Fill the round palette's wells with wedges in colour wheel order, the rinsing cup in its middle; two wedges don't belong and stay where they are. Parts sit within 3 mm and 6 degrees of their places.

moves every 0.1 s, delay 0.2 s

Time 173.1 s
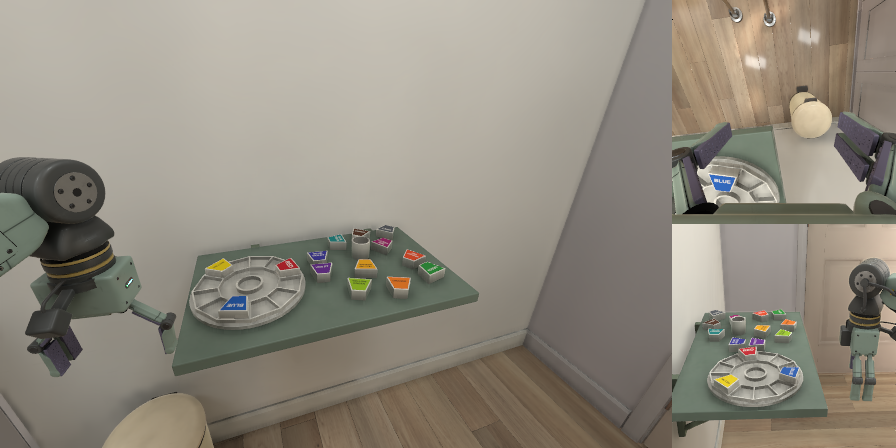C524 R426583322500600500402500481120e417550237

hold
B503497500
B512491500
B523482499
B533474499
B541468499
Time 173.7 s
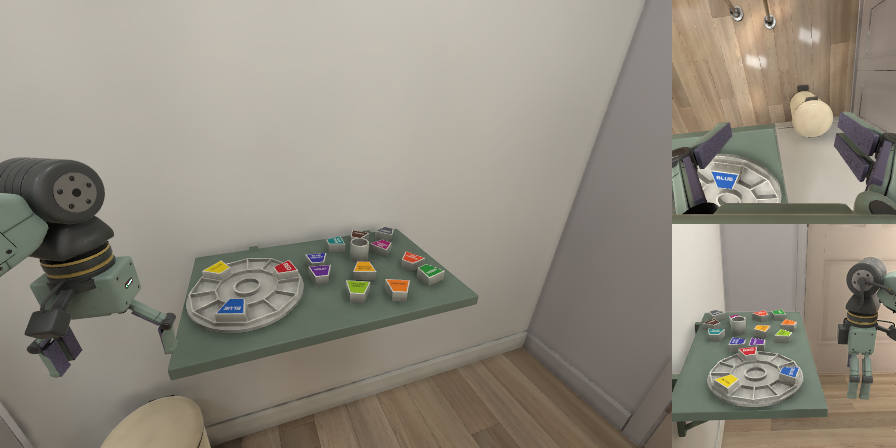C524 R426583322500600500402500481120e417551237

B546464499
B547463498
B545465498
B539469499
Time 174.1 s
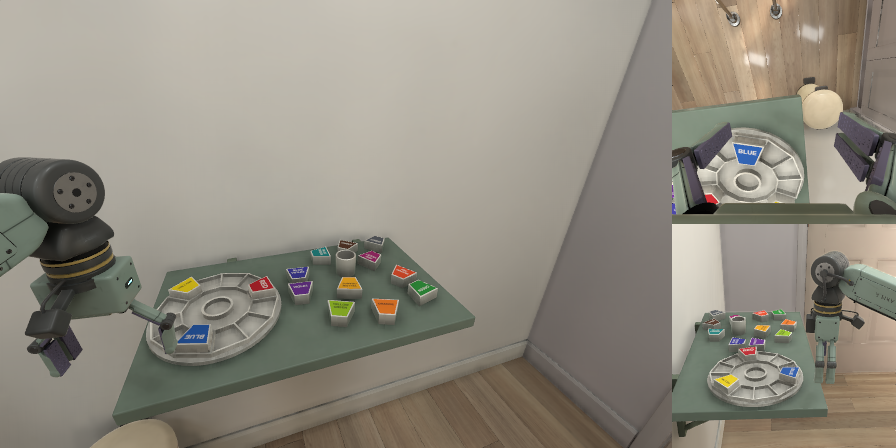C524 R426583322500600500402500481120e417550237

B531475500
B522483500
B511492499
hold
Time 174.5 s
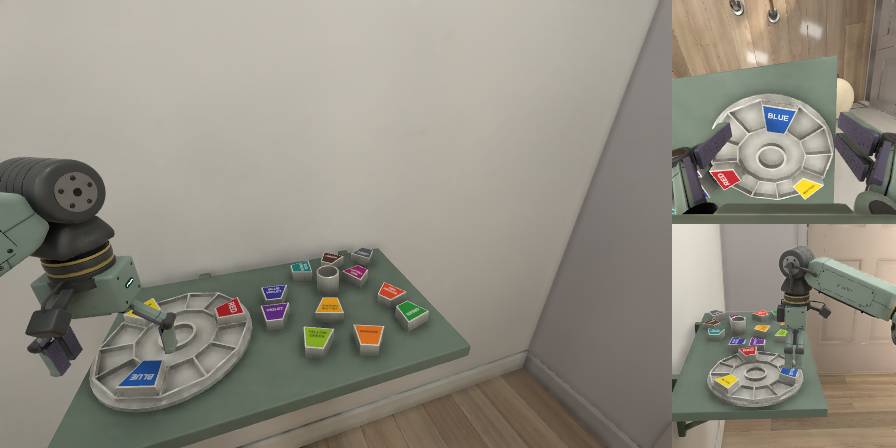C524 R426583322500600499402500481120e416550236

hold
hold
hold
hold
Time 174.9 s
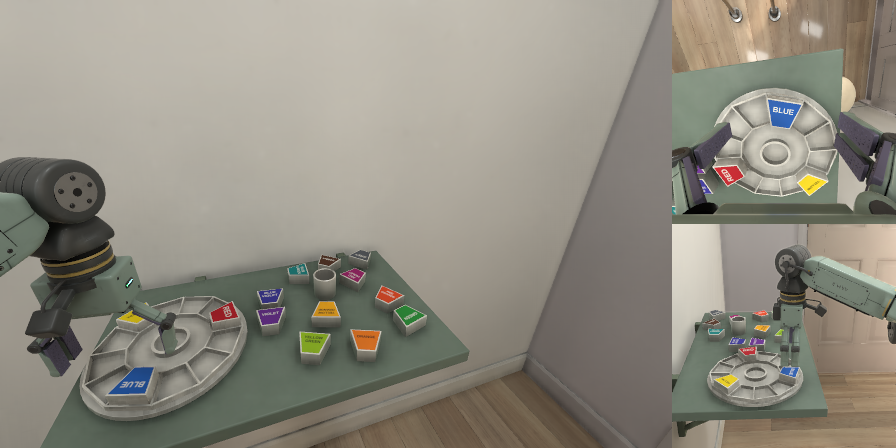C524 R426583322500600500402500481120e417550237

hold
R505493504500500500460
R511486510500500500460
R523479520500500500460e504490527
R533477529500500500460e504493540
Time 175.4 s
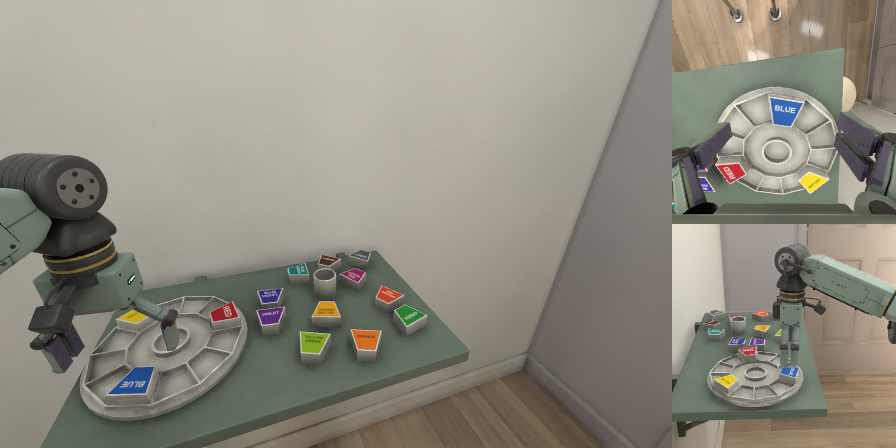C524 R428580324500600500402500481117e418549240

R541481535500499500460e507491546
R544489537500497500460
R544495537500493500463
R544499538500490500500
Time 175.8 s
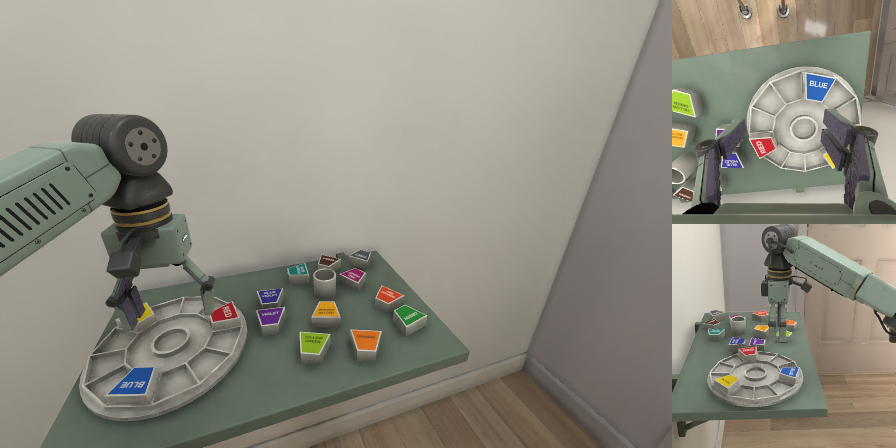C524 R447572340500600499403500478080e421544258

R544500539501489500500
R545500539501488500500e521495544
R544500538501487500500e522501545
R544501538501487500500
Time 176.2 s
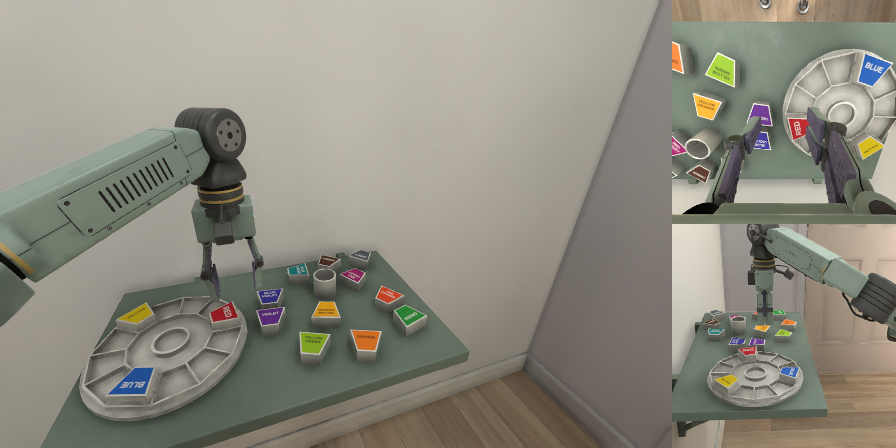C524 R466572357500600499408499461057e429540277

R543501538501488499500
R545500538501487499500
R545500539501487500500
R544501539501487500500
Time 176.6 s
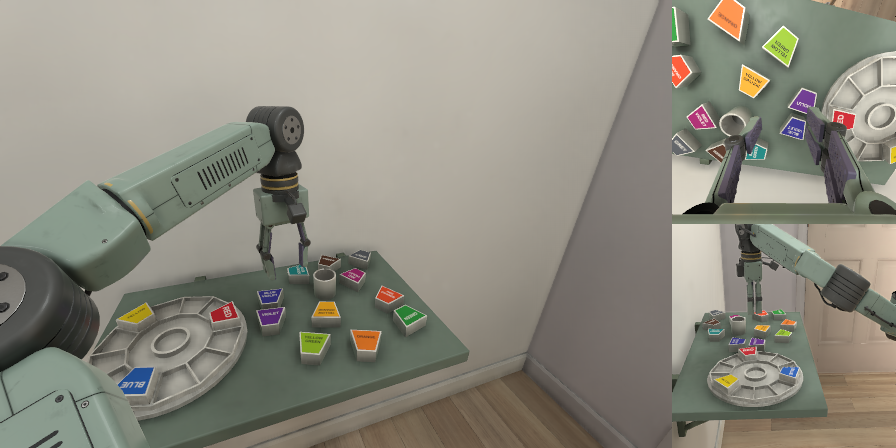C524 R485572374500600499417500444057e443539296

R544507539501487500500
R543514537501488500500
R540520535501489500500
R534525530501490500500
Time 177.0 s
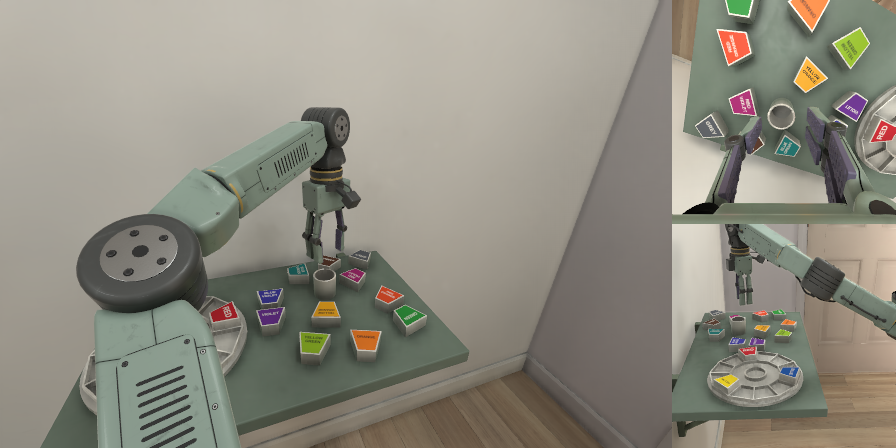C524 R504576390500600499429499430057e462541313

R521528520501493500500
R511527511
R502522504501499500500
R500517501
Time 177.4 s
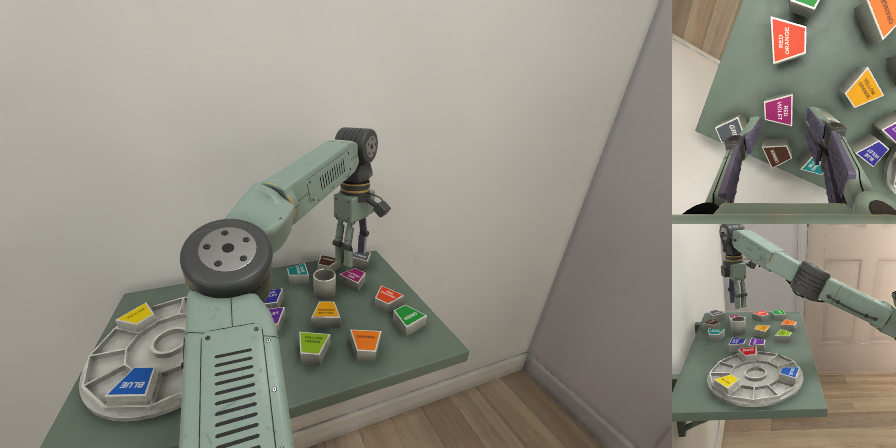C524 R512587398500600499435499424057e472547321

R499509500
R499503500
hold
hold
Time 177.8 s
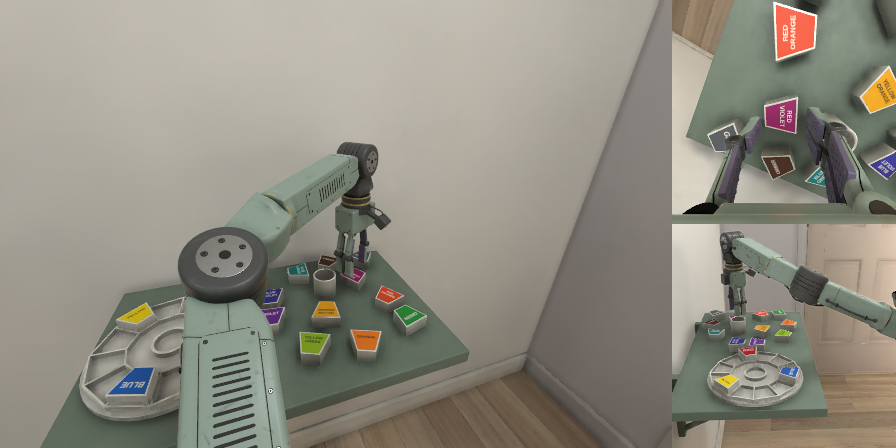C524 R512590398500600500435500424057e470549321

R502508502
R503516504
R502520503
R500518501500500500488
R500511500
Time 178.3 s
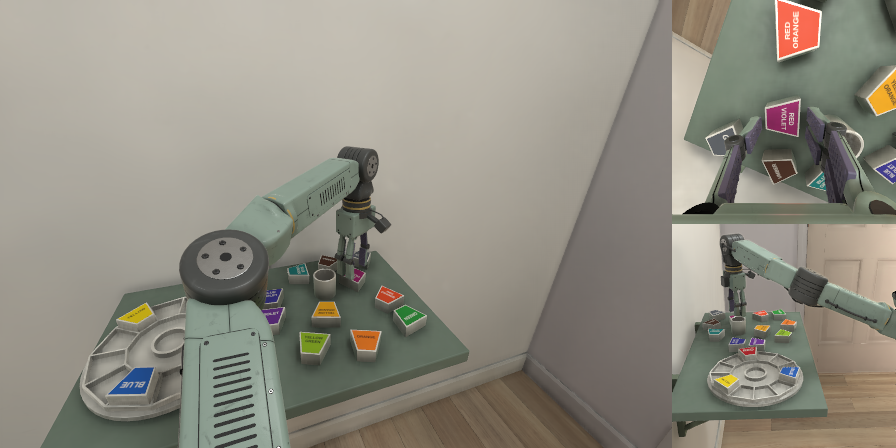C524 R513595399500600500435500424057e469551322

R500505500
hold
hold
R500492500
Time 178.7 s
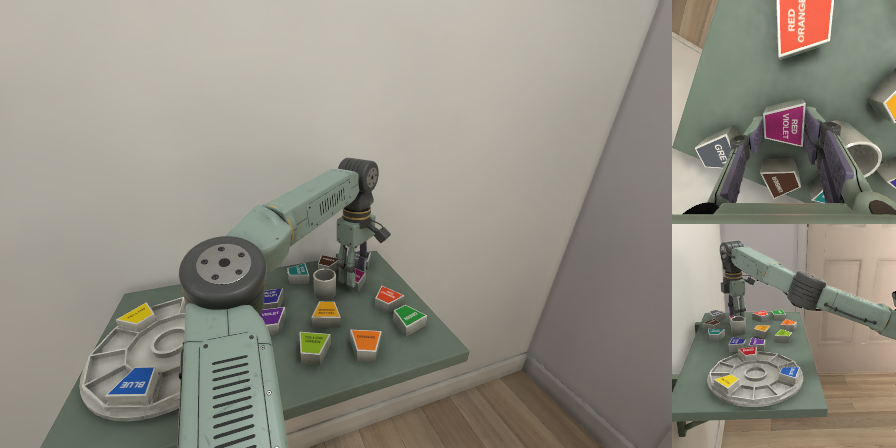C524 R513599399500600500435500424049e468552322

R500481500500500500496
R500470499500499500500
R497465497500496500500
R487464490500487500500
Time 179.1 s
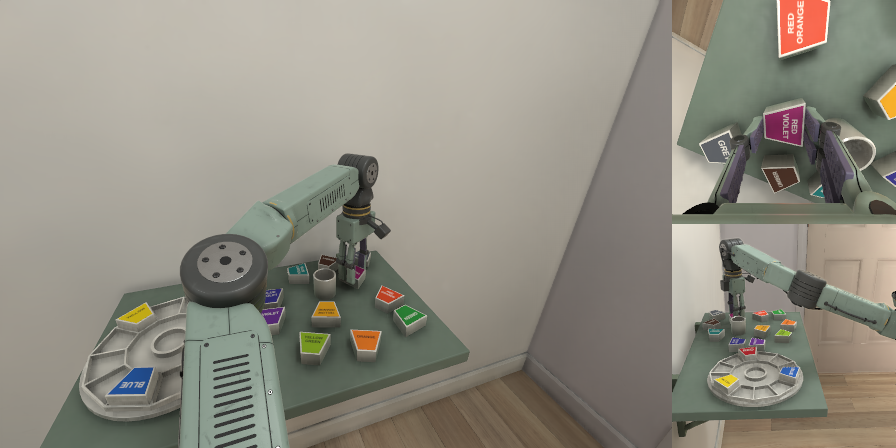C524 R513593399500600500435500424049e471549322

R476467481500476500500
R464479472500464500500e464485475
R456490466500455500500e453491469
R453498464499452500500e450499466
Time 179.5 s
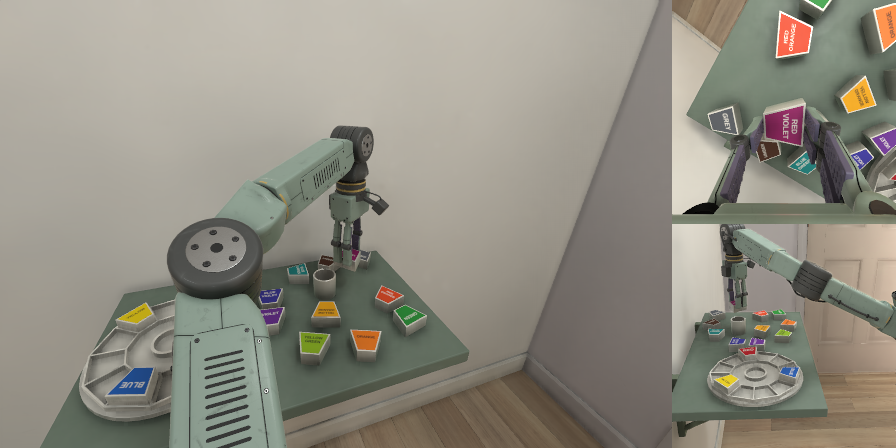C524 R506579393500600500458500409049e463542314

R453499463499451499500e453500464
R452500462499450499500e456503463
R452500463499451500500e462500459
R452501463499450500500e465503459
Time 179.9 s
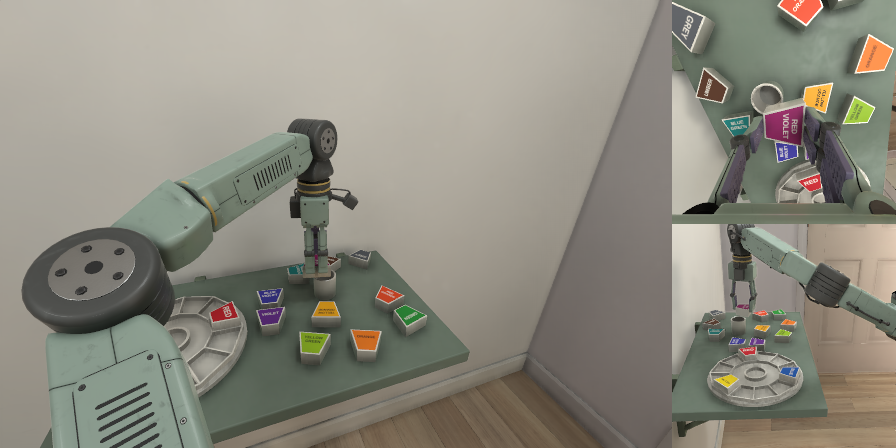C524 R483578375500600501536501407049e442541298

R453501463499450499500e469502457
R451505462499450499500e473499452
R453510463499452500500e474507455
R461515469499459500500e478512463
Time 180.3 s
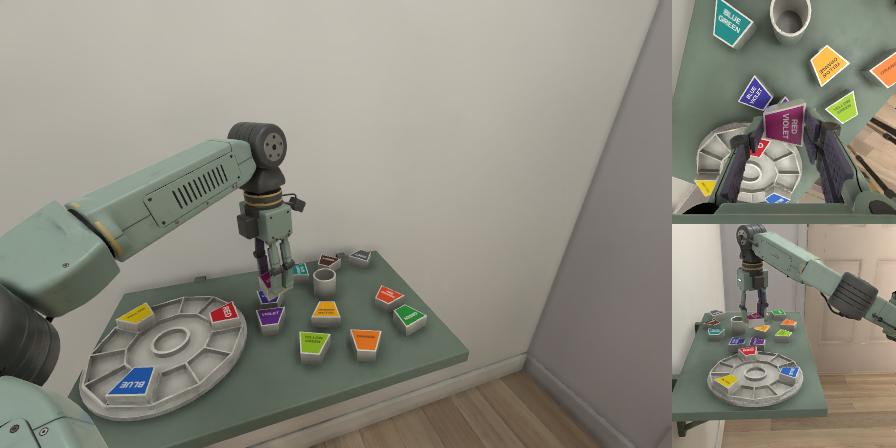C524 R463579359501600501590500456049e429541278

R471518478499469500500
R482516486499481500500
R493511494500493500500
R498506499
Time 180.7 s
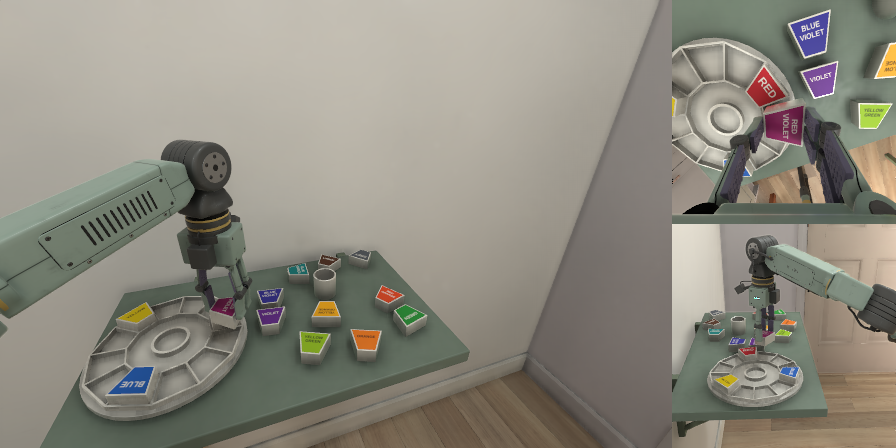C524 R450585348500600500600500502049e422545265

hold
hold
hold
R500507500
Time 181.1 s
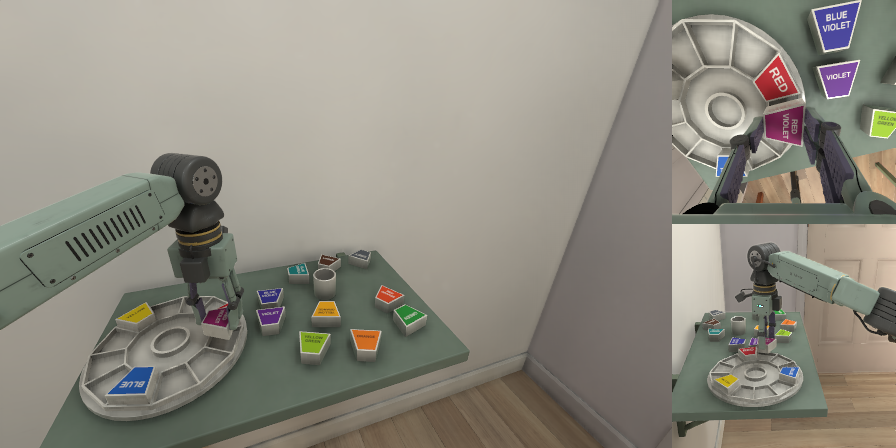C524 R450587348500600500600500503049e422546264

R500514499
R500516499
R500514500
R500511500
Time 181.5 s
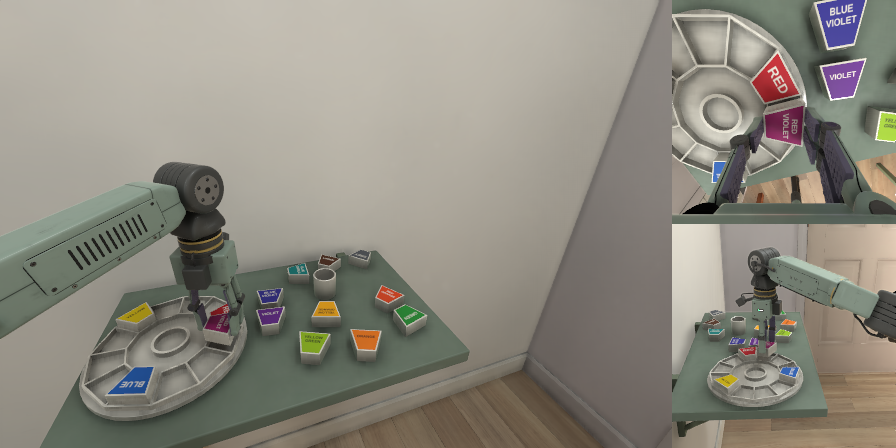C524 R450593348500600500600500503049e421547264

R500508500
R500504500
hold
hold
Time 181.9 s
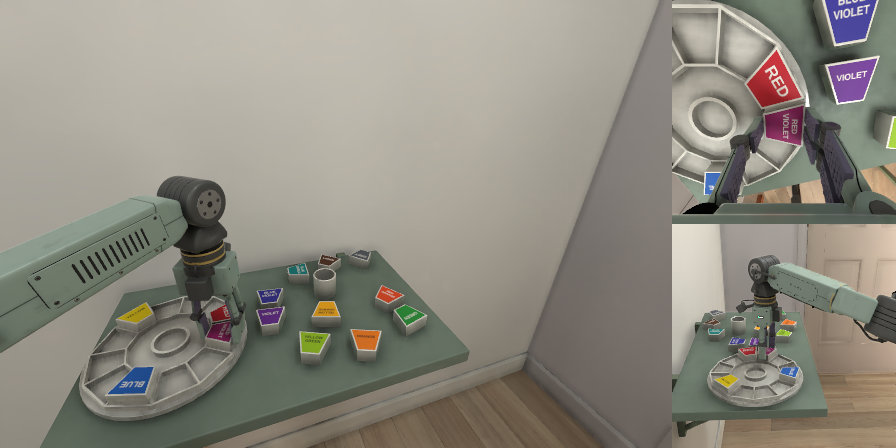C524 R450595348500600500600500503049e420549264

R500500500500500500510
R500500500500500500509
hold
hold
hold
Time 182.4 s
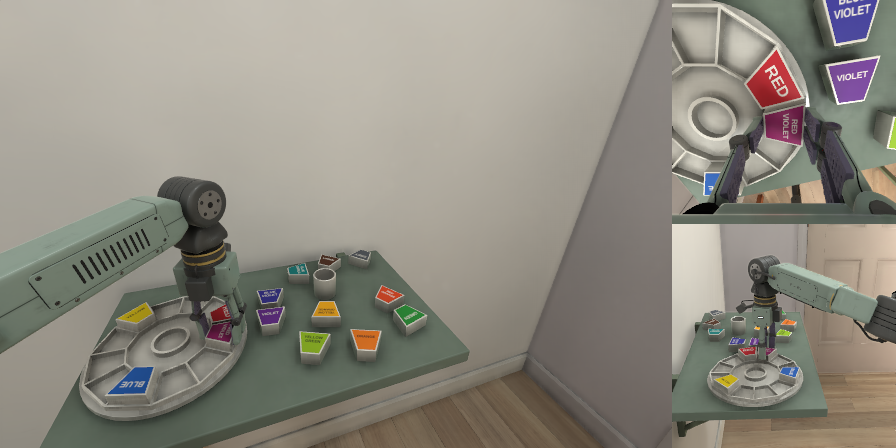C524 R450595348500600500600500503056e420549264

hold
R500497500
R500492500
R501487500
R502483501
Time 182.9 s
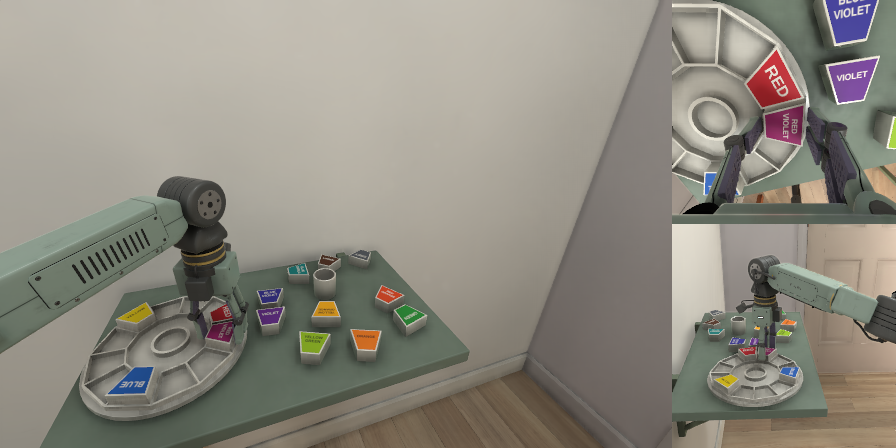C524 R450594348500600500600500503058e420548264

R510484504500497500500
R523490508500493500500e508493515
R537496514500488500500e508502528
R550499519500484500500e513500536
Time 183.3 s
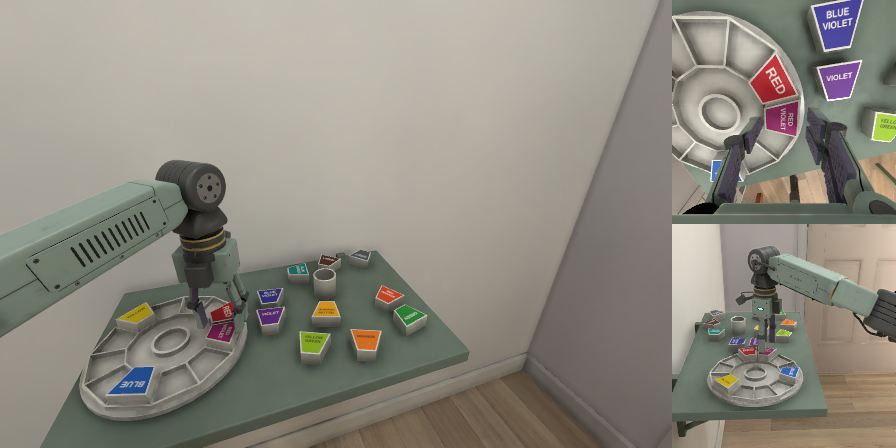C524 R453588349500600500600500506058e423545267

R556501521500483500500e518501542
R561500522500482500500e523501545
R561501522500481499500e528496542
R561500522500481499500e530500543
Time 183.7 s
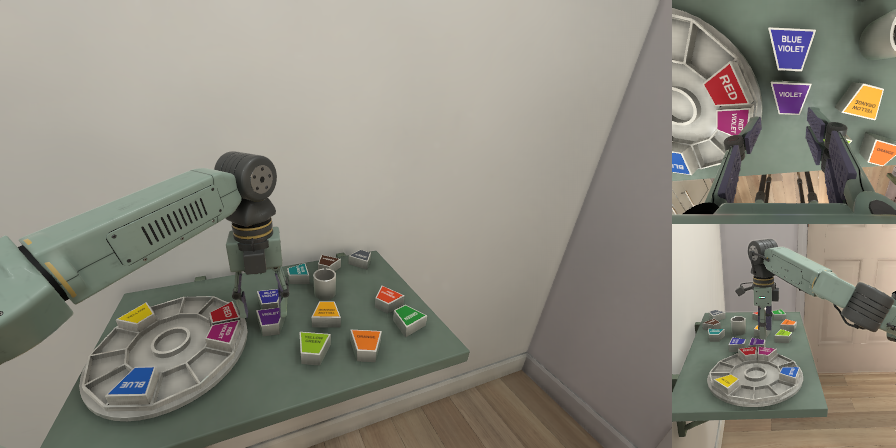C524 R474588357500600500596500529058e430546285

R561499522500481500500e534502543
R559500522500482500500e538498538
R559500522501482500500e541498535
R559501522501482499500e542506536
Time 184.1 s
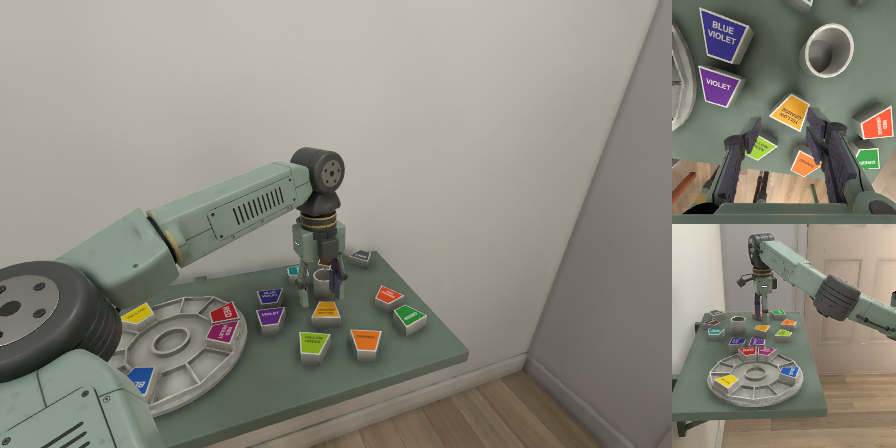C524 R500588367500600499584501555058e445545303

R554503520501483499500e540508532
R544506516501486500500
R529507510501491500500
R514506506501495499500
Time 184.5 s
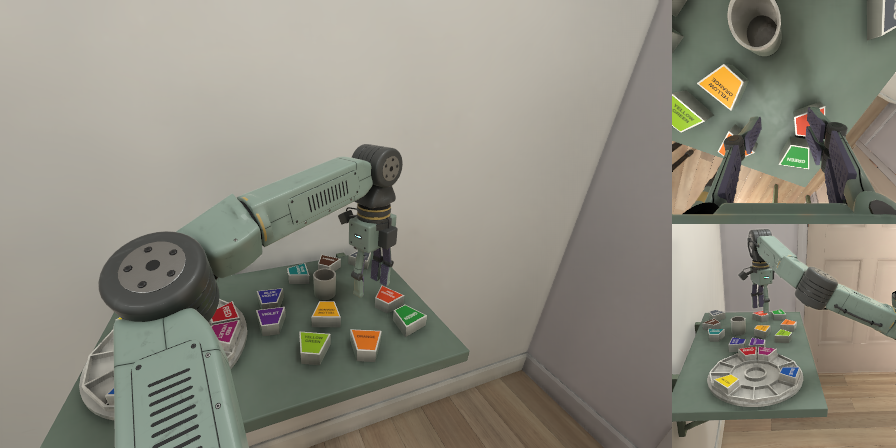C524 R526589377500600499566501575058e462547317

R503504503
hold
R500500500500500500500
hold
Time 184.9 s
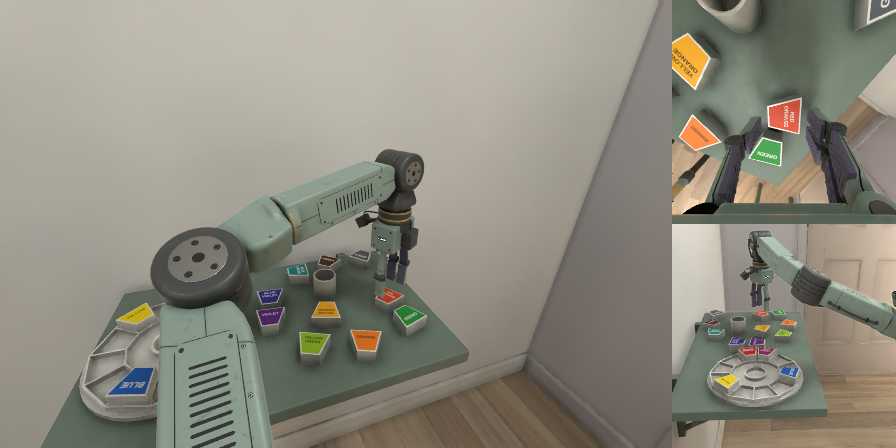C524 R530591379500600500562500578058e465548318

hold
R500507500
R500515500
R500519500
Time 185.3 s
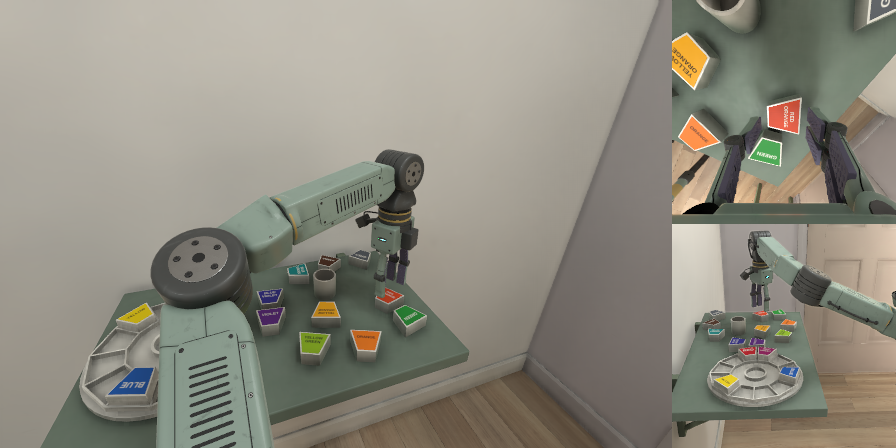C524 R530592379500600500562500578058e465548319

R500517500500501501487
R500512500
R500505499500500500500
hold
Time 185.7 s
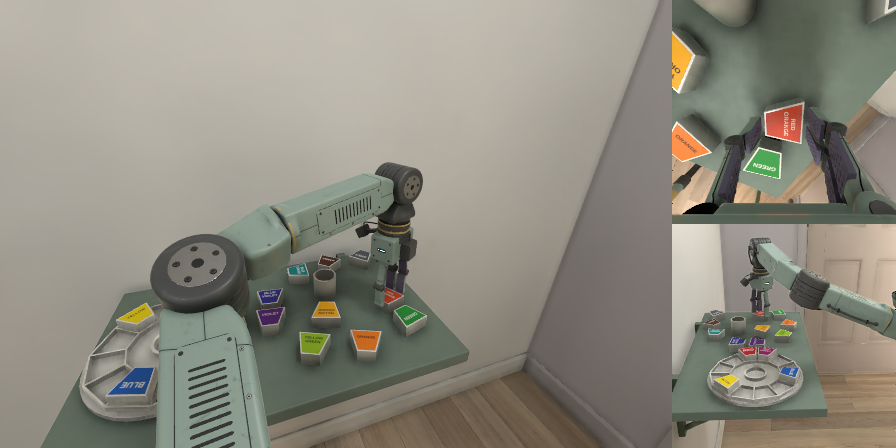C524 R530599379499600500563501578050e464551319

hold
hold
R499492501
R497482500
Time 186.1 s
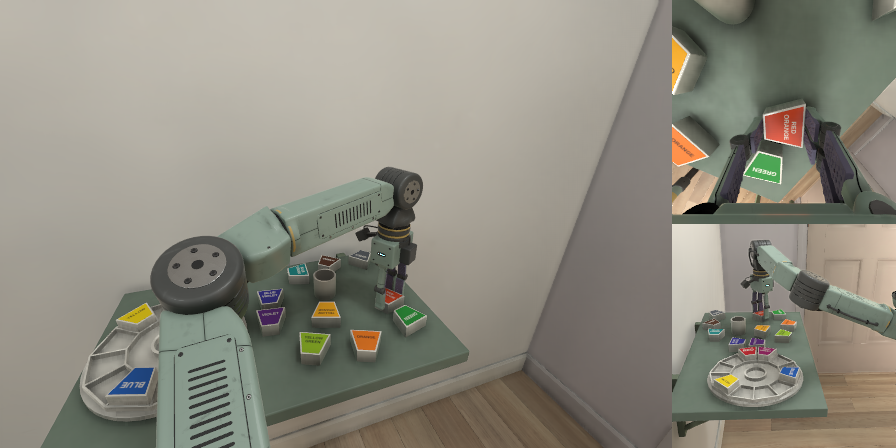C524 R530599378499600500562500578048e464551319

R486473498500499500500
R473468497
R457469496500498500500
R446474495499497500500
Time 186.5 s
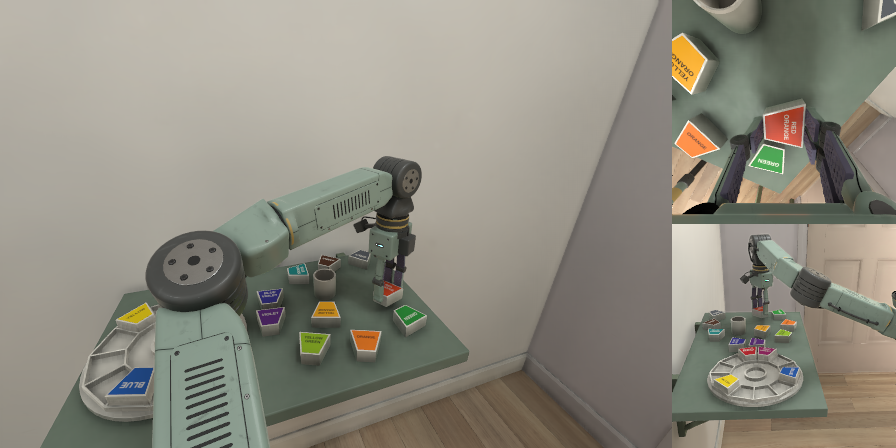C524 R524589378500600500562500579048e461546316

R441485494499496500500
R441495495500496501500
R441500494500497501500
R440500494499497500500e471507477
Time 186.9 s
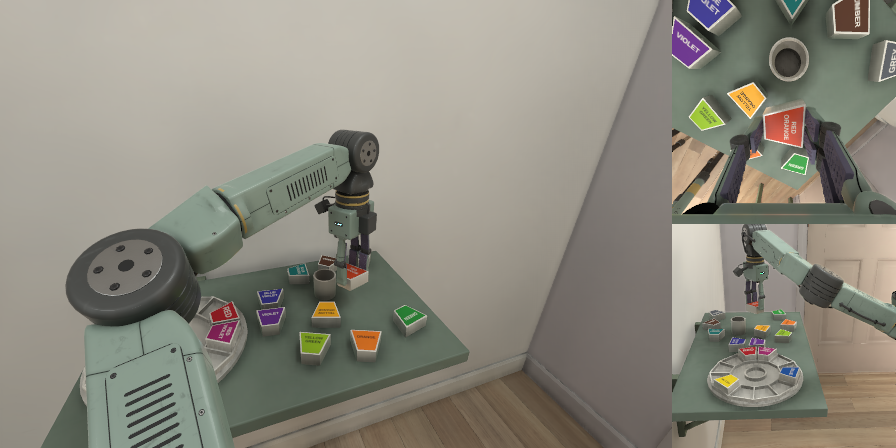C524 R500582375500600500558500582048e448544305

R439500494500496500500
R438500495500496501500
R441500494500497501500
R441500494500497501500
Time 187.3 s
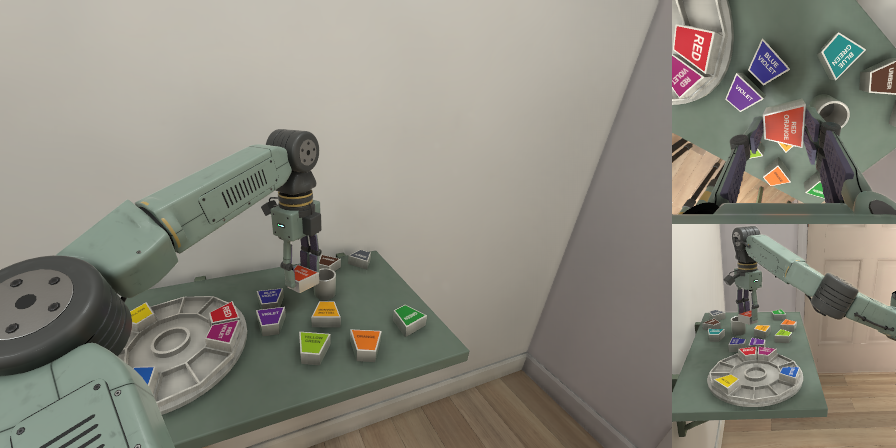C524 R477582373500600500554500584048e436546294

R440502494500497500500
R443505494500497500500
R452509496500497501500
R463512497500497501500
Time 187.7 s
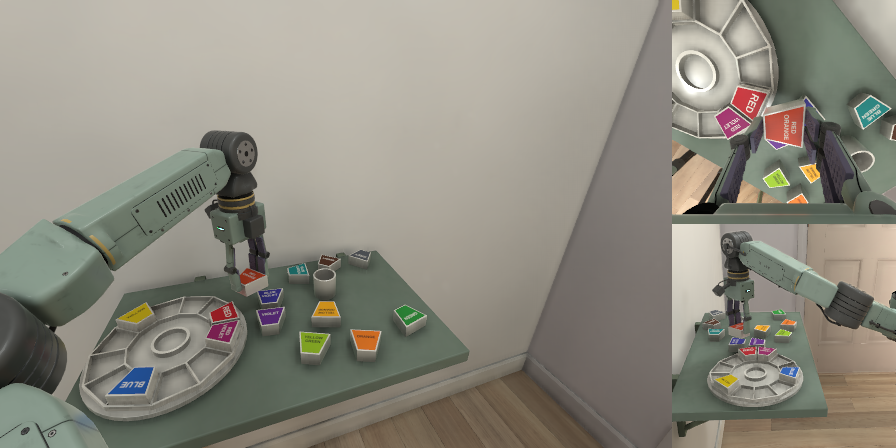C524 R448583369500600500549500587048e429548285

R477512498
R491508499
R499504500
hold
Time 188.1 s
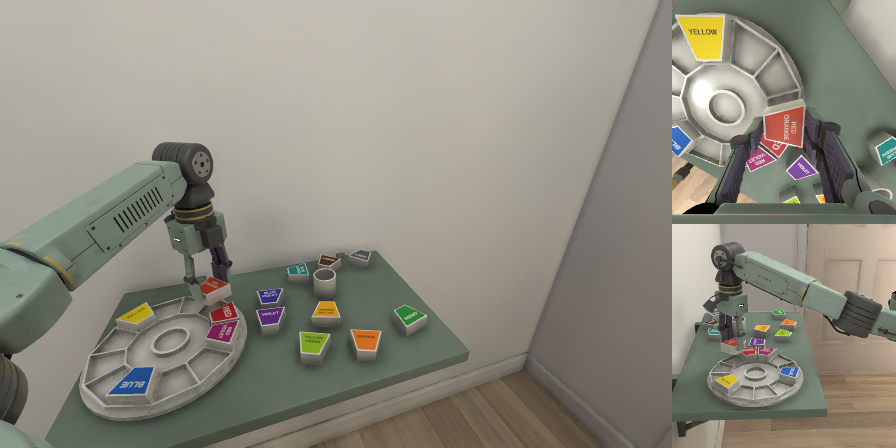C524 R437587368500600500547500588048e426551282

hold
hold
R500507500
R500514500
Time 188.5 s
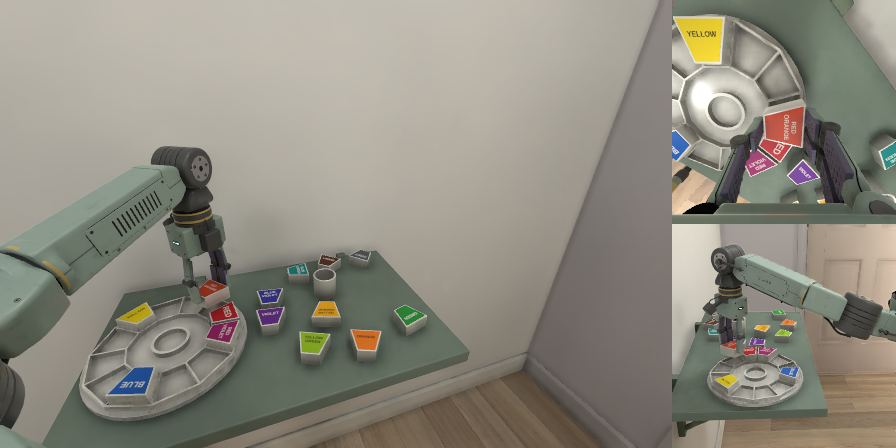C524 R437588368499600500547500588048e426551282

R500516500
R500514500
R500511500
R500508500
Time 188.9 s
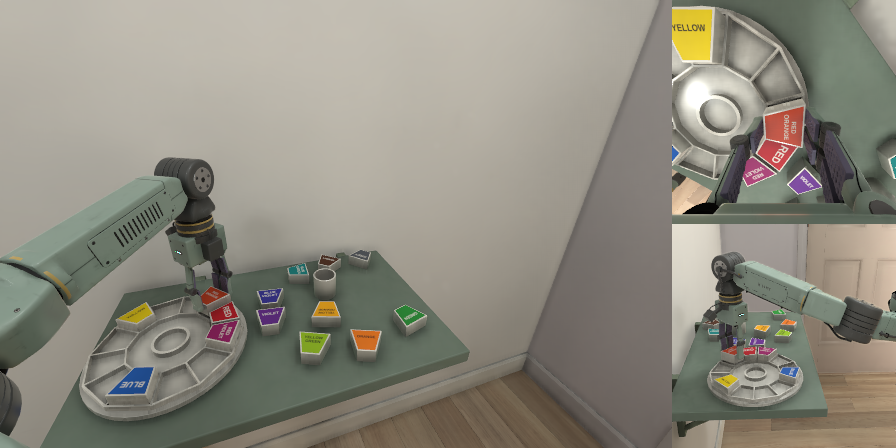C524 R437594368499600500547501588048e424554282

R500504500
hold
hold
R500500500500500500510
R500500500500500500509
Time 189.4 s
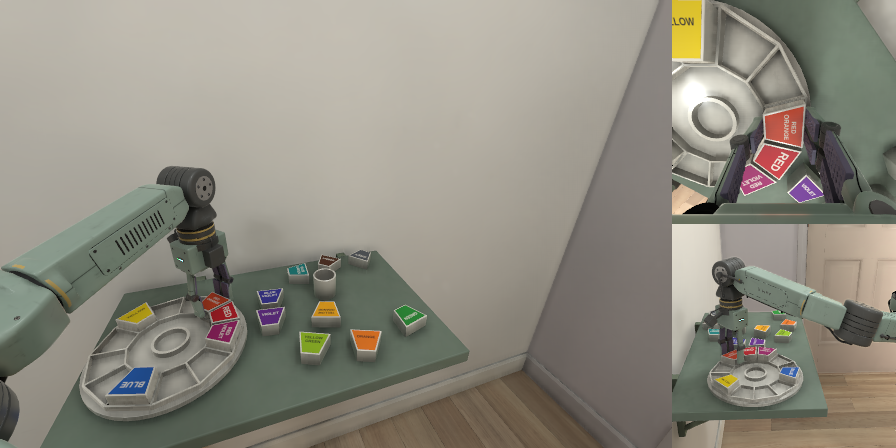C524 R437596368499600500547501588048e424555281

hold
hold
hold
hold
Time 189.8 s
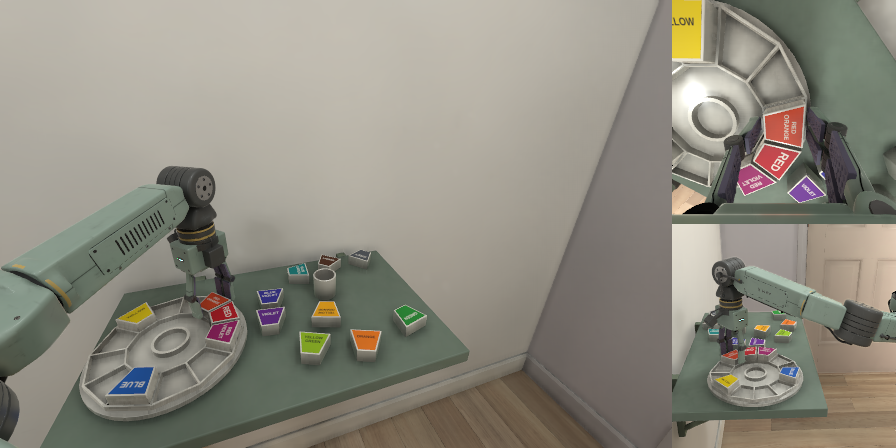C524 R437596368499600500547501588058e424555281

R500497500
R500492500
R501486500
R502482500
R511484500500497500500
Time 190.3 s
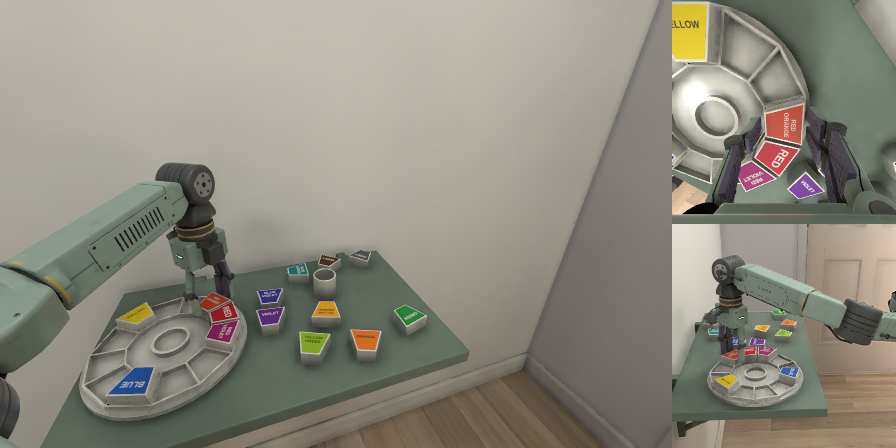C524 R437593368499600500547500588058e424553282

R525490499500494500500
R540495499500491500500e506495507
R554499498500487500500
R561500498500485499500
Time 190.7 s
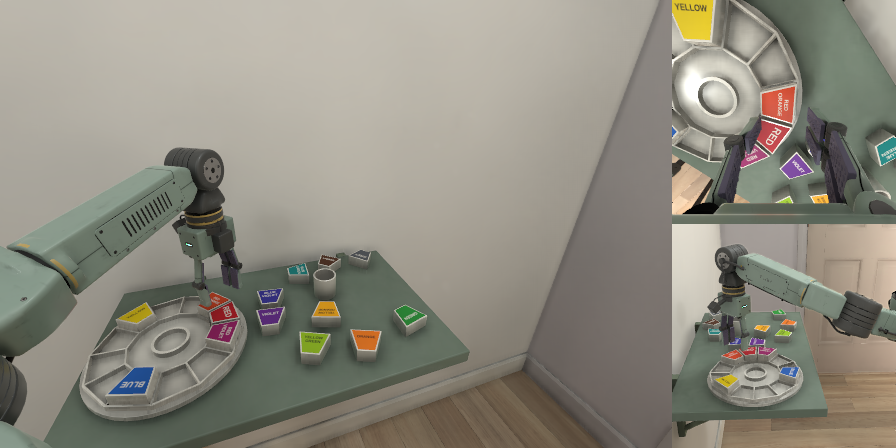C524 R447588368499600500540500592058e427550284

R565500498500484499500
R565500498499484499500
R562501498499485500500e518497522
R557503498500486500500e515506524
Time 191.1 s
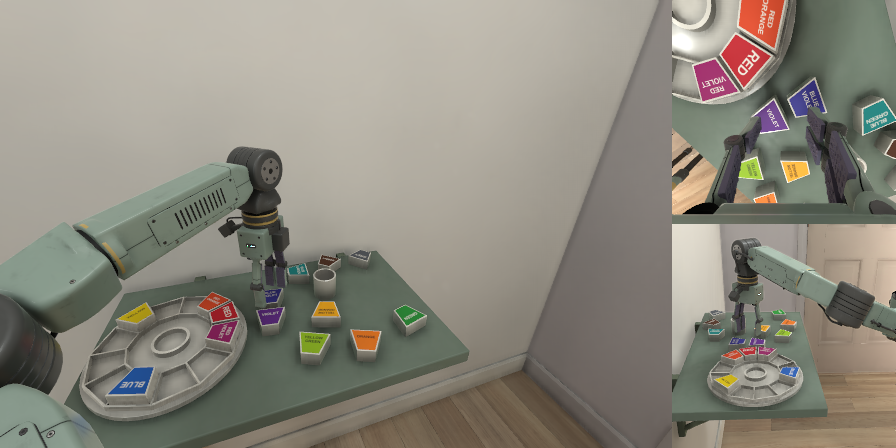C524 R478588368499600499515501599058e433545290

R546506498500489499500e513505520
R532507499500492499500e510501513
R515505500500496499500
R504503500
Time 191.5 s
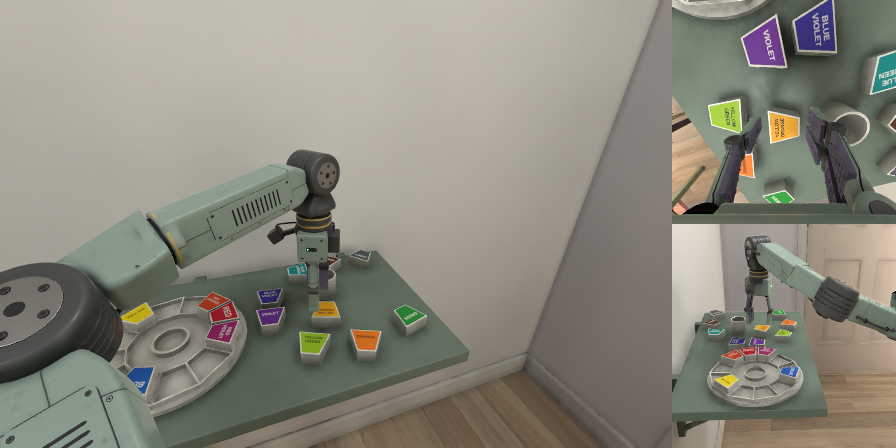C524 R495590367499600499500501600058e439546298

R500502500
hold
R500500500
hold
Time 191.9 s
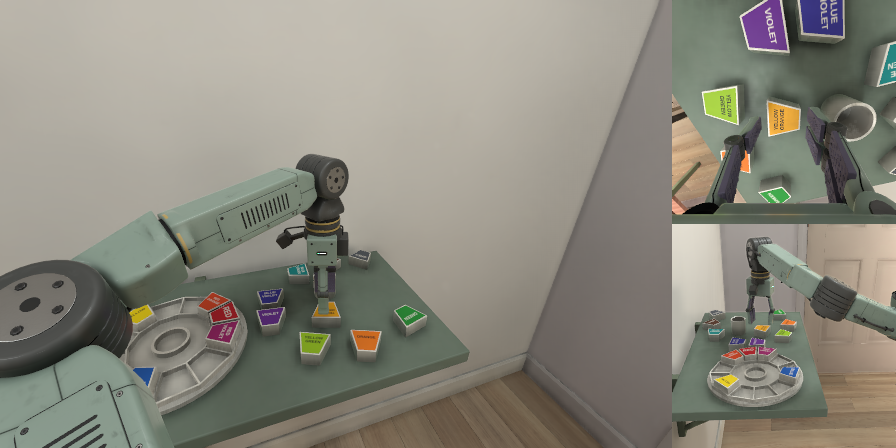C524 R496591367500600499500501600058e439547299

R500504500
R500511500501499500500
R500516500
R500518500
R500515499500500500487
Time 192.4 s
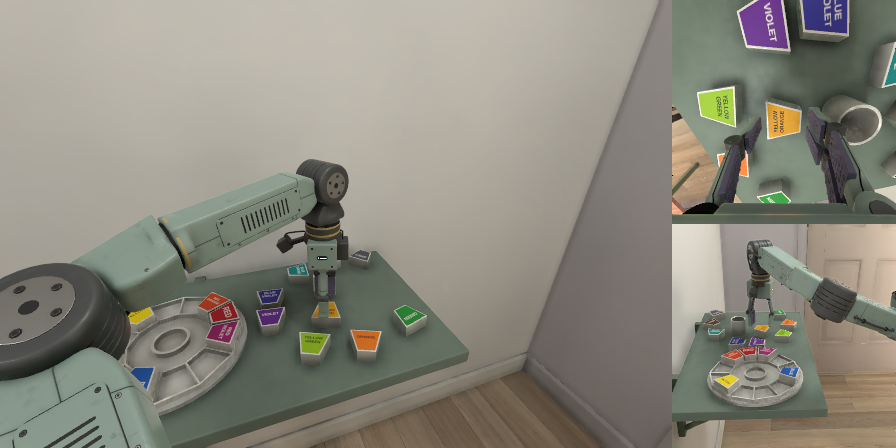C524 R496596367500600500499500600058e438548299

R500508500
hold
hold
hold
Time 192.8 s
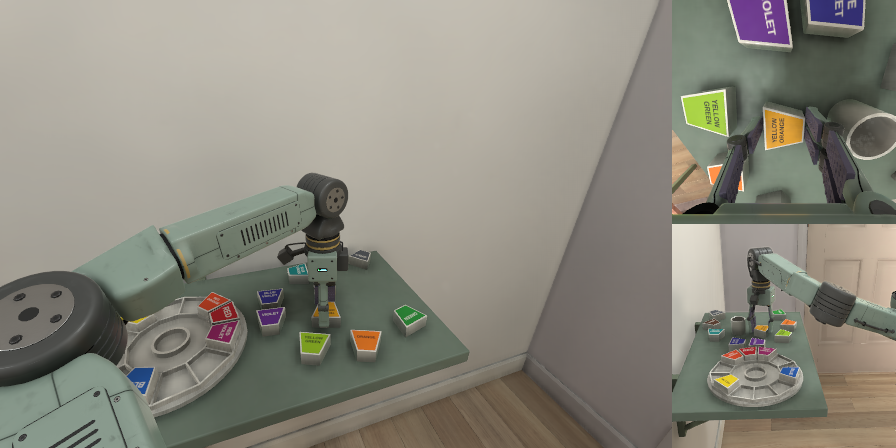C524 R496599367500600500499500600049e437550299

hold
hold
R499492500500501500500
R497484500500503500500
R488476500500511500500
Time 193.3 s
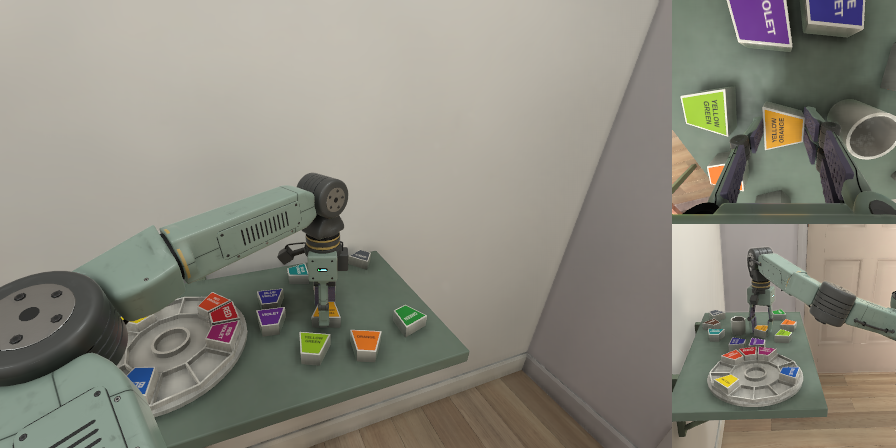C524 R496598367500600500499500600048e438549299

R476472501500521500500
R462474501500534500500
R453482501500542500500
R447490501500547501500
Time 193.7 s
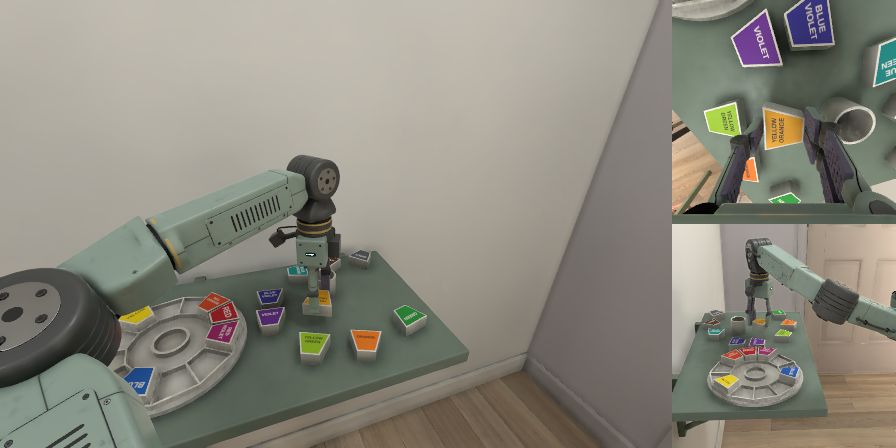C524 R486587367500600501529499596048e435549295

R446497502500549501500
R447500502500549501500e487509486
R447501501500549501500e489505486
R448499501500549501500e490507488
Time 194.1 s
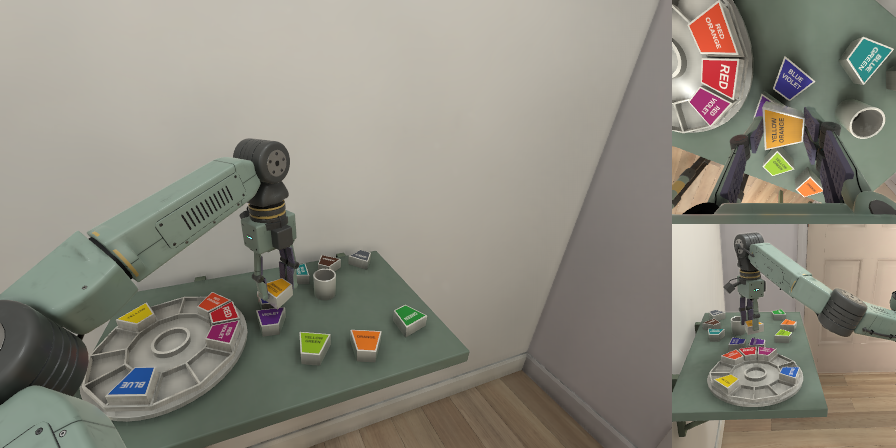C524 R466585367501600500580499560048e429554290

R448500502500548500500e493500488
R446501502500549500500e495497489
R446500501501550501500e495501492
R447500501501549501500e498497494
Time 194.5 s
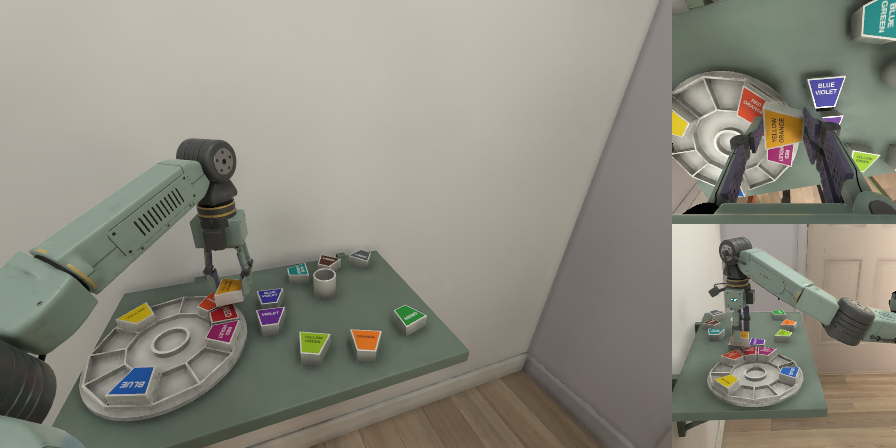C524 R443585368501600499600499493048e425555285

R450501501500547501500e500497498
R458503501501540501500
R468506501501531501500
R481507501500518501500
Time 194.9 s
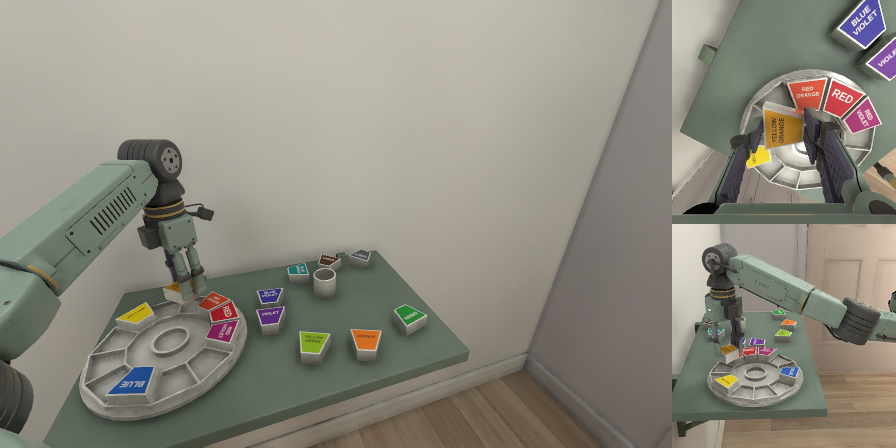C524 R421585368501600499571499430048e424555283

R493505501500508500500
R499503501
hold
hold
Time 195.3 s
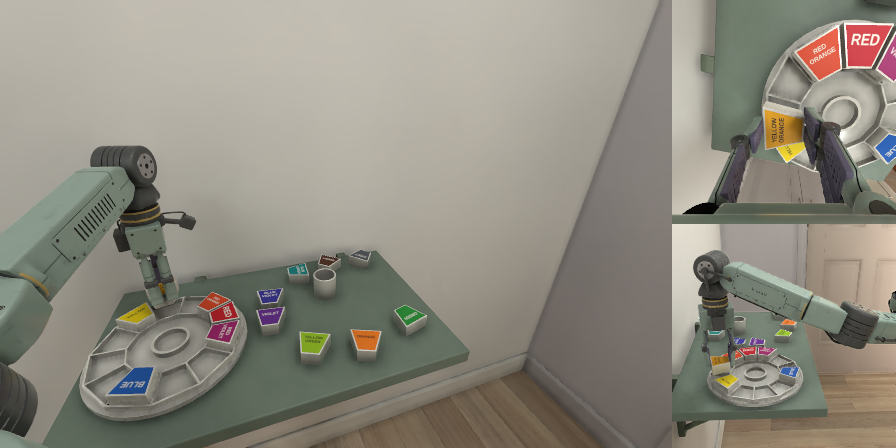C524 R414588368501600500553499415048e424557284

hold
R500506500
R500513500
R500516500
R500515500
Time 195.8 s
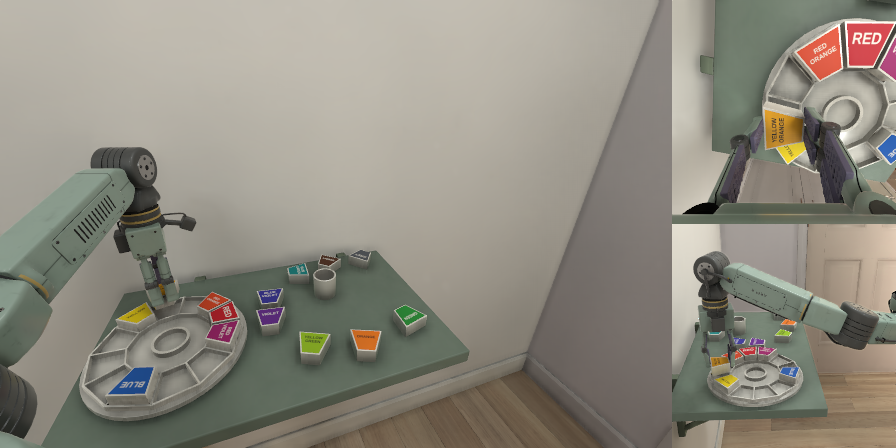C524 R414590368501600500553500415048e423558283

R501512500
R500508500
R500504500
hold
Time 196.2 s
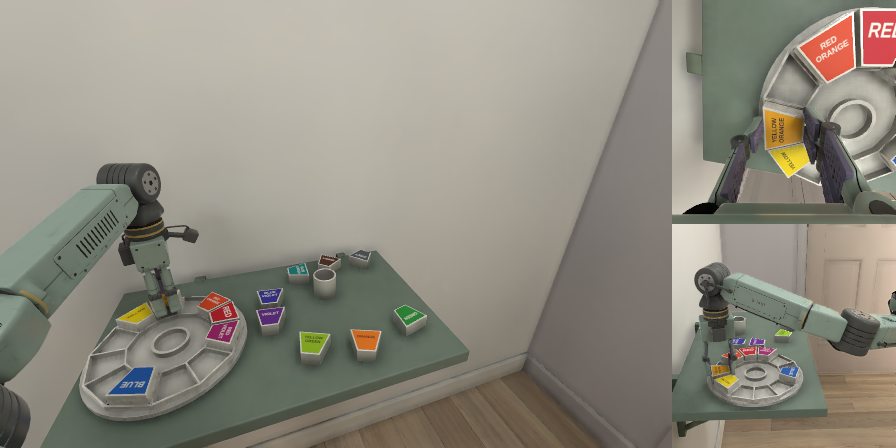C524 R414596368501600500553500415048e422561282

hold
R500500500499500500510
R500500500499500500509
hold
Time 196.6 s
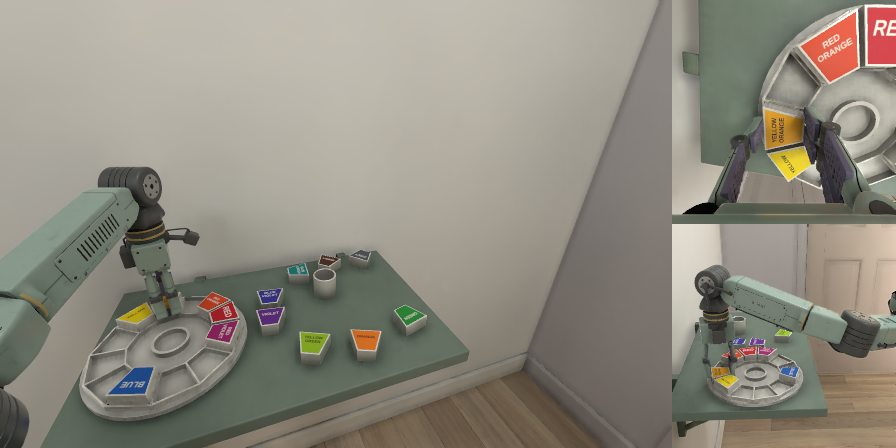C524 R414596368501600499553499415049e422561282

hold
R500499500
R501494500500499500500
R503489502500498500500
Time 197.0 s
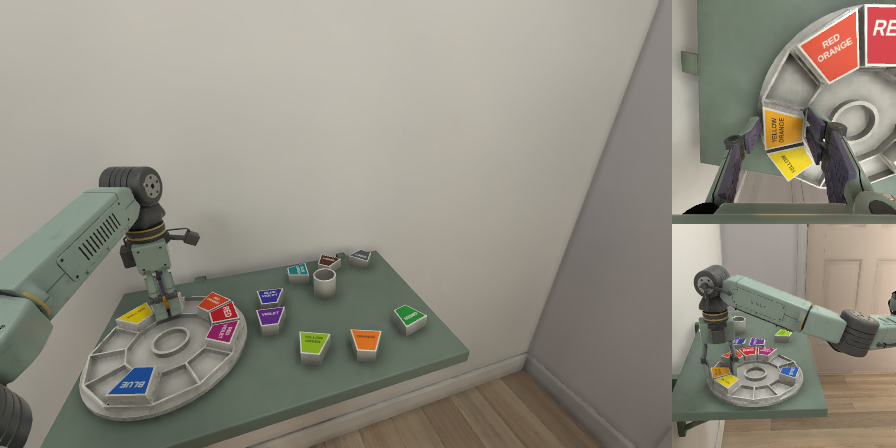C524 R414596368501600499553499415058e422561283

R512483506500493501500
R522482511500488501500
R533487517500481500500
R543493522500475500500
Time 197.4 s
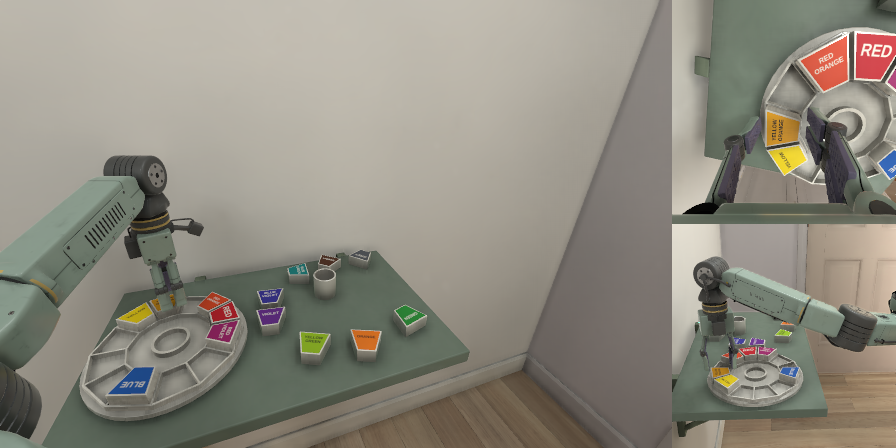C524 R419590371500600499561499421058e425557286

R548498524500473500500
R547500524500473500500
R548500524500472500500
R549500525500471500500
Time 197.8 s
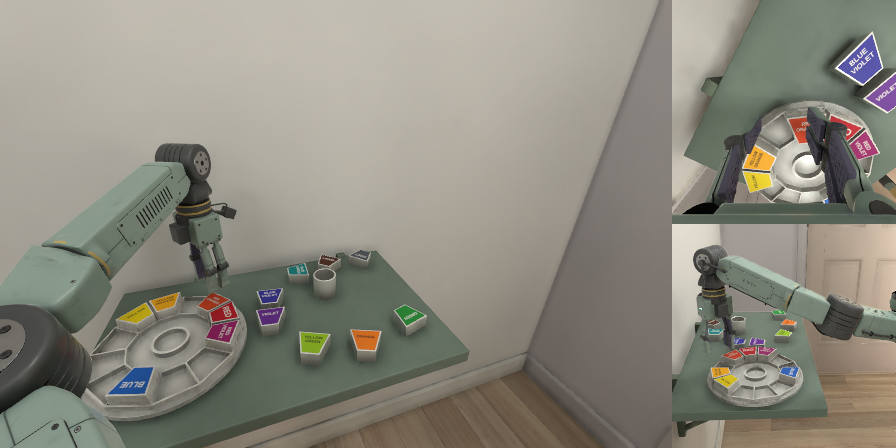C524 R440588382500600499589499454058e433555296

R549500525500471500500
R549500525501472499500
R548500524501472500500
R546501523500473500500
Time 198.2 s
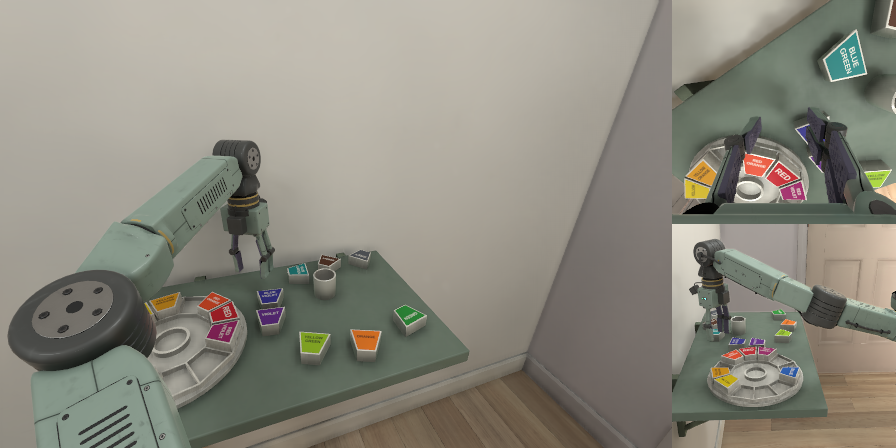C524 R461588393501600499600499495058e444553307

R540504520500477500500
R530507515500483500500
R517506509501490500500
R507505504501496500500
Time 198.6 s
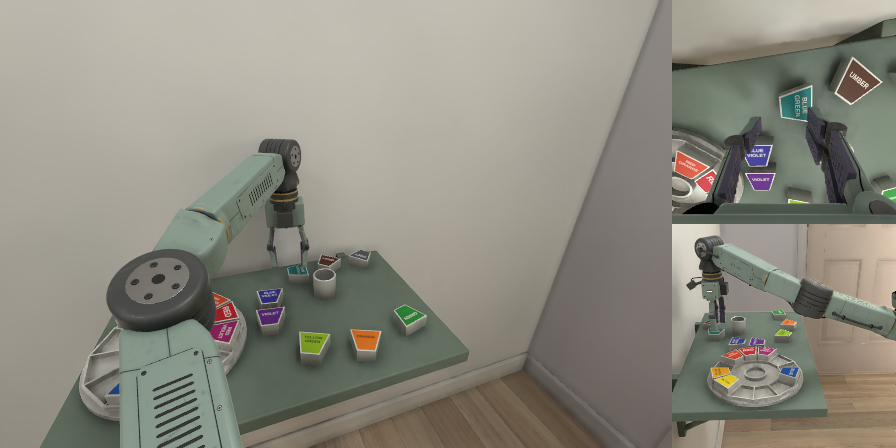C524 R476589400501600499597500524058e456553316

hold
hold
hold
hold
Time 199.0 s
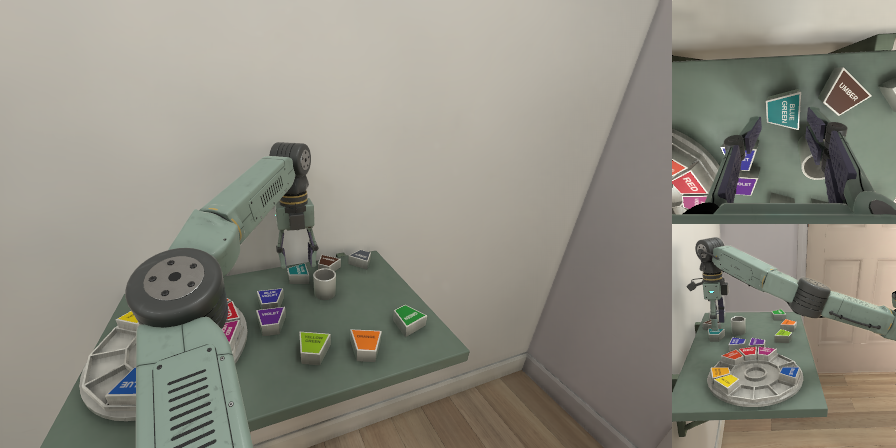C524 R477591401501600500596500527058e457554317

hold
R500508500
R499516499
R499520500
R500517500500499500487
R500511500
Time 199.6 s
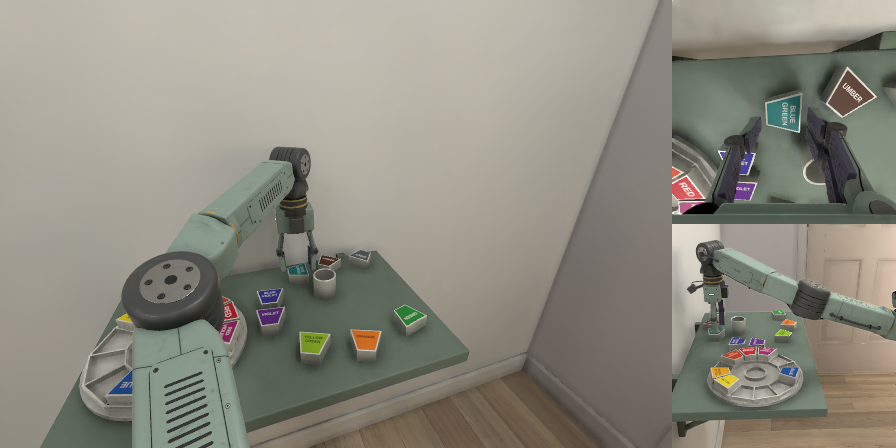C524 R477596401501600500596500527058e455556317

hold
R500501500
hold
hold
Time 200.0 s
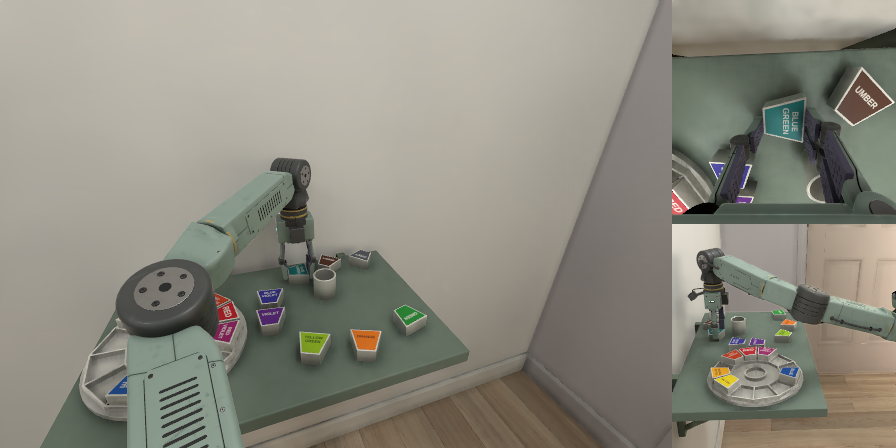C524 R477599401500600499596500528049e454557317

R500493500500501500500
R498484498500503500500
R490475489501510500500
R480471478500519500500
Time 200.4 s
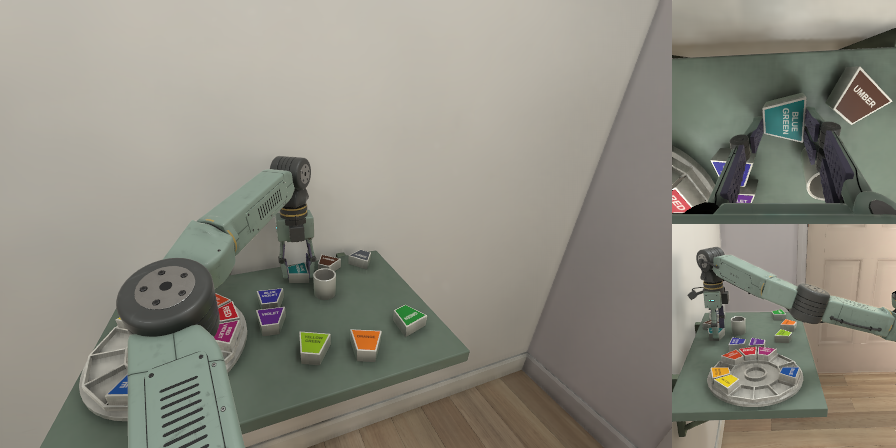C524 R477596401501600499596500526048e454556316

R470474466500530500500
R462480457500539500500
R458489453499542500500
R456496451499544500500
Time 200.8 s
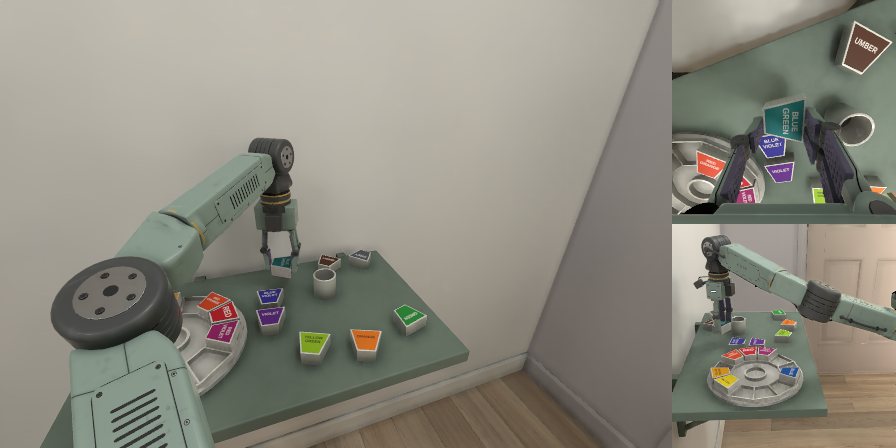C524 R465585388500600501599500485048e442551304

R457500452499544500500
R457500452499545500500e467506453
R458500452498544500500e473503451
R457500451499544501500e477499447
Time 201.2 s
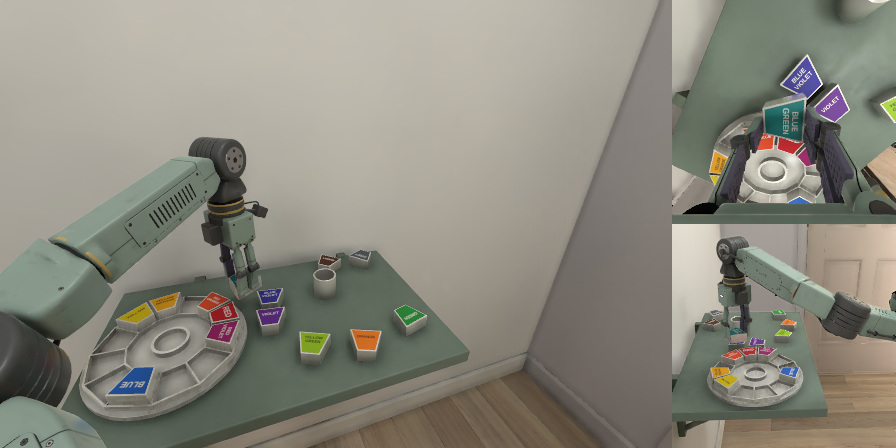C524 R445585364500600501563501423048e426553284

R456500451499544501500e482497447
R457500452499544500500e486498448
R457501452499544500500e489501449
R460502455499541500500e493501453
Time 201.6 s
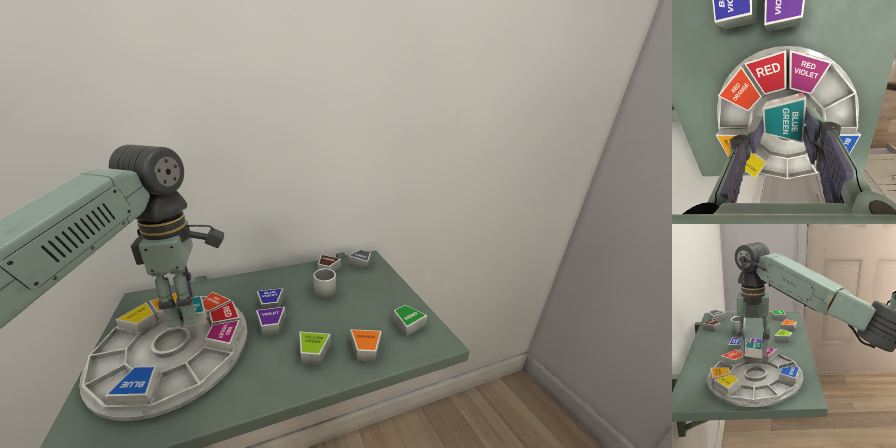C524 R429584345499600501510501401048e417553261

R465504460499537500500e496500459
R473506470499528500500e497504470
R485506483499516501500
R493505493499507501500
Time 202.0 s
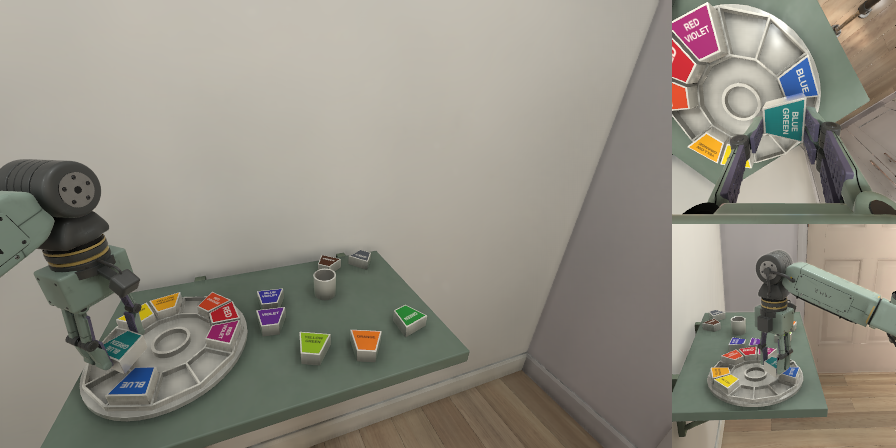C524 R413587328499600500456500410048e415554243

hold
R500501500
R500500500500500500500
R500500500
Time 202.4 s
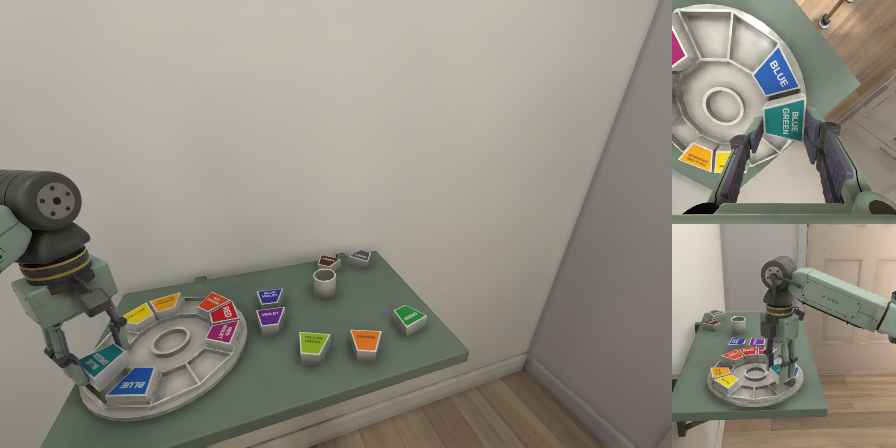C524 R413588327499600500453499412048e415555241

R500501500
R500507500500500499500e501498497
R500513500e503493495
R500515500e502496495
R500514500
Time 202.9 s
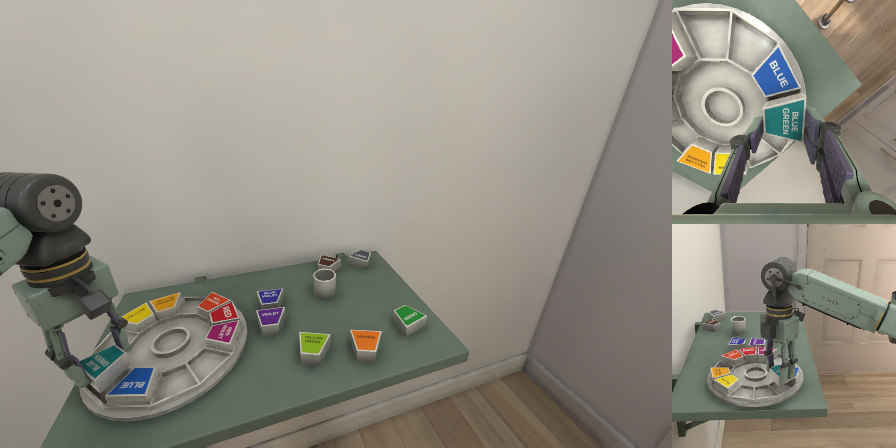C524 R413591327499600499453499412048e415554240

R500512500
R500508500
R500504500
hold
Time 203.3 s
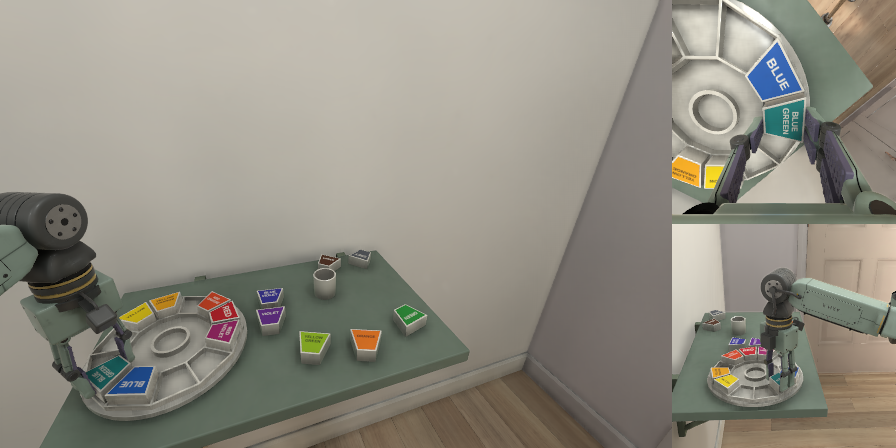C524 R413596327499600500453499412048e415555239

hold
R500501500500500500510
R500501500500500500509
hold
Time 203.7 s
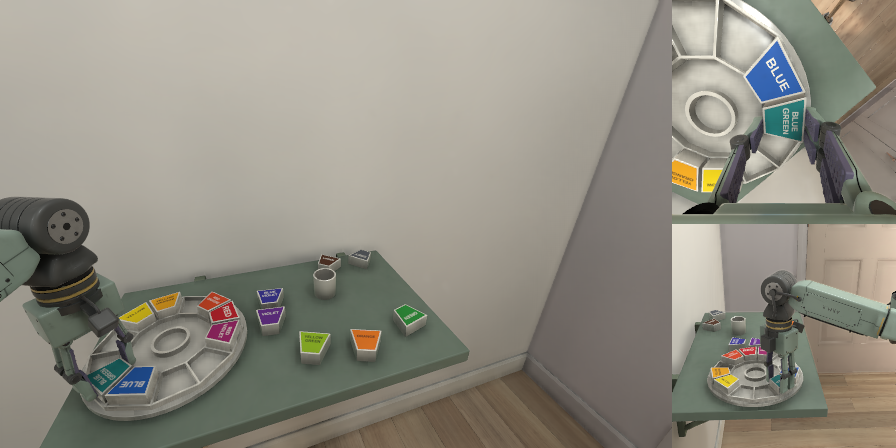C524 R413596327500600500453500412050e415556239

hold
R500497500
R500492500
R501486500
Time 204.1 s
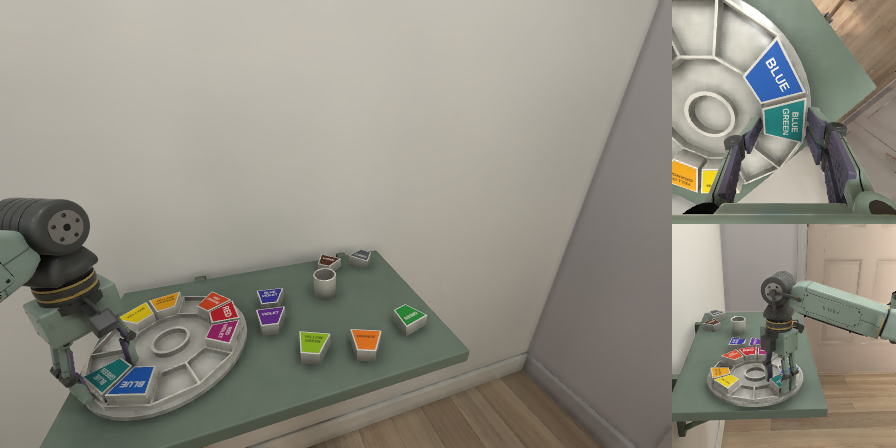C524 R413596327499600500453499412058e415555239

R502481500
R510484502500499499500
R522489506500497500500
R536496509500495500500
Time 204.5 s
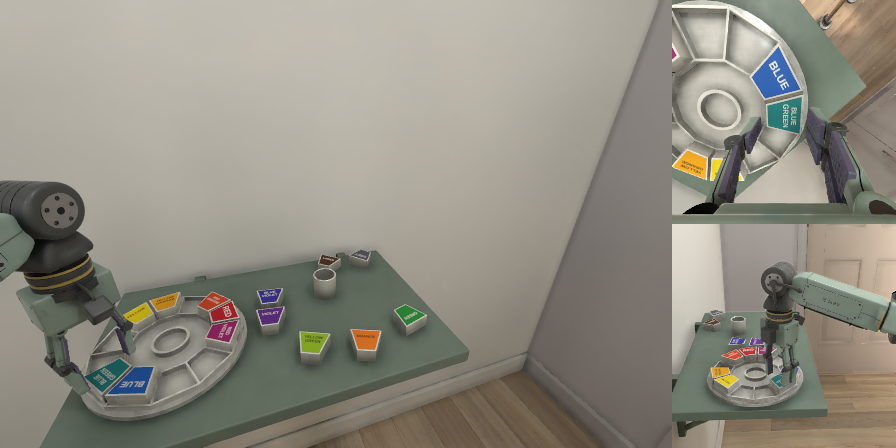C524 R414589327500600500454500411058e416552240

R549499511500493500500
R555500512500492500500
R557500512500492499500e503495523
R559500513500492499500e503498528
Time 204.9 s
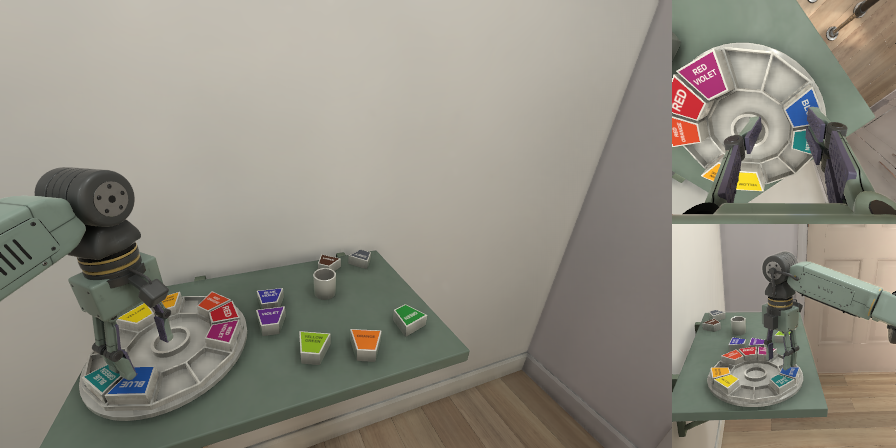C524 R433588332499600500463499407058e418548246

R557500513500492499500
R558500512500492499500e509491531
R558500512500491499500e508499537
R556500513500492499500e511498538
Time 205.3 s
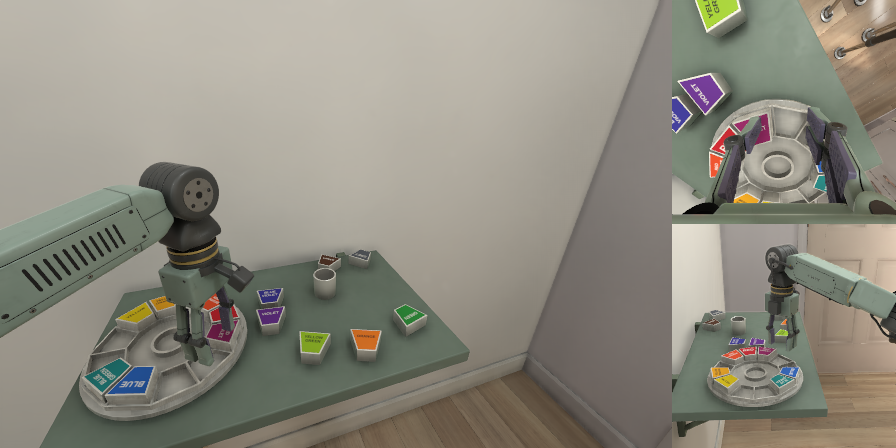C524 R459588337500600499474499403058e420545258

R556501513500492499500e512502542
R553502511500492499500e513503540
R542506509500494499500
R528507507501496500500
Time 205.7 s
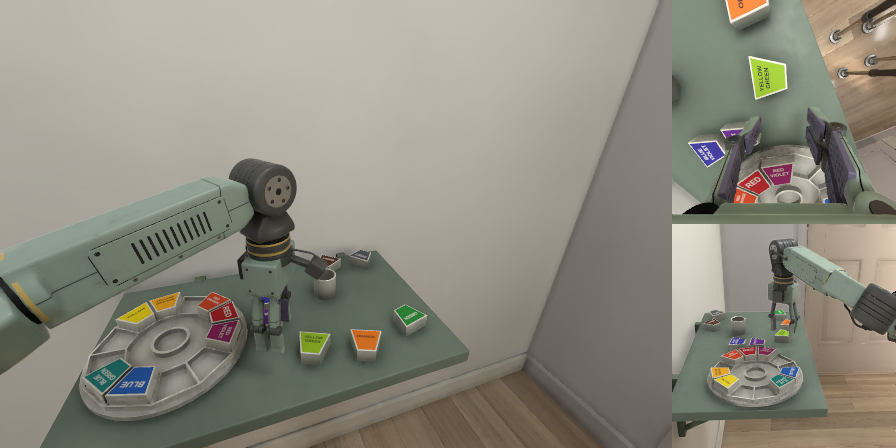C524 R483588343500600499487499401058e425546276

R513505503501498500500e503505511
R504504501e498510507
R500502501500500499500
R500500500
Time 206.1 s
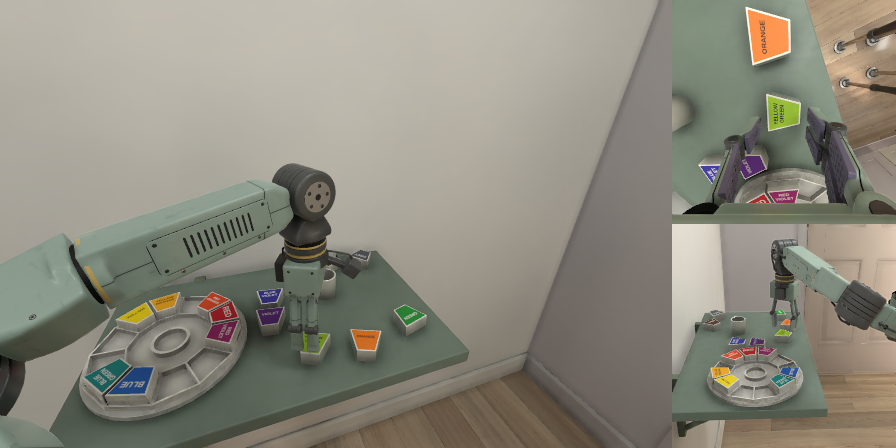C524 R491591345500600500490500400058e428547282

hold
hold
hold
R500508500
R500515500
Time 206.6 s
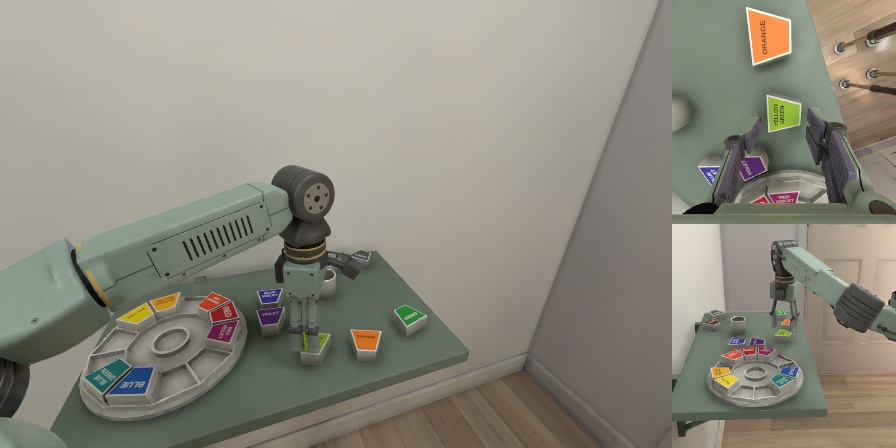C524 R491591345500600500490500400058e428547282

R500518500500499500500
R499517500500499500487
R500511500
R500505500
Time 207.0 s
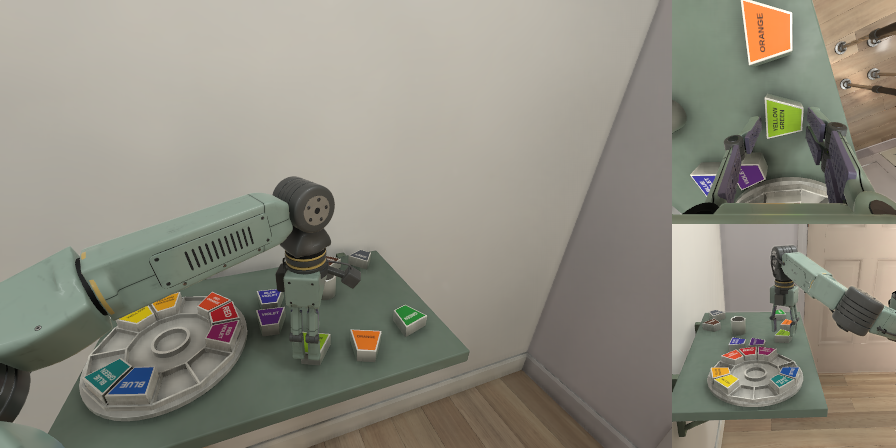C524 R490598345500600500491500400057e426550282

hold
hold
R499493500
R496484500500498500500
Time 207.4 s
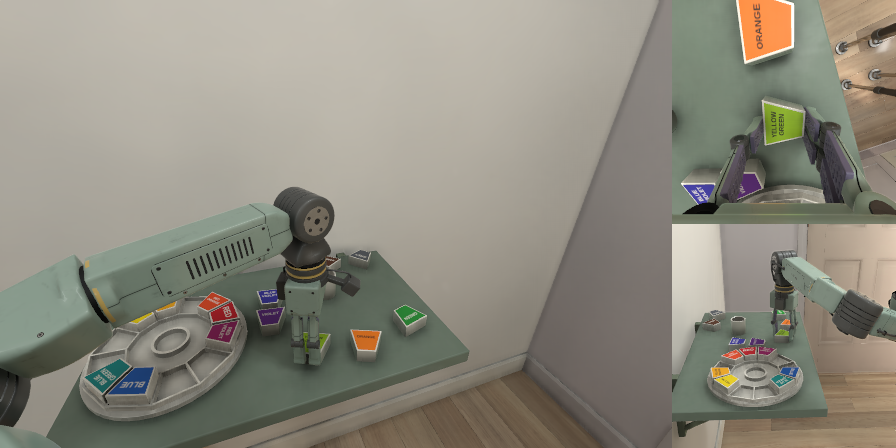C524 R491599345500600500491500400048e426550283

R486476500500493500500
R474472500500486500500
R461475501500478500500
R450481501500472500500
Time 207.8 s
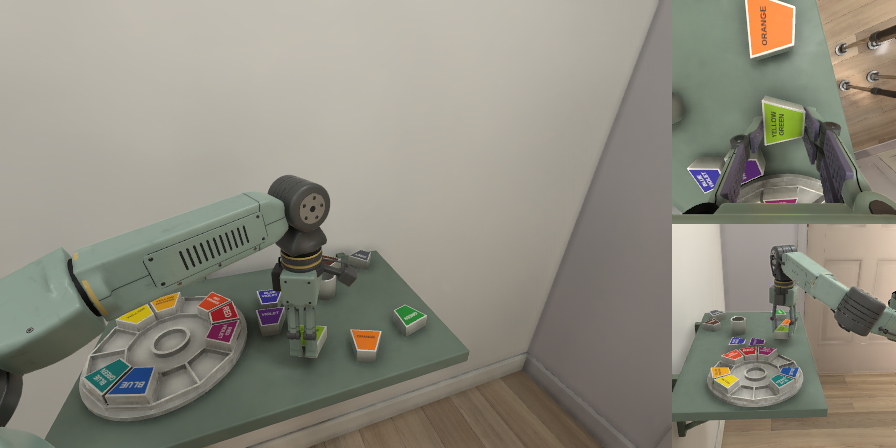C524 R484590345501600500502500400048e426547278

R444490501500469500500
R442497501500469501500
R443500501500469501500
R441500501500468501500
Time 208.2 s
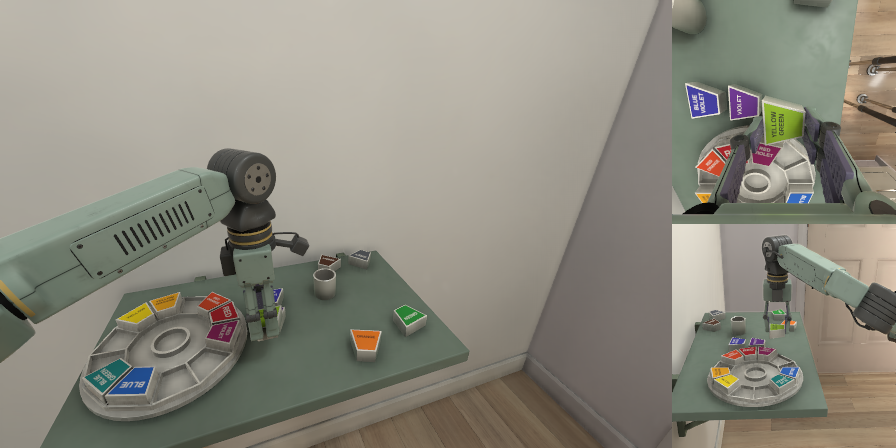C524 R462585345501600500544500410048e423544266

R443500501500469500500
R443500501500469500500e496503489
R442500501500468501500e494509494
R442500501500468501500
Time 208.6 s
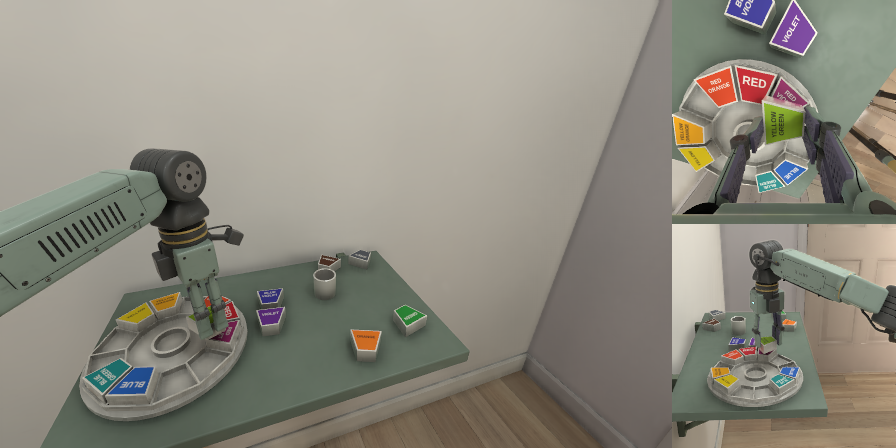C524 R440585345501600500577499436048e421545258

R443501502500469501500
R445501501500470501500
R454504501500475501500
R464506501500480501500
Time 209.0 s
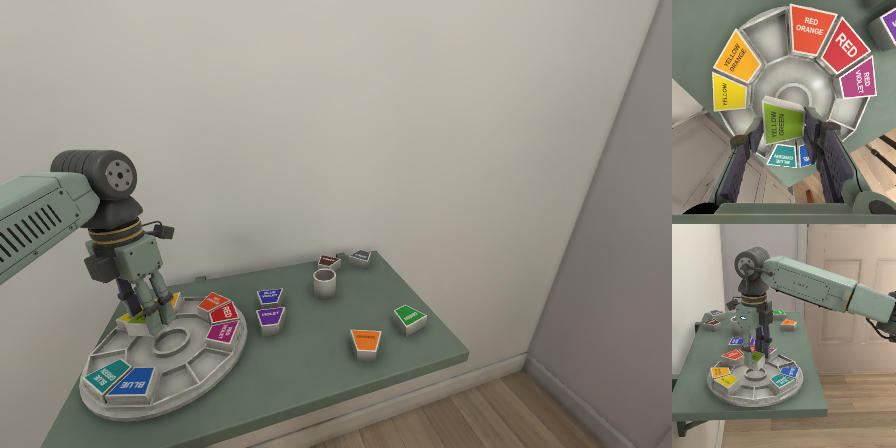C524 R412585345501600500599499484048e420547258

R480506501501489501500
R493505501501496500500
R499503501
hold
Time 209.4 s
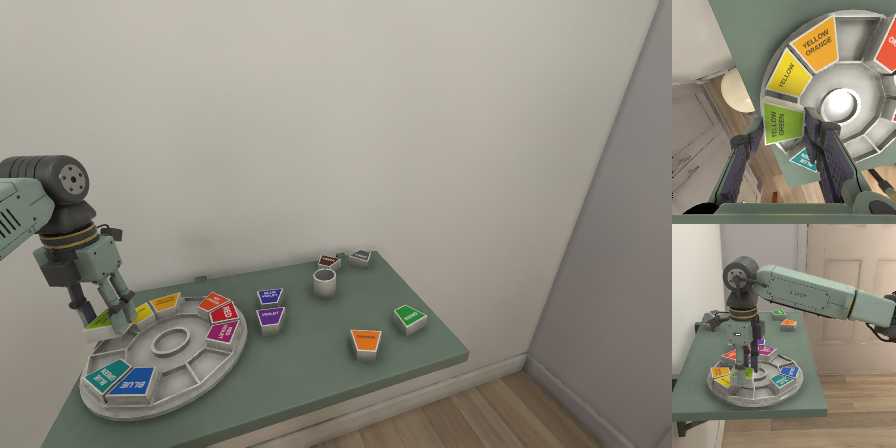C524 R401588345501600501600499504048e419548259

hold
hold
R500506501
R500513501500501501500
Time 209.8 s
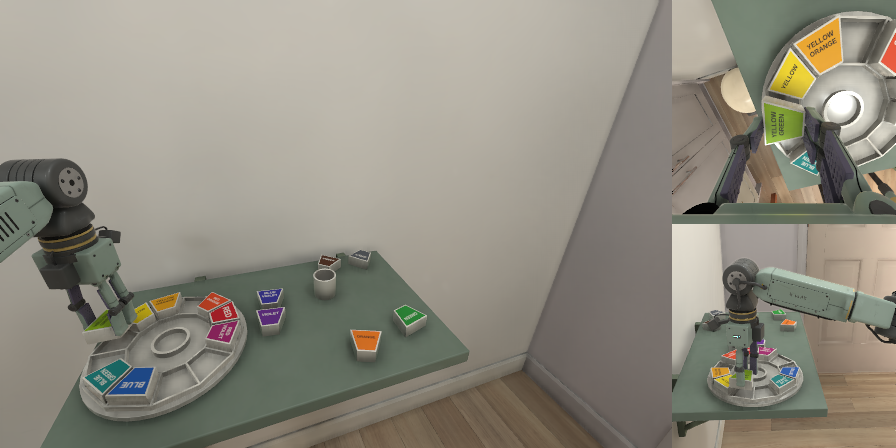C524 R401588345501600501600499503048e419548259

R500516500
R500514500
R500511500
R500508500
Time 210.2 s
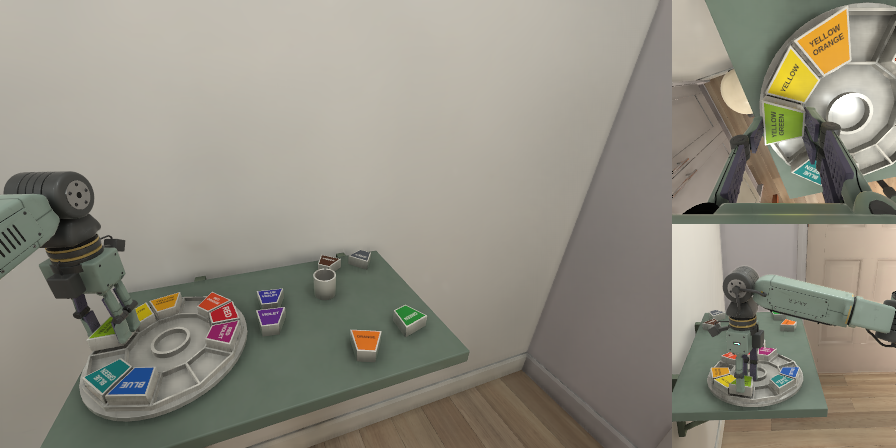C524 R402595346500600501600500503048e418551258

hold
hold
R500500500
hold
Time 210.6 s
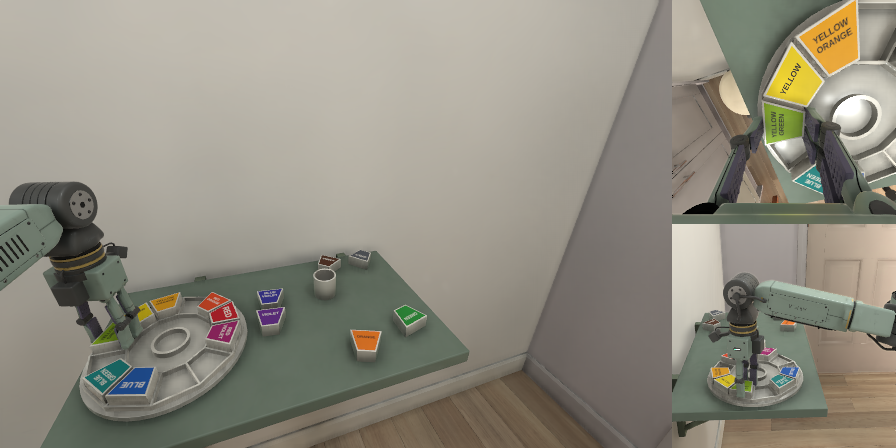C524 R401596345500600501600500503048e417552258

R500500500500500500510
R500500500500500500509
hold
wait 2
R500495500
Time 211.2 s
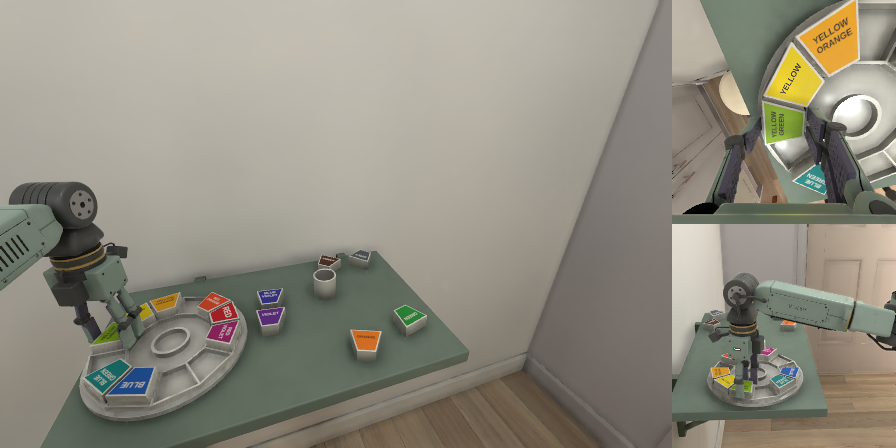C524 R401596345500600501600500503058e417552258

R501489500
R502483500500499500500
R504481501499496500500
R516486504499488500500
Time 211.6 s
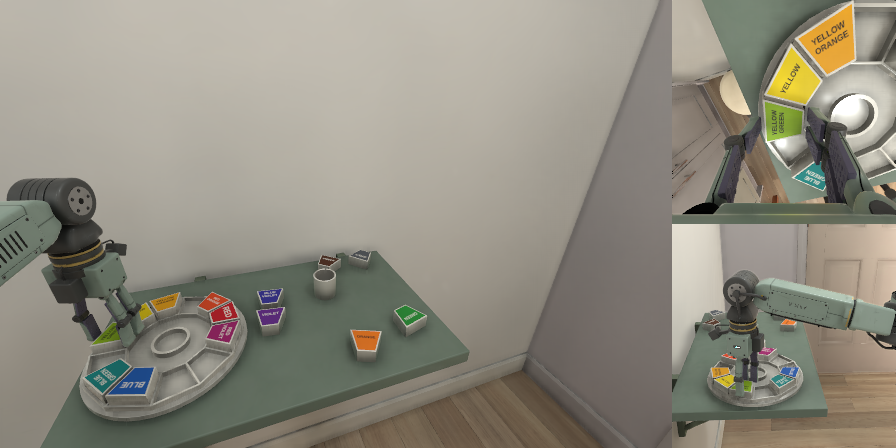C524 R402593345500600501600500503058e418550258

R530493507500478500494
R544498510500468500500e504495505
R554499512500460499500e504496509
R558500513500457499500e504499513
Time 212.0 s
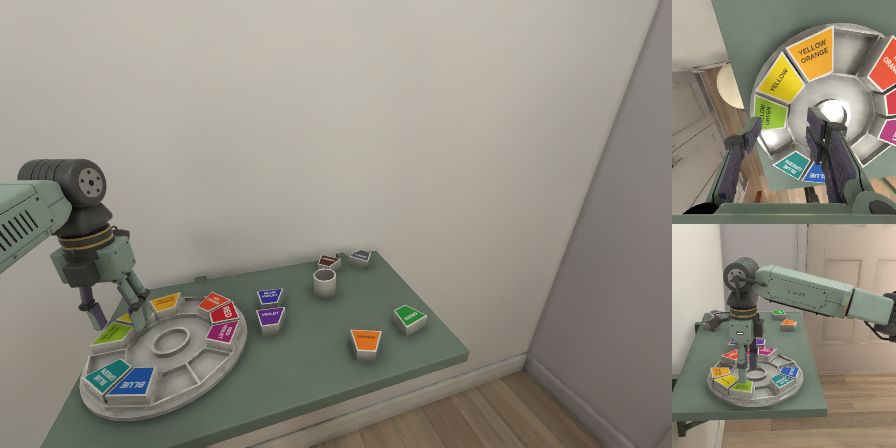C524 R414588348500600500594500534054e420546260

R559500513500456499500e505499517
R560500513500455499500e505501521
R559500513500455499500e506502525
R559501513500455499500e509501527
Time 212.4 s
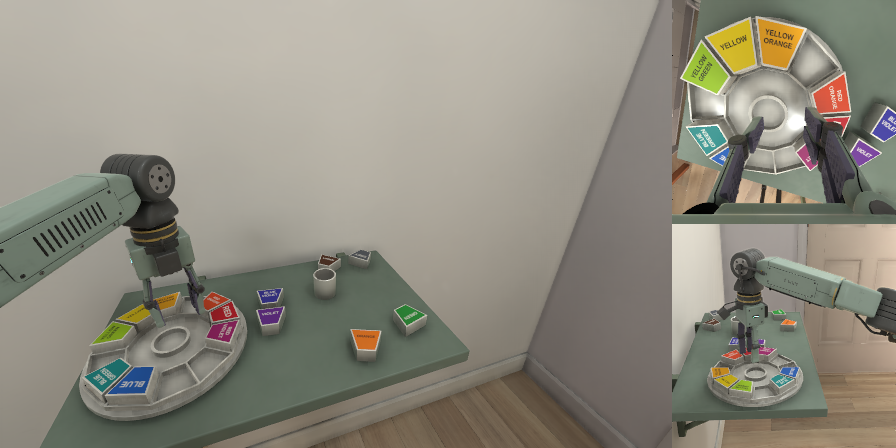C524 R436588354500600501561500579052e423545267

R557502512500457499500e510504529
R548504510500464499500e511501525
R537506508500472499500e509503521
R521506505500483499500e503508515
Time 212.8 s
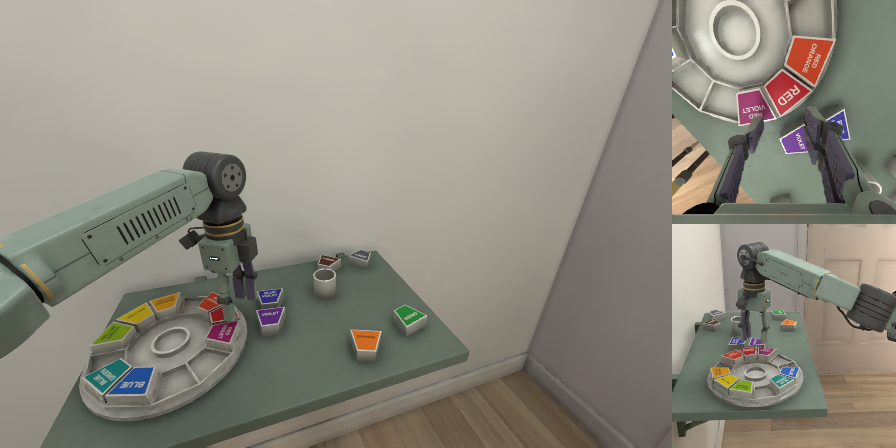C524 R461588359500600501502499600052e427546279

R508505502500493499500e499510508
Re498507504
R500501500
R500500500500500500500
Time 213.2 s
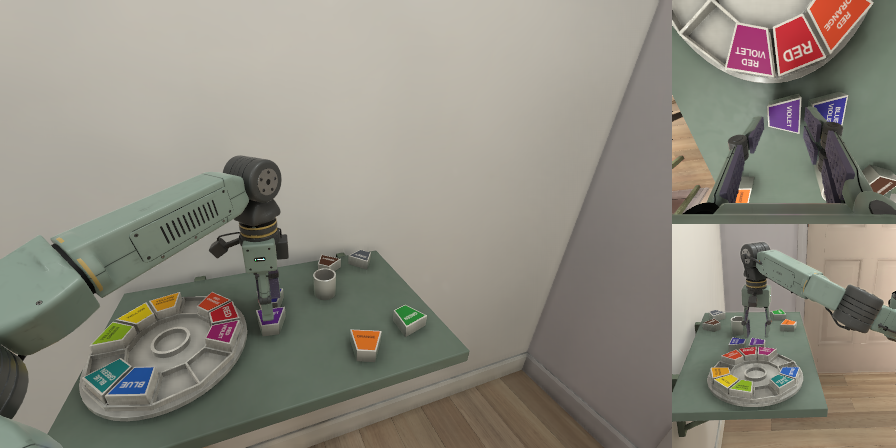C524 R469591361500600500480500598052e427549283

hold
R500501500
R500504500
R499508500499500501500
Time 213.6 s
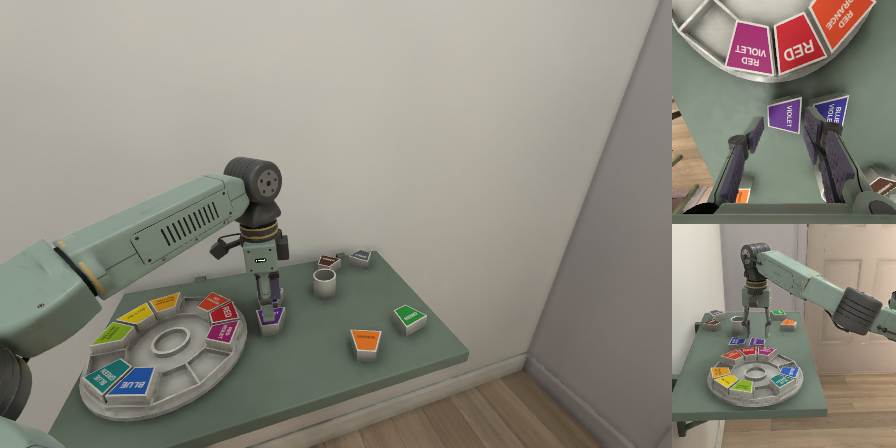C524 R469591361500600500480500598052e427549283

R499510500
R500510500
R500509500
R500508500
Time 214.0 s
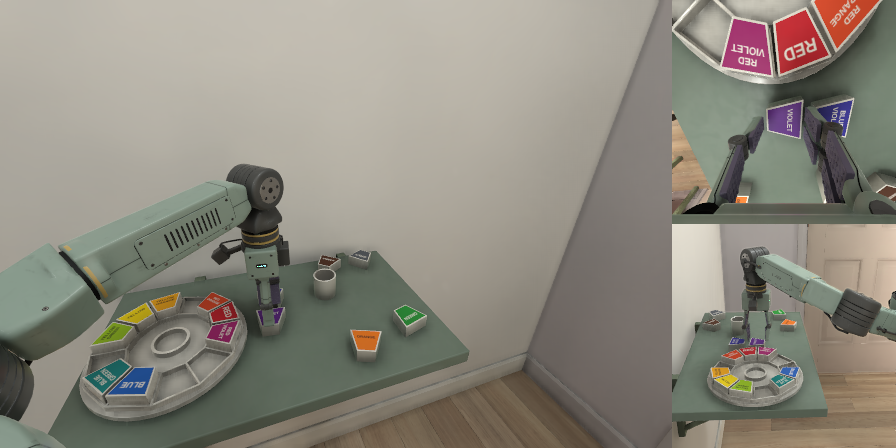C524 R469595361499600499480500598052e427550283

R500509500
R500508500500500500493
R500506500
hold
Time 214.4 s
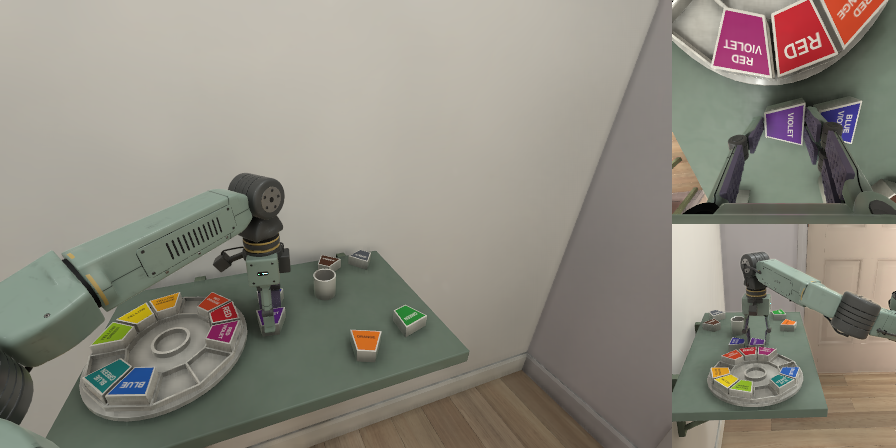C524 R469599361499600499480501598049e426552283

hold
hold
hold
R500494500
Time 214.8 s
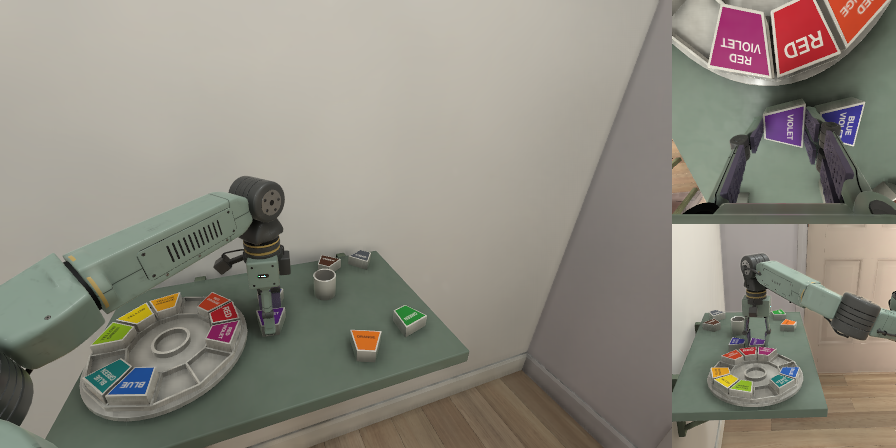C524 R469599361499600499480500598049e426552283

R499485499500503500500
R496475496500512500500
R492471492500522500500
R488475487500533500500
R485481483500542500500
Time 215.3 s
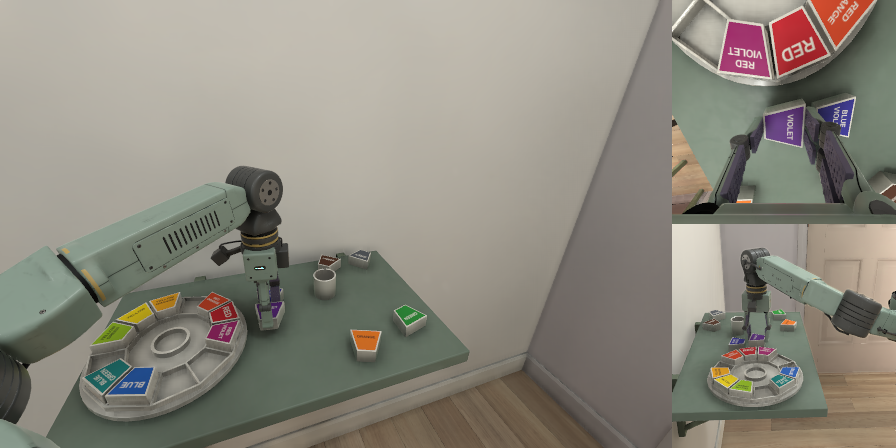C524 R467590359499600500498500600048e426549282

R484490482500547500500
R483497481500549500500e489508482
R483500481500549501500e490504479
R483499481500550501500e492499476
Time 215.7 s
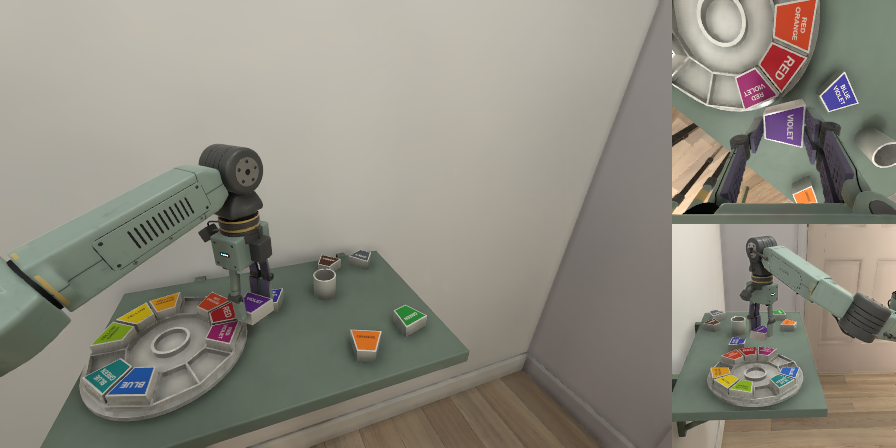C524 R460585352500600501561500579048e422553275

R484499481500549501500e492501478
R484500481500549500500e493501477
R483501482500549500500e494499476
R484501482500547501500e494502477
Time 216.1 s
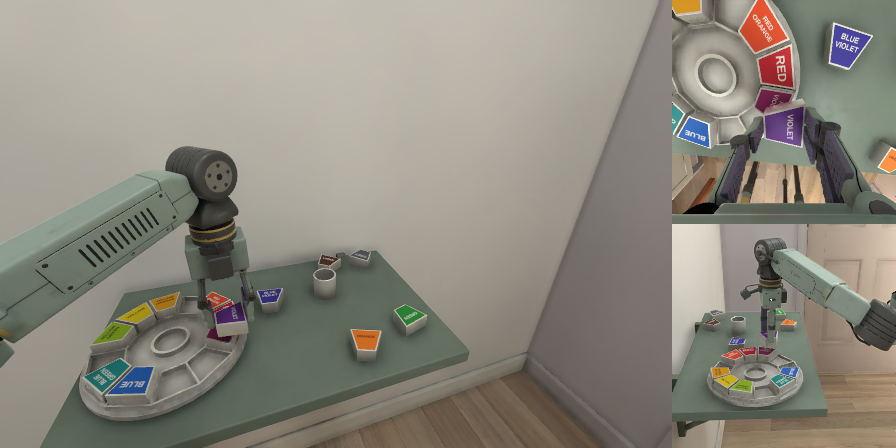C524 R453585343500600501598500518048e418553265

R486503484500541501500e496500480
R490506488499531500500e498498483
R494507493499518500500
R498505498500507500500
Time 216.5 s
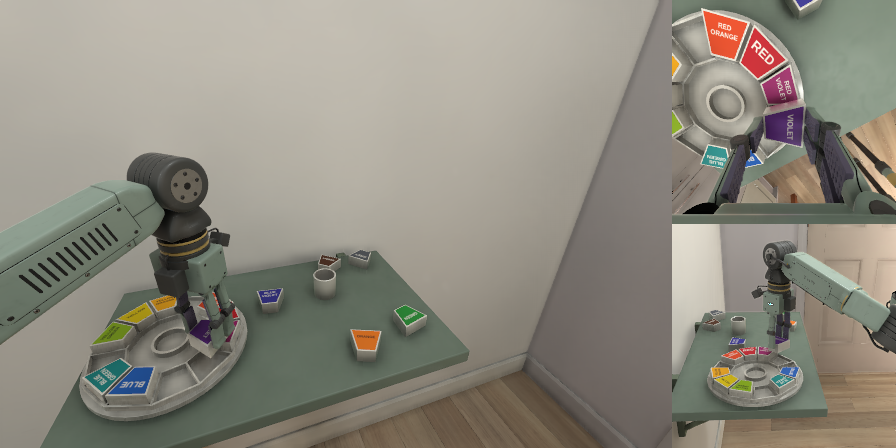C524 R448586337500600502593501463048e416553256

hold
hold
R500500500
hold
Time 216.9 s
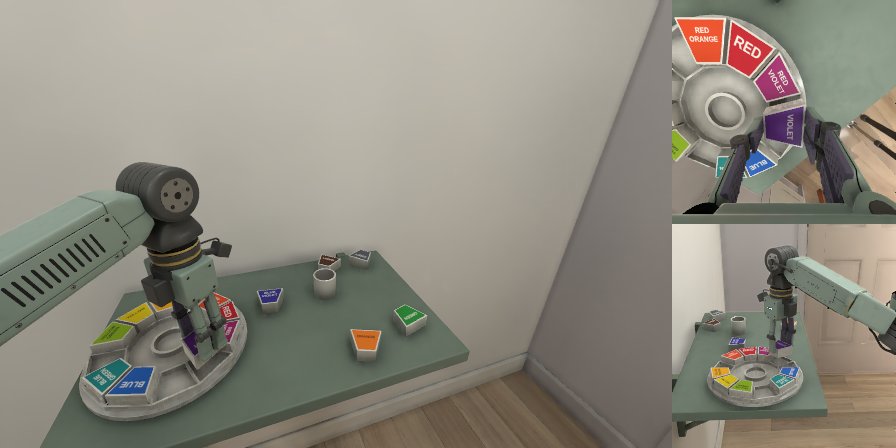C524 R447588336500600501588501453048e416554255

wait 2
R500506500
R500513500499501500500
R500516500
R500514500
R500511500
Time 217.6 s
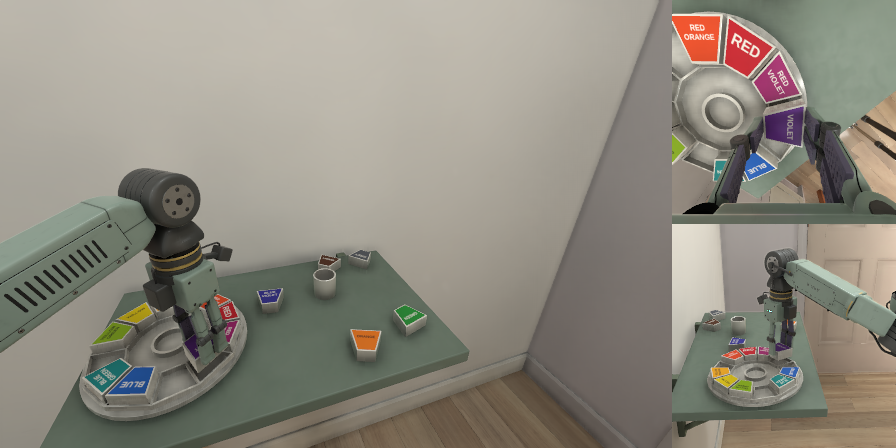C524 R447592336500600500588500453048e415556255

R500508500
hold
hold
hold
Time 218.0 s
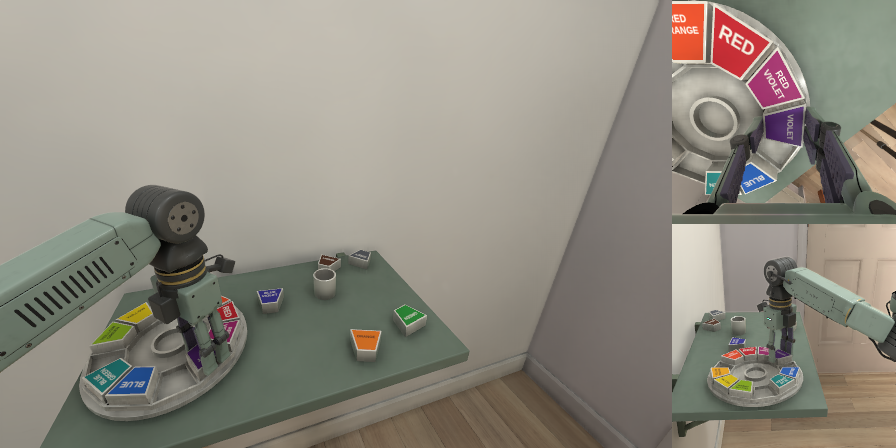C524 R447596336500600500588500453048e415558254

R500500500500500500510
R500500500500500500509
hold
hold
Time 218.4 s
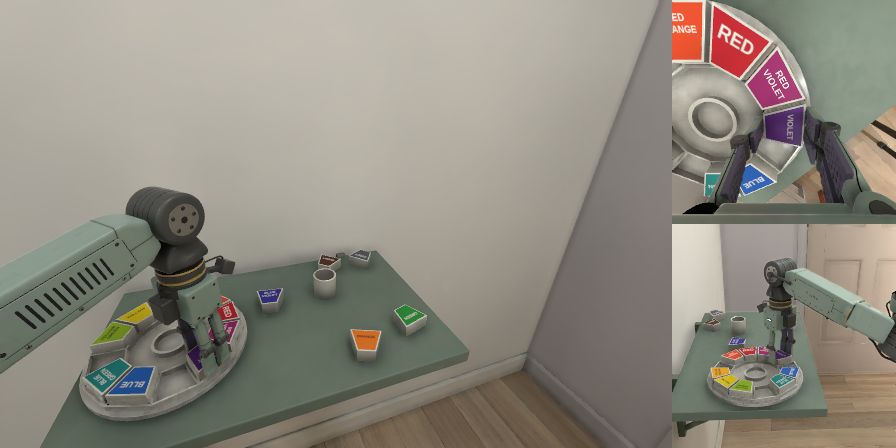C524 R447596336500600500588500453052e415558255

hold
hold
R500497500
R500492500
R501487500500499500500
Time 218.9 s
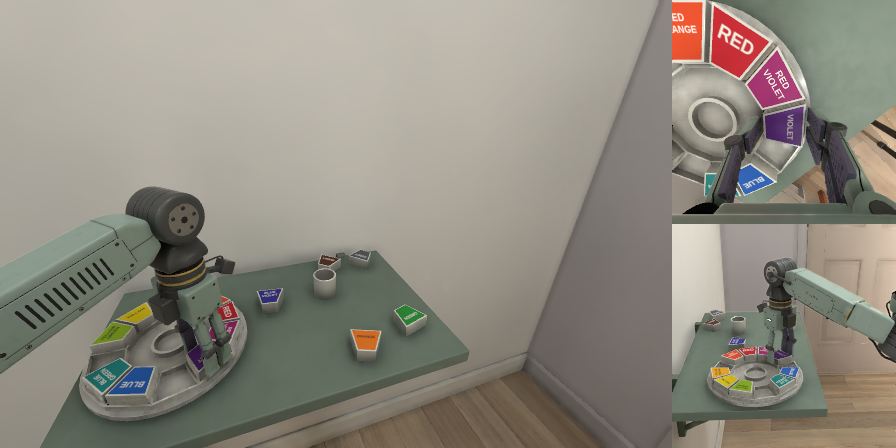C524 R447595336500600500588500453058e415558254

R502482500500498500500
R510483501500492500500
R524490503500481500500
R539496506500468500500
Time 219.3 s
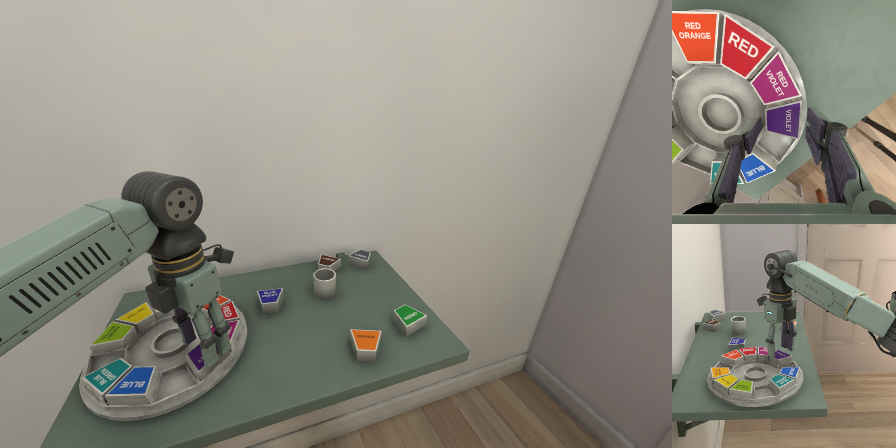C524 R450588336500600501592500461058e416554256

R551499508500458500500
R556500508500453499500
R557500508500452499500e520476525
R556500508500452499500e516491534
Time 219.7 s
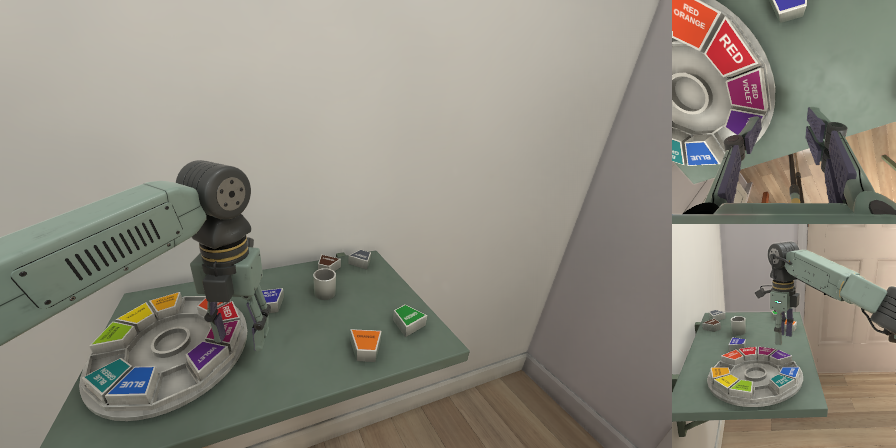C524 R469588339499600500599500514058e423541262

R556500508500453499500e514501540
R555500508500453499500e515509545
R556500508500453499500e517516550
R556502508500453499500e521515549
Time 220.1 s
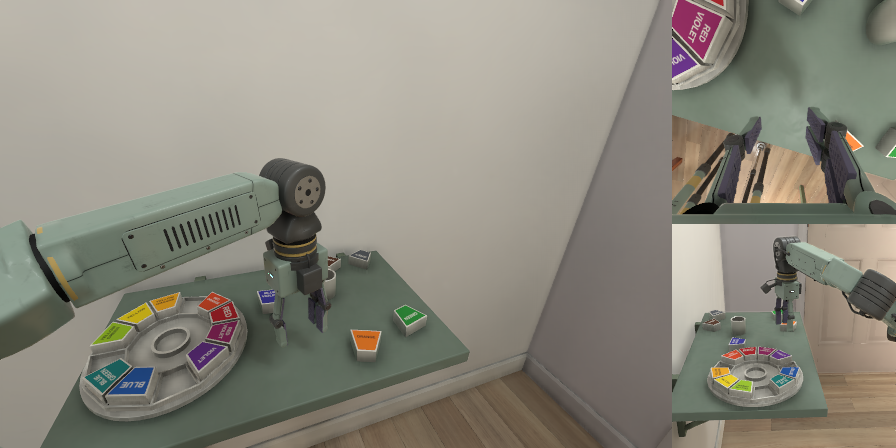C524 R493588343499600500567500575058e430540279

R549504507500459500500e522515544
R538506505500467500500e519512533
R521507503500481499500e511505516
R508505501500492499500e503501504
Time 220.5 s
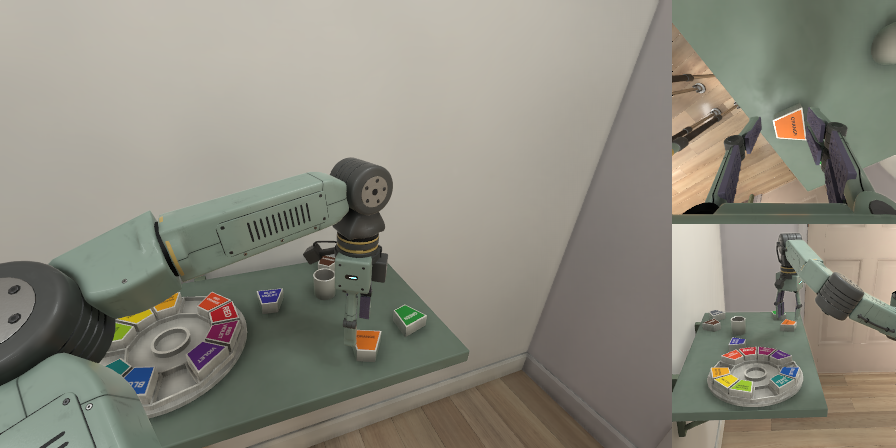C524 R514589346499600500513500599058e440545298

R502502500e500500500
Re499501500
hold
hold
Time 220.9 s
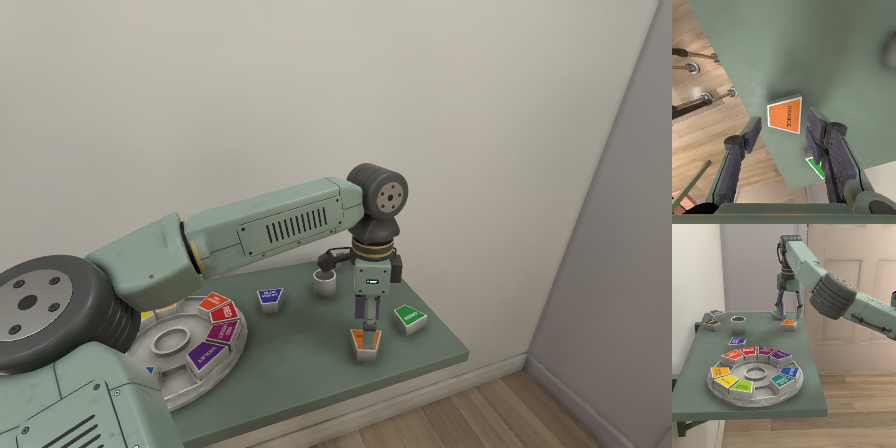C524 R516591347500600500505500600058e441546300

hold
hold
R499508500
R499516500501500500500
R499519500
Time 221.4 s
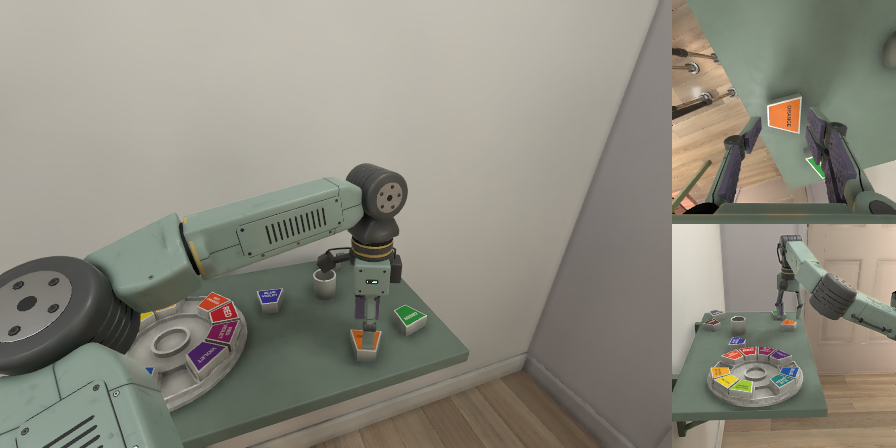C524 R516592347500600500506500600058e440546300

R499517500500500500487
R500511500
R500505500
hold
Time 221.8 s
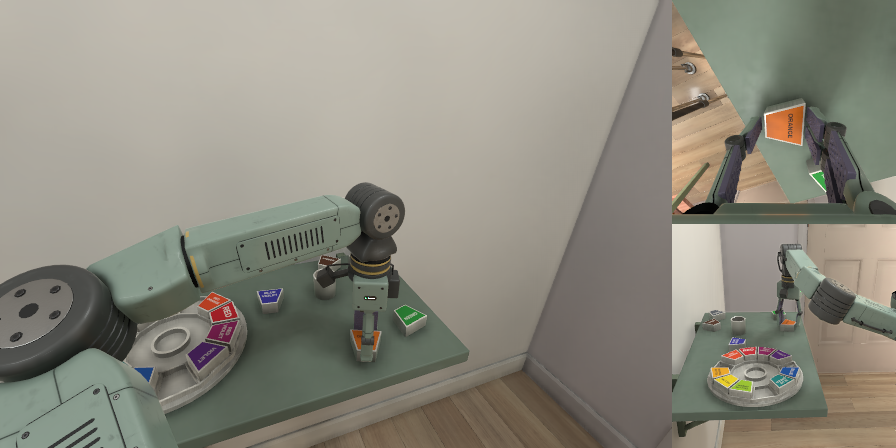C524 R516599347500600500506500600049e439549300

hold
hold
R499493501
R497485501
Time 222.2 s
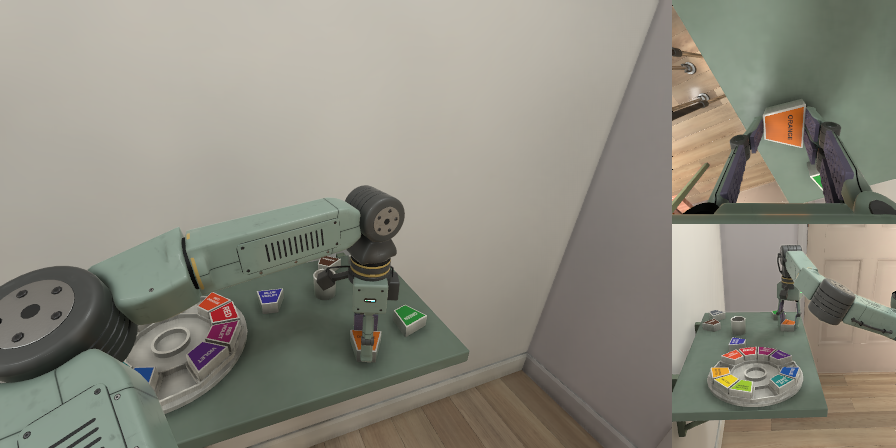C524 R516599346500600500506500600048e439549300

R486476504
R473471507500499500500
R459474512500498500500e486500483
R449481515e483506482
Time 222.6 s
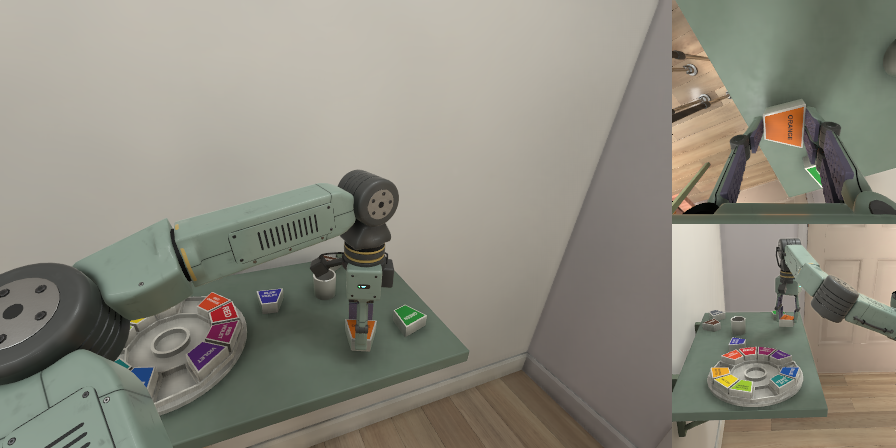C524 R509590348500600500505500600048e437546296

R443491516500498500500e482508482
R441497517e483509483
R442500517500498501500e485509484
R441501517e487510486
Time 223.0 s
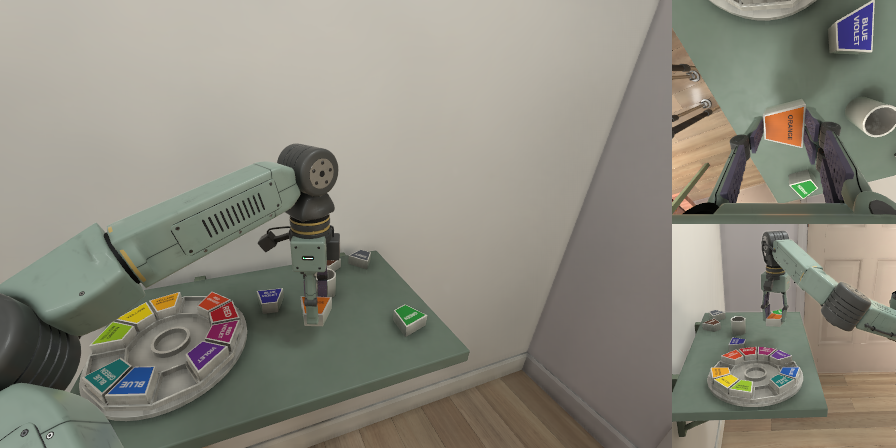C524 R486585355501600500503500600048e430550288

R440500517501498501500
R442500516
R441500517500498501500
R442501517500498501500
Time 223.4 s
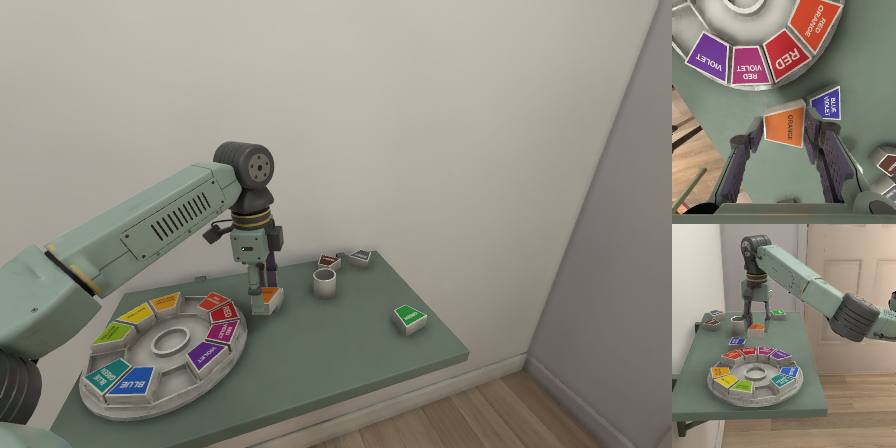C524 R460585361501600500500500600048e425553283

R443501517
R443501516501498501500
R453504514
R465507511
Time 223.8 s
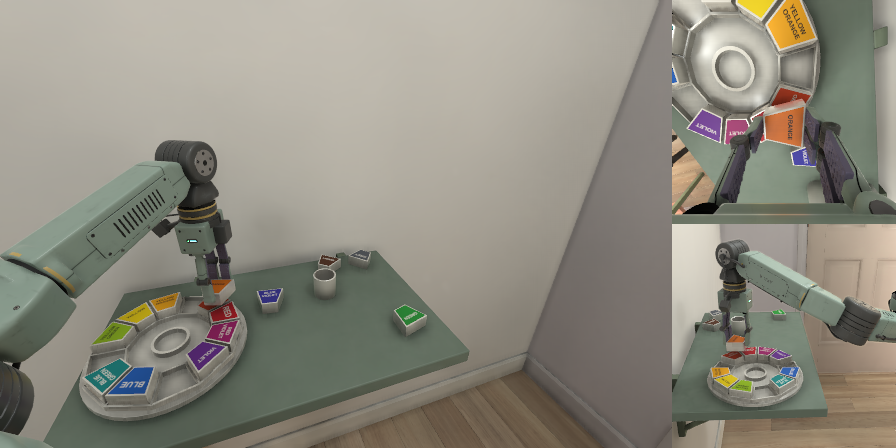C524 R435585368501600500497500600048e425555284

R479506507
R492505504500500501500
hold
hold
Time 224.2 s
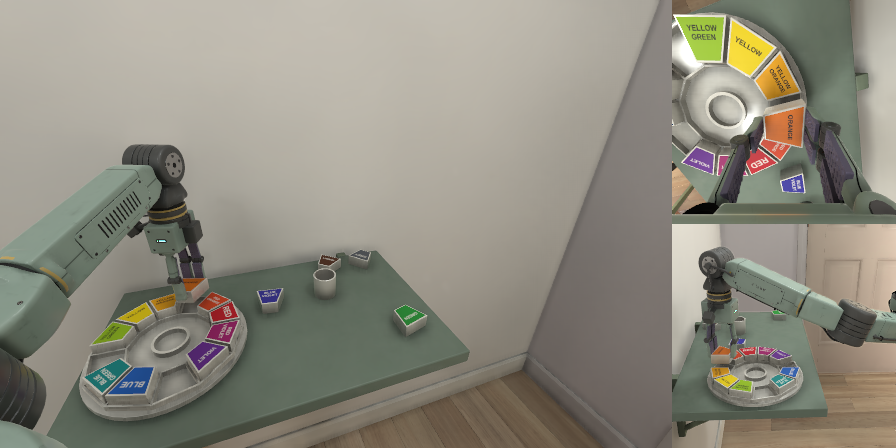C524 R424588371500600500497500600048e425556285

hold
hold
R500507500
R500513500
R500516500
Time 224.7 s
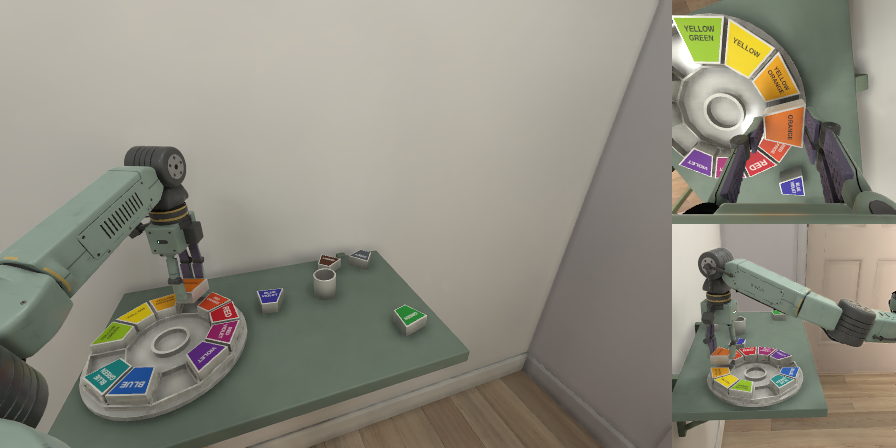C524 R425589371500600500497500600048e425556285

R501514500
R501512500
R500508500
R500504500
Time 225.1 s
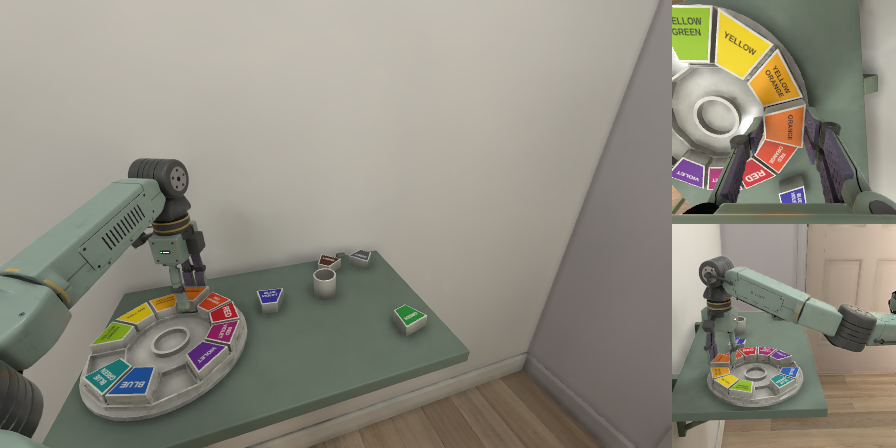C524 R425595371500600500497500600048e423559284

hold
hold
R500501500500500500510
R500501500500500500509
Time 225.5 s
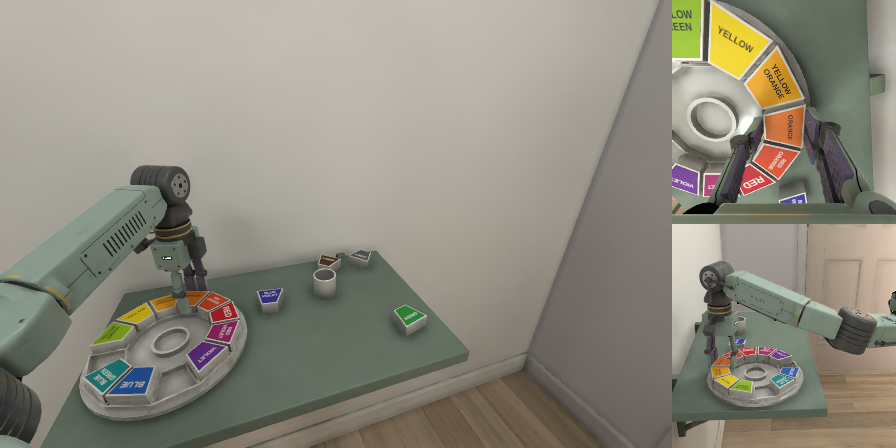C524 R425596371500600500497500600048e423560284

hold
hold
R500496500
R500491500
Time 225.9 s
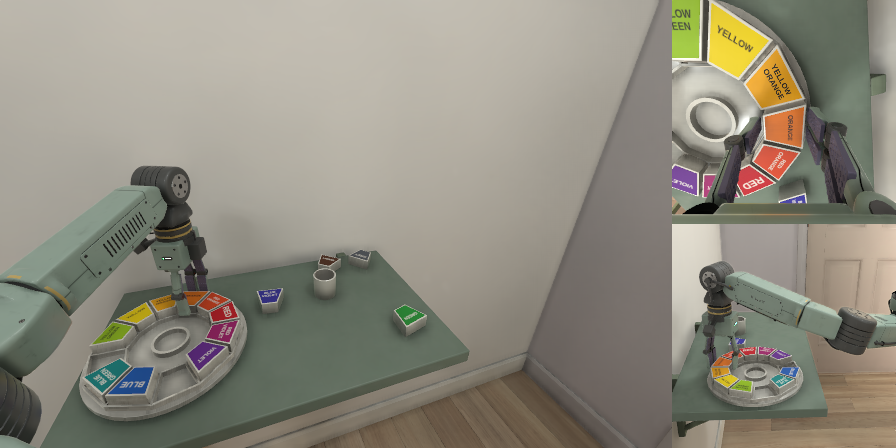C524 R425596371500600500497500600058e423560284

R501486500
R502482500
R509484501500499500500
R522490503500497501500
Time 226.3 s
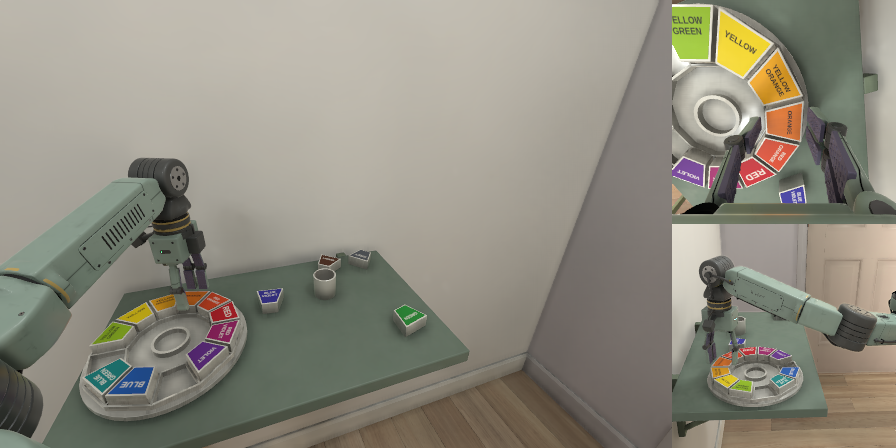C524 R425590371500600500496500600058e425557285

R536495505500495501500e506498510
R549498507499494500500
R555501508499494499500
R558501508500494500500
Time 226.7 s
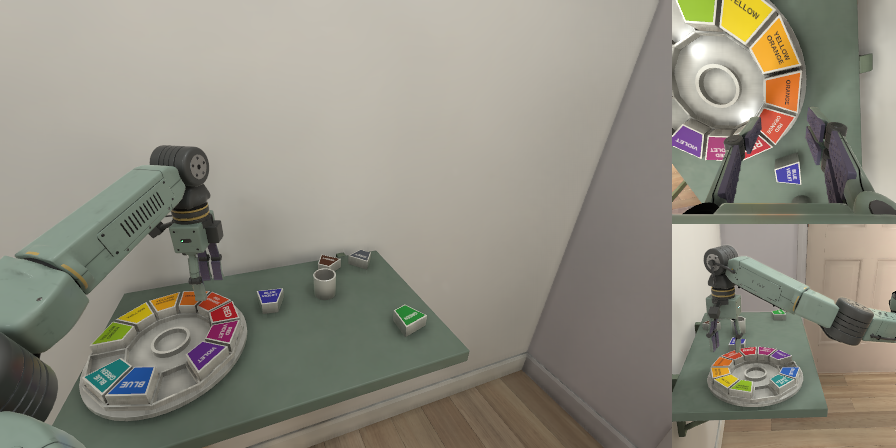C524 R442588374499600500489500599058e427556289

R551503506500494500500
R542505505500495499500
R528507504500497499500
R514506502
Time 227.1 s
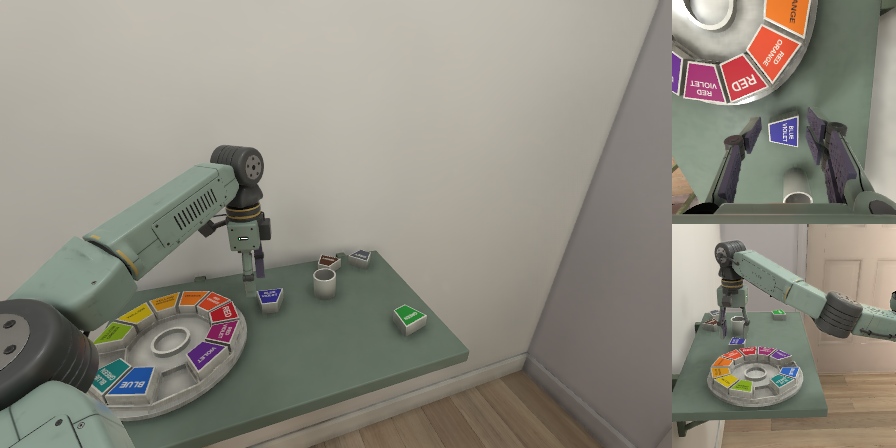C524 R463589377499600500481500598058e432554295

R504504501
hold
R500500500
R500500500500499500500
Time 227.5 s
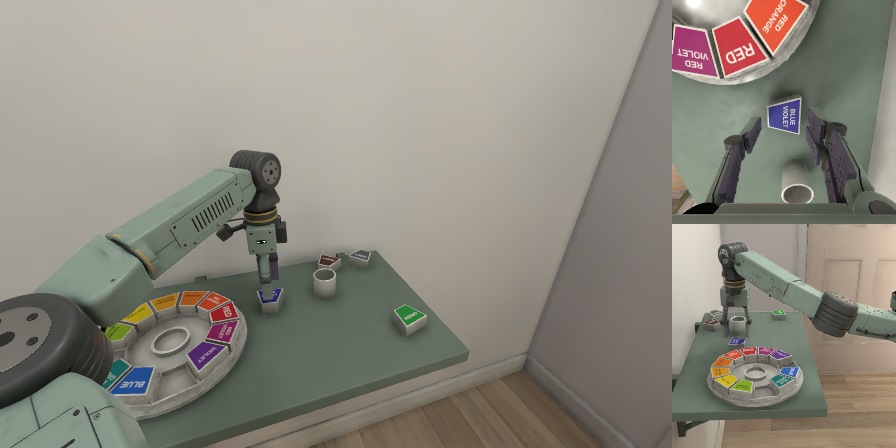C524 R465591377500600500481500598058e433555297

hold
R500500500500500500500
R500504500
R499511500
R499516500
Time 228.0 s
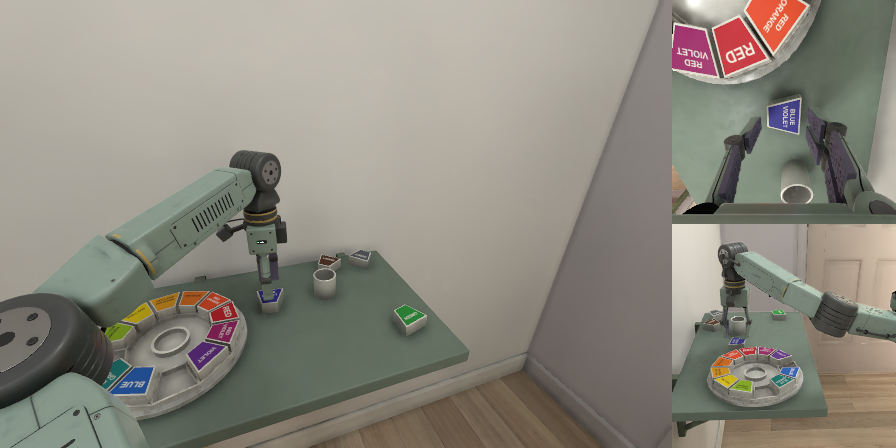C524 R465591377499600500480500598058e433555297

R500518499
R500515500500500499487
R500508500
R500502500500500500500
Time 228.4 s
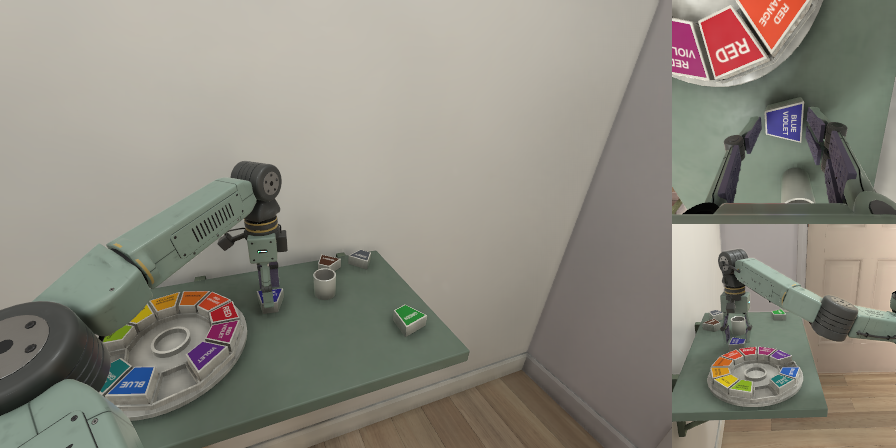C524 R465598377500600500480500598057e431558296

hold
hold
hold
hold
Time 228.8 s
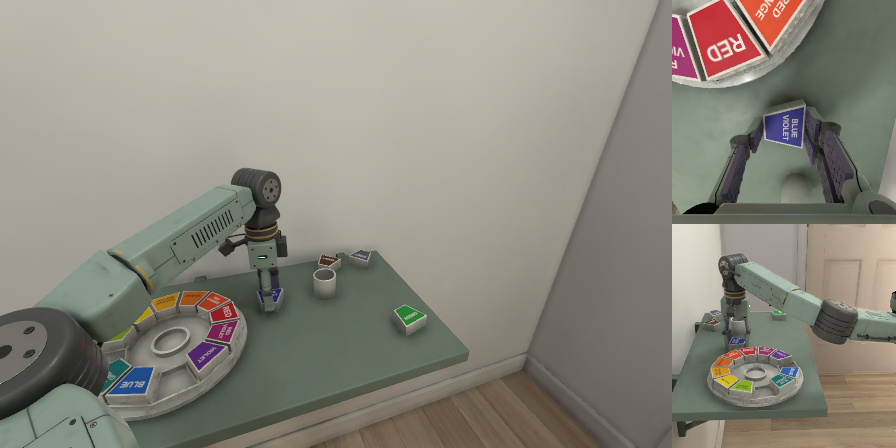C524 R465599377500600500480500598049e431559296

R500492500
R499484498500502500500
R497476493500511500500
R493472487500521500500
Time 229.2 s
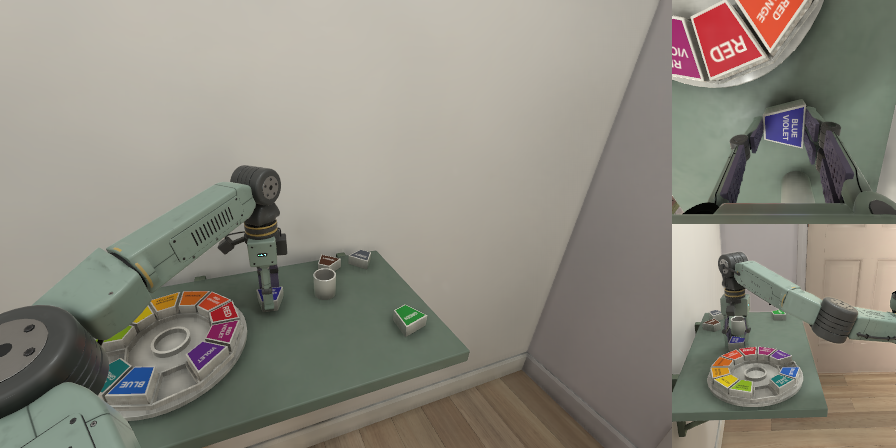C524 R465596377500600500481501598048e432557296

R489474480500531500500e491497486
R486481475500540500500e488495479
R484490472500545500500e486494474
R484497472500545500500e485498473
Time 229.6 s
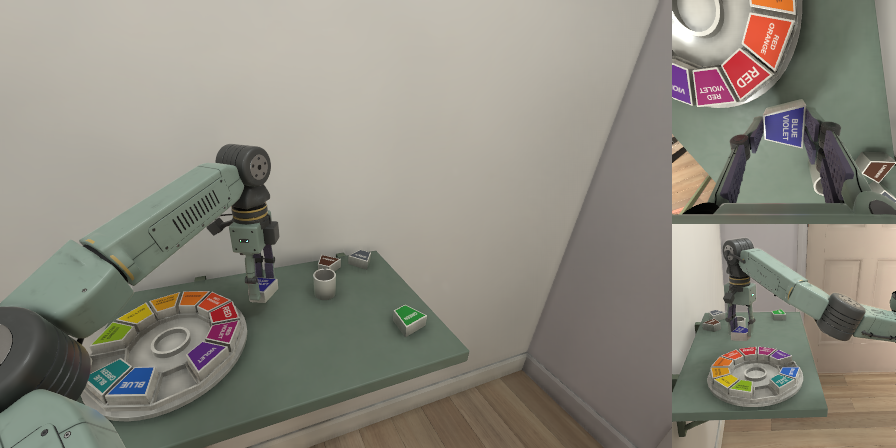C524 R460585367500600500533500594048e428554289

R484499471500546500500e485497470
R485500472499546501500e486501472
R485500472499545501500e488500471
R484500472499546500500e489501471
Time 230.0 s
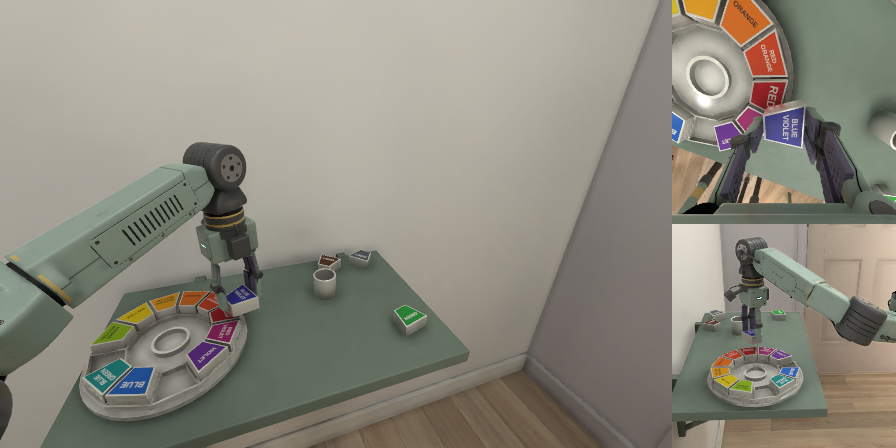C524 R453585355499600501585500553048e422554277

R484499471500546500500e490498467
R484500471500546500500e491499468
R485500472499546500500e494496468
R485500472499546500500e494501470
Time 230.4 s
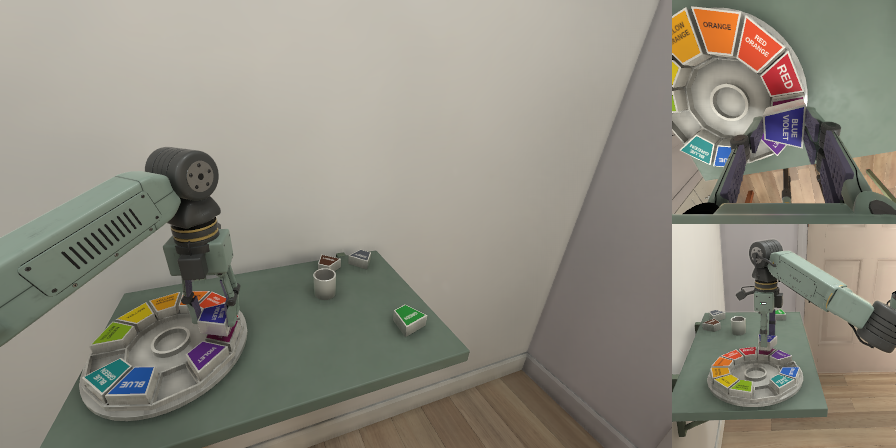C524 R446585342500600501599500487048e418553263

R485500472500545500500e495501470
R485501473500544500500e496500469
R487503478499537501500e498499474
R490506482499529501500e497506481
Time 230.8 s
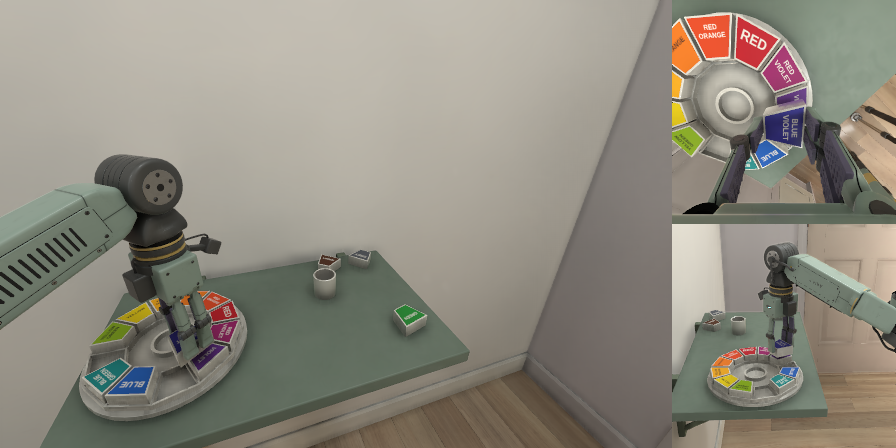C524 R441585332500600501575501434048e416553249

R495507490499517500500e498504488
R498505496500508500500e501498493
R499502499e501497495
Re500500499
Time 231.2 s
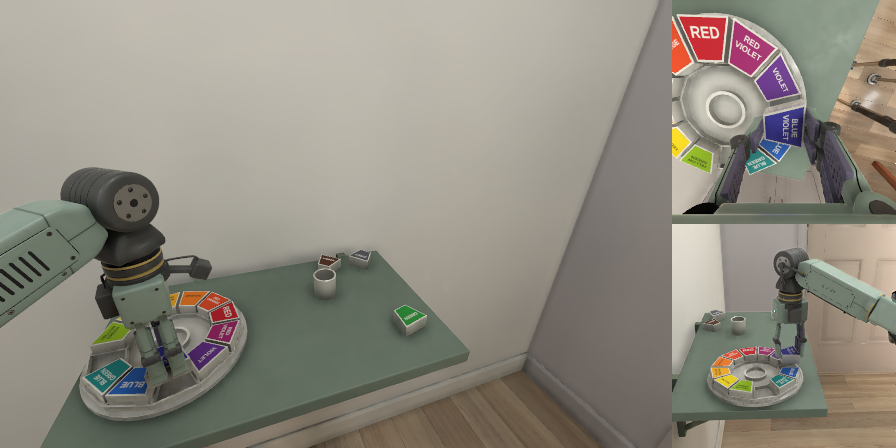C524 R438588327500600501553501415048e415554243

hold
hold
R501507501
R501514501499500499500
R501516500
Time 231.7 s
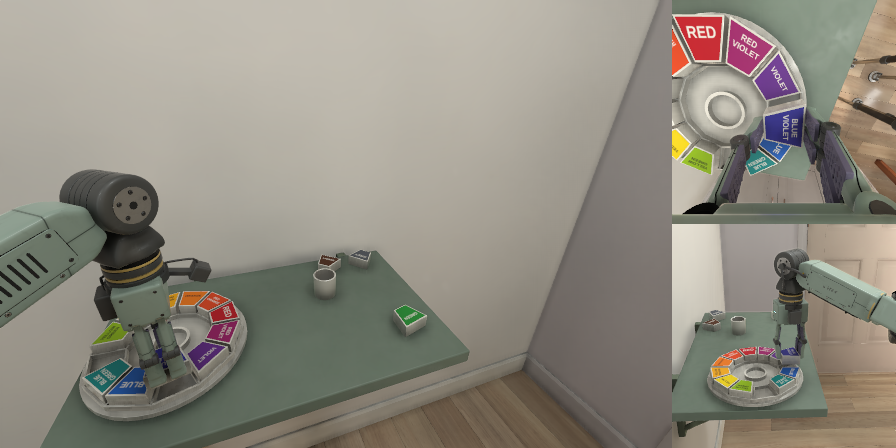C524 R438589327500600501553501415048e415554243

R500515500
R500512499
R500508500
hold
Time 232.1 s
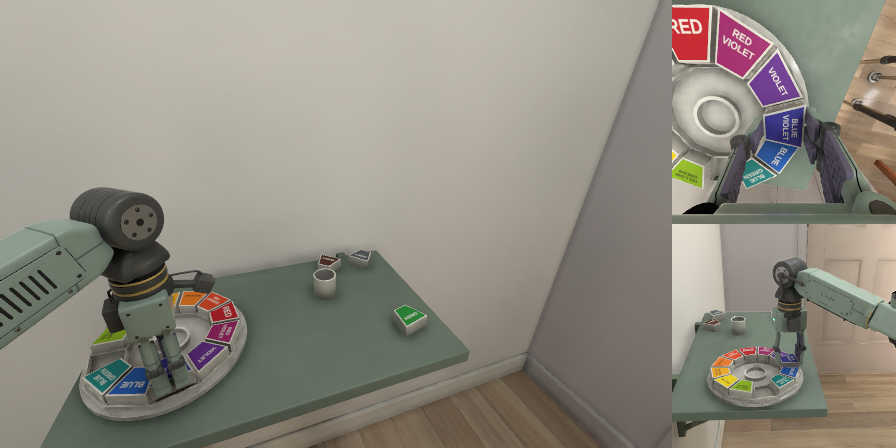C524 R438595327501600500553500415048e414558243

R500501500
hold
hold
R500501500500500500510
R500501500500500500509
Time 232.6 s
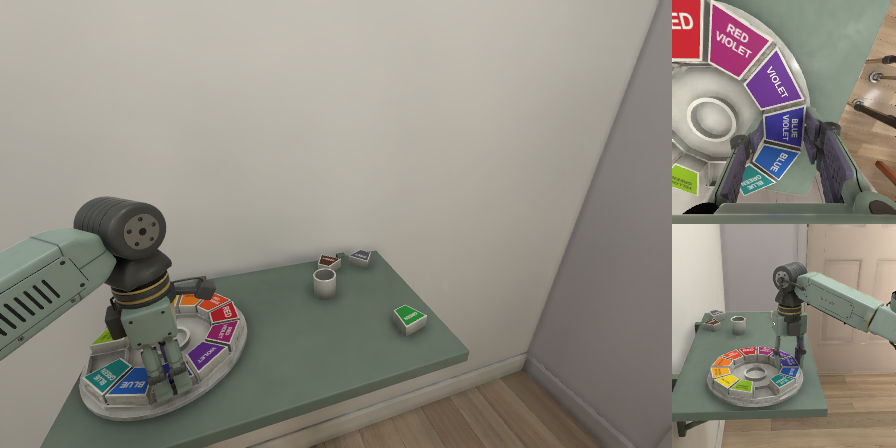C524 R438596327500600500553500415048e414558243

hold
hold
R500497500
R500491500
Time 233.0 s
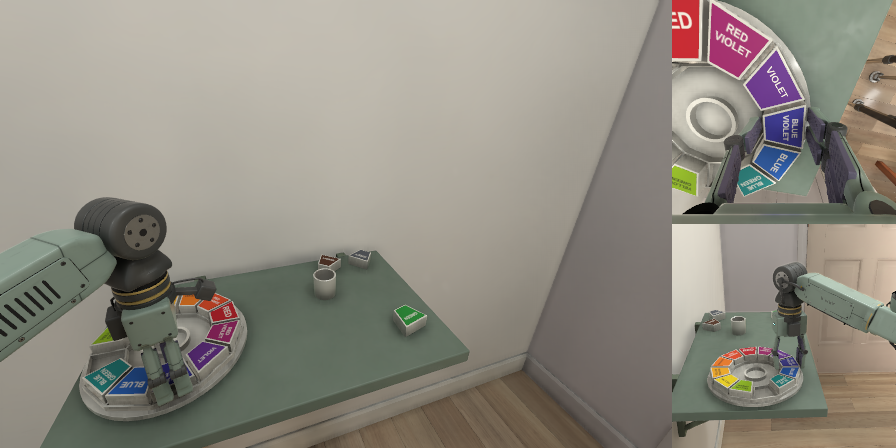C524 R438596327500600500553500415058e414558243

R501486500
R502482501
R510483504
R522489508500499500500
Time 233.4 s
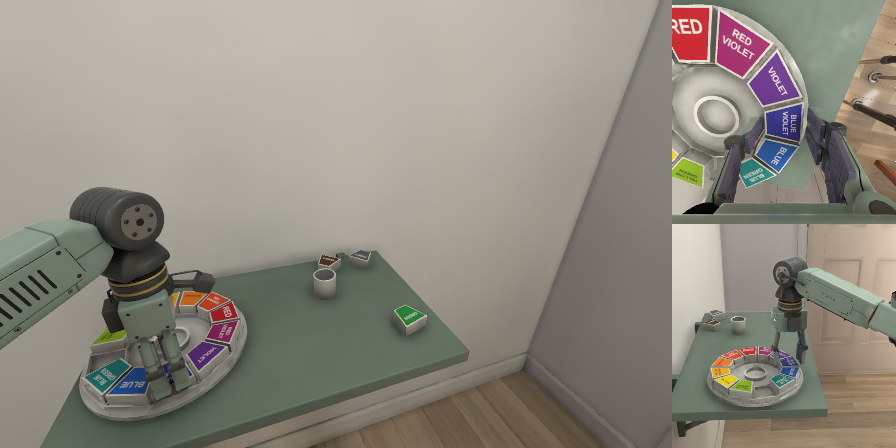C524 R439591327500600500553500415058e415556244

R536495513
R546499516
R553500519
R557500520
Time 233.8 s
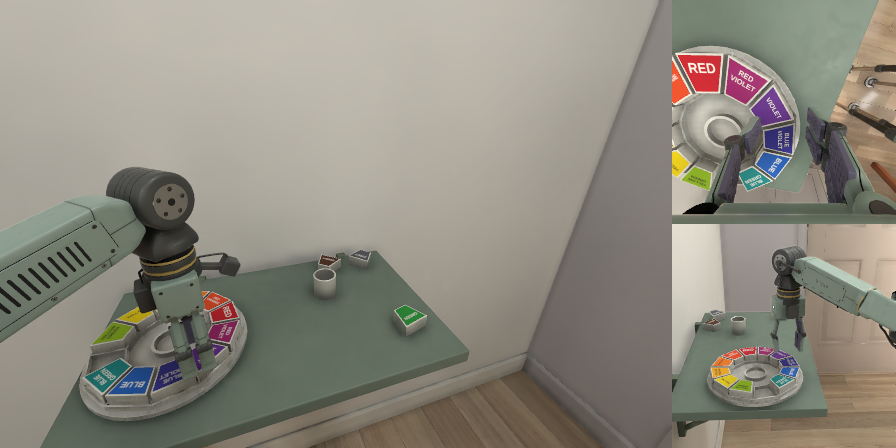C524 R456588333500600500554500416058e417551252

R557500520500499500500
R557500520e517494546
R556500520e518500548
R557501521e522499547
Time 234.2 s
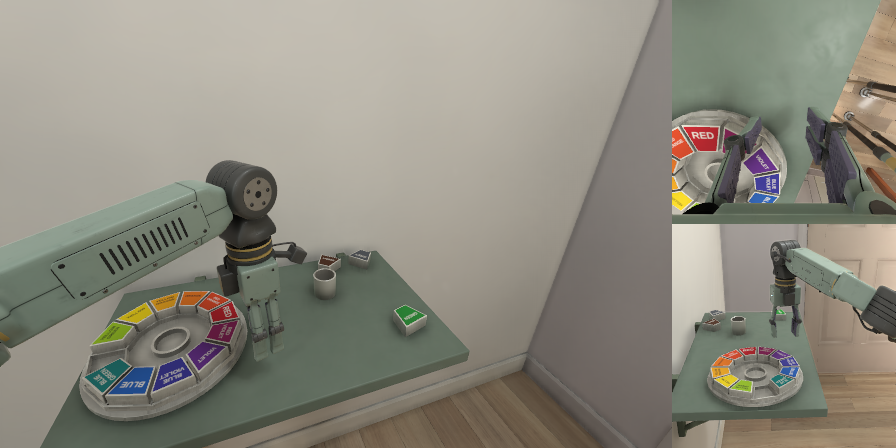C524 R477588341499600499554500416058e424545271

R557500521501499499500e525504549
R556500520e528505547
R557500520
R557500520
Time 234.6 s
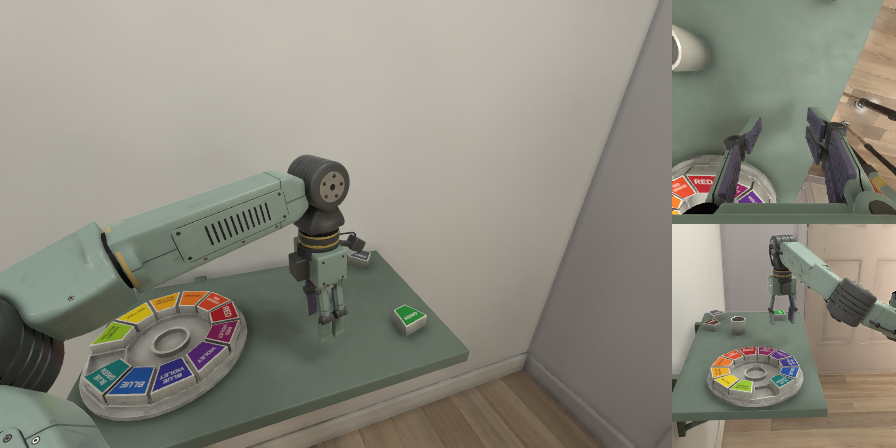C524 R501588350500600500555500417058e435546292

R556500520500499500500e540507542
R555501520e542511541
R549504518
R541505514
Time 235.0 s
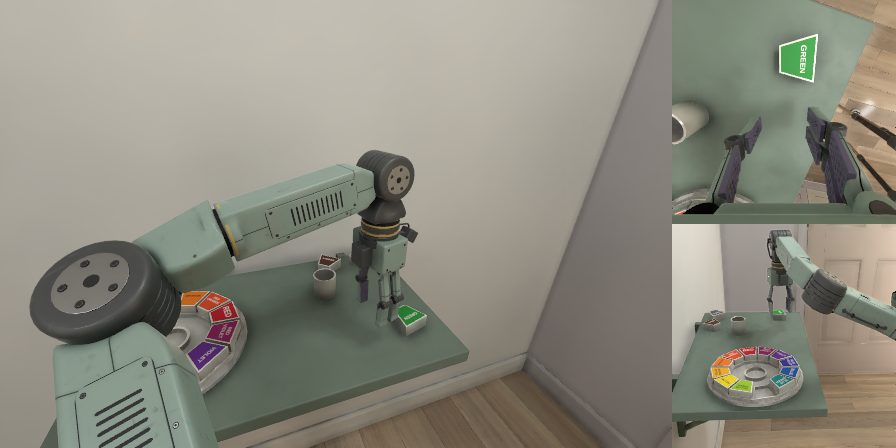C524 R529588360500600499556499417058e453547311

R528506510
R513506506
R503504502
hold
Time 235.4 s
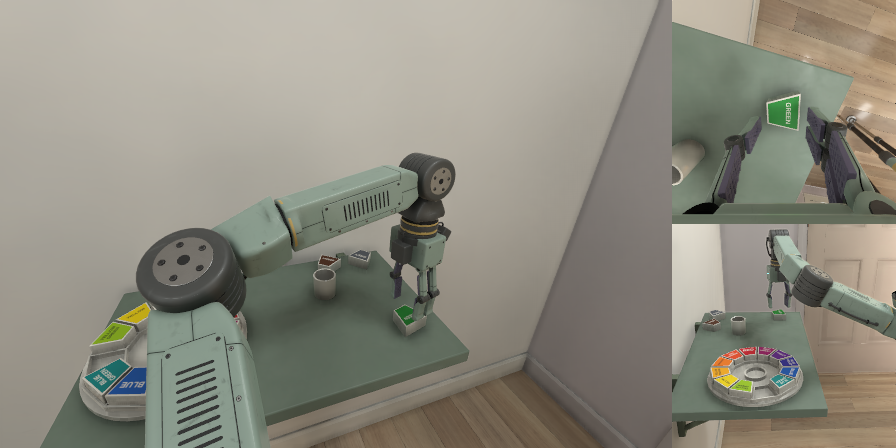C524 R539591364499600499556500417058e464547318

hold
hold
hold
hold
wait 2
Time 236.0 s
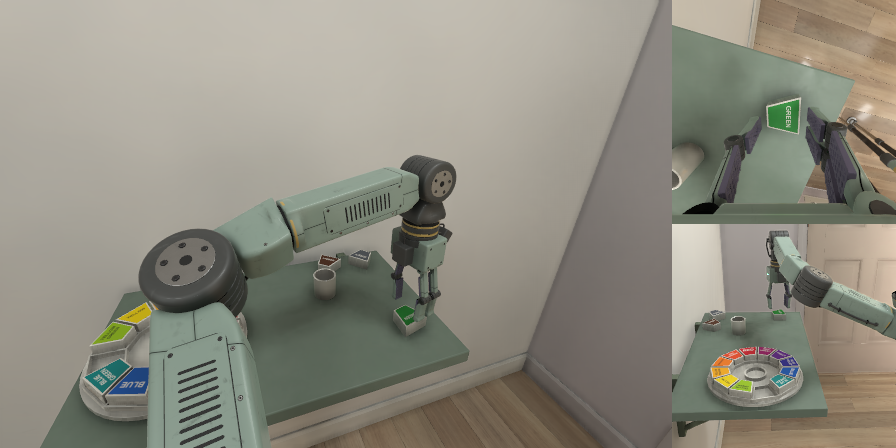C524 R539591364500600500556500417058e463548317

R499508500
R499515501
R500519501
R500517500501499500487
R500511500
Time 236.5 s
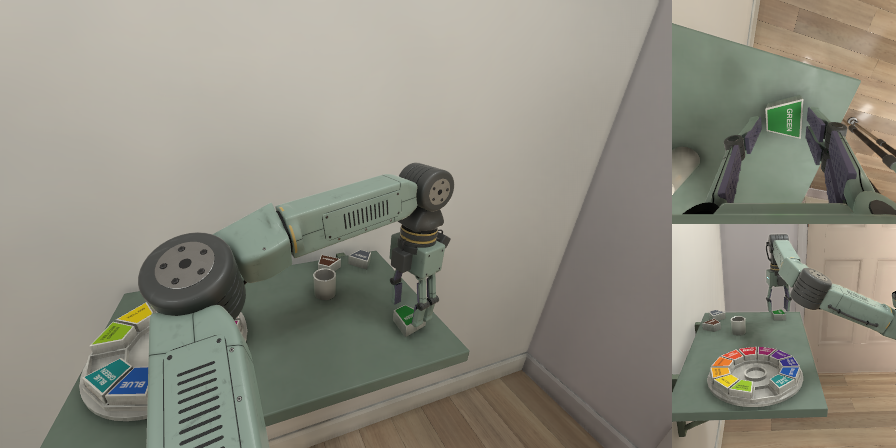C524 R538596364500600499556500417058e462550318

R500504500
hold
hold
hold
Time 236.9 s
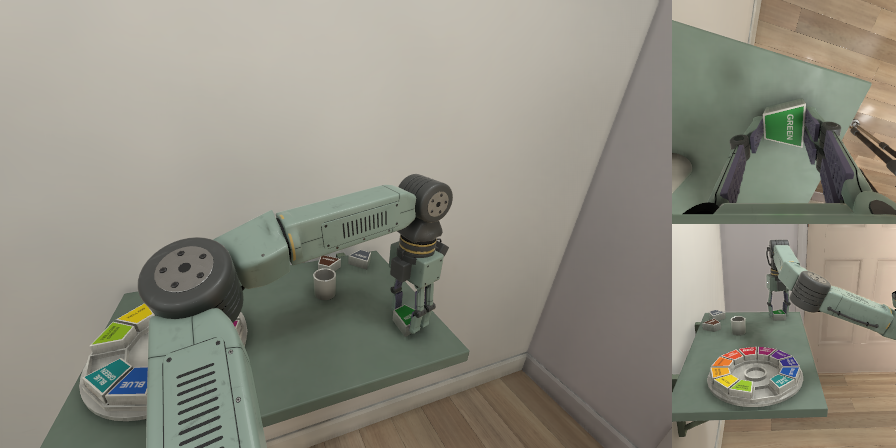C524 R538599364500600501557501418049e461551318

hold
R499493500
R497484499499502500500
R486475497500505500500
R472472494500509500500
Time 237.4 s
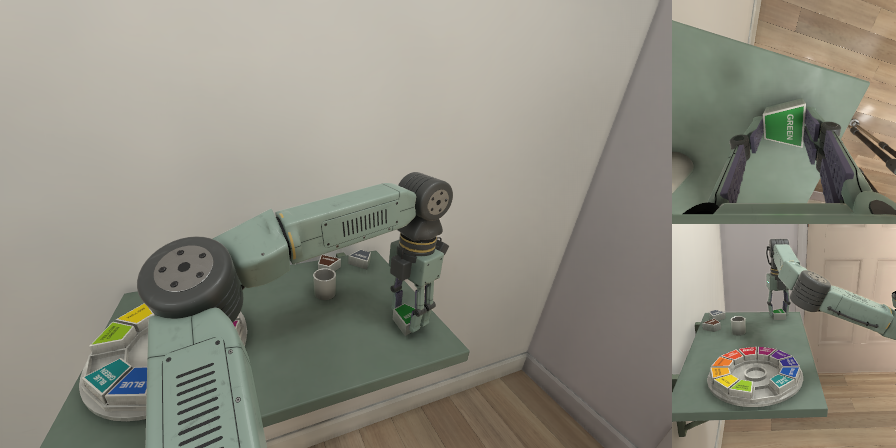C524 R537595363500600500555500416049e462550318

R457475491500514500500
R446480489500519500500
R441490488499520500500
R439497488499521500500
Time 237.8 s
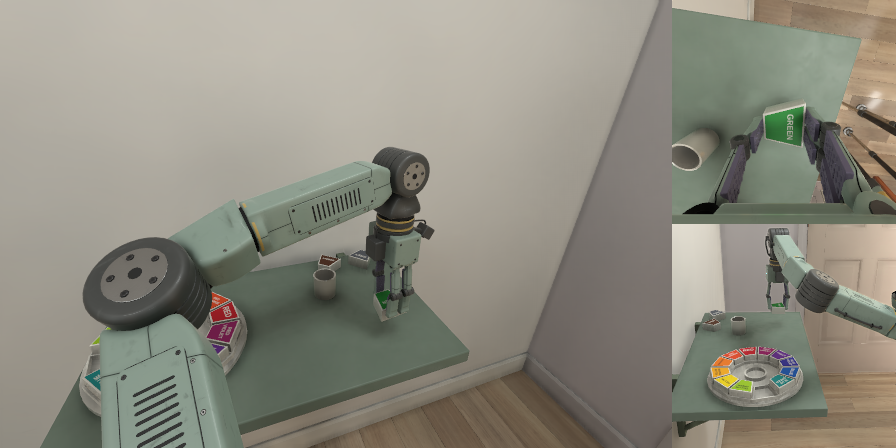C524 R518585359501600501534501406049e450548309

R438500488500522501500e461513468
R438500487500521501500e465505462
R439500487499521501500e469501459
R438500487499521501500e472499457
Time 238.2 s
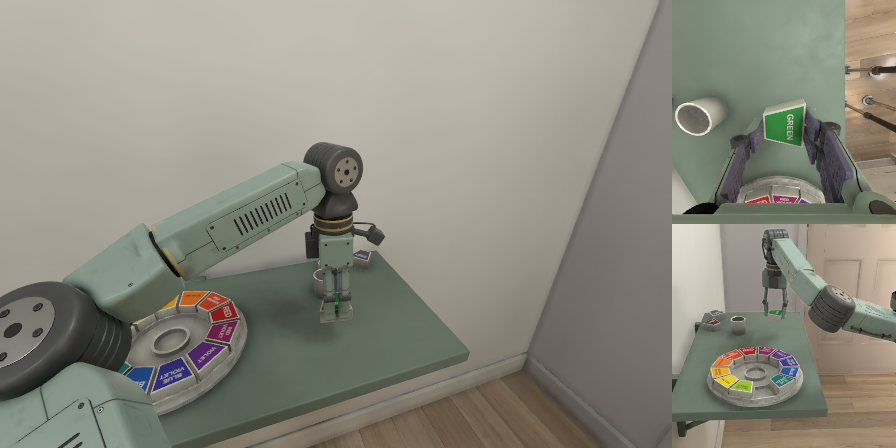C524 R495584354501600501507501400049e433553295

R439500487500521500500e476500458
R440500488500521500500e480500459
R438500488500522501500e483500460
R438500487500521501500e487499462
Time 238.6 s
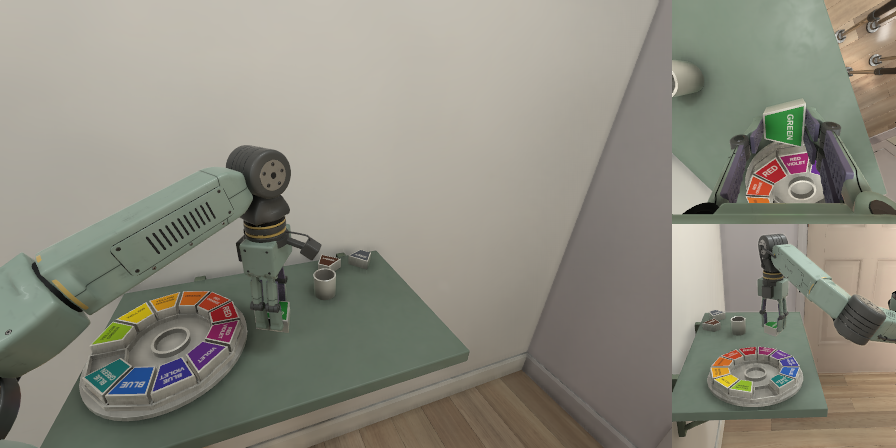C524 R465585348501600500472501404049e422553276

R440500487500521501500e490499465
R439500488500521501500e493498468
R440500488500521501500e494502474
R438500487500522501500e496499475
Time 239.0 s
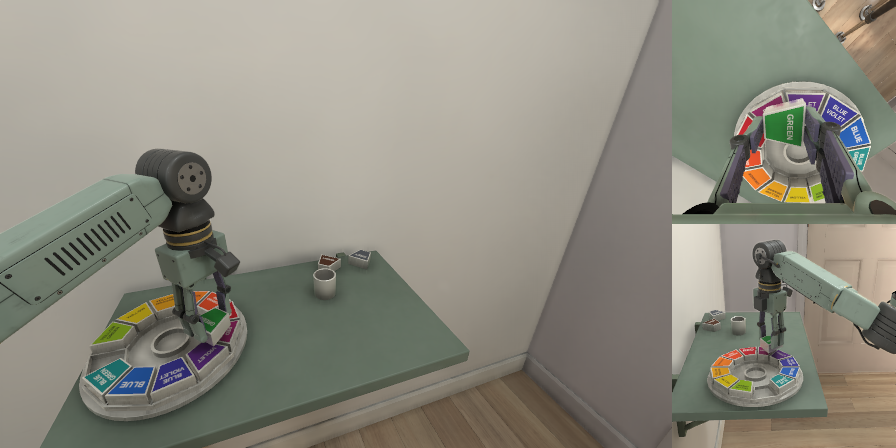C524 R438585342501600500443501417049e417553260

R440500487500521500500e497499479
R443500488500520501500e497504486
R450504490500518501500e496509492
R461507493500514501500e496510495
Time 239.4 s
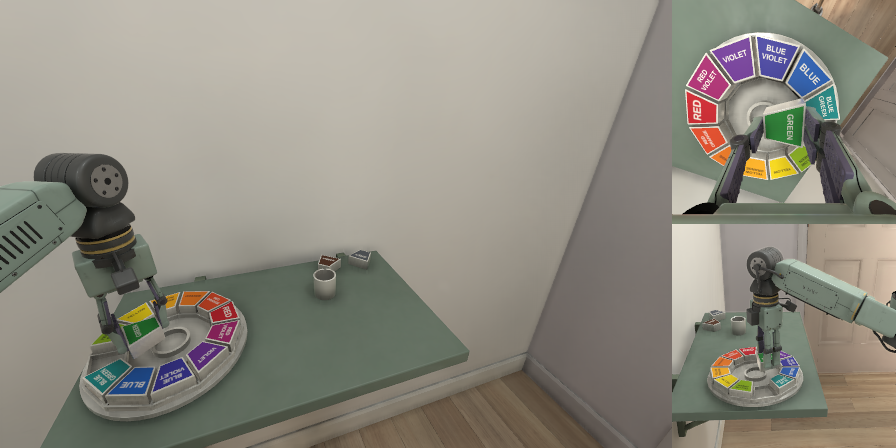C524 R413585336501600500421501438049e416554252

R479507497500508501500e498505497
R492505499e499503499
Re500501500
hold
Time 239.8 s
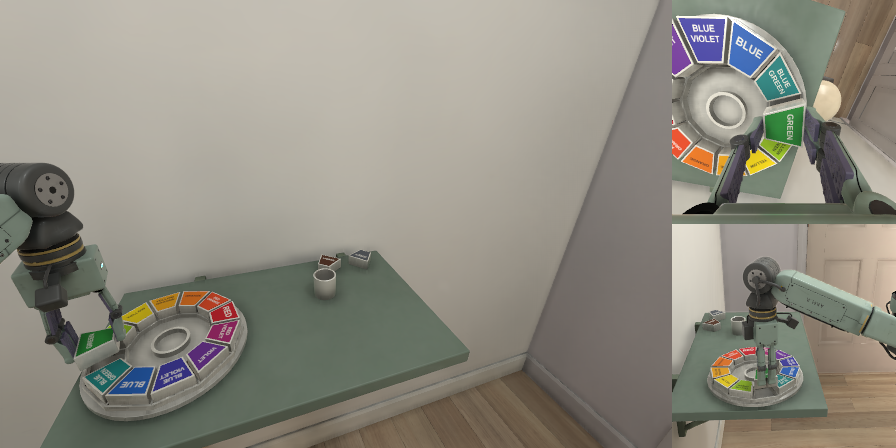C524 R405588334500600500416500447049e414557250

R500500500
hold
R500501500
R501506500500501499500e501496498
R501513500499501499500e502493496
R500515500e500498497
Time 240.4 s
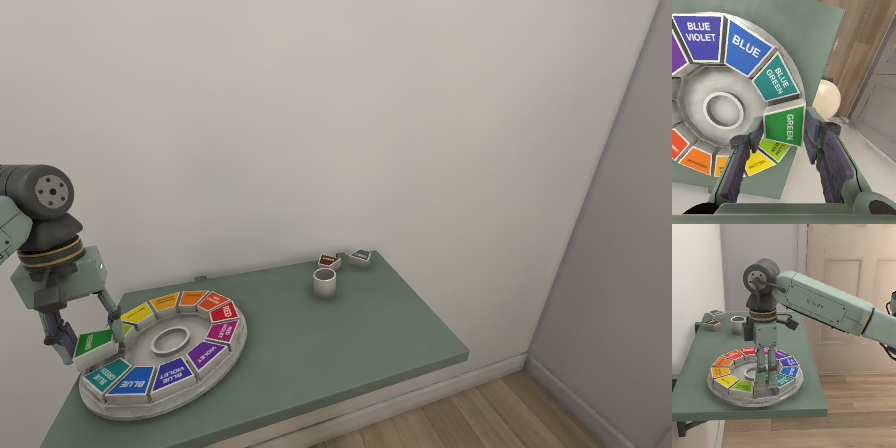C524 R405589334501600500415501447049e415557249

R500514500e498504497
R500512500e498505497
R500508500
R500504500
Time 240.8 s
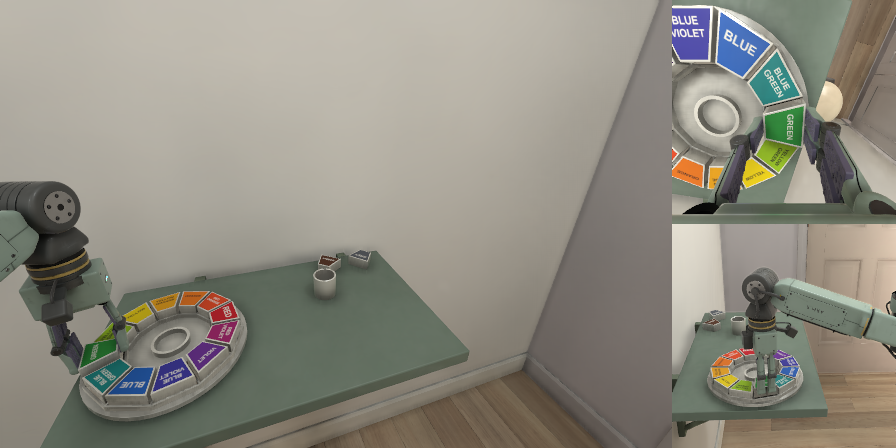C524 R405595334501600499415501447049e414557248

hold
hold
R500501500500500500514
hold
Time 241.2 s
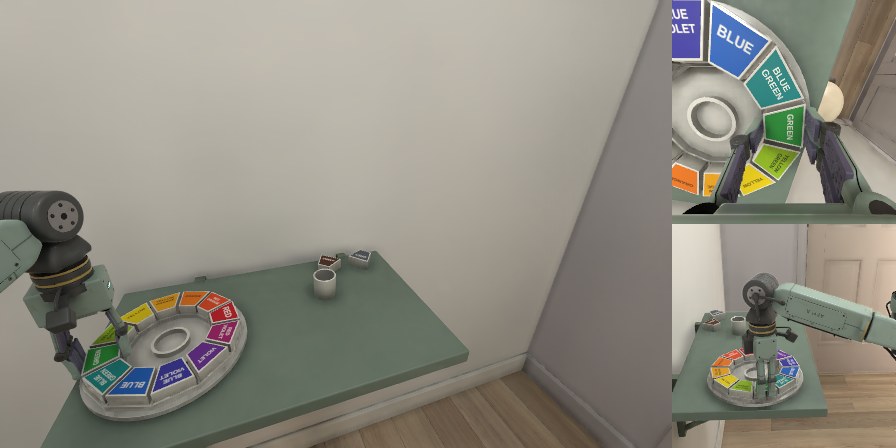C524 R405596334501600499415500447049e414558248

hold
hold
hold
hold
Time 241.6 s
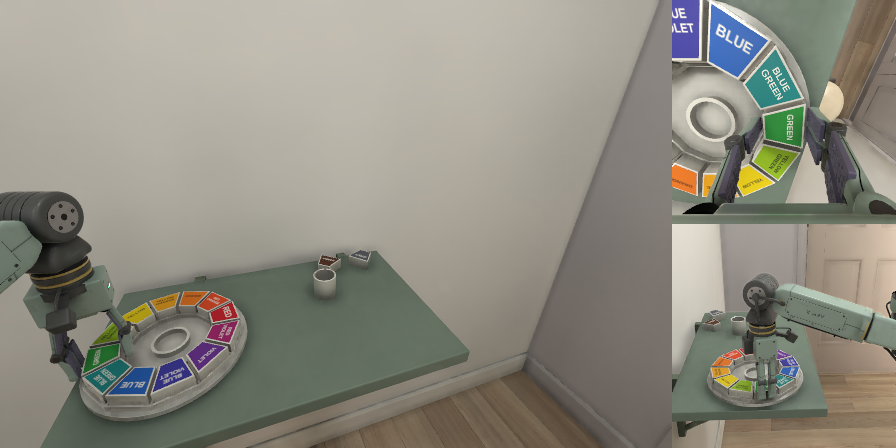C524 R405596334501600499415500447063e414558248

R500496500
R500489500
R503481502
R509476505
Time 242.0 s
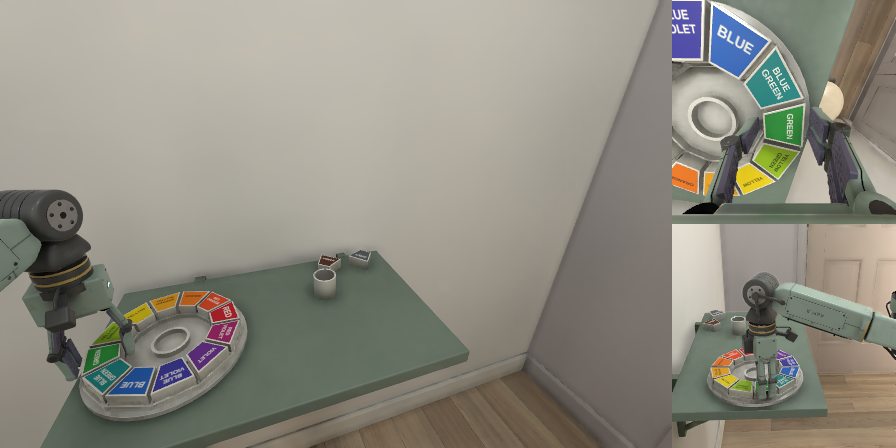C524 R405593334501600499415501447063e414557248

R520476512500501500500
R534482520
R545489527500501500500
R552496531500502500500
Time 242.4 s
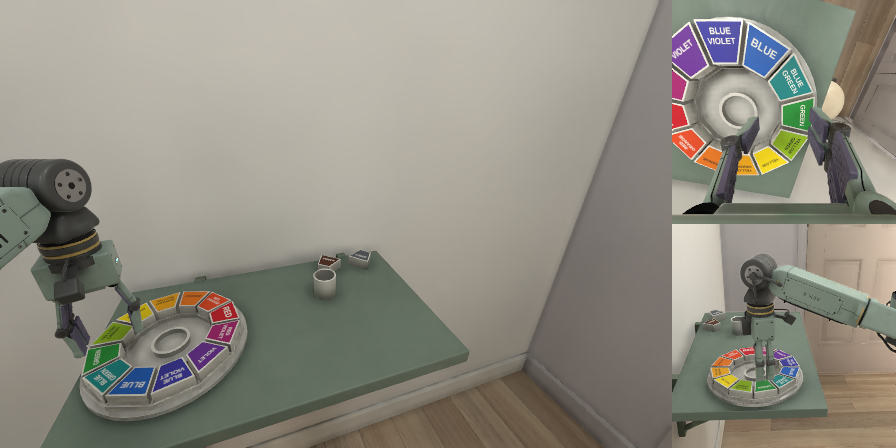C524 R414585340501600500415501448063e417552254

R554499531
R555500532500501500500
R553500532500502500500e516492536
R554500532
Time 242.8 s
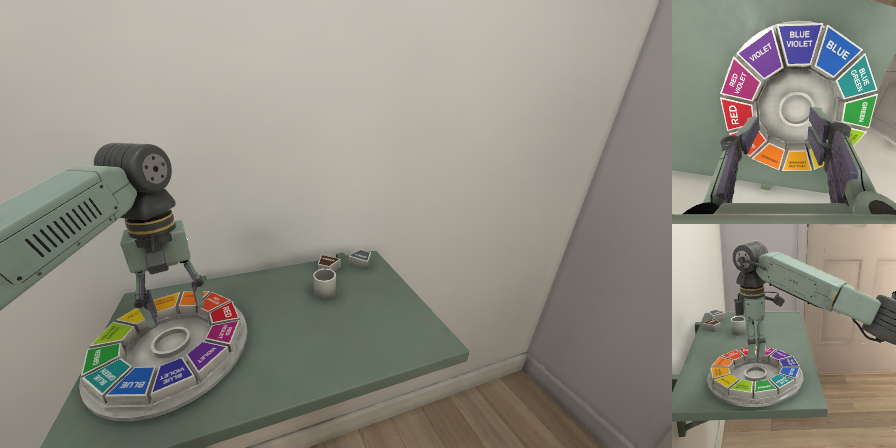C524 R439584355500600499413500450063e421549269

R554500532501501500500
R554500531501502500500
R555500532
R555500532
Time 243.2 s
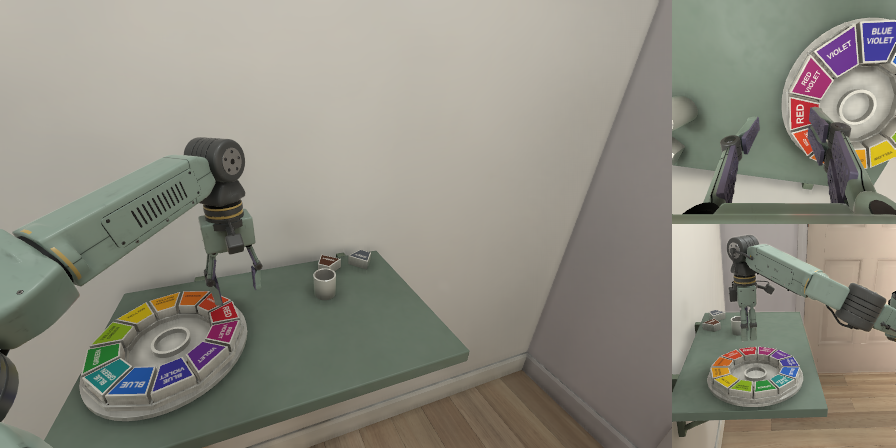C524 R459584367500600499412500452063e430546286

R554501532501502499500
R554501532
R548503529501502500500
R539506523
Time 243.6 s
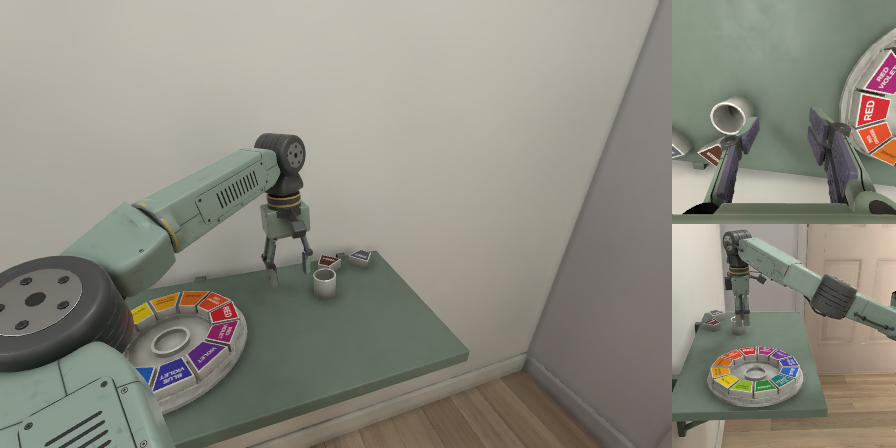C524 R483584381501600499411500454063e444546303

R526507515
R512506508
R503504503
hold
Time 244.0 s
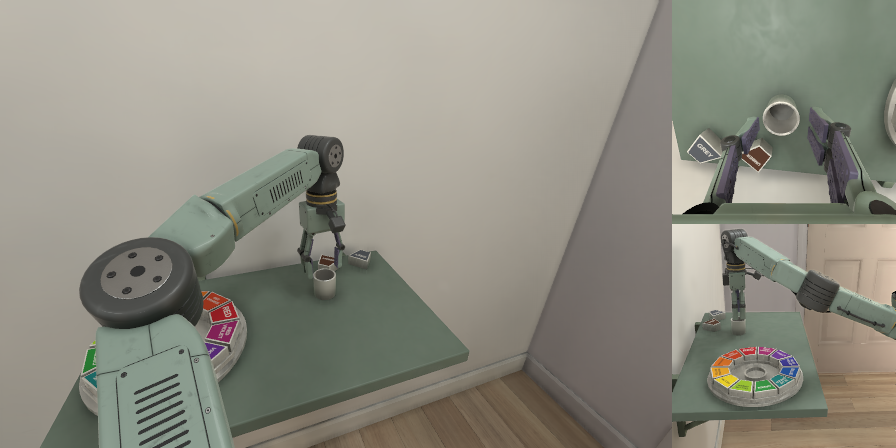C524 R495586389500600500411500455063e453548312

hold
hold
R499507500
R499514500
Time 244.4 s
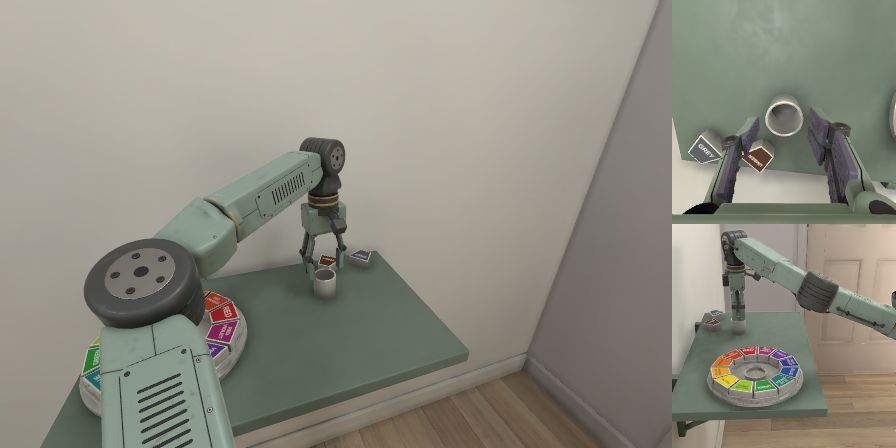C524 R495587389500600500411500455063e453548312

R499518500499500500500e497504500
R500517500499500500486
R500510500
R500504500
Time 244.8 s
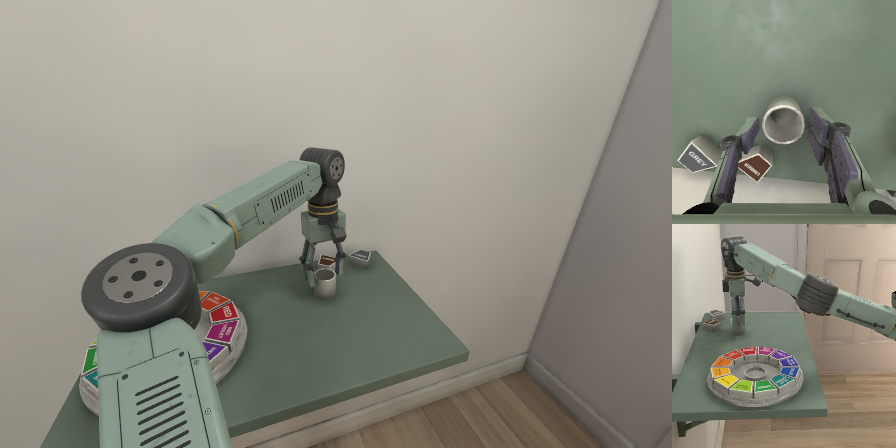C524 R495594389500600499411500455061e452550312

R500501500
hold
hold
R500501500500500500497
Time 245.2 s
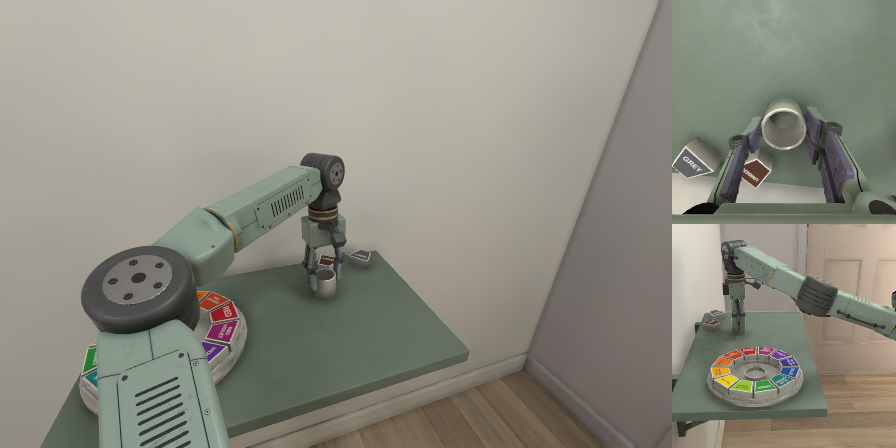C524 R495594389500600499411500455051e452550312

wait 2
R499492500
R497483498
R488474493
R476469486
R463470478
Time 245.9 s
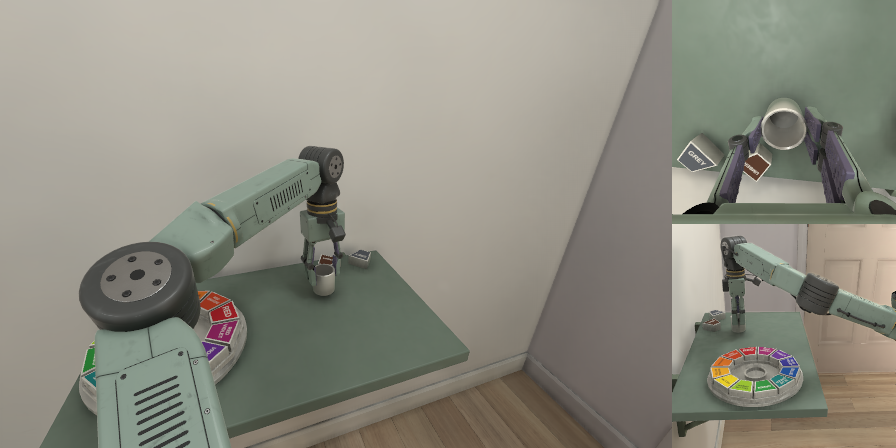C524 R491586387500600499411500455051e451547310

R454477473
R448487470
R446496469
R447500469
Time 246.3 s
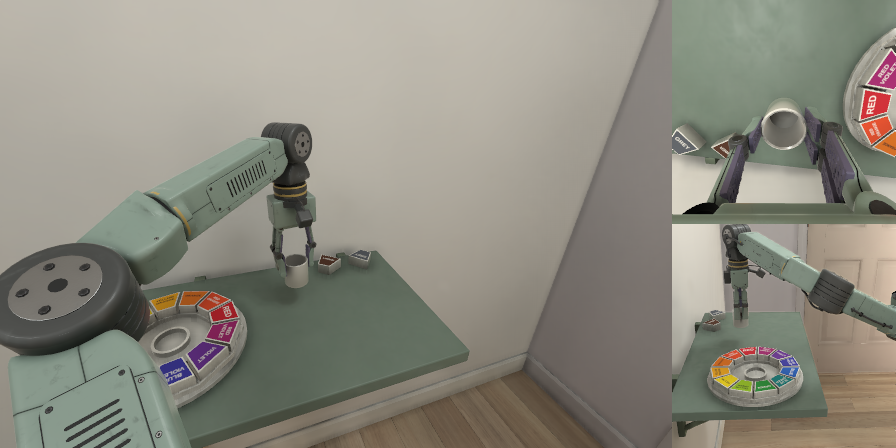C524 R471578375500600500411500455051e440543297

R448500470
R448500470e477501463
R447501469
R449505470
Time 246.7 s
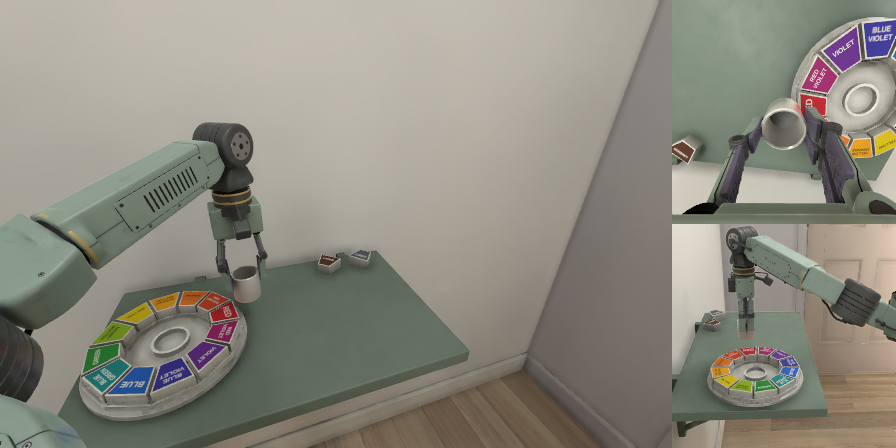C524 R451578363500600500411500455051e428545280

R451511471
R457516475
R467517481
R482515490
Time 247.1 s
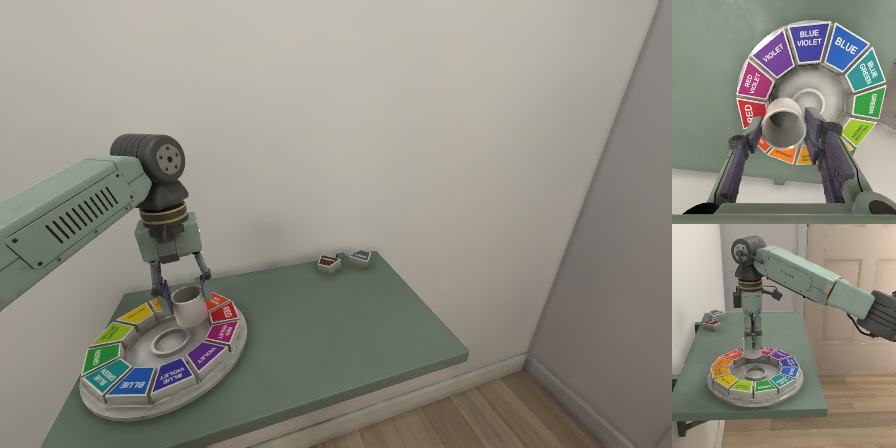C524 R430583350501600500411500455051e420549265

R493511496
R498506499
R500502500
hold
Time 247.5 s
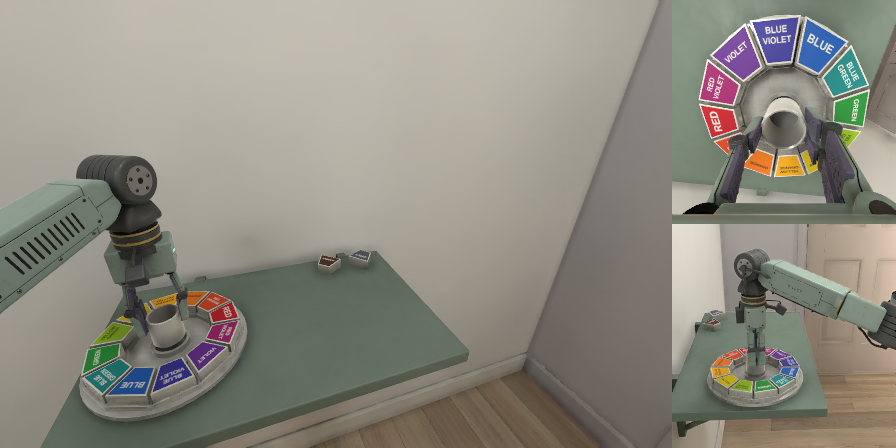C524 R425588347500600499411500455051e418552261

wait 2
R500501500
R500504500
R500506500
R500507500
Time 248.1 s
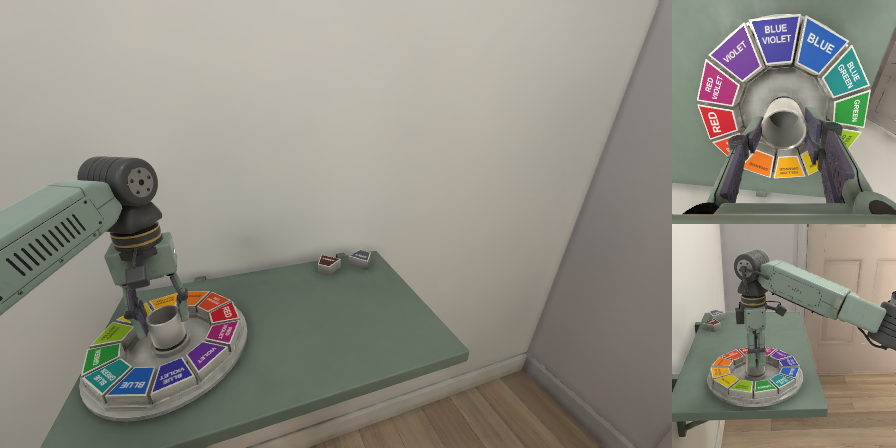C524 R425589347500600499411500455051e418553261

R500506500
R500505500
hold
hold
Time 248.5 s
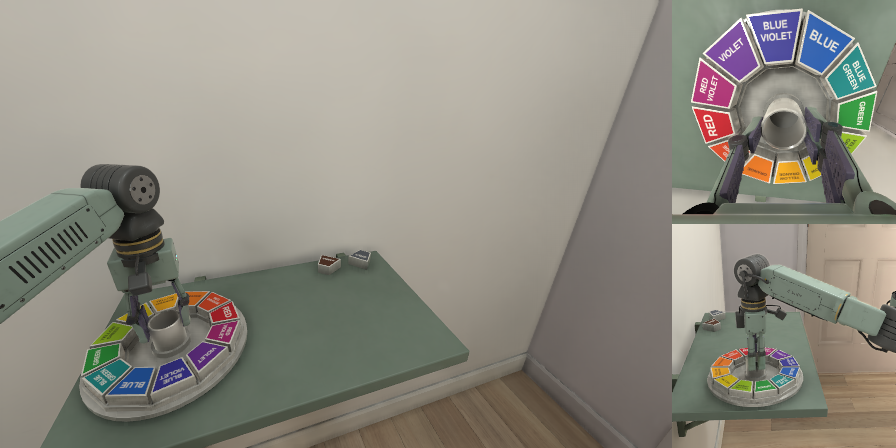C524 R426591347500600499411500455051e417554261

hold
R500500500500500500511
hold
hold
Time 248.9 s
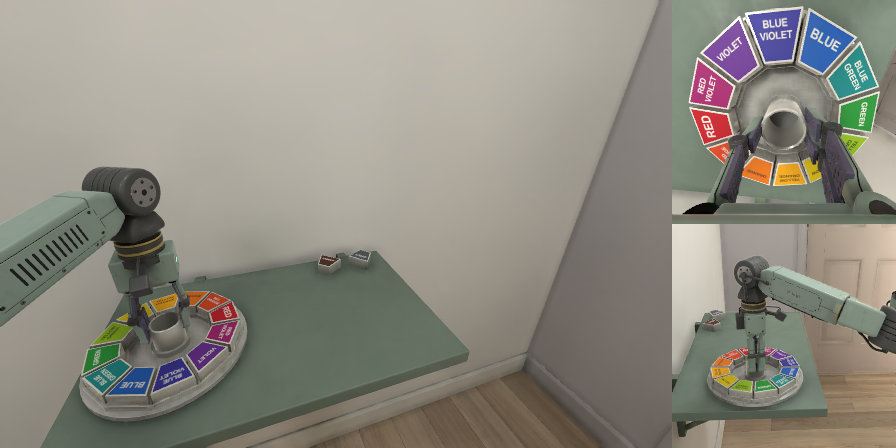C524 R425592347500600499411500455055e417554261

hold
R500495500
R500487500
R501476498
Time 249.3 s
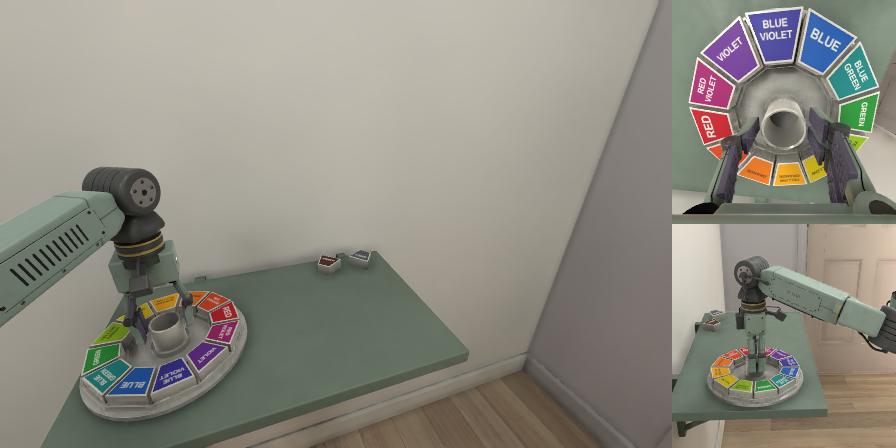C524 R425591347500600499411500455062e417554261

R504465495
R508460487500500500523e509477494
R513459478
R516464473e504486484
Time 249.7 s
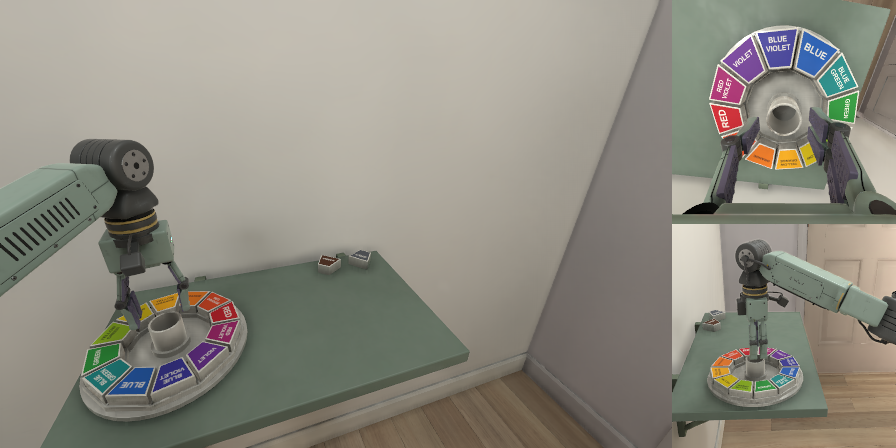C524 R427577345500600499411500455062e420547260

R515474476e500497489
R510486483e497504495
R504495492
hold
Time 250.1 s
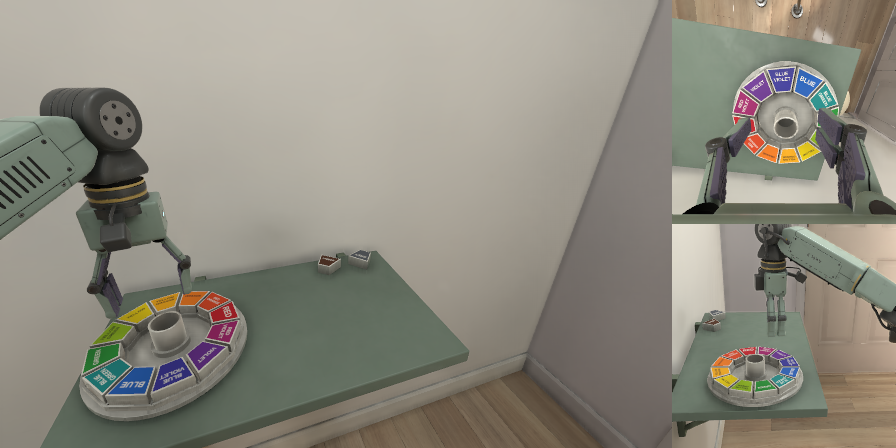C524 R433565335500600500411500455085e420544255

hold
hold
hold
hold
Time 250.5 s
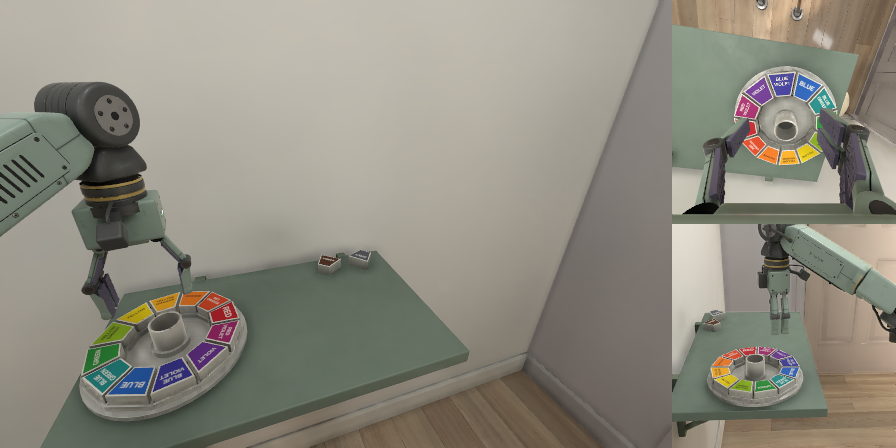C524 R433565334500600499411500455085e420544255

hold
hold
hold
hold
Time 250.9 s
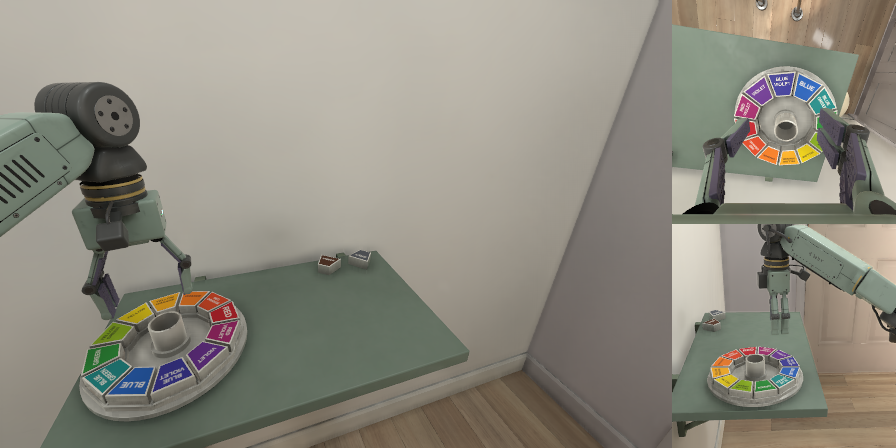C524 R433565334500600499411500455085e420544255

hold
hold
hold
hold
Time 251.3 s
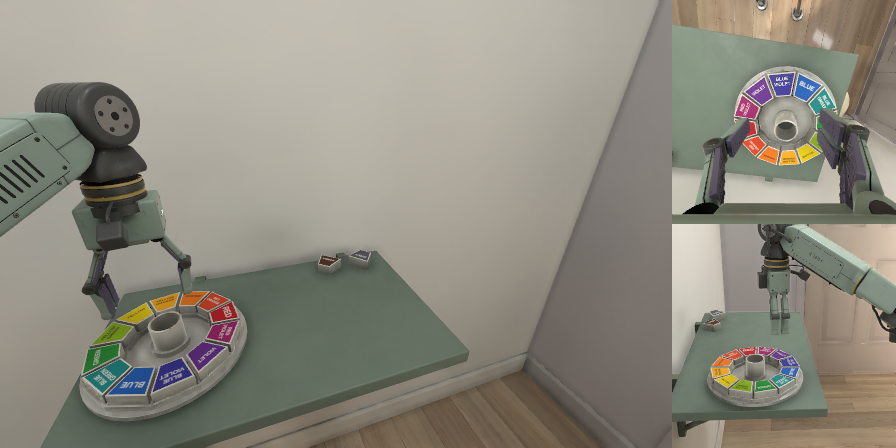C524 R433565334500600499411500455085e420544255

done
